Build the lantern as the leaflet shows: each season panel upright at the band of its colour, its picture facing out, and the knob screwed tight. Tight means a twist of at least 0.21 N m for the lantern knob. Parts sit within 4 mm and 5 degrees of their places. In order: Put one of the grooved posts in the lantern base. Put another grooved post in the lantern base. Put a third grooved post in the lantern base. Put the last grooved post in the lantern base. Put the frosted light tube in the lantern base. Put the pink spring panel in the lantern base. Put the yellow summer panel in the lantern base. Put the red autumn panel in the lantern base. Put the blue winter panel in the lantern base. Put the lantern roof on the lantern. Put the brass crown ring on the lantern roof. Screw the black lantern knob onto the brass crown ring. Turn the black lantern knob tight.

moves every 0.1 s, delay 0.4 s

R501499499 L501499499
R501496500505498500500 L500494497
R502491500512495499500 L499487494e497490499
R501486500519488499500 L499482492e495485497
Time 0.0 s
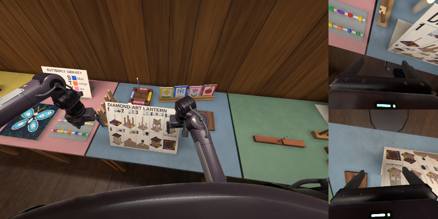C554 R524656329500600500400500492110e551622245 L411650334500600500600500508110e383565268

R500482501523480498500 L499480491e495486496
R499481502523475497500 L499480491e495486495
R496482503522474497500 L499480492e496486496
R494483504521475497500 L498481492e496486495
R493483503520476497489 L498481492e496485494
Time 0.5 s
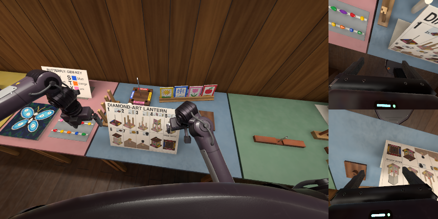C554 R524651329500598521402505479110e559622241 L410644331500600500600500508110e382561266

R492484502518475497500 L498481492e497484496
R492485502515475496475 L498483492e498484496
R490486502513475495500 L499488494e500489499
R488486501512474493460
R485487501509471491470 L500499498
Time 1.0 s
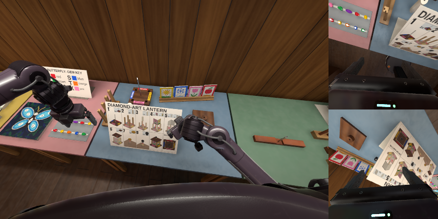C554 R521641331487582556423528442110e594614246 L408634327500600500600500508110e378553263

R483488502506469489467
R482490501503468486500e485501535
R482492500500467484500e478496550
R483494501498467482487e467495555
R482495500496466480500e458491559
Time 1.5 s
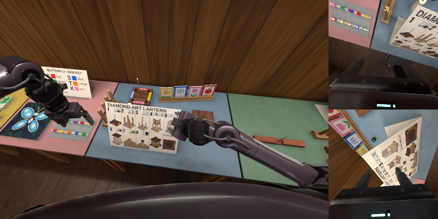C554 R513634333466572560467551420063e612598259 L407630326500600500600500508110e377548261

R482495498495469481500e462475561
R485496498495475483500e475456557
R489498499496478485500e480447549
R490498499495481486500e475445542
R489498498492484485500e463441539
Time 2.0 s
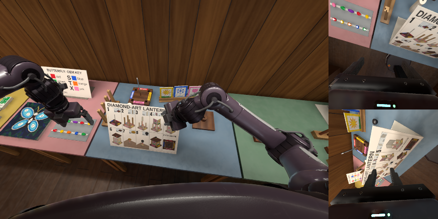C554 R503630333461586534537548420039e598596283 L407630326500600500600500508110e377548260

R487498499490487483500e452441533
R487498500490493482500e442444524
R488498500492498483500e441450514
R493498500496500490500e462471505
hold
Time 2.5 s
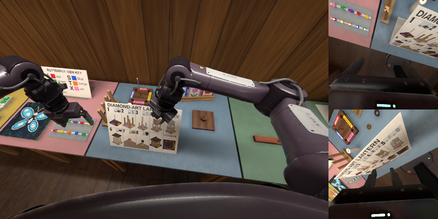C554 R496630332480598510575522438039e583568310 L407630325500600500600500508110e377548260

hold
hold
hold
hold
R499499498
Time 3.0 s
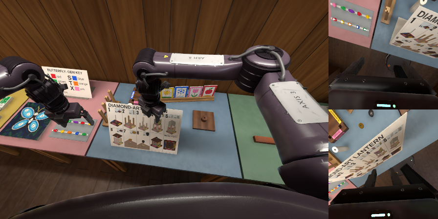C554 R492631333500600500580500440039e563549316 L408631325500600500600500508110e379548260

R499499497 L499499498
hold
hold
R503499499
hold
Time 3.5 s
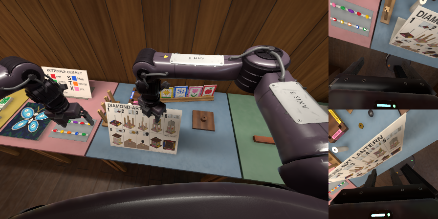C554 R491630333500600500580500440039e562549316 L407631325500600500600500508110e378548260

B501500501
B506501506
B512502514
B519504522
B525506529
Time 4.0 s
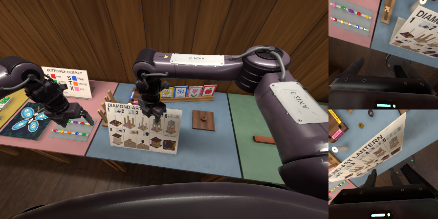C554 R491630332500600500580501440039e562549316 L407630325500600500600500508110e377548260

B531507536
B535507541
B539508545
B541510548
B543511551
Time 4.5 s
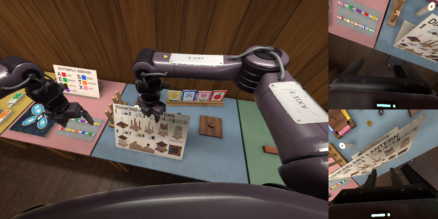C554 R491630333499600500580501440039e563549315 L407630326500600500600500508110e378548261

B544510552
B544510551
B543510550
B541509547
R502499498500500500500 B537508543
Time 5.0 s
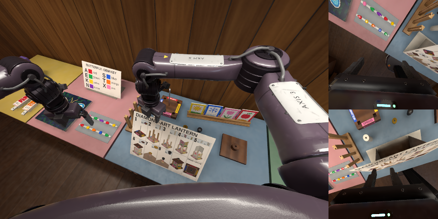C554 R491630332500600500580501440039e564549313 L407630325500600500600500508110e379548260

B533508539
B528507533
L501498497 B522505526
B516503519
B510501512
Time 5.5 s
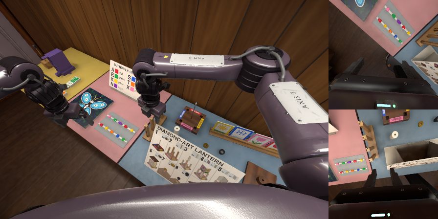C554 R491631332500600500580500440039e564549313 L407631325500600500600500508110e379548259

hold
hold
hold
hold
R499500500
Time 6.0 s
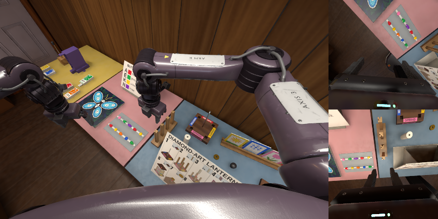C554 R492630332500600500580500440039e563549315 L408630324500600500600500508110e378548259

hold
hold
hold
hold
hold
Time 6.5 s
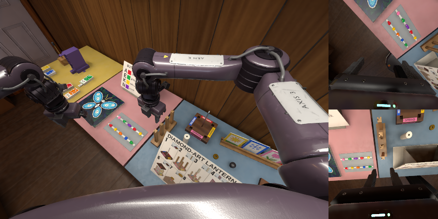C554 R491630333500600500580500440039e562549317 L407630325500600500600500508110e377548260

R497504503500494500500e491495500
R492509508500487500500e485489501
R491513509500477500500e482489500
R494517507500469500500e485495500
R500520502500466500500
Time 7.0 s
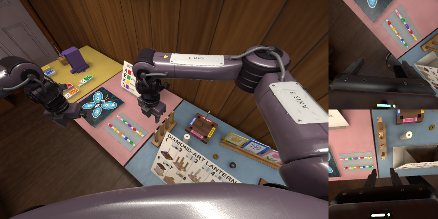C554 R491631333500600500580500441039e562549316 L407630325500600500600500508110e377548260

R506520497501465501500
R509519495501465501500
R510520494500465500500
R507521494500465500500
R505521495500465500500
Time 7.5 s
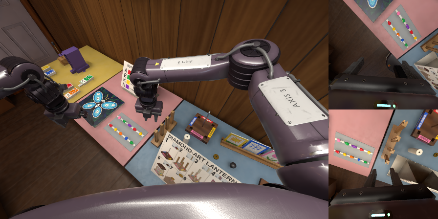C554 R488640336500600500599500489039e555545316 L407631325500600500600500508110e378548260

R504521496500466500500
R503520497500468501500
R503519497500474501500
R503515498501483500500e491503499
R502508499501491500500e492500499
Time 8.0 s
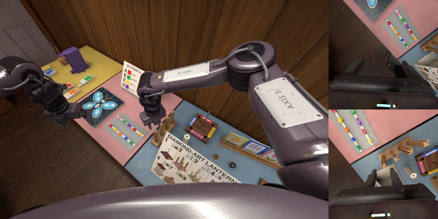C554 R492652334500600500584500554039e555547316 L407630325500600500600500508110e377548260

hold
R501499499
hold
hold
hold
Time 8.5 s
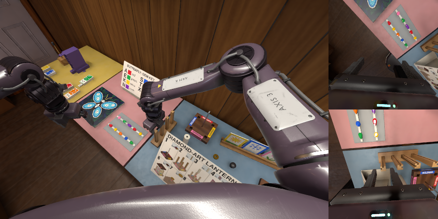C554 R492660333500600500560500580039e551548316 L407630325500600500600500508110e378548260

R502499499
R503499499
R503499499
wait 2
R500507498
R499515499
R500520499
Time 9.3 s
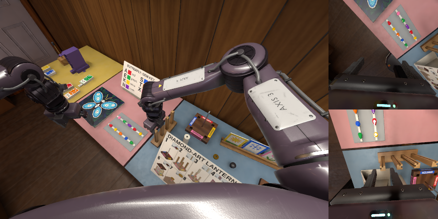C554 R493660334500600500560500580039e552548316 L407631325500600500600500508110e378548260

R501521499
R501519499
R501515499
R501508498
hold
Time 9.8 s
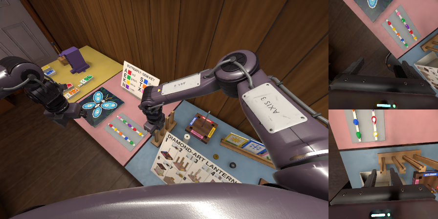C554 R492667334500600500560500580039e550552316 L407631325500600500600500508110e378548260

R501499499
R501499499500500500462
hold
hold
hold
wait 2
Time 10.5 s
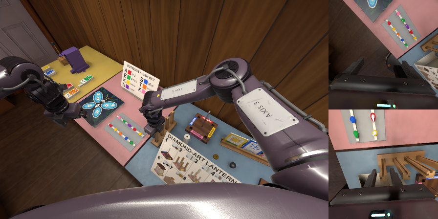C554 R492673333500600500560500580039e548556315 L407631325500600500600500508110e378548260

hold
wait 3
R502490499
R503480499
R509475499
R517473498
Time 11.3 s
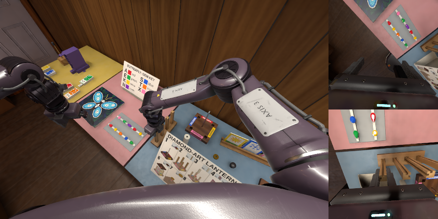C554 R492673333500600500560500580018e548556315 L407631325500600500600500508110e378548260

R531469499
R544467499
R552467500
R556469500e550472490
R558473501e547476486
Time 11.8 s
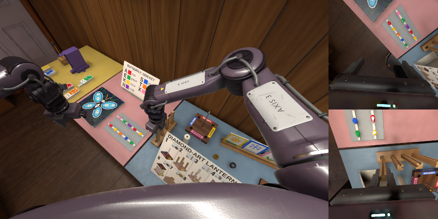C554 R496663333500600500560500580018e555549316 L407631325500600500600500508110e378548260

R558478502e547481482
R559485505e549495479
R560492509e546506478
R560502515e540515479
R558511520500501500500e529516483
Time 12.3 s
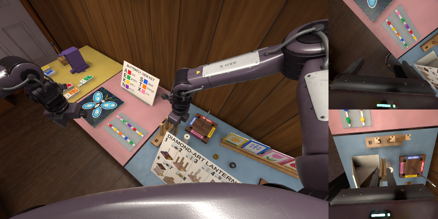C554 R523646334500600501560500580018e582534312 L407630325500600500600500508110e377548260

R555518524e518518489
R552521527e509517495
R549524528e502518500
R546525529e496521504
R540525526e493521508
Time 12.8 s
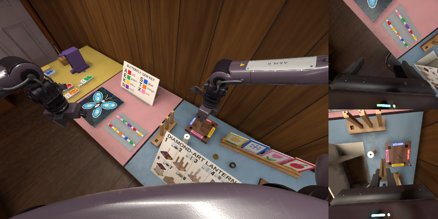C554 R555644341499600500561501579018e605537300 L407630325500600500600500508110e377548260

R531524521
R519520512
R508514505
R502507501
hold
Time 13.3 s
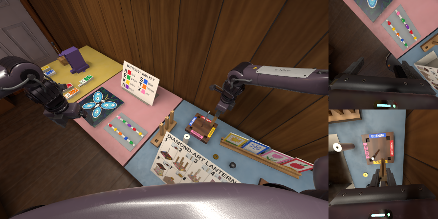C554 R582657356499600499561501579018e607547299 L407630325500600500600500508110e377548260

hold
hold
hold
hold
R499499499
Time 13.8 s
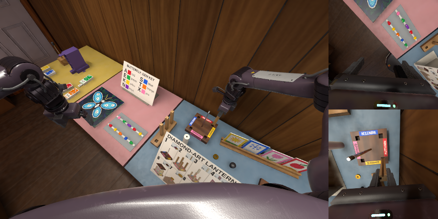C554 R587665360500600500561500579018e605551301 L407630325500600500600500508110e377548259

hold
R499499498
hold
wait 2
R500500499
R500503499
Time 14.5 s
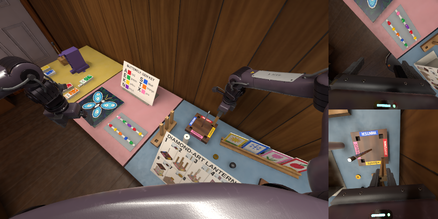C554 R587665360500600500561500579018e605551301 L407630325500600500600500508110e377548260

R500504499
R500504499
R500504499
R501504499
R501504499
R500505498
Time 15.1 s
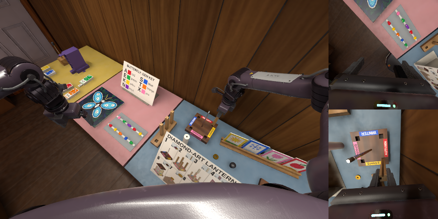C554 R587666360500600500561500579018e604552301 L407630325500600500600500508110e377548260

R500505498
R500504499e497510501
R500504499
R500505498
R500504499
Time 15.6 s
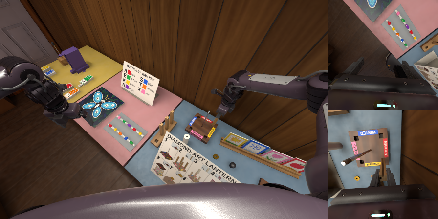C554 R587669360500600500561500579018e603554302 L407630325500600500600500508110e377548260

R500504499
R500503499
hold
hold
R501500498500500500517
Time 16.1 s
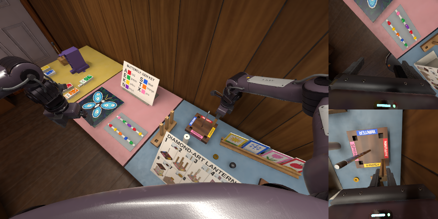C554 R587672360500600500561500579018e603557302 L407630325500600500600500508110e377548260

hold
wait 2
R500499499
hold
R500497499
R500488499
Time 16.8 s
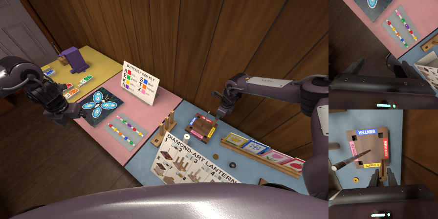C554 R587673360500600500561500579029e602558302 L407630325500600500600500508110e377548260

R500478499
R499467498500501500500
R496460498500504500500
R487458499500513500500
R476462498500523500500
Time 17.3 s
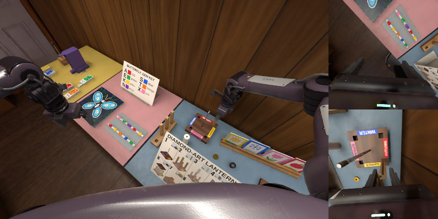C554 R587669360500600500561500579035e603556301 L407630325500600500600500508110e377548259

R462469499500529500500
R451478501499533500500
R444489502499535500500
R441498503499536500503
R441504504500537500500
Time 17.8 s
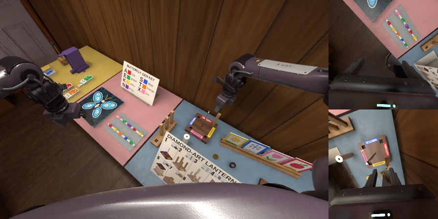C554 R579649361500600501579500561035e607547299 L407630325500600500600500508110e377548260

R442508504500537500500e455510522
R443511504500537500500e451511519
R444513505501536500500e449516515
R449519504500532500500
R456521504500527501500
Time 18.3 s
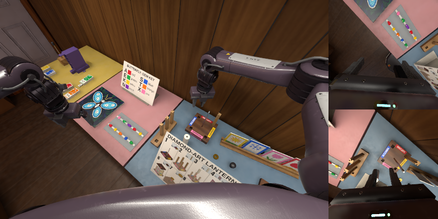C554 R547646363500600500600500497035e594551308 L407630325500600500600500508110e377548259

R471520502501516501500
R486517500501506500500
R496509499
R501502499
hold
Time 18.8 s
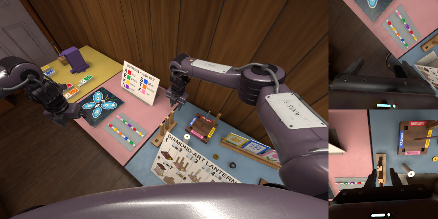C554 R519656366500600499581500442038e568560315 L407631325500600500600500508110e378548259

hold
hold
hold
R502499498
hold
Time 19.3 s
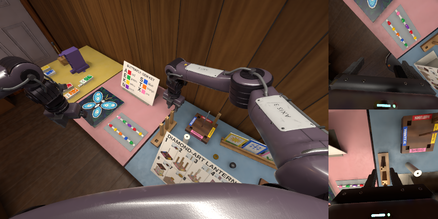C554 R517660367500600500580500440038e562563315 L407630325500600500600500508110e377548259

hold
R502499498
hold
hold
R501507498
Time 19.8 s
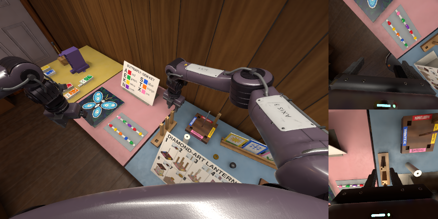C554 R517660366500600500580500440038e563563314 L407630325500600500600500508110e377548259

R501515497
R501520497
R502521499
R501519499
R501516498
R501508498
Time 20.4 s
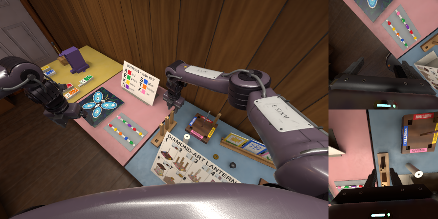C554 R517663366500600500580500440038e562565314 L407630325500600500600500508110e377548259

hold
hold
R502499498500500500463
hold
hold
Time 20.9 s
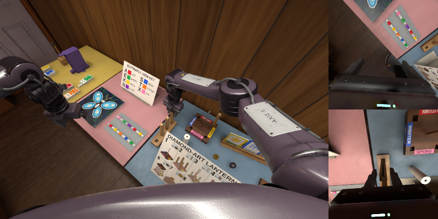C554 R517673366500600500580500440038e557570313 L407630325500600500600500508110e377548259

hold
hold
hold
hold
hold
hold
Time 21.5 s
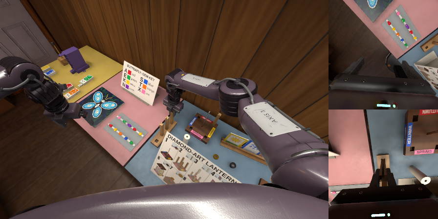C554 R517673366500600500580500440018e557570313 L407630325500600500600500508110e377548259

hold
R502499497
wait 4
R501490498
R502481497
R507477495
R514477492
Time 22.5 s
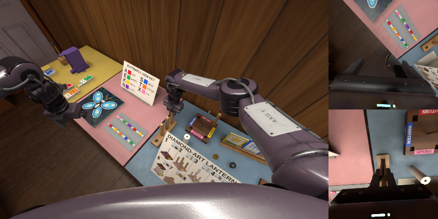C554 R517673366500600500580500440018e557570313 L407630325500600500600500508110e377548259

R527478486
R540481479
R548485475
R552488473e552489484
R553491473e549489480
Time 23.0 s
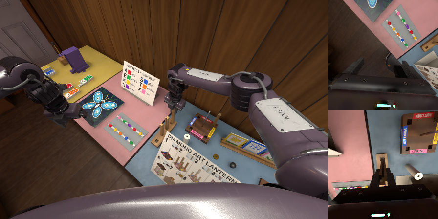C554 R520664365500600500580500440018e566565314 L407630325500600500600500508110e378548259

R552496472499501500500e545493476
R552501473e541496473
R551505474e537497471
R543511478e527500476
R532515483
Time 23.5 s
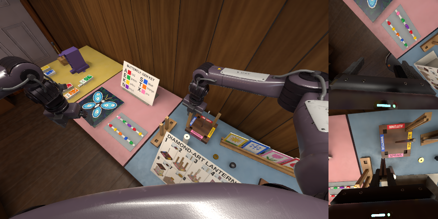C554 R545656352500600500580500440018e596559306 L407630325500600500600500508110e377548259

R518516491
R507514497
R501508499
hold
hold
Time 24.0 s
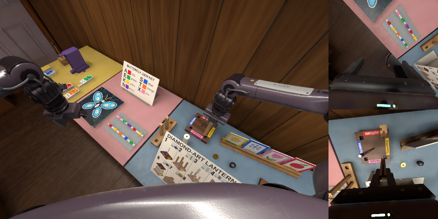C554 R569660340500600500579500439018e614557292 L407630325500600500600500508110e377548260

hold
R501499498
hold
R500500499
R500503500
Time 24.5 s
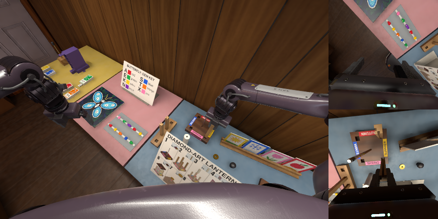C554 R571664339500600499579500439018e615559291 L407630325500600500600500508110e377548260

R499504500
R500504499
R500505499
R500505499
R500505499
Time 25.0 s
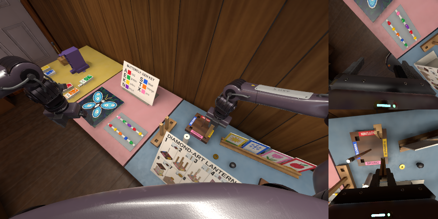C554 R571665339500600500579500439018e614559291 L407630325500600500600500508110e377548260

R501505499
R501504499
R500504499
R500505498
R501505499
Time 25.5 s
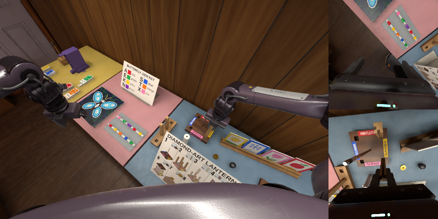C554 R570668339500600500579500439018e613561292 L407630325500600500600500508110e377548260

R501504499
R500504498
R500504498
hold
hold
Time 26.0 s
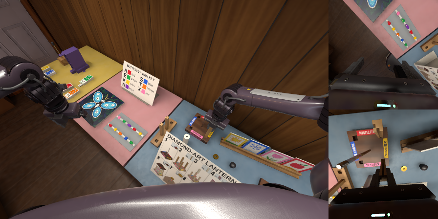C554 R571671339500600500579500439018e613562292 L407630325500600500600500508110e377548260

hold
hold
R501500499500500500517
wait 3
R500499499
hold
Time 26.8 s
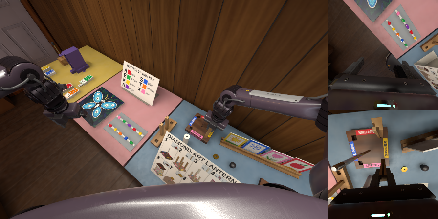C554 R570673339500600500579500439018e612563292 L407630325500600500600500508110e377548260

R500493499
R501483499
R499476499
R496475500
R487476503
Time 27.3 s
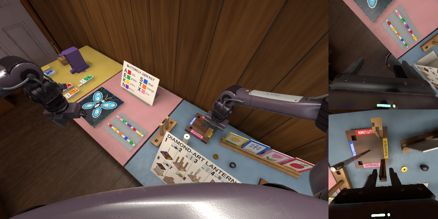C554 R570673339500600500579500439035e612563292 L407630325500600500600500508110e377548260

R473479507
R459482511e474497525
R449485513e465498530
R444487514e460499530
R443490513
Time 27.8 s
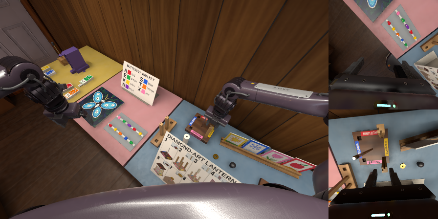C554 R568661340500600500579500439035e613559292 L407630325500600500600500508110e377548260

R443493513500500500503
R442497512
R444502511
R449507510
R461512508501499500500
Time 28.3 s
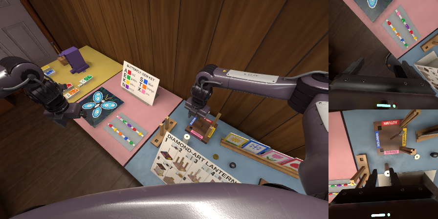C554 R540654347500600500579500439035e596558306 L407630325500600500600500508110e377548260

R477515505
R490512502501500501500
R498505500
hold
hold
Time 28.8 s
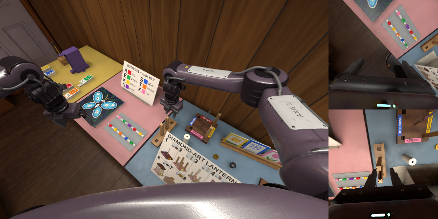C554 R512656354500600499580499439038e568562314 L407630325500600500600500508110e378548259

hold
hold
hold
R501500499
hold
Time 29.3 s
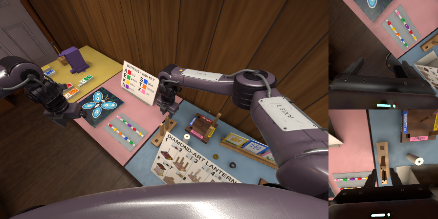C554 R508660355500600500580500439038e564564314 L407630325500600500600500508110e377548260

hold
hold
R502507499
R503515499
R502519499
R501520499
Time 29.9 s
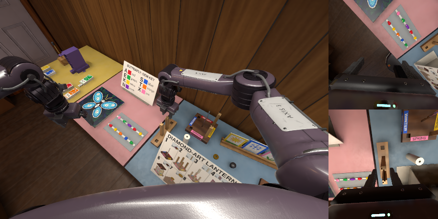C554 R508660355500600500580500439038e564564314 L407630325500600500600500508110e377548260

R501520498500500500500
R502515498
R501508498
hold
hold
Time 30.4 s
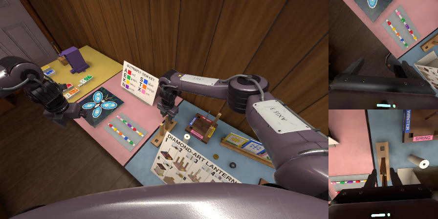C554 R509668355500600500580500439038e562568313 L407630325500600500600500508110e377548259

R501499499500500500463
hold
hold
hold
hold
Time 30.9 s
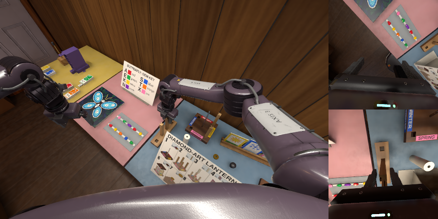C554 R509673355500600500580500439038e560570313 L407630325500600500600500508110e377548260

hold
hold
hold
hold
hold
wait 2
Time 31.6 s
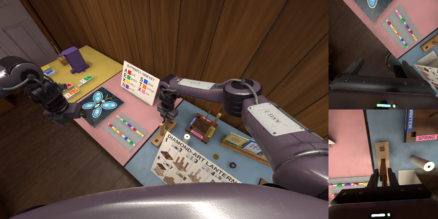C554 R509673355500600500580500439019e560570313 L407630325500600500600500508110e377548260

hold
R502499498
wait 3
R502490498
R503481499
R506476500500497500500
R511474501500493500500
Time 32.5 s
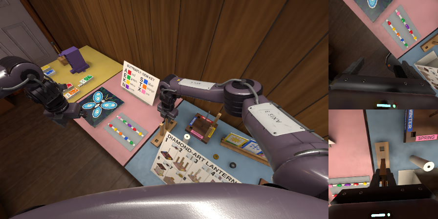C554 R509673355500600500580500439018e560570313 L407630325500600500600500508110e377548260

R523473506500483500500e516478504
R535475511500472500500
R542479514500467500500
R545483515500465500500
R546488516500465500500
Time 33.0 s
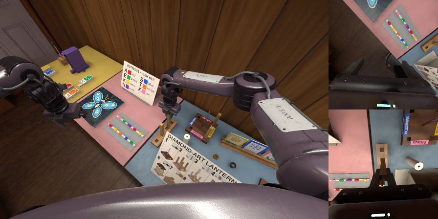C554 R512662356500600500585500447018e566565314 L407630325500600500600500508110e378548260

R546492517500465500500
R546497517500465500500
R547501517500465500500
R546507516500465500500
R545511516501466500500
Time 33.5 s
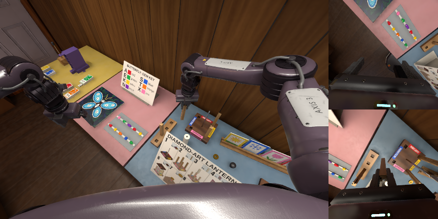C554 R535652365500600500600500508018e579553313 L407630325500600500600500508110e377548259

R537517513501471500500
R528521509501477500500
R516519504501487499500
R507514500500495499500
R501507498500499500500
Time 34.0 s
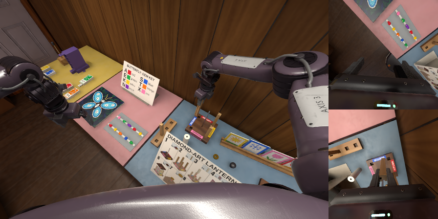C554 R560656375500600500574500567018e584550312 L407630325500600500600500508110e377548259

hold
hold
R501499498
R501500498
R500502498
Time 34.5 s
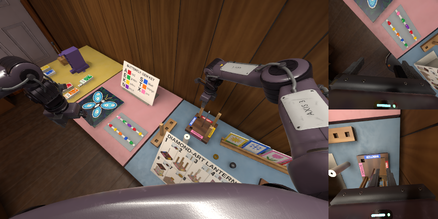C554 R566664377500600500561500579018e581555312 L407630325500600500600500508110e377548259

R500504498
R500504498
R500504498
R501505497
R501505497
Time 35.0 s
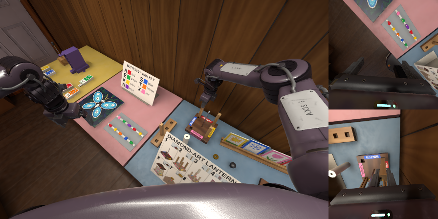C554 R566665377500600500561500579018e581556313 L407630325500600500600500508110e377548259

R501504498
R501504498
R501505498
R501505498
R501505498
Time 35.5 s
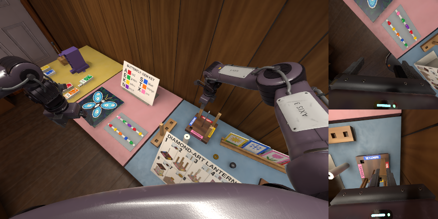C554 R566668377500600500561500579018e580558313 L407630325500600500600500508110e377548259

R501504498
R501504498
R501504498
hold
R501500498
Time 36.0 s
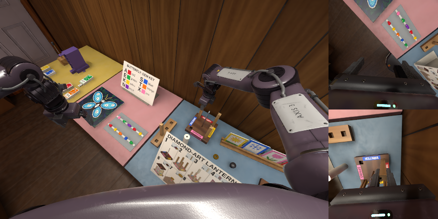C554 R566671377500600500561500579018e578560313 L407630325500600500600500508110e377548259

hold
hold
R501500498500500500517
hold
hold
hold
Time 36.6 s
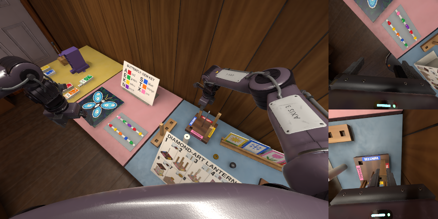C554 R566673377500600500561500579018e577562313 L407630325500600500600500508110e377548259

hold
hold
R501493498
R501484498
R500477497
R498474496
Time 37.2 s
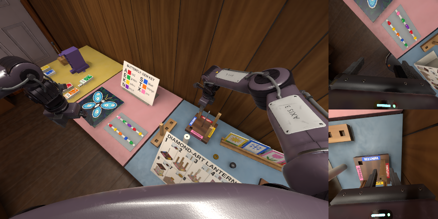C554 R566673377500600500561500579035e576562313 L407630325500600500600500508110e377548259

R491474493
R479478487
R467481481
R457484477
R451486474
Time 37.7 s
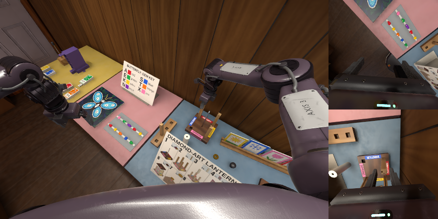C554 R565663376500600500562500579035e581555312 L407630325500600500600500508110e377548259

R449489472500499500500
R449492472500499500503
R450495472
R450498472
R450501472
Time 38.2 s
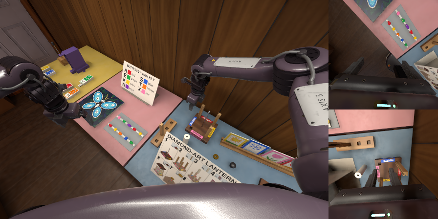C554 R542654365500600500561500579035e583548312 L407630325500600500600500508110e377548259

R452506474500499501500
R456511476
R467514482
R481515489
R492512495
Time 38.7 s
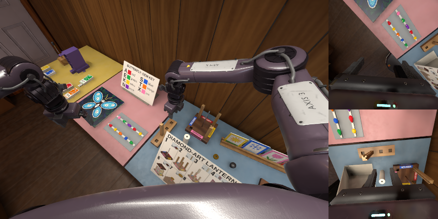C554 R514652351500600500561500580038e572549315 L407630325500600500600500508110e377548259

R498505498
R501500499
hold
hold
R501507499
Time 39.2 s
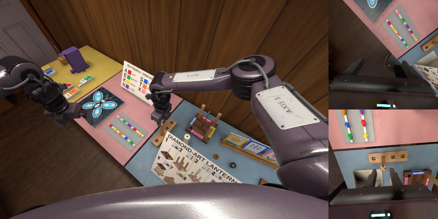C554 R501660344500600500560500580038e561555316 L407630325500600500600500508110e378548260

R501515500
R502520499
R502521499500501500500
R502519499
R501515499
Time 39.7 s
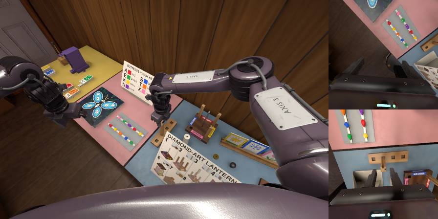C554 R500662344500600500560500580038e560556316 L407630325500600500600500508110e377548260

R501508498
hold
hold
R501499499500500500463
hold
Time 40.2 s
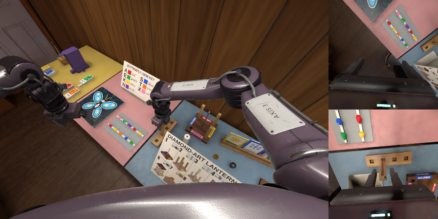C554 R501672344500600500561500579038e557562315 L407630325500600500600500508110e377548260

hold
hold
hold
hold
hold
hold
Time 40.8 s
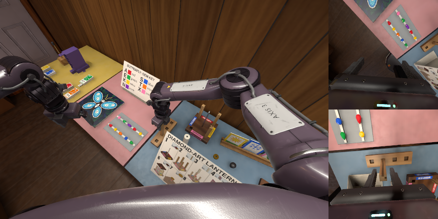C554 R501672344500600500561500579038e556563315 L407630325500600500600500508110e377548260

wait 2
R502490499
R503479499500501500500
R508473500500506500500
R516471502500514500500
R527473504500525500500
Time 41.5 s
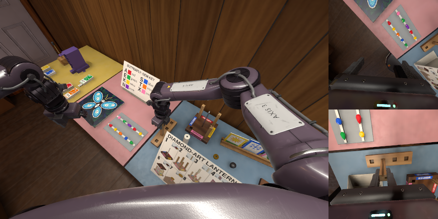C554 R501672344500600500561500579018e556563315 L407630325500600500600500508110e378548260

R537477506500535500500
R542482508500538501500
R544487509499538500500
R544492509499539500500
R544497509500539500500
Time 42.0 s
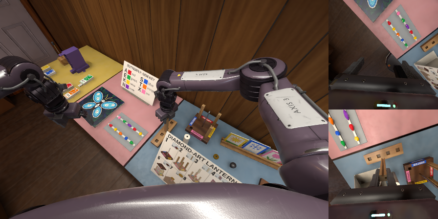C554 R510658346500600500581500558018e567556316 L407630325500600500600500508110e378548260

R544502509500538500500
R544507509500538500500
R539515508500535500500
R533521506500530500500
R520520503500518500500
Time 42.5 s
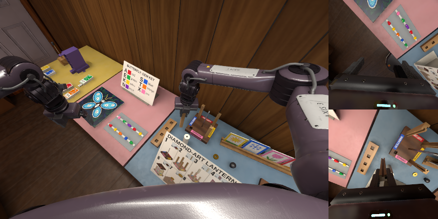C554 R533653352500600500599500487018e587556311 L407630325500600500600500508110e377548259

R508516501500507500500
R502509499
hold
hold
hold
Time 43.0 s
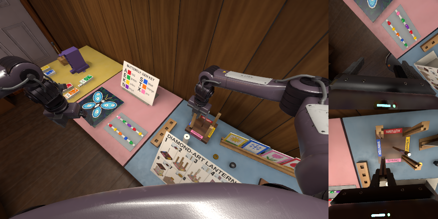C554 R549662355499600500579500439018e595562305 L407630325500600500600500508110e377548259

hold
R501501499
R500504499
R499505499
R500505499
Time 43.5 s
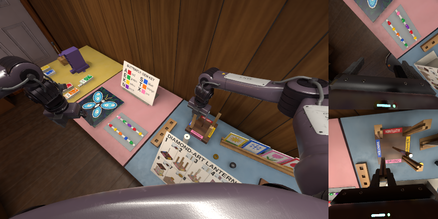C554 R550664355499600500579500439018e595563305 L407630325500600500600500508110e377548260

R501505499
R501504498
R501504499
R501505499
R501505499e494500503
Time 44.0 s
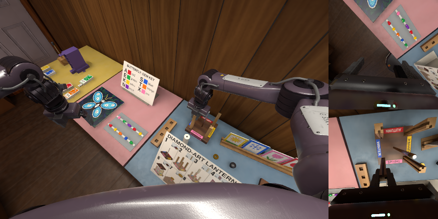C554 R549667356499600499579500439018e594564306 L407630325500600500600500508110e377548259

R500504499
R500504499
R501504499
R501504499501500500500
R501504499
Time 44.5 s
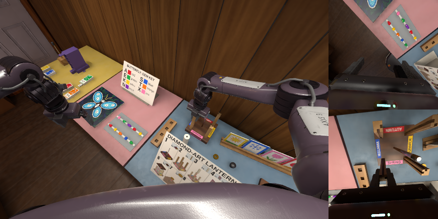C554 R549670356499600499579500439018e593565306 L407630325500600500600500508110e377548259

R501503499
hold
hold
hold
R501499499500500500517
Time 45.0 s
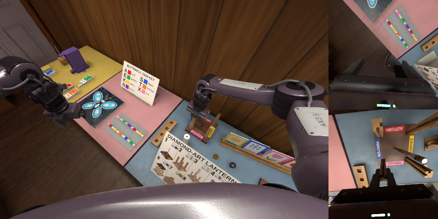C554 R549672356500600500579500439018e592566306 L407630325500600500600500508110e377548260

hold
hold
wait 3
R501493499
R501483499
R500475497501498500500
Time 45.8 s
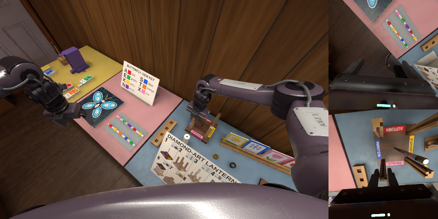C554 R549672356500600500579500439032e592566306 L407630325500600500600500508110e377548260

R499470495502493499500
R498473491504485498500
R495481485506474497500
R493489480509467496511
R491495478510465497500
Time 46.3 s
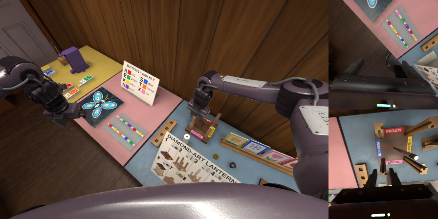C554 R549666355500600501580501440035e594563306 L407630325500600500600500508110e377548259

R489501477510464499520e515496490
R488507477511464500500e516497489
R488511478511464502517e518500486
R489513479510464504500e519502483
R489516480510464505500
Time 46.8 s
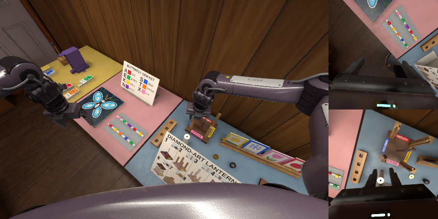C554 R546657347502599515599500486035e602557302 L407630325500600500600500508110e377548260

R490519482509464506500
R492519486507469506500
R495518492505479505500
R497514496503488503500
hold
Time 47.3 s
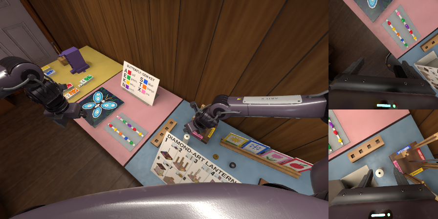C554 R538664336482594529585500553060e612558294 L407631325500600500600500508110e377548260

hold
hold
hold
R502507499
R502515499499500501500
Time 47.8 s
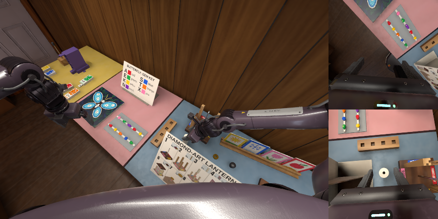C554 R535672332465590527561499579060e614561291 L407631325500600500600500508110e377548260

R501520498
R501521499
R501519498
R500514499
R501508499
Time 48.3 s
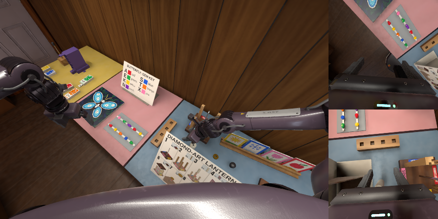C554 R536675332465590527561500579060e613562291 L407631325500600500600500508110e377548260

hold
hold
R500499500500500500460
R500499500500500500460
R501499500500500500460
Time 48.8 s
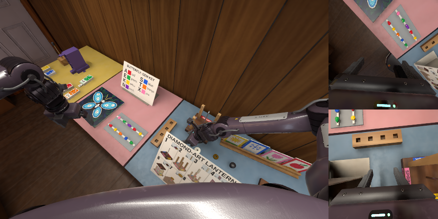C554 R536684332465590526561501579060e610567293 L407631325500600500600500508110e377548260

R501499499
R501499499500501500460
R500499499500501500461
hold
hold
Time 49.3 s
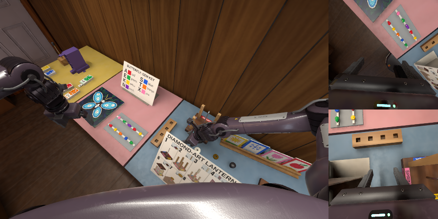C554 R536684332465590526561501579053e610567293 L407631325500600500600500508110e377548260

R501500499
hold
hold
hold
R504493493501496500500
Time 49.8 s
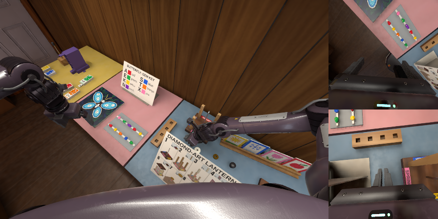C554 R536684332465590526562501579000e610567293 L407631325500600500600500508110e377548260

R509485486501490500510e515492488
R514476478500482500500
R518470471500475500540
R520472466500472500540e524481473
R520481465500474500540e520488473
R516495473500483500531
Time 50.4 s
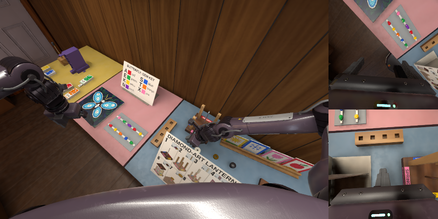C554 R538681329463590525556500583000e614565290 L407631325500600500600500508110e377548260

R509505484499492500500
R504506493
hold
R500500498
hold
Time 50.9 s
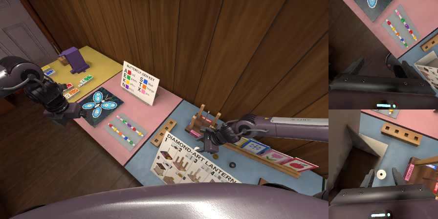C554 R547670314456590508516499599058e625557277 L407630326500600500600500508110e377548260

hold
hold
hold
R499500500
hold
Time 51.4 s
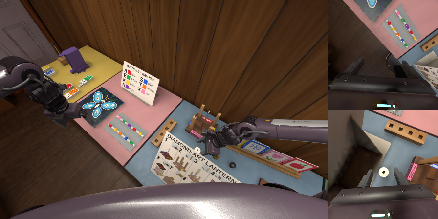C554 R548671311456590505513500599060e625557276 L407630325500600500600500508110e377548260

hold
hold
R501507499
R501514499501500500500
R500519499
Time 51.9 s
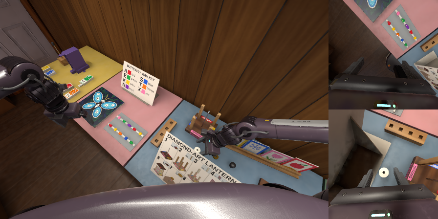C554 R548672312456590505513501599060e625557277 L407630325500600500600500508110e377548260

R500521500
R500519499
R500514499
R501508499
hold
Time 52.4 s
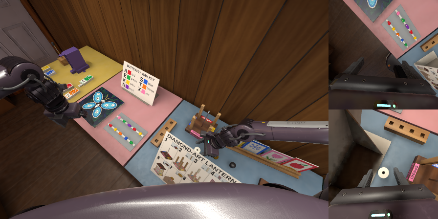C554 R548677312456590506513500599060e623560279 L407630325500600500600500508110e377548260

hold
R500499499500500500460
R500499499500500500460
R500499499500500500460
hold
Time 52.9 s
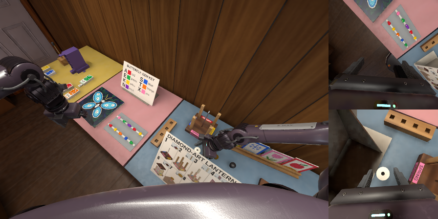C554 R548684312456590506513500599060e621564282 L407630325500600500600500508110e377548260

hold
R501500499500500500460
R501500499500500500461
hold
hold
hold
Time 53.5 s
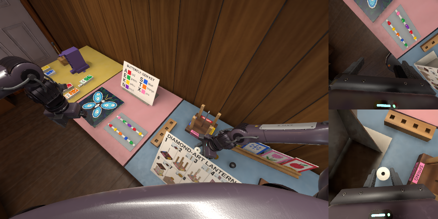C554 R548684312456590506513500599033e621564282 L407630325500600500600500508110e377548260

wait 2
R500491500
R501481503
R503471512500501500500
R505464520500503500500
R506458527500507500500
R508455531500511500500
R509454533500513500500
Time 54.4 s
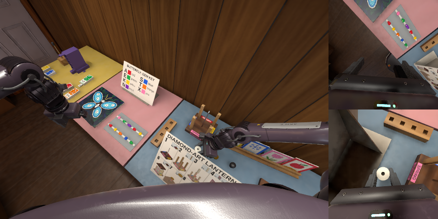C554 R548680312456590506514500599033e622562280 L407630325500600500600500508110e377548260

R510454533500514500500e504485495
R511453532500514500500e503485496
R511452530500513500500e502488497
R513453529500513500500e501490498
R515455529500513500500e501490500
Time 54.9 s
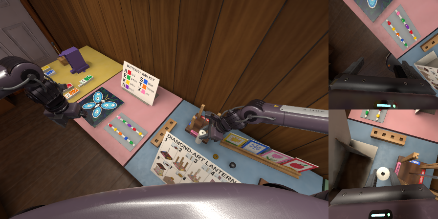C554 R552657328458590513529500596033e626553274 L407630325500600500600500508110e377548260

R517463530500512500500e498491505
R517473530500510500500
R516487527501506500500
R513501522501502500500
R508509513
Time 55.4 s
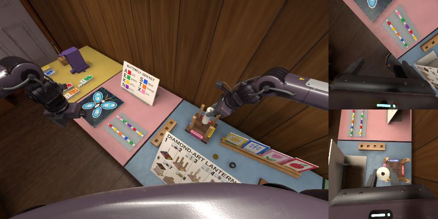C554 R559631345463590523553500585033e628546271 L407630325500600500600500508110e377548260

R503511504
R501506499
R500501498
hold
hold
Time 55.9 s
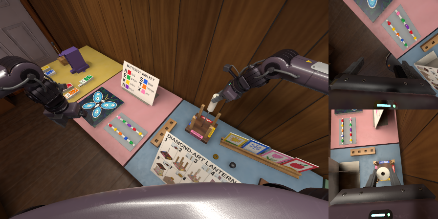C554 R567626359465590527561500579033e626545275 L407630325500600500600500508110e377548260

hold
hold
hold
R500499499
hold
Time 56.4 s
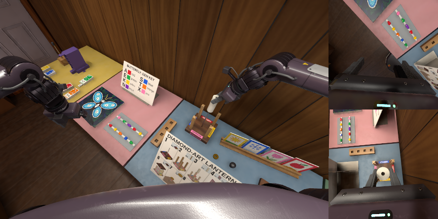C554 R567628359465590527561500579033e626545276 L407630325500600500600500508110e377548260

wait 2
R499500498
R498502498
R499503498
R500504498
R500504499
R500503499
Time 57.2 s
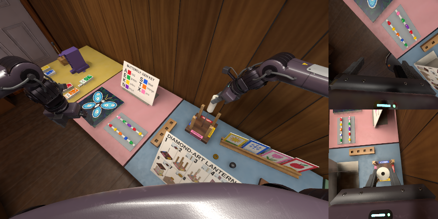C554 R567628359465590527561500579033e626545276 L407630325500600500600500508110e377548260

R500503499
R500503498
R500502498
hold
hold
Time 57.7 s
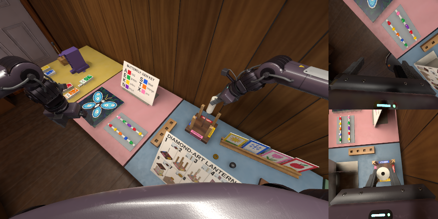C554 R567631359465590527561500579033e625546276 L407630325500600500600500508110e377548260

hold
R500509499
R500520499
R500528499
R500532499
R500533499
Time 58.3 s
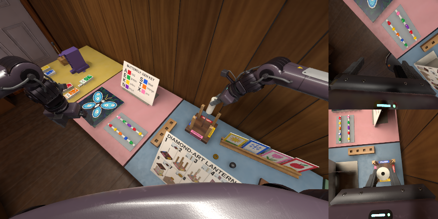C554 R567632359465590527561500579033e625546277 L407630325500600500600500508110e377548260

R500533499
R500533498e491511513
R500533499e489511515
R500533499
R500533499
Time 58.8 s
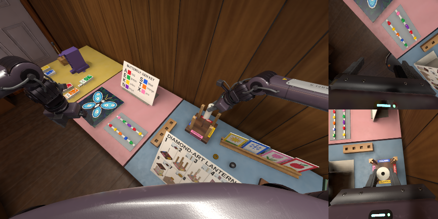C554 R567648359465590527561500579033e623551280 L407630325500600500600500508110e377548260

R500530499
R500525499
R499518499
R499511499
R500504499
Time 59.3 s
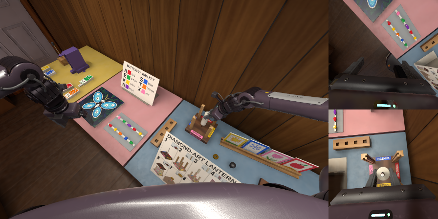C554 R567667359465590527561500579033e618558286 L407630325500600500600500508110e377548260

hold
hold
hold
R500500499500500500520
hold
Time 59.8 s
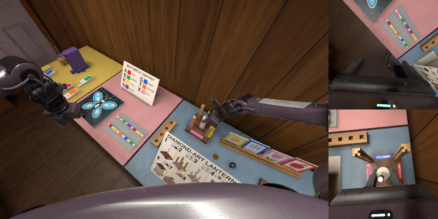C554 R566676359465590527561500579033e615562289 L407630325500600500600500508110e377548260

hold
hold
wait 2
R500494499
R500484499
R500472499
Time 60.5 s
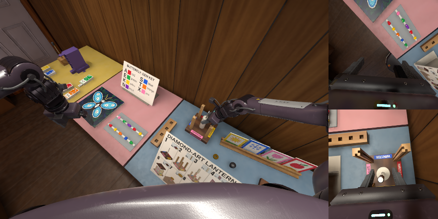C554 R566676359465590527561500579053e615563289 L407630325500600500600500508110e377548260

R501463498
R502457498
R503455497
R511462493498496498486
R524475488495490494500
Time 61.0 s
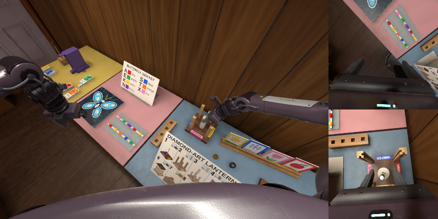C554 R566670359465590527561500579053e618559287 L407630325500600500600500508110e377548260

R536488485493485489476e499487504
R544500482492482486500e495489508
R541506483494485489500e497492506
R530508487497492494500e499498501
R517505492
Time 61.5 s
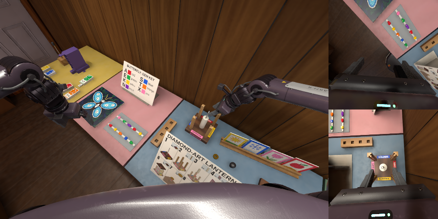C554 R572649356467592522555500583053e624550280 L407630325500600500600500508110e377548260

R507502495
hold
hold
hold
hold
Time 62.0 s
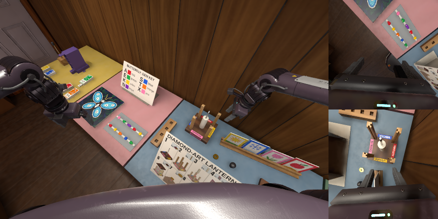C554 R590651349479597509537500593049e624547279 L407630325500600500600500508110e377548260

hold
R500499499
hold
hold
B501500496
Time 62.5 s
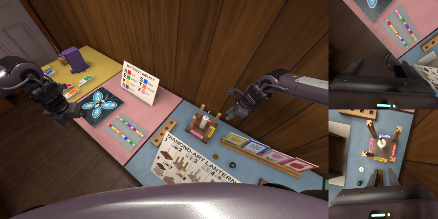C554 R590651349479597509537500593029e624547279 L407630325500600500600500508110e377548260

B504498484
B508496467
B511494453
B513492442
B515491436
B515491435
B514492440
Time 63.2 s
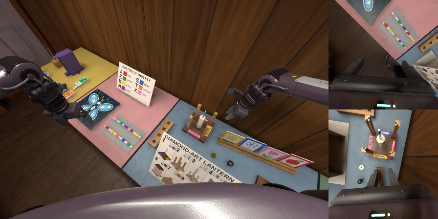C554 R591651350479597509537499593029e625547281 L407630326500600500600500508110e378548261

B512493448
B509495461
B505497477
hold
hold
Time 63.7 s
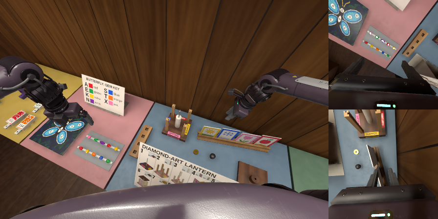C554 R590652349479597508537500593029e623547279 L407630325500600500600500508110e376548259

hold
hold
hold
hold
hold
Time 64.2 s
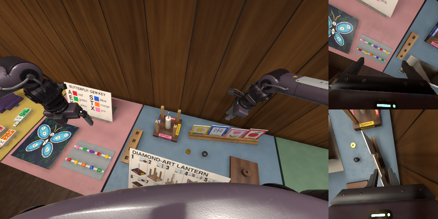C554 R590651349479597509537500593029e623547279 L406630325500600500600500508110e376548259

hold
hold
R507501495
R518504492500498499500
R531508487498493494500
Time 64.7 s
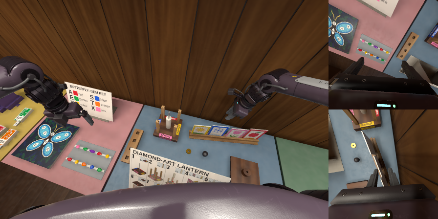C554 R590652349479597509537500593029e624547279 L407630325500600500600500508110e377548260

R539512484497487489500
R539517484497484487500
R535521485497485488500
R524520489498490491500
R513516494500495495500
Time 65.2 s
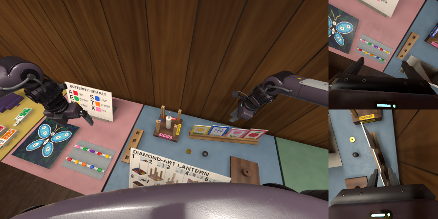C554 R598654346483598506533500595029e625547278 L407630325500600500600500508110e377548260

R504508497
R501502498
R500499499500500500500
hold
R499500499
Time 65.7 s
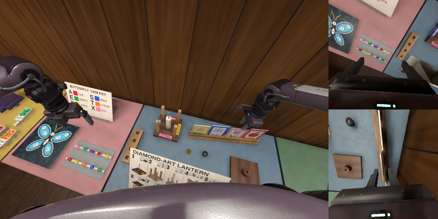C554 R614664340500600500511500599029e623549280 L407630325500600500600500508110e377548260

R499506499
R499513499
R499518499
R500520500500501500500
R500518499
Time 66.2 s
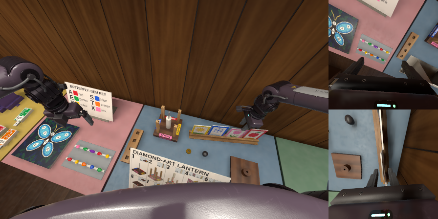C554 R614665340500600500511500599029e623550280 L407630325500600500600500508110e377548260

R499514498
R500507498
hold
R500499499
R499499499500500500472
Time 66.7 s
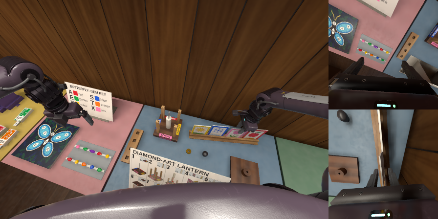C554 R614676340500600500511500599029e620554284 L407630325500600500600500508110e377548260

hold
hold
hold
R500499499
hold
hold
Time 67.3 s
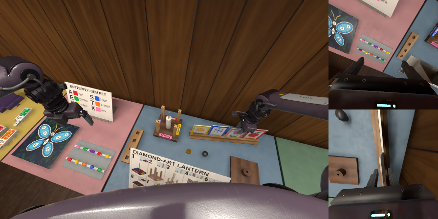C554 R614677340500600500511500599029e620555285 L407630325500600500600500508110e377548260

hold
R500490499
R500480499
R500472499
R500466499e506484494
R500458499
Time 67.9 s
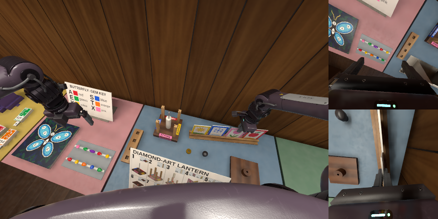C554 R614677340500600500511500599004e619555285 L407630325500600500600500508110e377548260

R499451501
R499446504
R498446507
R494455511
R490468514
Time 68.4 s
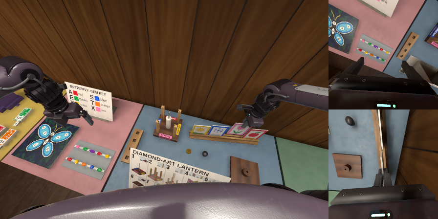C554 R614660340500600500511500599004e624547279 L407630325500600500600500508110e377548260

R481483517
R470494517
R457500512
R447501506e482496524
R442498501501501500500e481494523
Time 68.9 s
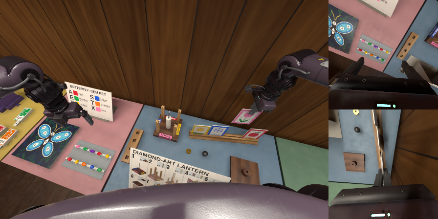C554 R611635346500600500511500599004e625541277 L407630325500600500600500508110e377548260

R441495498501503500500
R441494495500504501500
R441494493500504501500
R442493493500504500500
R442491492500504500500e470494524
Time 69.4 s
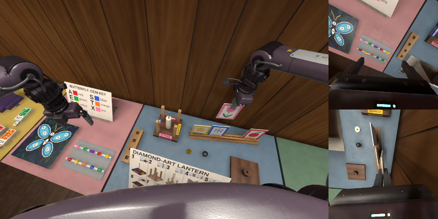C554 R587634351500600500512500599004e617538288 L407630325500600500600500508110e377548259

R442491491500504501500e466488523
R443492491500505501500e464491522
R443493491500505500500e460497522
R443494491500504500500e455492520
R443496494500503501500e453492517
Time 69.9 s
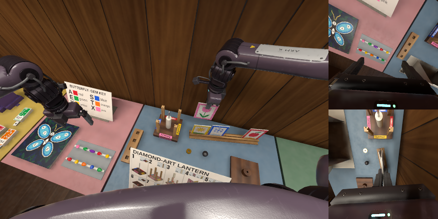C554 R554631349500600500520500598004e604536300 L407630325500600500600500508110e377548260

R447500496500502501500e455499514
R457507496
R470511498
R485513500
R497513500
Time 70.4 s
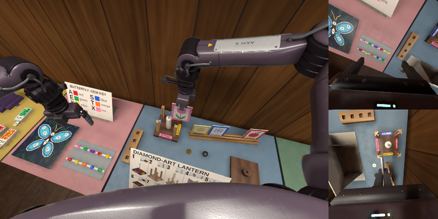C554 R522628345500600500528500596004e583532311 L407630325500600500600500508110e377548260

R502508499501500500500
hold
hold
hold
hold
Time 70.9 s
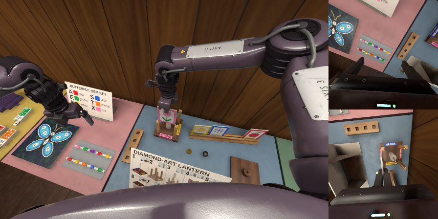C554 R508634345500600499529501596004e570536315 L407630325500600500600500508110e378548260

R501499499
R502499499
hold
hold
hold
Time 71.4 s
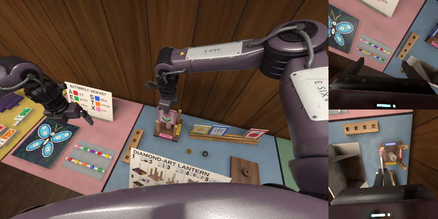C554 R507635345500600500529500596004e569536315 L407630325500600500600500508110e377548260

hold
R502500499
R502502499
R502504499
R502504499
R502503499
R502503498
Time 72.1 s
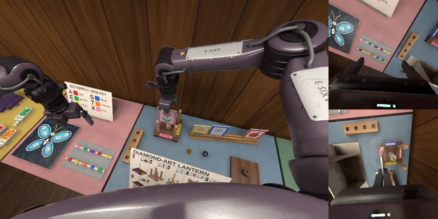C554 R508635345500600500529500596004e570536315 L407630325500600500600500508110e377548260

R501504498
R501504499
R502503499
hold
hold
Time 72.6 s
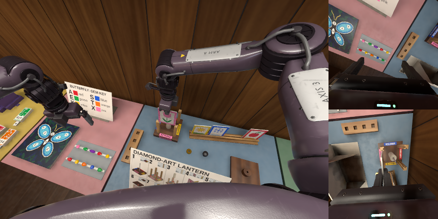C554 R508637345500600500529500596004e569537315 L407630325500600500600500508110e377548260

hold
R501508499
R501517499
R501524499
R501528499
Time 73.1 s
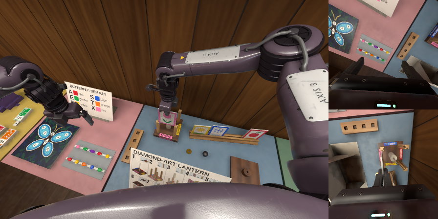C554 R508639345500600500529500596004e569538315 L407630325500600500600500508110e377548260

R501530499
R501530498
R501530498
R501529499
R501526499
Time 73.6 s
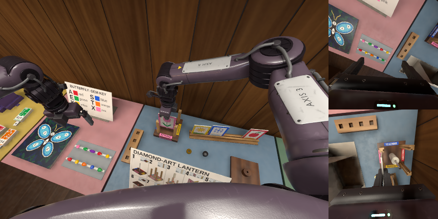C554 R508651345500600500529500596004e567544316 L407630325500600500600500508110e377548260

R501522499
R502515499
R501508499
R501503499
hold
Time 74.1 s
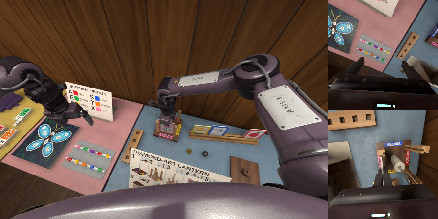C554 R508667345500600500529500596004e563554316 L407630325500600500600500508110e377548260

hold
R501499498500500500519
hold
hold
hold
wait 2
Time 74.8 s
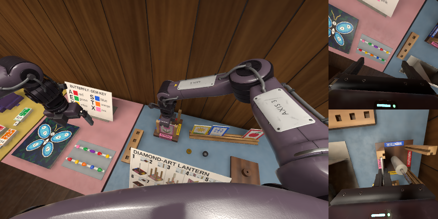C554 R508671345500600500529500596004e562557316 L407630325500600500600500508110e377548260

R502498499
R502489499
R502479499500501500500
R504473499500505500500
R507471498500510500500
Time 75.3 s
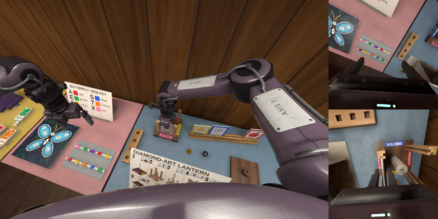C554 R508671345500600500529500596023e561557316 L407630325500600500600500508110e377548260

R512476497500519500500
R518482497500529500500
R521486497500534500500
R523489497500536500500
R524491497500537501500e521500496
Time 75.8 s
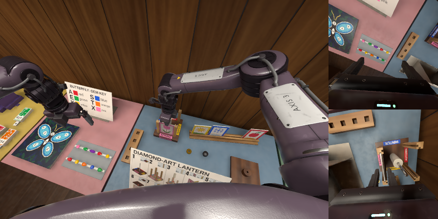C554 R509660345500600500536500593023e567551316 L407630325500600500600500508110e378548260

R524493498500537501503
R525495498500536500500
R526497498499536500500
R525499499500537500500
R525501500500537500500
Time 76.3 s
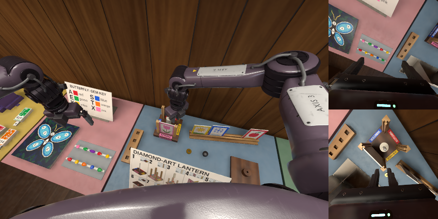C554 R520652344500600500585500553023e580550313 L407630325500600500600500508110e377548260

R526502500500536500500
R526503500500537500500
R525504500500537500500
R525505500500536500503
R525506501500536500500e513504491
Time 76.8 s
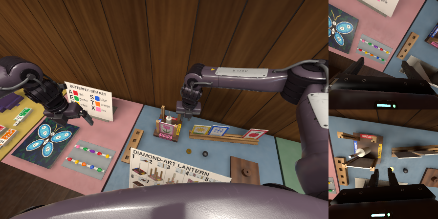C554 R533651344500600500599500485026e592553308 L407630325500600500600500508110e377548260

R524507501500537500500e511503492
R523508501500537500500
R523510500500536500500
R521512500500535500500
R519514500500532500500
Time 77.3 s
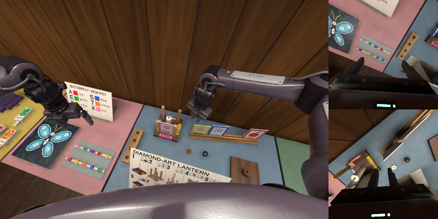C554 R547654344500600500565500424026e602557303 L407630325500600500600500508110e377548260

R514516500500524500500
R508516500500514500500
R504510500501506500500
R501503499
R501499498500500500500
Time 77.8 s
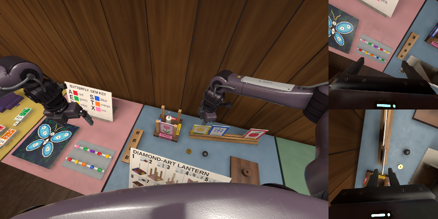C554 R559660345500600500502500400029e607561298 L407630325500600500600500508110e377548260

hold
R500500499
R499506499
R499513499
R499518499499500500500
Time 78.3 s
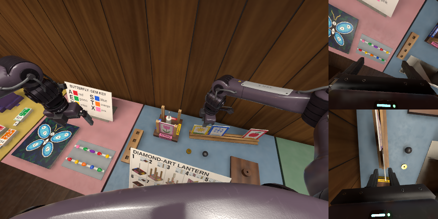C554 R561665345500600500489500401029e607563297 L407630325500600500600500508110e377548260

R499520498
R500518498
R500514499
R501507499
hold
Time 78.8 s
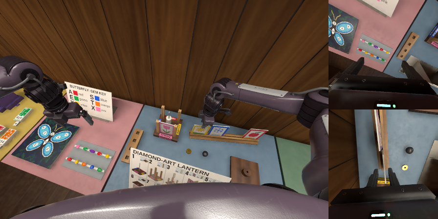C554 R560670346500600499489499401029e605566298 L407630325500600500600500508110e377548260

hold
R501499499500500500472
hold
hold
hold
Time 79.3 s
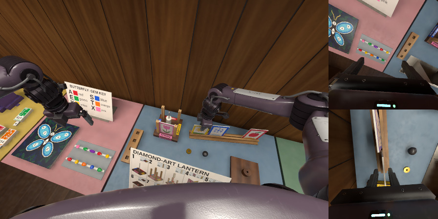C554 R560676345500600499489499401029e603569298 L407630325500600500600500508110e377548260

hold
hold
hold
hold
hold
R500490499
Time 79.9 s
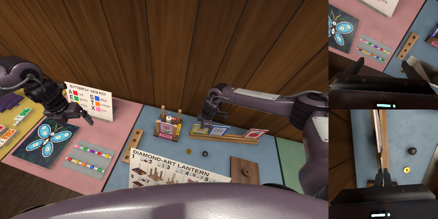C554 R560676345500600499489499401004e603569298 L407630325500600500600500508110e377548260

R500480499500499501500e504490500
R498472499501496501500e504485502
R494467499501491500500
R487460502500479499500
R480454504499468499500
R474453505500463500500
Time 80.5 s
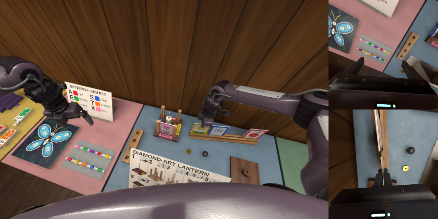C554 R560671345500600500490500400004e605567298 L407630325500600500600500508110e377548259

R472454505500462500500e483468516
R470456505500462500500e475455519 Le501502503
R469458506500463500500e470450517
R466465507500464500500e465459515
R464473508500466499500e462474514
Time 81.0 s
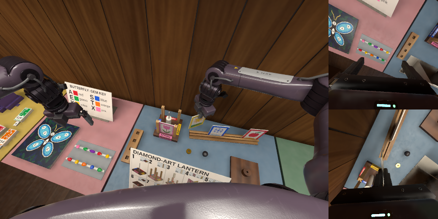C554 R550648348500600500541500409004e604556301 L407630325500600500600500508110e377548260

R465489508500472500500e464490513
R470504507500478500500
R484513504501487500500
R495513500
R500508498500499501500
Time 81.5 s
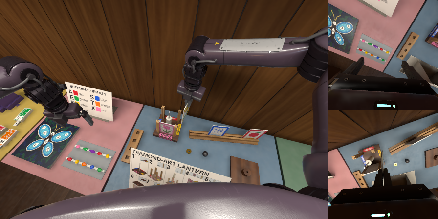C554 R531629352501600500590499456004e588534310 L407630325500600500600500508110e377549260

hold
hold
hold
hold
hold
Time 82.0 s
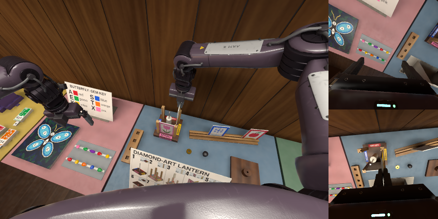C554 R524635354501600500596500472004e579536313 L407630325500600500600500508110e377549259

R502500499
R502502500
R502504500
R502504499
R501504499
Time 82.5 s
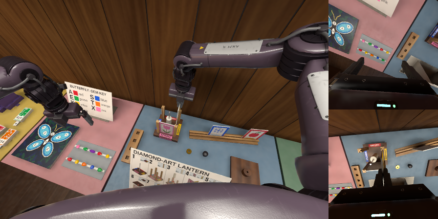C554 R524635354501600500596500472004e579536313 L407630325500600500600500508110e377549259

R501504499
R502504499
R502504499
hold
R501501498
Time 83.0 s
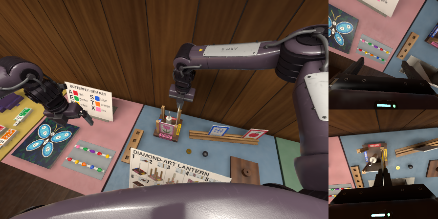C554 R524637354500600500596500472004e579537313 L407630325500600500600500508110e377549259

hold
R501499498
hold
hold
R501508499
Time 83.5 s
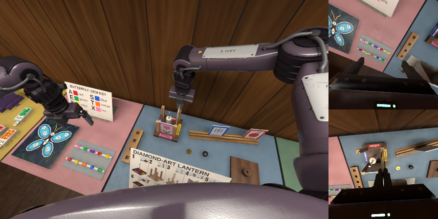C554 R524639354501600500596500472004e579538313 L407630325500600500600500508110e377549259

R501517499
R501525499
R501528499
R501530499
R502530499
R502530498
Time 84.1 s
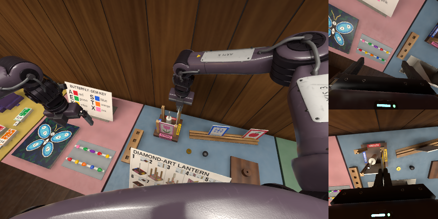C554 R524644354501600500596499472004e578541314 L407630325500600500600500508110e377549260

R501529498
R501526499
R501521499e488511501
R501515499e491508500
R501508499
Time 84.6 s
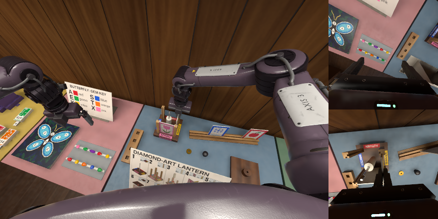C554 R524661354501600500596499472004e574551315 L407630325500600500600500508110e377549259

R501503498
hold
hold
R501500499500500500519
hold
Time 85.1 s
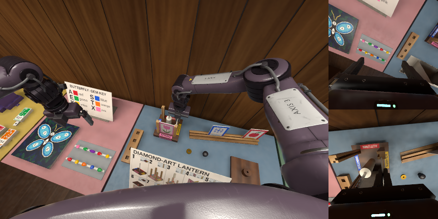C554 R524670354501600500596499472004e571556315 L407630325500600500600500508110e377549259

hold
hold
hold
hold
R501494499
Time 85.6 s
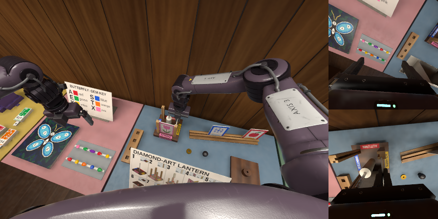C554 R524670354501600500596499472004e570557315 L407630325500600500600500508110e377549260

R501484499
R503477498
R506475498
R516478496
R530483494
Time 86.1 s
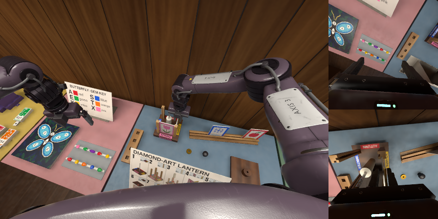C554 R524669354501600500596499472023e571556315 L407630325500600500600500508110e377549259

R543490493
R553494491e537490486
R558498490500506500504e540492484
R560501490500516500500e539498480
R559503491500523500505e536503478
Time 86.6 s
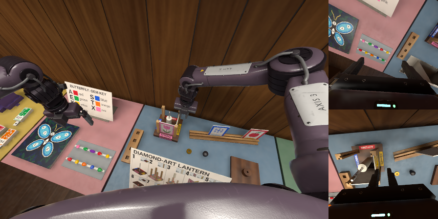C554 R534658353501600500596500472023e581548313 L407630325500600500600500508110e378549259

R558504491500526500500e533504477
R558503491500528500500e530503476
R559503491500528500500e528504476
R559504491500528500500e524505477
R559504490500528500500e522510476
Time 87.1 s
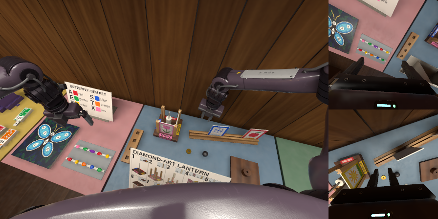C554 R565658348500600500585500448028e603546302 L407630325500600500600500508110e377549260

R559504490500528500500
R558503491500528500500
R557503491500528500500
R558504491500528500500
R555505491500524500500
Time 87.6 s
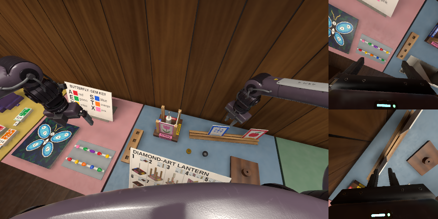C554 R598660343500600500545500411028e619548287 L407630325500600500600500508110e377549260

R551505491500519500500
R542504493500512500500
R529504495
R516503497
R506500498501500499500
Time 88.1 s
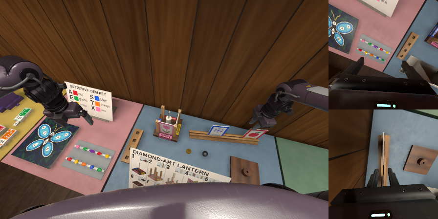C554 R629663339500600500496500400028e625551277 L407630325500600500600500508110e377549260

R500499499
hold
hold
hold
hold
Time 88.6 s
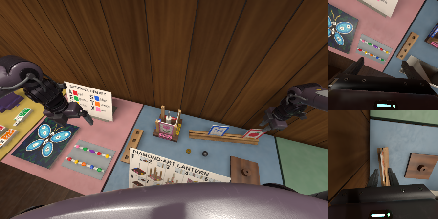C554 R641665337500600500489500401028e625553276 L407630325500600500600500508110e376549260

R498499498
R497499498
hold
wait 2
R500506499
R499513499499500500500e492506513
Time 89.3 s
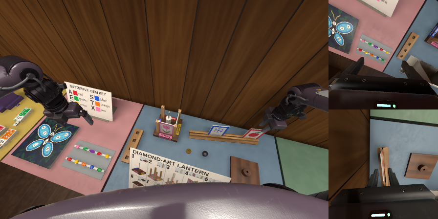C554 R640665337500600500489500401028e625553276 L407630325500600500600500508110e376549260

R499517498e491507514
R499519499
R500518499
R499513498
R499506498
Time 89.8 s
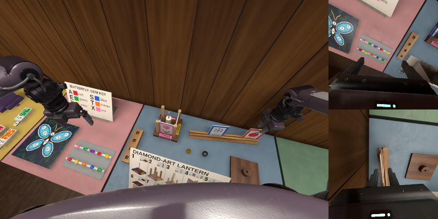C554 R640669337500600500489499401028e624555278 L407630325500600500600500508110e376549260

R500501499
hold
R499499499500500500473
hold
hold
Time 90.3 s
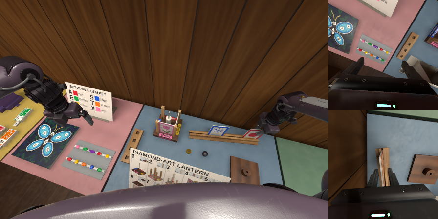C554 R640677337500600499489499401028e621559282 L407630325500600500600500508110e376549260

hold
hold
hold
hold
hold
R499489498
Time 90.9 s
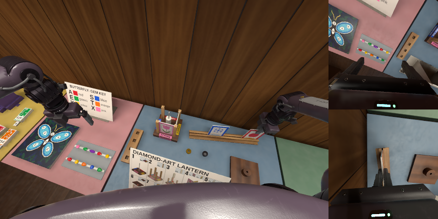C554 R640677337500600499489499401004e621559282 L407630325500600500600500508110e377549260

R499479499
R496474501
R490472503
R477469508
R463467514
R453467516500500500500
R448469515e494487512
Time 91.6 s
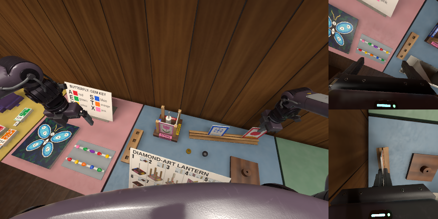C554 R639670337500600500489500401004e623555279 L407630325500600500600500508110e376549260

R446471513e492488516
R446471511500498500500
R447473507500491500500
R450475504500483500500
R454478502500474500500
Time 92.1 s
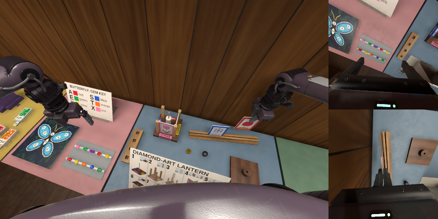C554 R619653345500600500489500401004e624548279 L407630325500600500600500508110e377549260

R457480500500466501500
R459481497500463501500
R461481496500463500500e486487515
R460481495500462500500e483485517
R459482494500462500500e482481516
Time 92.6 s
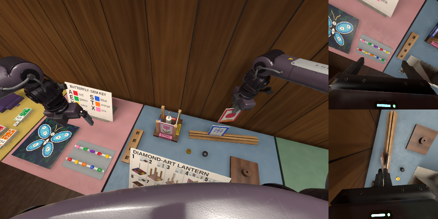C554 R591639350501600500514500401004e619544286 L407630325500600500600500508110e377549260

R460483494500463500500e479481517
R460483494500463500500e477483517
R459485495500463500500
R459486495500463500500
R458487498500462500500 L501499499
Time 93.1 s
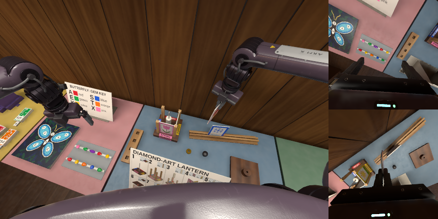C554 R568629348500600500577500436004e612536293 L407630325500600500600500508110e377549260

R458489501500462500500
R459493506500463501500
R460497512500463501500
R464502518500463500500e456494516
R468507524501462500500e454499515
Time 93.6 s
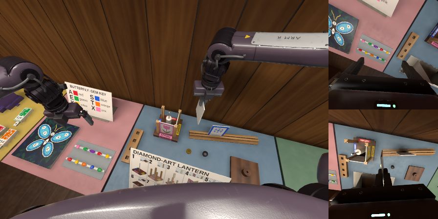C554 R545621346501600500600499504004e600528302 L407630325500600500600500508110e377549260

R473512529501462500500e456508514
R478517531500464500500e455513512
R484521530500469501500e458515509
R489524527501477501500
R495521517501487501500
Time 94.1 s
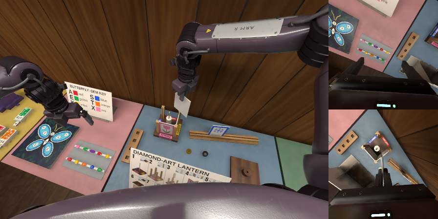C554 R524621355500600500572500569004e579525310 L407630325500600500600500508110e377549260

R499516506501495500500
R502508500
hold
hold
hold
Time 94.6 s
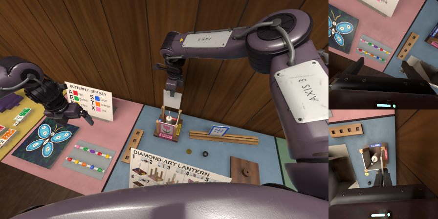C554 R515632370500600500529500596004e559533315 L407630325500600500600500508110e378549259

hold
hold
R503500498
R504500498
hold
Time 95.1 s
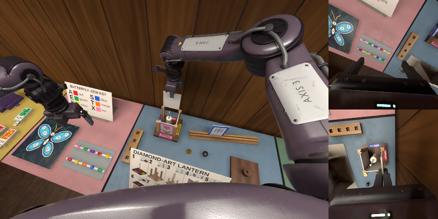C554 R515635371500600501529499596004e558534315 L407630325500600500600500508110e377549259

hold
hold
hold
R502500498
R502502498
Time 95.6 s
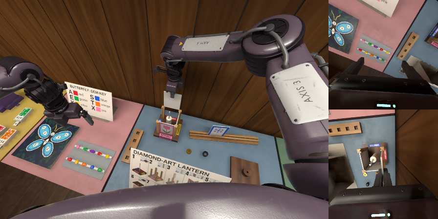C554 R516635371500600500529500596004e559534315 L407630325500600500600500508110e377549259

R502504498e499509501
R502504498e499513502
R502503498e496509501
R501503498 Le501498505
R501504498
R501503499
hold
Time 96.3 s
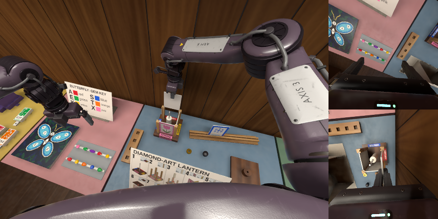C554 R516637371500600500529500596004e560537316 L407630325500600500600500508110e377549259

R502500498
R502500498
hold
hold
R501506498
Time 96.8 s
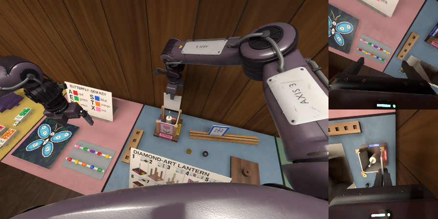C554 R516638371500600500529500596004e559538316 L407630325500600500600500508110e377548259

R501515498
R502523499
R502527499
R501530499
R501530499e488528499
R501529498e489529497
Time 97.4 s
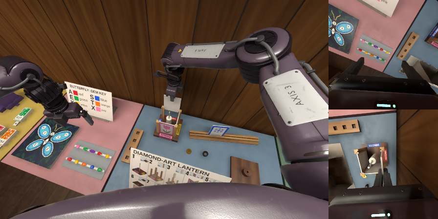C554 R516643371500600500529500596004e558540316 L407630325500600500600500508110e377548260

R502529498e487528496
R501527498e485527495
R501522499e485525494
R501516498
R502510498
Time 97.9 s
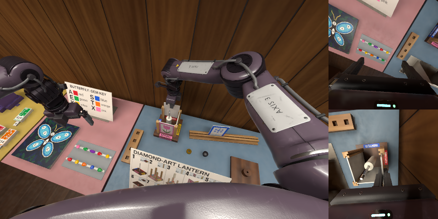C554 R516661371500600500529500596004e554553316 L407630325500600500600500508110e377548259

R502504498
hold
hold
hold
hold
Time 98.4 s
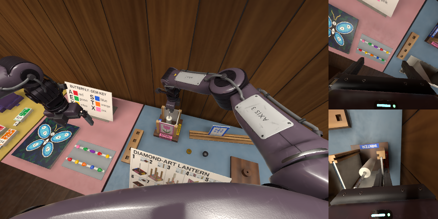C554 R516671371500600500529500596004e550563314 L407630325500600500600500508110e377548259

hold
R502498497
hold
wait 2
R502499498500500500519
hold
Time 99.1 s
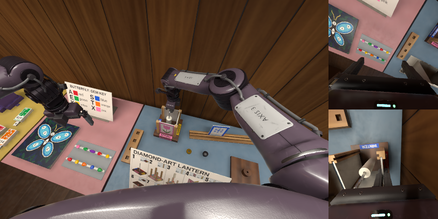C554 R516671371500600500529500596004e550563314 L407630325500600500600500508110e378548259

hold
hold
hold
hold
R501495497
R501486497
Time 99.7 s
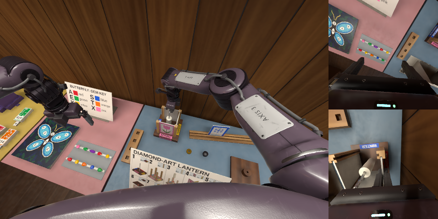C554 R516671371500600500529500596004e550563314 L407630325500600500600500508110e377548259

R503477498
R507473497
R515474493
R529479488
R543484484500499500503
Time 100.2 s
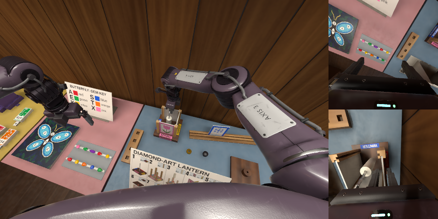C554 R516668371500600500529499596023e551561314 L407630325500600500600500508110e377548259

R552491480500498500500
R555496478499497501504
R556500477499495500500
R555502477500494500500
R554503477500494500500
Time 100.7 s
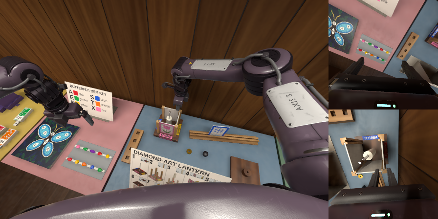C554 R528656366500600501528499596023e571550315 L407630325500600500600500508110e378548259

R555504477499494500500
R555504478499494500500e537504475
R554507478500495500500e535511471
R549511479500496500500e529511474
R539513483e519510481
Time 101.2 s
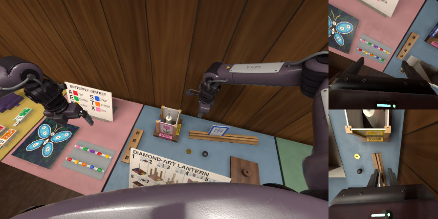C554 R558656354500600501519499598027e598545306 L407630325500600500600500508110e377548259

R525514490
R512512495
R504506498
hold
hold
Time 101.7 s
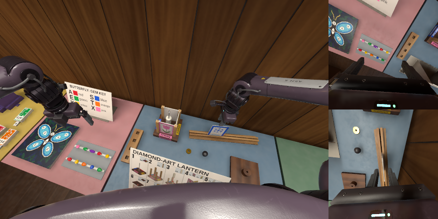C554 R584661344499600500511500599027e615548291 L407630325500600500600500508110e376548260

R500499498
hold
hold
R498500500
hold
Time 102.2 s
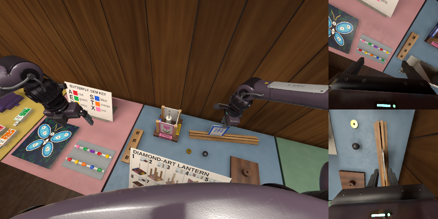C554 R588664342500600500511500599027e617549290 L407630325500600500600500508110e377548260

hold
hold
R500506498
R500514498
R500519499
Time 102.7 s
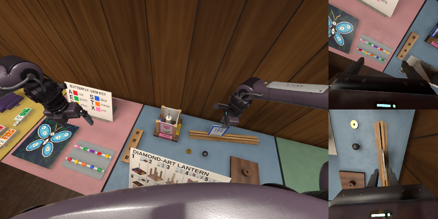C554 R587665343500600500511500599027e616549290 L407630325500600500600500508110e377548260

R500520499
R500518499
R500514499
R500507499500500500500
hold
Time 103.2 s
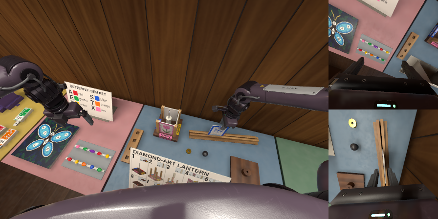C554 R587670343500600500511500599027e614552292 L407630325500600500600500508110e377548260

hold
R500499498500500500474
hold
R500500499
hold
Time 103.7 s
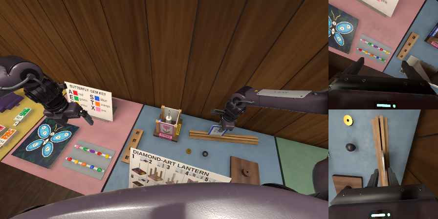C554 R587676343500600500511500599027e612555294 L407630325500600500600500508110e377548260

hold
R500499499
hold
hold
hold
hold
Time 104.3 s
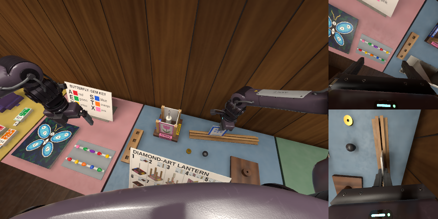C554 R587677343500600500511500599004e612556294 L407630325500600500600500508110e377548260

R500490499
R499481499
R496476500
R491475500
R478472503500505500500
R466469507500511500500
R457466509500520500500
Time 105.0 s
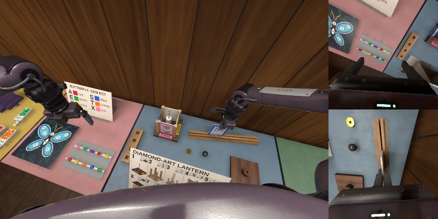C554 R587672343500600500511500599004e614553292 L407630325500600500600500508110e377548260

R452466509500529500500e480491520
R451465510500533500500
R451465510500534500500
R452466509500534500500
R453465510500534500500e464483522
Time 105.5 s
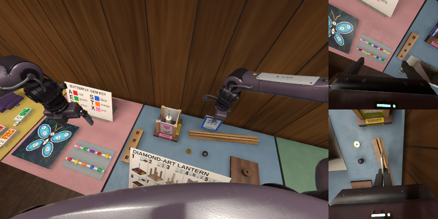C554 R570655346500600500534500594004e612549295 L407630325500600500600500508110e377548260

R454463511500534501500e460469520
R454463511500533501500e457469517
R453464510500534500500e455475514
R452468510500534500500e452477511
R450478509500533500500e447486510
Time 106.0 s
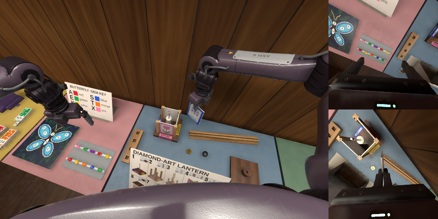C554 R543636353500600500584500554004e597543306 L407630325500600500600500508110e377548260

R448489508500531500500e445495508
R453503506500524501500e450507507
R462515504501517501500e459516505
R473525502501509501500
R485530501
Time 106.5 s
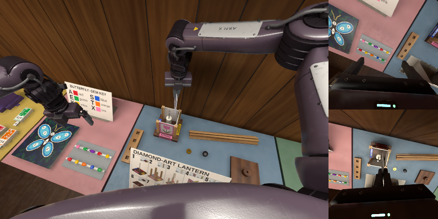C554 R515620359500600500600500493004e573528313 L407630325500600500600500508110e377548260

R494525499
R499517499500500500500
R502508498
R501502498
hold
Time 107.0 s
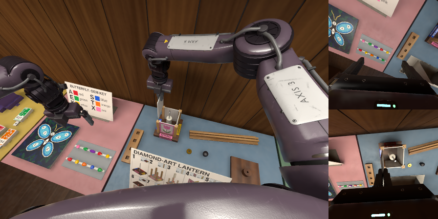C554 R499632361500600500596500472004e554536315 L408630325500600500600500508110e378548260

hold
R502499498
hold
R502500499
R503501499
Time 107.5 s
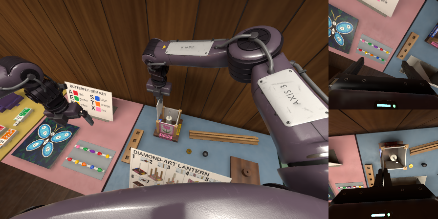C554 R498635362500600500596500472004e552539315 L407630325500600500600500508110e378548260

R503503498
R503504498
R502504498
R502503499
R502503499
R502504498
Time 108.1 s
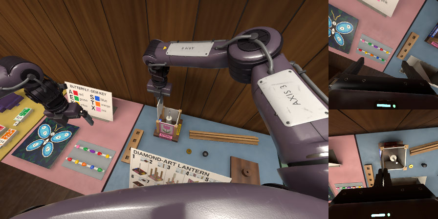C554 R499636362500600500596500472004e552539315 L407630325500600500600500508110e378548260

R501503498
hold
hold
hold
hold
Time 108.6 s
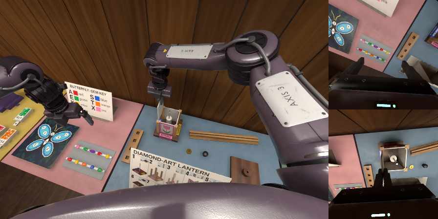C554 R499639362500600500596500472004e552541316 L407630325500600500600500508110e378548260

hold
R503499498
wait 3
R502507498
R502517498
R502525499
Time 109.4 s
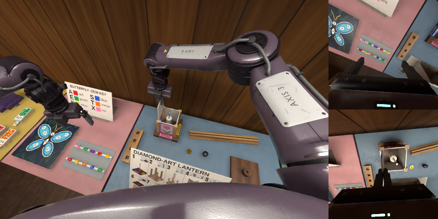C554 R499639362500600500596500472004e553541316 L407630325500600500600500508110e378548260

R502528499
R501530498
R501530498
R502530498
R502529498
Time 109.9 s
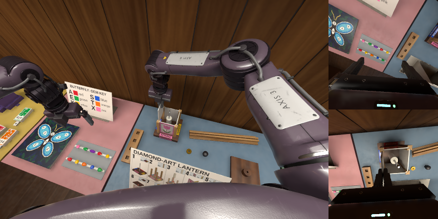C554 R499648362500600500596500472004e551545316 L407630325500600500600500508110e378548260

R502526498
R502521498
R502514499
R502508499
R502504498
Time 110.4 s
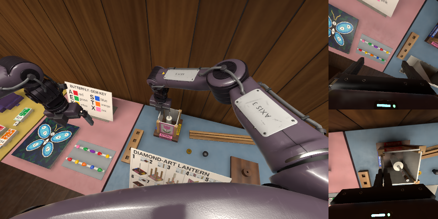C554 R499665362499600500596500472004e546557314 L407630325500600500600500508110e378548260

hold
hold
R502499498500500500519
hold
hold
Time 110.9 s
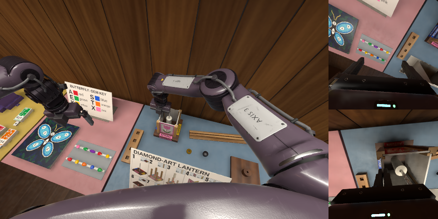C554 R499671362500600500596500472004e543563313 L407630325500600500600500508110e378548260

hold
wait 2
R502493498
R502482498
R501475496
R500473491
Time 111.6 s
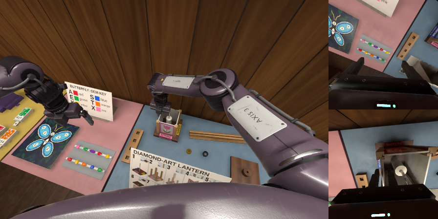C554 R499671362500600500596500472023e543563313 L407630325500600500600500508110e378548260

R502476484
R509482474e523481504
R521489466500500500508
R535495461
R546500460500500500515
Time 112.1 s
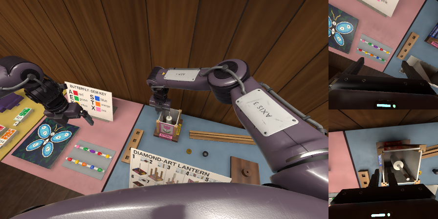C554 R499662360500600500596500472023e548556315 L407630325500600500600500508110e378548260

R551503462
R552504465499500500505
R553506467
R553507468499500500506
R554508469e550505474
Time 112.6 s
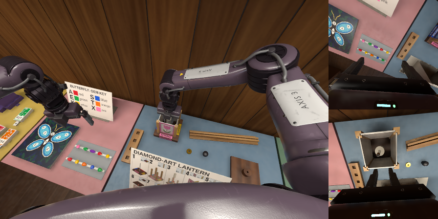C554 R513657343500600501596500472037e571548315 L407630325500600500600500508110e378548260

R554509470500500500504e550513467
R555511470e549511462
R555511471500500500506e542507459
R555512471e539509453
R554514472500500500505e536510448
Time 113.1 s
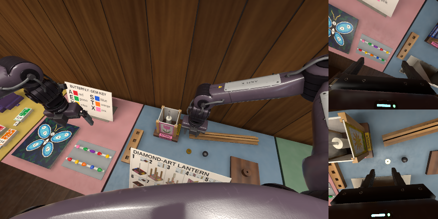C554 R542660325499600500596501472048e600548305 L407630325500600500600500508110e377548260

R553516473e528506450
R554517473500500499503e521502454
R553519473e517499457
R552521475e511499463
R551522475
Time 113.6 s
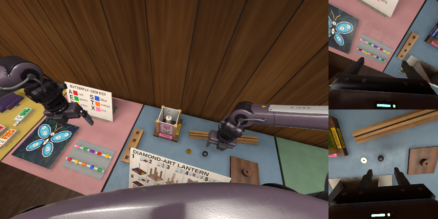C554 R571667309499600500596501471063e624553279 L407630325500600500600500508110e377548260

R549523476
R546524478
R536522482
R525518487
R513511493
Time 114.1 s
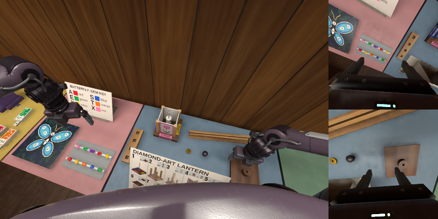C554 R601678295500600500596500472066e633553256 L407630326500600500600500508110e377548261

R505504497
hold
hold
hold
hold
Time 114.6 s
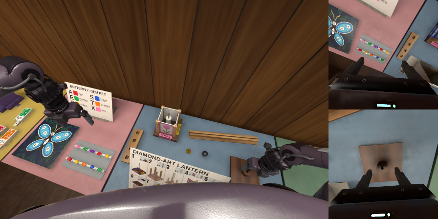C554 R618689287500600500596500472066e633553254 L407630326500600500600500508110e377548261

R498500500
R497500500
hold
hold
hold
R498505499
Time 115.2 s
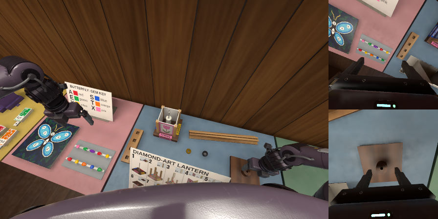C554 R618689287500600500596500471066e633553254 L407630326500600500600500508110e377548261

R497512499500501500500
R498517499
R499518499e495514513
R500516499e496513508
R500512498
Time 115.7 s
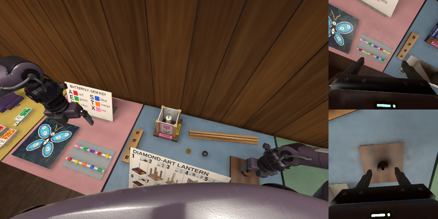C554 R617691287500600500596500471066e633554255 L407630326500600500600500508110e377548261

R499506499
R499502499
hold
R500499499500500500460
R500499499500500500460
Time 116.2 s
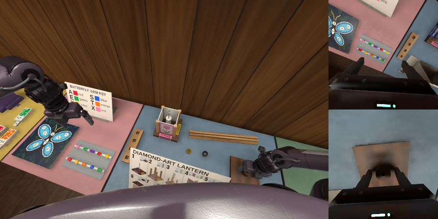C554 R617700287500600500596500471066e630560261 L407630326500600500600500508110e377548260

R500499500500500500460
hold
hold
R500499499500500500460
R500499499500500500460
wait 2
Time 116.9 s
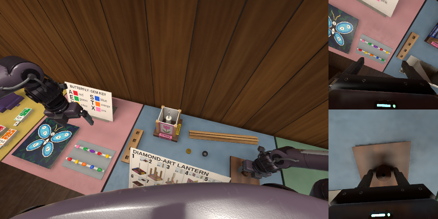C554 R617700287500600500596500471054e630561261 L407630326500600500600500508110e377548261

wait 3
R498492500
R495484502
R485478509
R474475515
R464473522
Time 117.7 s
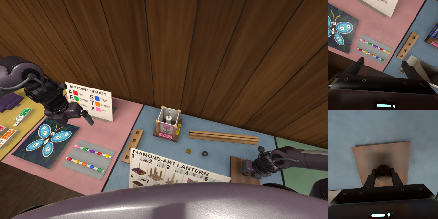C554 R617700287500600500596500471040e630561261 L407630326500600500600500508110e377548260

R459472526
R457471528
R456471528
R456472527
R456473527
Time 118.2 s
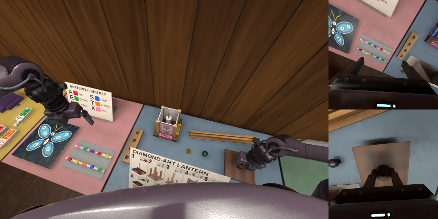C554 R604687295500600500596500471040e631557259 L407630326500600500600500508110e377548261

R456472527
R455472528e481502537
R456472528e477500539
R457472528e475499538
R457472528
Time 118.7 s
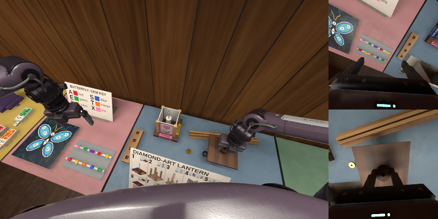C554 R580672311500600500596500471040e627559270 L407630326500600500600500508110e377548260

R457471528
R457471528
R457472528e461485535
R456474529e457471534
R456476529e452468531
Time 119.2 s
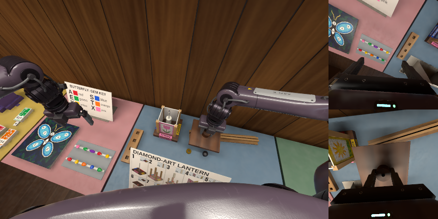C554 R556656327500600500596500471040e615559290 L407630325500600500600500508110e377548260

R455479529e448472526
R454484530e447481521
R457491528
R463499523
R475507515
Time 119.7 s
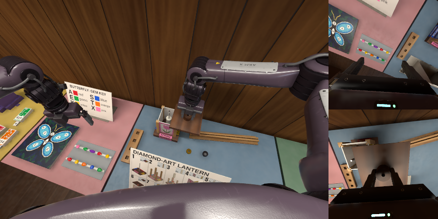C554 R531642344500600499596500471040e594548308 L407630325500600500600500508110e377548260

R488513508
R497513503
R501510499
R502506498
hold
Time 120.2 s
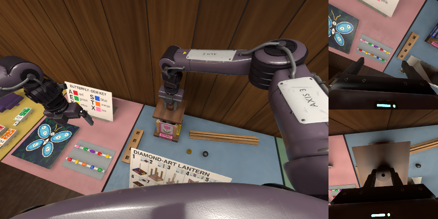C554 R512642357501600499596499471040e569545316 L407630325500600500600500508110e378548259

hold
hold
hold
hold
R503499498
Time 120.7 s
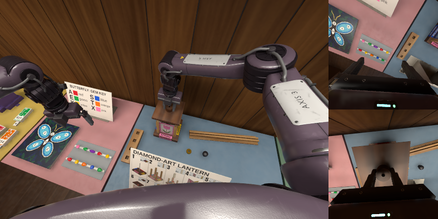C554 R511646358500600500596500471040e566548316 L407630325500600500600500508110e377548259

R504498498
hold
hold
hold
R501500498
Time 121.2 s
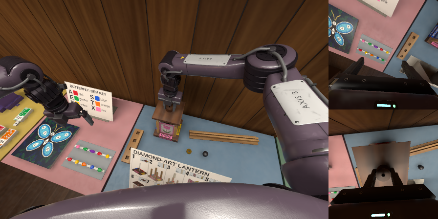C554 R511646358500600500596500471040e566548316 L407630325500600500600500508110e377548259

R501502499
R501504499
R502504499
R502504499
R501504498
R501504498
R501504499
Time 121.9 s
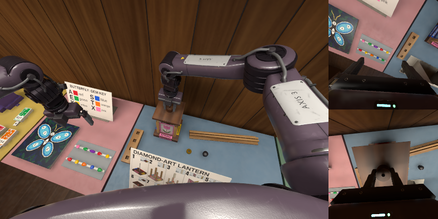C554 R511647358500600500596500471040e566549316 L407630325500600500600500508110e377548259

R501504499
R501504498
R501504498
R501504498
R502503499
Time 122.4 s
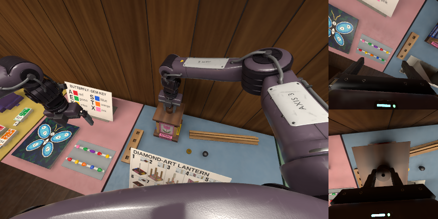C554 R512650358500600500596500471040e565550316 L407630325500600500600500508110e377548259

R502503499
R501504498
R501504498
R501504499
R501504499
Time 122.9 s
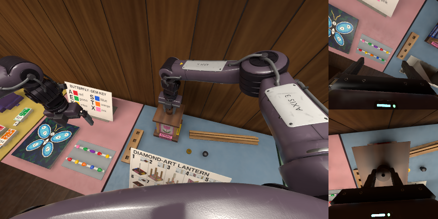C554 R512653358500600500596500471040e565552316 L407630325500600500600500508110e377548259

R501504498
R502504498
R502504499
R501504499
R501504498
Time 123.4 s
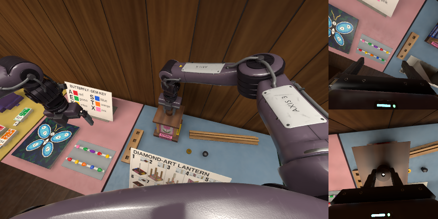C554 R511656358500600500596500471040e564554316 L407630325500600500600500508110e377548259

R501504498
R501504499
R501504499
R502503498
R501499499
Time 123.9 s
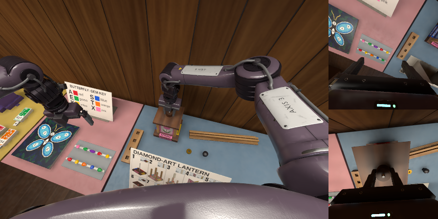C554 R512659358500600500596500471040e563556316 L407630325500600500600500508110e377548259

R501499499
hold
hold
hold
hold
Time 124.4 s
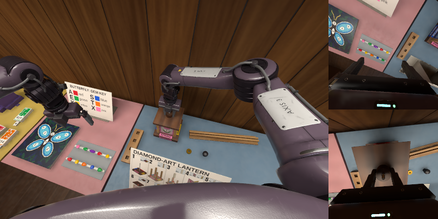C554 R511661358500600500596500471040e563557316 L407630325500600500600500508110e377548260

R502499498500500500519
hold
hold
hold
hold
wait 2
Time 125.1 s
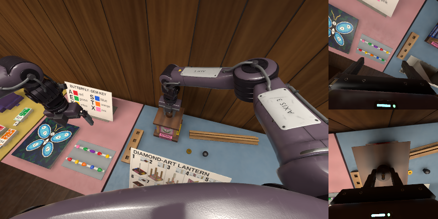C554 R512661358500600500596500471040e563557316 L407630325500600500600500508110e377548260

R501493499
R501484499
R503478495
R505476490
R508481480
R513490466
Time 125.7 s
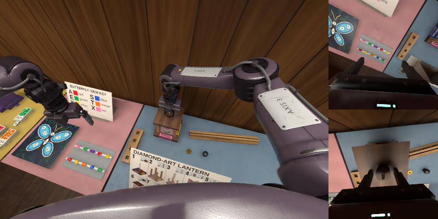C554 R512660358500600500596500471059e563556316 L407630325500600500600500508110e377548259

R516501455
R518512450500500500497
R522522452
R526529458e524512491
R529535467
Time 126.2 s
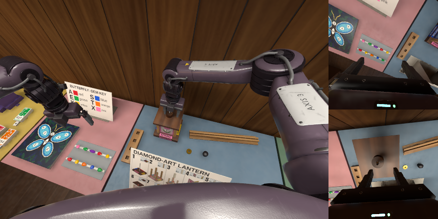C554 R515650349500600500596500471059e574550315 L407630325500600500600500508110e378548259

R532540474
R533544480
R531546484
R526546489
R519545493e498520495
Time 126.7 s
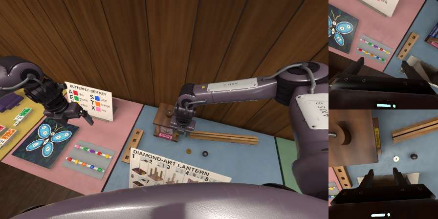C554 R527663326500600500596500471056e589556310 L407630325500600500600500508110e377548260

R511538495
R505527498
R502515499
R500505499
R501500499
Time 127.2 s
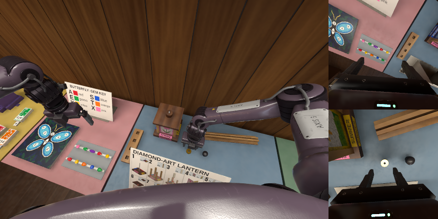C554 R541689318500600500596500471056e594568304 L407630325500600500600500508110e377548260

hold
hold
R500504499
R500512499
R500517499
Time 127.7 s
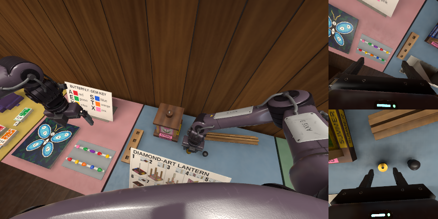C554 R543697318500600500596500471056e593573304 L407630325500600500600500508110e377548260

R500517500
R500512499501500501500
hold
hold
R501499499500500500460
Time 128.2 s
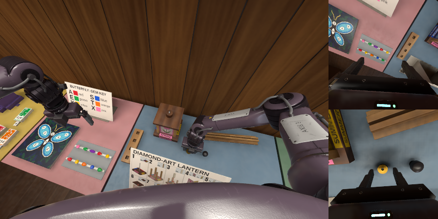C554 R542701318500600500596500471056e591576303 L407630325500600500600500508110e377548260

R501500499500500500460
R501500500500500500460
hold
R501499499500500500460
R501499499500500500469
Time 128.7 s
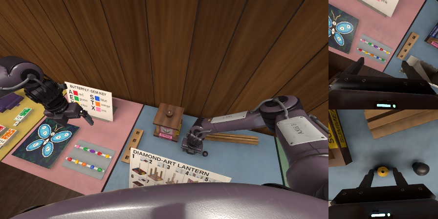C554 R542705318500600500596500471056e590578303 L407630325500600500600500508110e377548260

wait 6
R500500499
R499500499
hold
hold
R501498499
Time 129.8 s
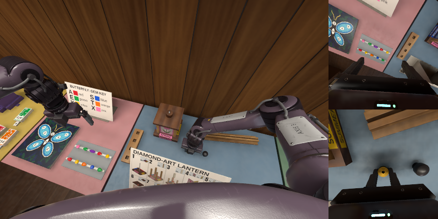C554 R542705318500600500596500471031e590578303 L407630325500600500600500508110e377548260

R501489500
R501478500
R500465502e511478504
R499455504e511473505
R498449510e510472504
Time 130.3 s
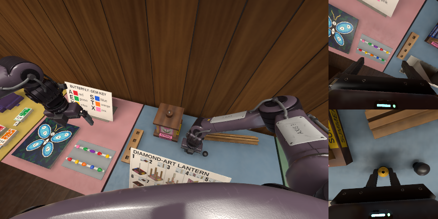C554 R542704318500600500596500471031e589578303 L407630325500600500600500508110e377548260

R496446515e507471504
R493446521
R490449527
R485453530
R480456532
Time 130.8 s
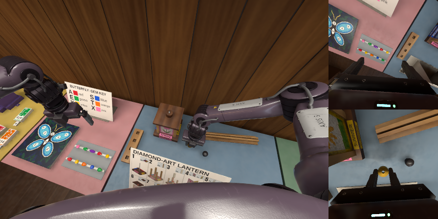C554 R541681322500600500596501471031e596566304 L407630325500600500600500508110e377548260

R474459532
R469464532
R464472533e458487517
R462481533
R467494528
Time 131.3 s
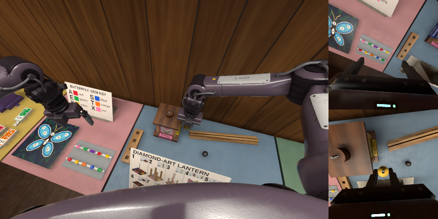C554 R533655338500600500596500470031e593552308 L407630325500600500600500508110e377548260

R475504521
R487511512
R497511504
R502507500
R502502499
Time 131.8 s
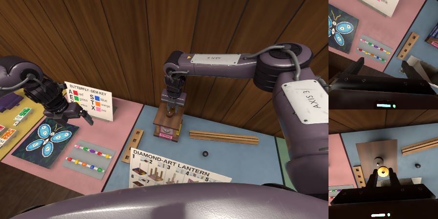C554 R514645355500600499596500471031e572547315 L407630325500600500600500508110e378548259

hold
hold
hold
R502501498
R502504498
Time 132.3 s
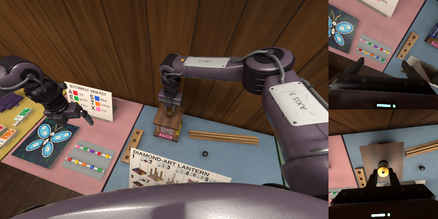C554 R511649358500600500596500471031e566550316 L407630325500600500600500508110e377548260

R502505498
R502505498
R501505498
R501505499
R501504499
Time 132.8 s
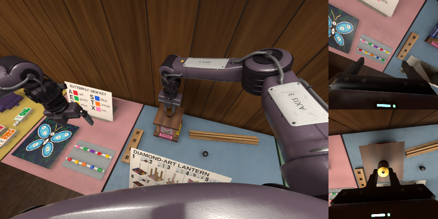C554 R511650358500600500596500471031e566550316 L407630325500600500600500508110e377548259

R501504499
R501505499
R501504498
R501502498
hold
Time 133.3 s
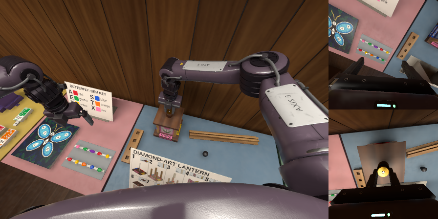C554 R511653358500600500596500471031e565552316 L407630325500600500600500508110e377548259

hold
R501499499
hold
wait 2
R501499498500500500519
hold
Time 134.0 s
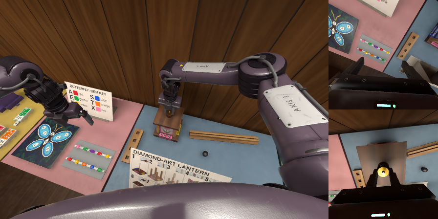C554 R511655358500600500596500471031e565553316 L407630325500600500600500508110e377548260

hold
R501499499
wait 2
R502496498
R502488498
R504481496
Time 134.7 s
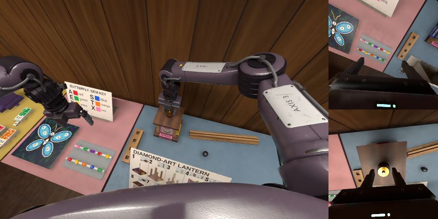C554 R511654358500600500596500471050e565553316 L407630325500600500600500508110e377548260

R511480490
R521485482500500501503
R532494474
R540506469500495500504
R543519467500484499500
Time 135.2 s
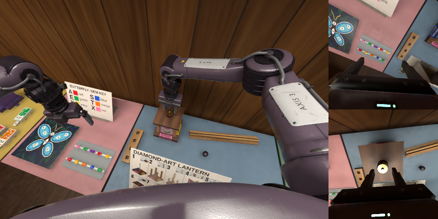C554 R512649357500600500596500471050e567551316 L407630325500600500600500508110e378548259

R541528467500475500500
R539533467500472500500
R538535468500471500500e524505487
R537536469500470500500e521507487
R536537470500469500503e522517484
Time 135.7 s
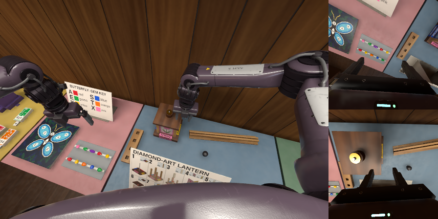C554 R531652342500600501599500487054e587549311 L407630325500600500600500508110e377548260

R536539470500469500500e524523480
R535538471500472500500e521522480
R532536473500478500500e518521480
R527532477501485500500e513518483
R519524484501492500500e507513489
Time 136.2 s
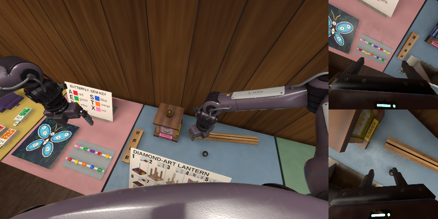C554 R551672325500600500590500543054e603554302 L407630325500600500600500508110e377548260

R510516491e503511493
R504507496
hold
hold
hold
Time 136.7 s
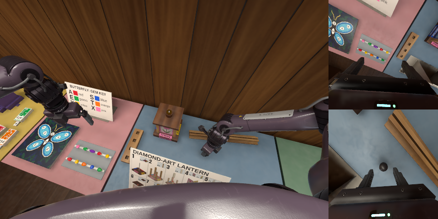C554 R565690313500600500573500568057e612564292 L407630325500600500600500508110e377548260

R500506499500501500500
R500514499
R500518499
R501519500
R500518499
R500514499
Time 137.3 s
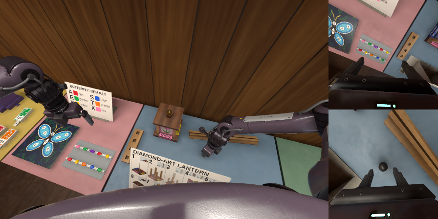C554 R566692313500600500574500568057e612567291 L407630325500600500600500508110e377548260

R500507499500500500500
hold
hold
R501499500500500500460
R501500500500500500460
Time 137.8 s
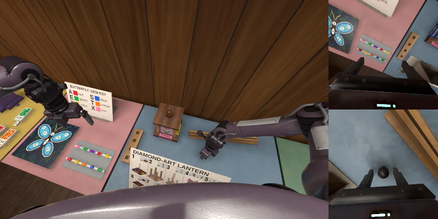C554 R566702313500600500574500568057e608573293 L407630325500600500600500508110e377548260

R500500499500500500460
hold
hold
R501499499500500500460
R501499499500500500467
hold
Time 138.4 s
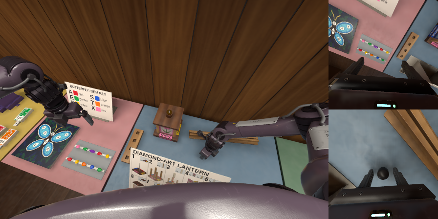C554 R566703313500600500574500568057e607573293 L407630325500600500600500508110e377548260

hold
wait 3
R499491500
R496482502
R489474508500497500500
R482468515500493500500
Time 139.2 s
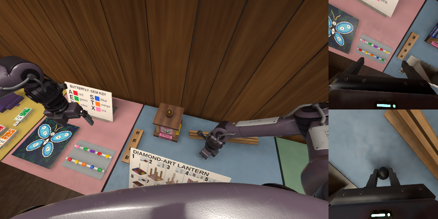C554 R566703313500600500574500568030e607573293 L407630325500600500600500508110e377548260

R475463520500487500500
R470461523500480500500
R468460524500477500500
R468460524500477500500e477477522
R467459525500477500500e473478522
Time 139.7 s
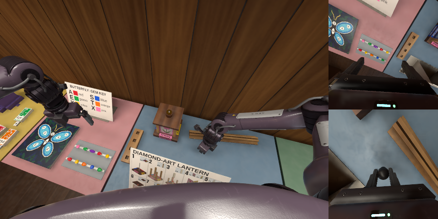C554 R559690318500600500568500573030e608568295 L407630325500600500600500508110e377548260

R468460525500477499500e473479519
R469461525500477500500
R469460525500477500500
R469461526500477500500
R467462527500477500500
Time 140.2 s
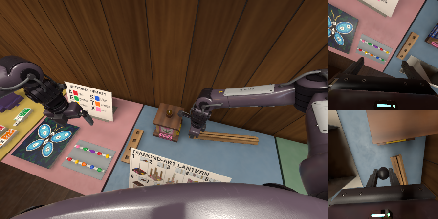C554 R541667332500600500531500595030e598556305 L407630325500600500600500508110e377548260

R467468527500482500500
R467477527501487500500
R472490524501493500500
R479502518
R489510510
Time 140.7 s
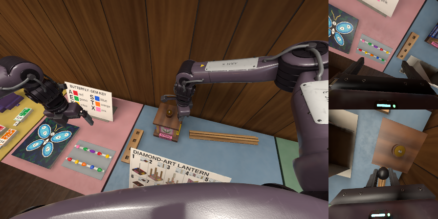C554 R523646347500600500487500599030e583544313 L407630325500600500600500508110e377548260

R497512504
R501507500
hold
hold
hold
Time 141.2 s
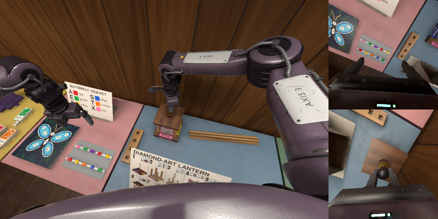C554 R512645358500600500478500598030e566544316 L407630325500600500600500508110e378548259

R501500499
R501502499
R502503499
R502504499
R502504498
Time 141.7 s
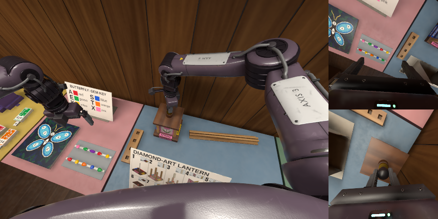C554 R511647358500600501479499598030e565545316 L407630325500600500600500508110e377548260

R502504498
R501504498
hold
hold
R500500498500516501500
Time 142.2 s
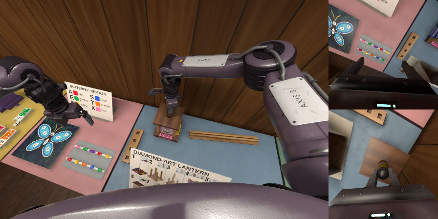C554 R511649358500600501479500598030e565546316 L407630325500600500600500508110e377548260

R500500498500534501500
R500501498500545501500
R500501498500551501500
R500501498500553501500
R500501498500554501500e498508500
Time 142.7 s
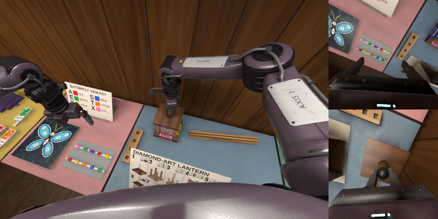C554 R511650358500600500496500600030e565548316 L407630325500600500600500508110e377548259

R500501498500554501500
R500501498500553501500e496501501
R500501498500553501500
R500501498500554501500e496501501
R500501498500554501500e496501501
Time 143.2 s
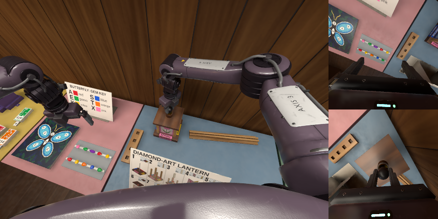C554 R511650358500600500580500559030e566553316 L407630325500600500600500508110e377548260

R500501498500553501500e498503500
R500501498500553501500e498503500
R500501498500554501500e496502501
R500501498500554501500e496502501
R500501498500553501500e496502501
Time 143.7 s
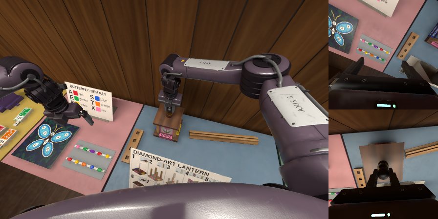C554 R511650358500600500593500463030e566553316 L407630325500600500600500508110e377548260

R500501498500553501500e498503500
R500501498500554501500e498502500
R500501498500554501500e498503500
R500501498500554501500e498501500
R500501498500553501500e498500500
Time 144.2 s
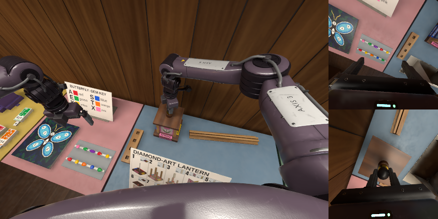C554 R512650358500600500517500401030e566554316 L407630325500600500600500508110e377548260

R500501498500553500500
R500501498500554500500e496503500
R500501498500553500500
R500501498500548500500
R500501498500540500500e499508498
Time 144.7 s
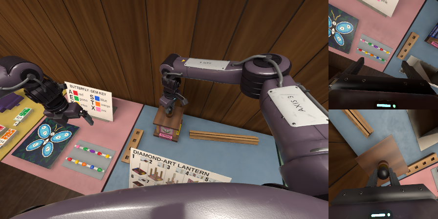C554 R511650358500600500425500434030e566553316 L407630325500600500600500508110e377548260

R500501498500524500500
hold
hold
R501499499
hold
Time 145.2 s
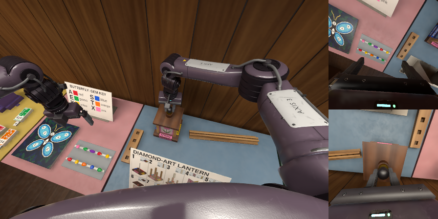C554 R511650358500600500401500514030e567557315 L407630325500600500600500508110e377548260

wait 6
R501499499500500500513
hold
hold
hold
hold
hold
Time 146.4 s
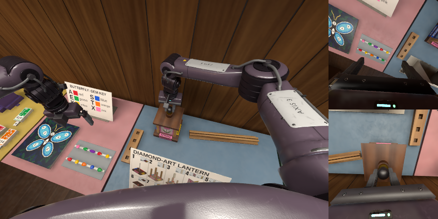C554 R512650358500600500401500517030e567557315 L407630325500600500600500508110e377548260

hold
R502500498500489500500
R501501498501473500500
R500500498501459500500
R501499499500451500500
R501499499500448500500e492487502
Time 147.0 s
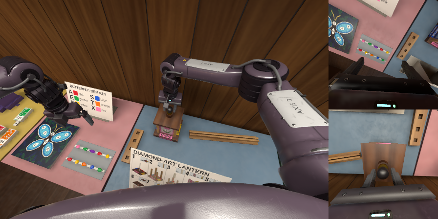C554 R512650358500600500401500517043e567557315 L407630325500600500600500508110e377548260

R501500499500447500500
R502499498500446500500
R501499498500446500500e491488501
R501499499500447500500
R502499499500447500500e490486501
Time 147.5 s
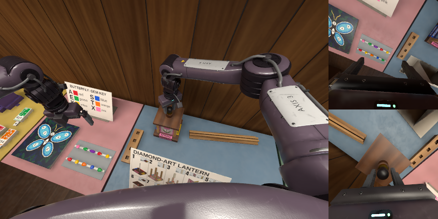C554 R511650358500600500418500443043e566552316 L407630325500600500600500508110e377548260

R502499498501447500500
R501499499501446500500
R501500499500446500500e492496500
R501499499500447500500e495501500
R502499499500447500500e497504500
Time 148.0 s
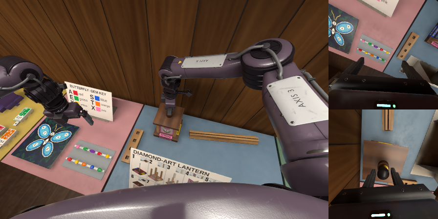C554 R511650358500600500507500400043e563544316 L407630325500600500600500508110e377548260

R502499499500446500500e497505500
R501499499500447500500e499503501
R501499498500447500500e498501501
R501500498500446500500e497500501
R501500499500446500500e498501501
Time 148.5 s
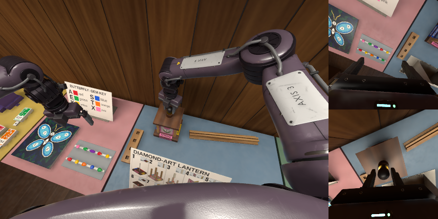C554 R512650358500600500589500455043e561541316 L407630325500600500600500508110e377548260

R501499499500447500500e496503500
R501499499500447500500e496500500
R502499499500447500500e496499500
R502499499500446501500e497501500
R501500498500446501500e498504500
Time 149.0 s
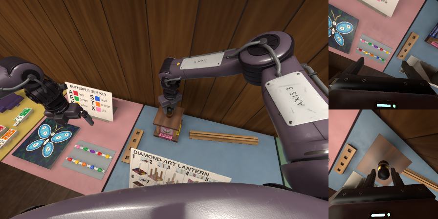C554 R511651358500600500584500554043e561542316 L407631325500600500600500508110e377548260

R501500498500447500500e500505501
R501499498501451500500
R501499499501456500479e494496500
R501499499500469500500
R502499499500487500500
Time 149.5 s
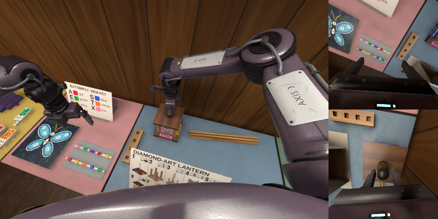C554 R511650358500600500496500600043e561540316 L407630325500600500600500508110e377548260

hold
hold
hold
hold
R501499499500511500500
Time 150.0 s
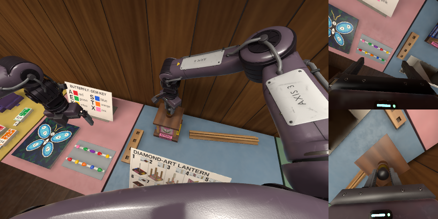C554 R512650358500600500436500577032e561539316 L407630325500600500600500508110e377548260

R501499499500528500500
R501499499500542500500
R501499499500550500500
R501499499500554501500
R501499498500555501500
R501499498500555500500
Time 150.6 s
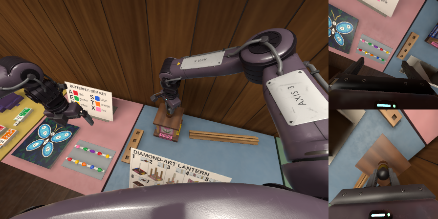C554 R511650358500600500453500588031e561541316 L407630325500600500600500508110e377548260

R501500498500555500500
R501500498500555501500
R501500498500555501500
R501500498500555501500e498507500
R501500497500555501500e497502501
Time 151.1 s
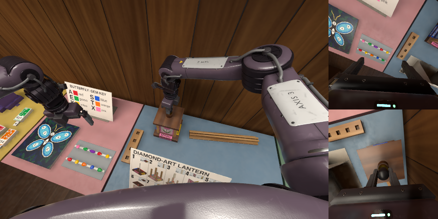C554 R511650358500600500550500587031e565549316 L407630325500600500600500508110e377548259

R501500497500554501500e497501501
R500500497500555501500e497501500
R500500497500555501500e495503501
R500500497500555501500e495502501
R500500498500555501500e497503500
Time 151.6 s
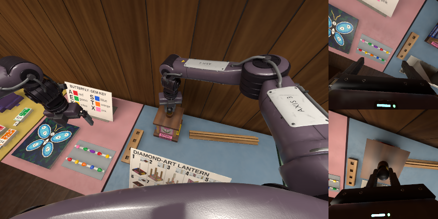C554 R512650358500600500600500498031e566554316 L407630325500600500600500508110e377548259

R500500498500555501500e497501500
R500500498500555501500e499501499
R499500498500555501500e497504500
R499500498501554501500e498502500
R499500499501555501500e498501500
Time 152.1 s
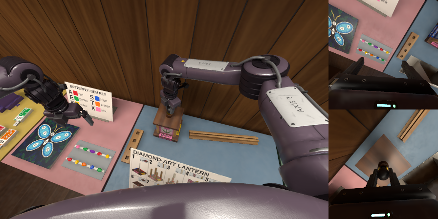C554 R512650358501600500547500412031e566554315 L407630325500600500600500508110e377548259

R500500499500555501500e498501500
R500500499500555500500e496502500
R500500499500555500500e496504500
R500500499501555500500
R500500499501551500500
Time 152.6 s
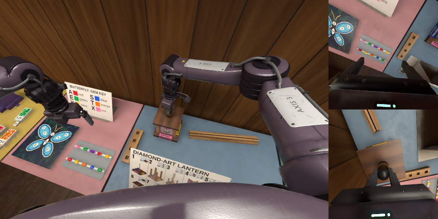C554 R511650358500600500446500416031e566555316 L407630325500600500600500508110e377548260

R500500499500545500500
R500500499500531501500
R501500499500514500500
R501500499500503500500
hold
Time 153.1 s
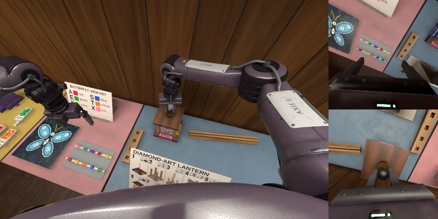C554 R511651358500600500400500503031e567558315 L407630325500600500600500508110e377548260

R501500499500500500513
hold
hold
hold
hold
R501499499
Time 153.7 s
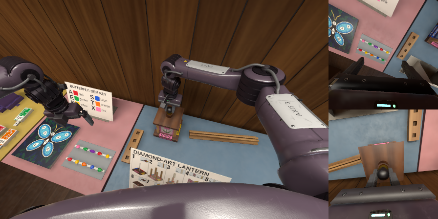C554 R511651358500600500405500532031e567560315 L407630325500600500600500508110e377548260

hold
R502498498501489501500e498494502
R502499498501472501500
R501499499500458500500
R501499499500450499500
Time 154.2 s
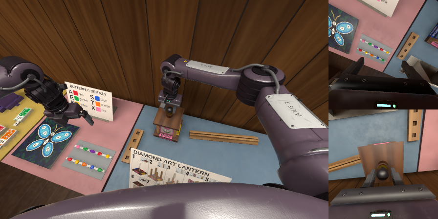C554 R511651358500600500405500531044e567560315 L407630325500600500600500508110e377548259

R501499499500446500500
R501499498500445500500e493487502
R501499498500446500500
R502499499500446500500
R502499499500446500500e490486501
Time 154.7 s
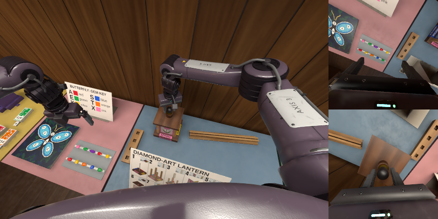C554 R511651358500600500407500463044e567556315 L407630325500600500600500508110e377548260

R501499498500445500500
R501499499501445500500
R501500498501446500500
R501499498500446500500
R502499499500445500500e493492500
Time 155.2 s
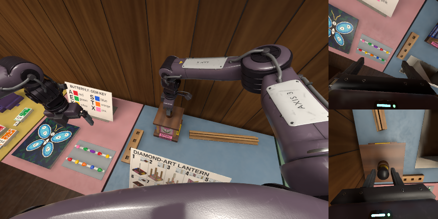C554 R511651358500600500486500401044e564549316 L407630325500600500600500508110e377548260

R502499499500445500500e495498500
R501499498500446500500e496503500
R501499499501446500500e497504500
R502500499501446500500e497503500
R502499499500445500500e495500500
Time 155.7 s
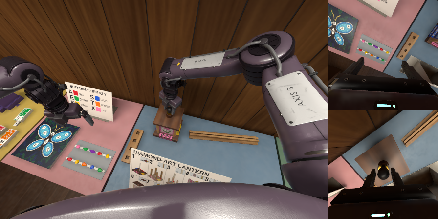C554 R512651358500600500579500439044e561542316 L407630325500600500600500508110e377548260

R501499499500445500500e495501500
R501499499500446500500e496504500
R501499498500446500500e496503500
R501499499500445500500e498501501
R502499499500445500500e496503500
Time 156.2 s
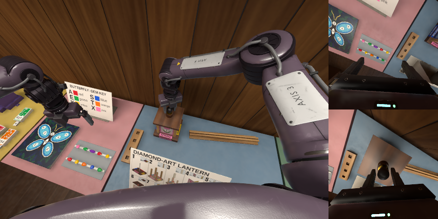C554 R512651358500600500592500539044e561541316 L407630325500600500600500508110e377548260

R502500499500445500500e496503500
R501499499500446500500e496503500
R501499499500449500500
R501500498500455500478
R501499498500469500500
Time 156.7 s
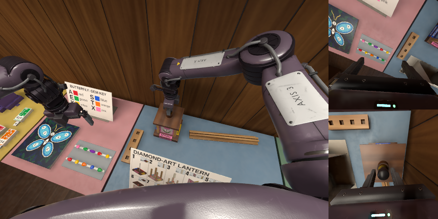C554 R512650358500600500512500599044e561541316 L407630325500600500600500508110e377547260

R501499498500487500500
hold
R502499499500500501500
hold
hold
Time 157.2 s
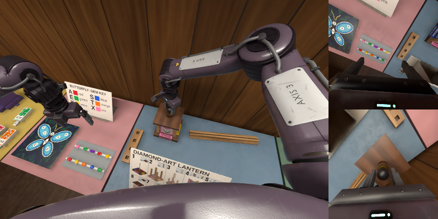C554 R511650358500600500439500579044e559538316 L407630325500600500600500508110e377548260

hold
hold
R501500499500511500500
R501500499500528500500
R501500499500542500500
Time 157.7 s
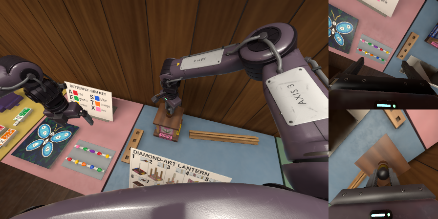C554 R511650358500600500438500578031e560538316 L407630325500600500600500508110e377548260

R501500499500551500500
R501500499500554500500
R501500498500555500500
R501500498500555501500
R501500498500555501500
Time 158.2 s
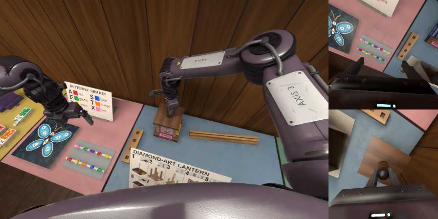C554 R511650358500600500482500598030e561541316 L407630325500600500600500508110e377548260

R501500498500555500500
R501500498500554500500
R501500498500555501500e499512500
R501500498500555501500e498507500
R500500498500555501500e497502500
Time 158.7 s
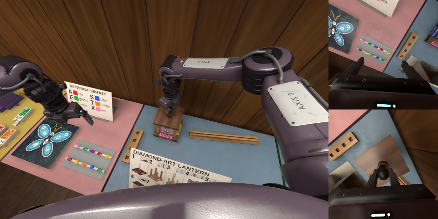C554 R512650358500600500577500564030e565550316 L407630325500600500600500508110e377548259

R500500498500555501500
R500500498500554501500e497502500
R500500498500555501500e497498500
R500500498500555501500e498502500
R500500498500555501500e498501500
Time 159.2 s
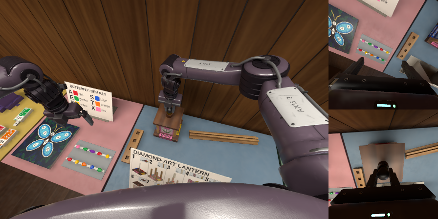C554 R512651358500600500593500464030e566554316 L407630325500600500600500508110e377548259

R500500498500555501500
R500500498500555501500e498502500
R500500498500555501500e496496501
R500500499500555500500
R500500499500555500500e496504500
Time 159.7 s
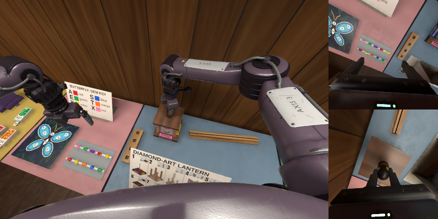C554 R512651358500600500515500401030e566554316 L407630325500600500600500508110e377548259

R500500499501555500500e497501500
R500500499501555500500e497501500
R500500499500555500500
R500500499500551500500
R500500499501546500500e498509499
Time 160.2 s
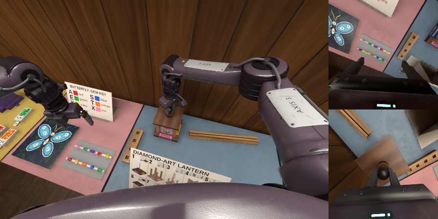C554 R511651358500600500421500439030e566555316 L407630325500600500600500508110e377548260

R501500499501531500500
R501500499500513500500
hold
hold
R501500499500500500513
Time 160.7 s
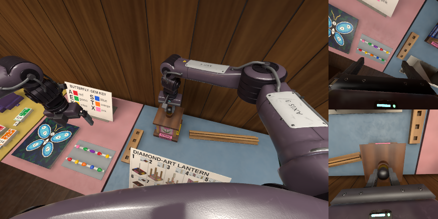C554 R511651358500600500404500528030e567558315 L407630325500600500600500508110e377548260

hold
hold
hold
R501499498500496500500
R502499498500480500500
R502499499500464500500
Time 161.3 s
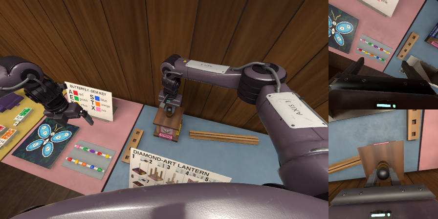C554 R511651358500600500406500534040e567559315 L407630325500600500600500508110e377548260

R501499499500453501500
R501499499500447500500e494488501
R502499499501446500500
R501499499500446500500e492487501
R501499498500445500500
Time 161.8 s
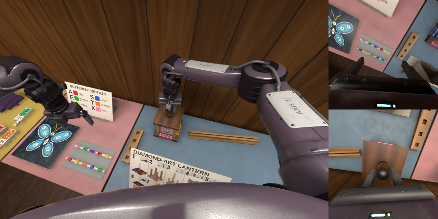C554 R511651358500600500400500496043e567558315 L407630325500600500600500508110e377548260

R501499498500444500500
R502499498500445500500e490485502
R501499499501445500500
R501499499501445500500
R501499498500445500500
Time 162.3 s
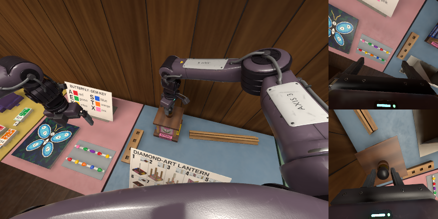C554 R511651358500600500454500411043e565550316 L407630325500600500600500508110e377548260

R502499499500445500500e493494500
R502499499500445500500e495500500
R502499499500445500500e495501500
R501499499501446500500e496502500
R501499499501445500500e497505500
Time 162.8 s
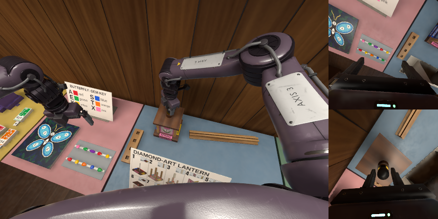C554 R511651358500600500556500417043e562542316 L407630325500600500600500508110e377548260

R502500498500445500500e496503500
R501499498500445500500e496502500
R501499499500445500500e496503500
R502499499500445500500e497504500
R501499499500445500500e498501501
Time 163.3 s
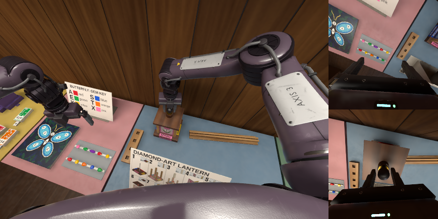C554 R511651358500600500600500508043e561542316 L407630325500600500600500508110e377548260

R501499499500445500500e498500501
R501500498500445500500e495501500
R501500498500445500500e496502500
R501499499500446500500e499502501
R502499499500451500500
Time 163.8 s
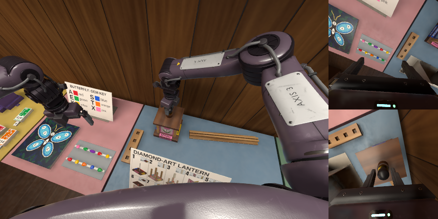C554 R511651358500600500542500591043e561542316 L407630325500600500600500508110e377548260

R502499499500461500477
R501499499500478500500
hold
hold
hold
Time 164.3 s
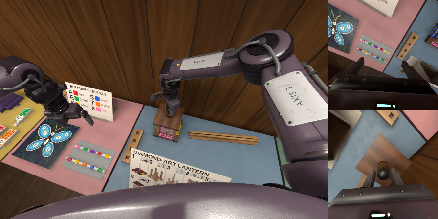C554 R512651358500600500447500585043e561541316 L407630325500600500600500508110e377548260

hold
R501499499500504501500
R501499499500519501500
R501499499501536500500
R501499499501547500500
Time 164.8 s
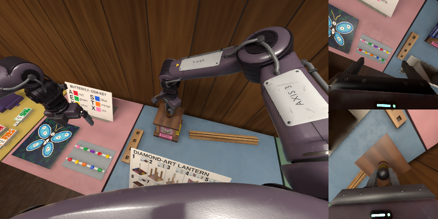C554 R512651358500600500437500578030e559540316 L407630325500600500600500508110e377548260

R501499499500553501500
R501499499501554501500
R501499498501554500500
R501500498500555500500
R501500498500555500500
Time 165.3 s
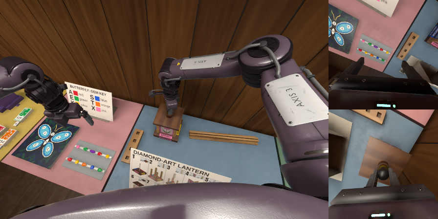C554 R511651358500600500491500600030e562544316 L407630325500600500600500508110e377548259

R501500498501555500500
R501500498501555500500
R501500498500555500500e498507499
R501500498500555500500e496501500
R501500498500555500500e496502500
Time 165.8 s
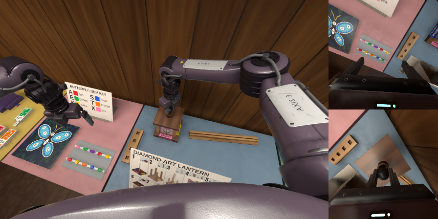C554 R511651358500600500582500557030e565552316 L407630325500600500600500508110e377548259

R500500498500555500500e495502500
R500500498500555501500e497500500
R500500498500555501500e497500500
R500500498500555500500e495500500
R500500498500555501500
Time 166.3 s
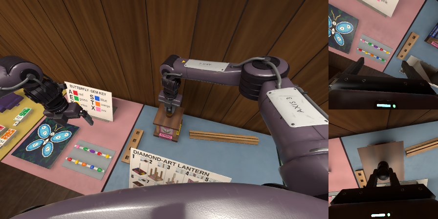C554 R512651358500600500590500456030e567555315 L407630325500600500600500508110e377548259

R500500498500555501500e498503500
R500500498500555501500e496497501
R500500498500555501500
R500500499500555500500e497503499
R500500499500554500500e495500500
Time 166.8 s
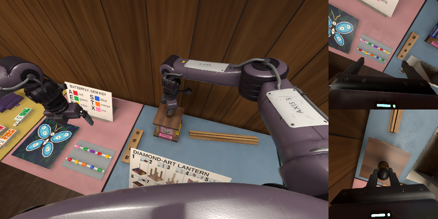C554 R512651358500600500505500400030e566556315 L407630325500600500600500508110e377548260

R500500499500555501500e496501501
R500500499500556501500
R500500499500554500500
R500500499500548500500
R500500499501539501500e498507500
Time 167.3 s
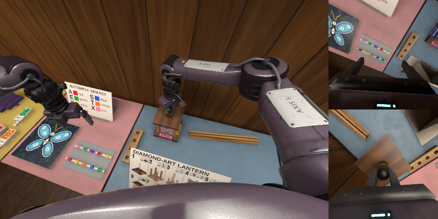C554 R511651358500600500416500446030e566555316 L407630325500600500600500508110e377548260

R501500499501522500500
R501500499500507500500
hold
hold
R501500499500500501513
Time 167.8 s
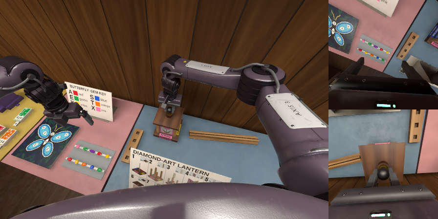C554 R511651358500600500405500530030e567560315 L407630325500600500600500508110e377548260

hold
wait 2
R501499499
hold
R501499498500496500500
R501499498500481500500
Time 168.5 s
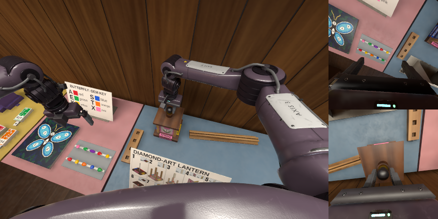C554 R511651358500600500406500533043e568560315 L407630325500600500600500508110e377548260

R501499499501465500500
R502499499501454500500
R502499498500448500500e494488502
R501499499500446500500
R501499499500446500500
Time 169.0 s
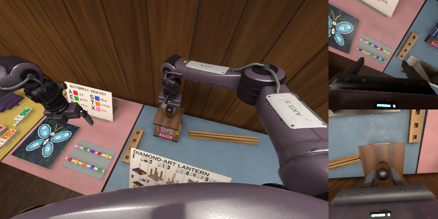C554 R511651358500600500402500520043e567559315 L407630325500600500600500508110e377548260

R502499498500446500500e492488502
R501499499501446500500
R501499499501446500500
R502499499500446500500e489486501
R502499498500447500500
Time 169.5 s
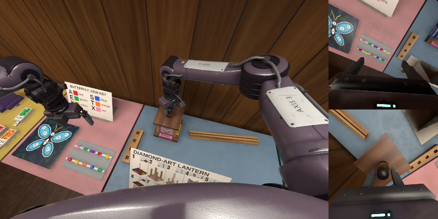C554 R511652358499600500428499430043e566554316 L407630325500600500600500508110e377548260

R501499499501446500500
R501499499501446500500
R501499498500446500500e493496500
R501499498500447500500e495501500
R502500499501447500500e497502500
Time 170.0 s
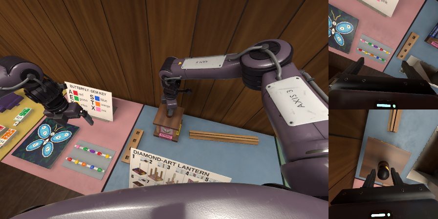C554 R511651358500600499524500403043e563545316 L407630325500600500600500508110e377548260

R502500499501446500500e497502500
R502499499500446500500e496503500
R501498499500446500500e496503500
R501499499500446500500e498502501
R501500498500446500500e496503500
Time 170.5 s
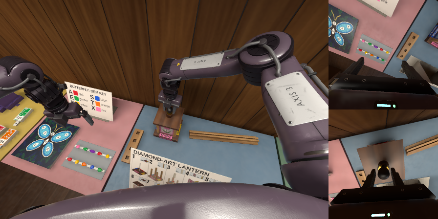C554 R511651358500600500596500471043e561542316 L407630325500600500600500508110e377548260

R501500499500447500500e498502501
R502500498500452500500e496501500
R502499499500461500477e499503501
R501499499500478500500
hold
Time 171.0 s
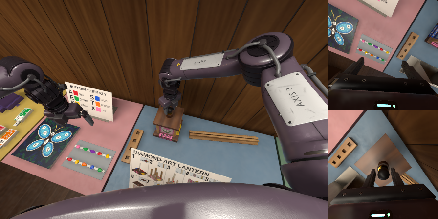C554 R511651358500600500573500568043e561542316 L407630325500600500600500508110e377548260

hold
hold
hold
R501499498500504500500
R501499498500520500500
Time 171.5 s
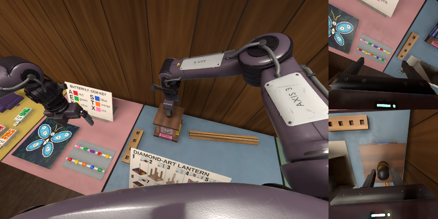C554 R511652358500600500524500597039e561543316 L407630325500600500600500508110e377548260

R501499498500536501500
R501499498500547501500
R501499498500553500500
R501499498500556500500
R501499498500556500500
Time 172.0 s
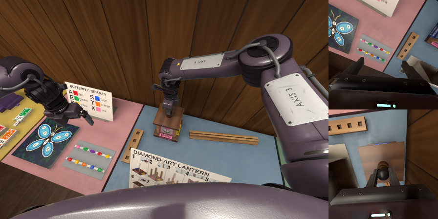C554 R511651358500600500537500593030e562544316 L407630325500600500600500508110e377548259

R501499498500556500500
R501499498500556500500
R500499498500556500500e497507499
R500499498500556501500e496502501
R500499498500556501500e496501501
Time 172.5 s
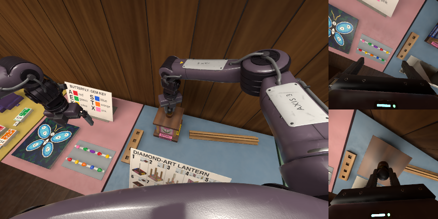C554 R511652358500600500598500519030e565552316 L407630325500600500600500508110e377548259

R500499498500554501500e498503500
R500499498500549501500e498502500
R500499498500542501500
R500499498500533500500e497499499
R500499498500527500500
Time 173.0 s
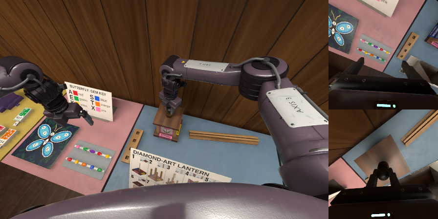C554 R512651358500600500563500422030e566555315 L407630325500600500600500508110e377548259

R500499498500528500500e496503500
R500499498500530501500e496500501
R500499499500531501500
R500499499500531500500e497503499
R500499499500531500500e495499500
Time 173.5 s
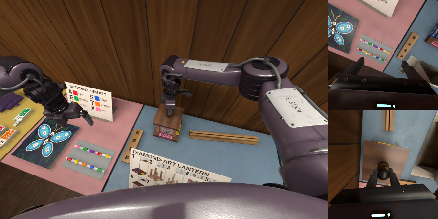C554 R512651358500600500494500400030e566556315 L407630325500600500600500508110e377548259

R500499499500532501500
R500499499501532501500e498501501
R500499499500531500500e496498500
R501499498500528500500
R501499498500524500500e496503500
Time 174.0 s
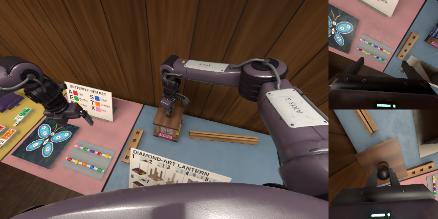C554 R511652358500600500440500420030e566556315 L407630325500600500600500508110e377548260

R501499497500514500500
hold
hold
R501499498500500500500
hold
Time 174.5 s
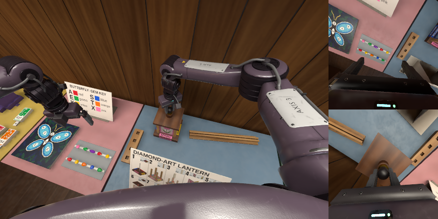C554 R511651358500600500408500461031e566556315 L407630325500600500600500508110e377548259

hold
hold
hold
hold
hold
hold
R501499498500500500526
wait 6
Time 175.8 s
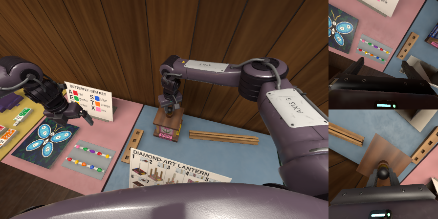C554 R511651358500600501407500464030e566556315 L407630325500600500600500508110e377548259

R502492499500501501500
R502482498500502501500e500484502
R501472495500500500500e500473501
R500465491500497500500e502467501
R500459481500488500500e506462498
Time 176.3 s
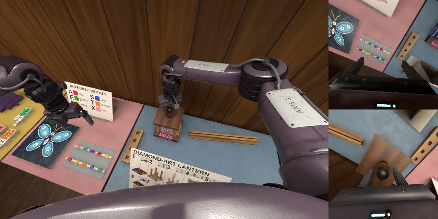C554 R511651358500600500407500464056e567556315 L407630325500600500600500508110e377548260

R499456470500477500503e510461495
R499460462499472500500e511466493
R499468459499473500500e506467492
R499484466500479500500e502476494
R500501477500488500500e499492498
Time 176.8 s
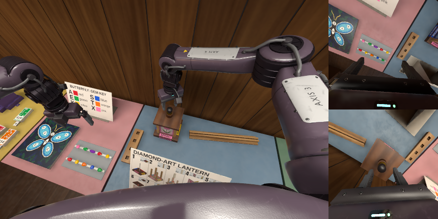C554 R511636354500600501410500457056e570541315 L407630325500600500600500508110e377548259

R500507487499494500500e498502501
hold
hold
hold
hold
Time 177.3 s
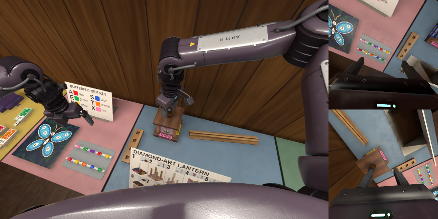C554 R510623337500600501435500424059e575526312 L407630325500600500600500508110e377548260

hold
hold
hold
hold
hold
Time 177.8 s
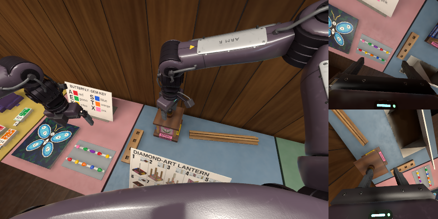C554 R510624335500600500436500423059e575526312 L407630325500600500600500508110e377548260

hold
hold
hold
hold
hold
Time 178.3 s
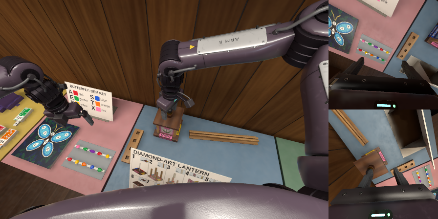C554 R510624335500600500436500423059e575526312 L407630325500600500600500508110e377548260

hold
hold
hold
hold
hold
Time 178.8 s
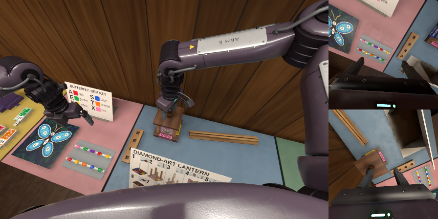C554 R510624335500600500436500423059e575526312 L407630325500600500600500508110e377548260

done
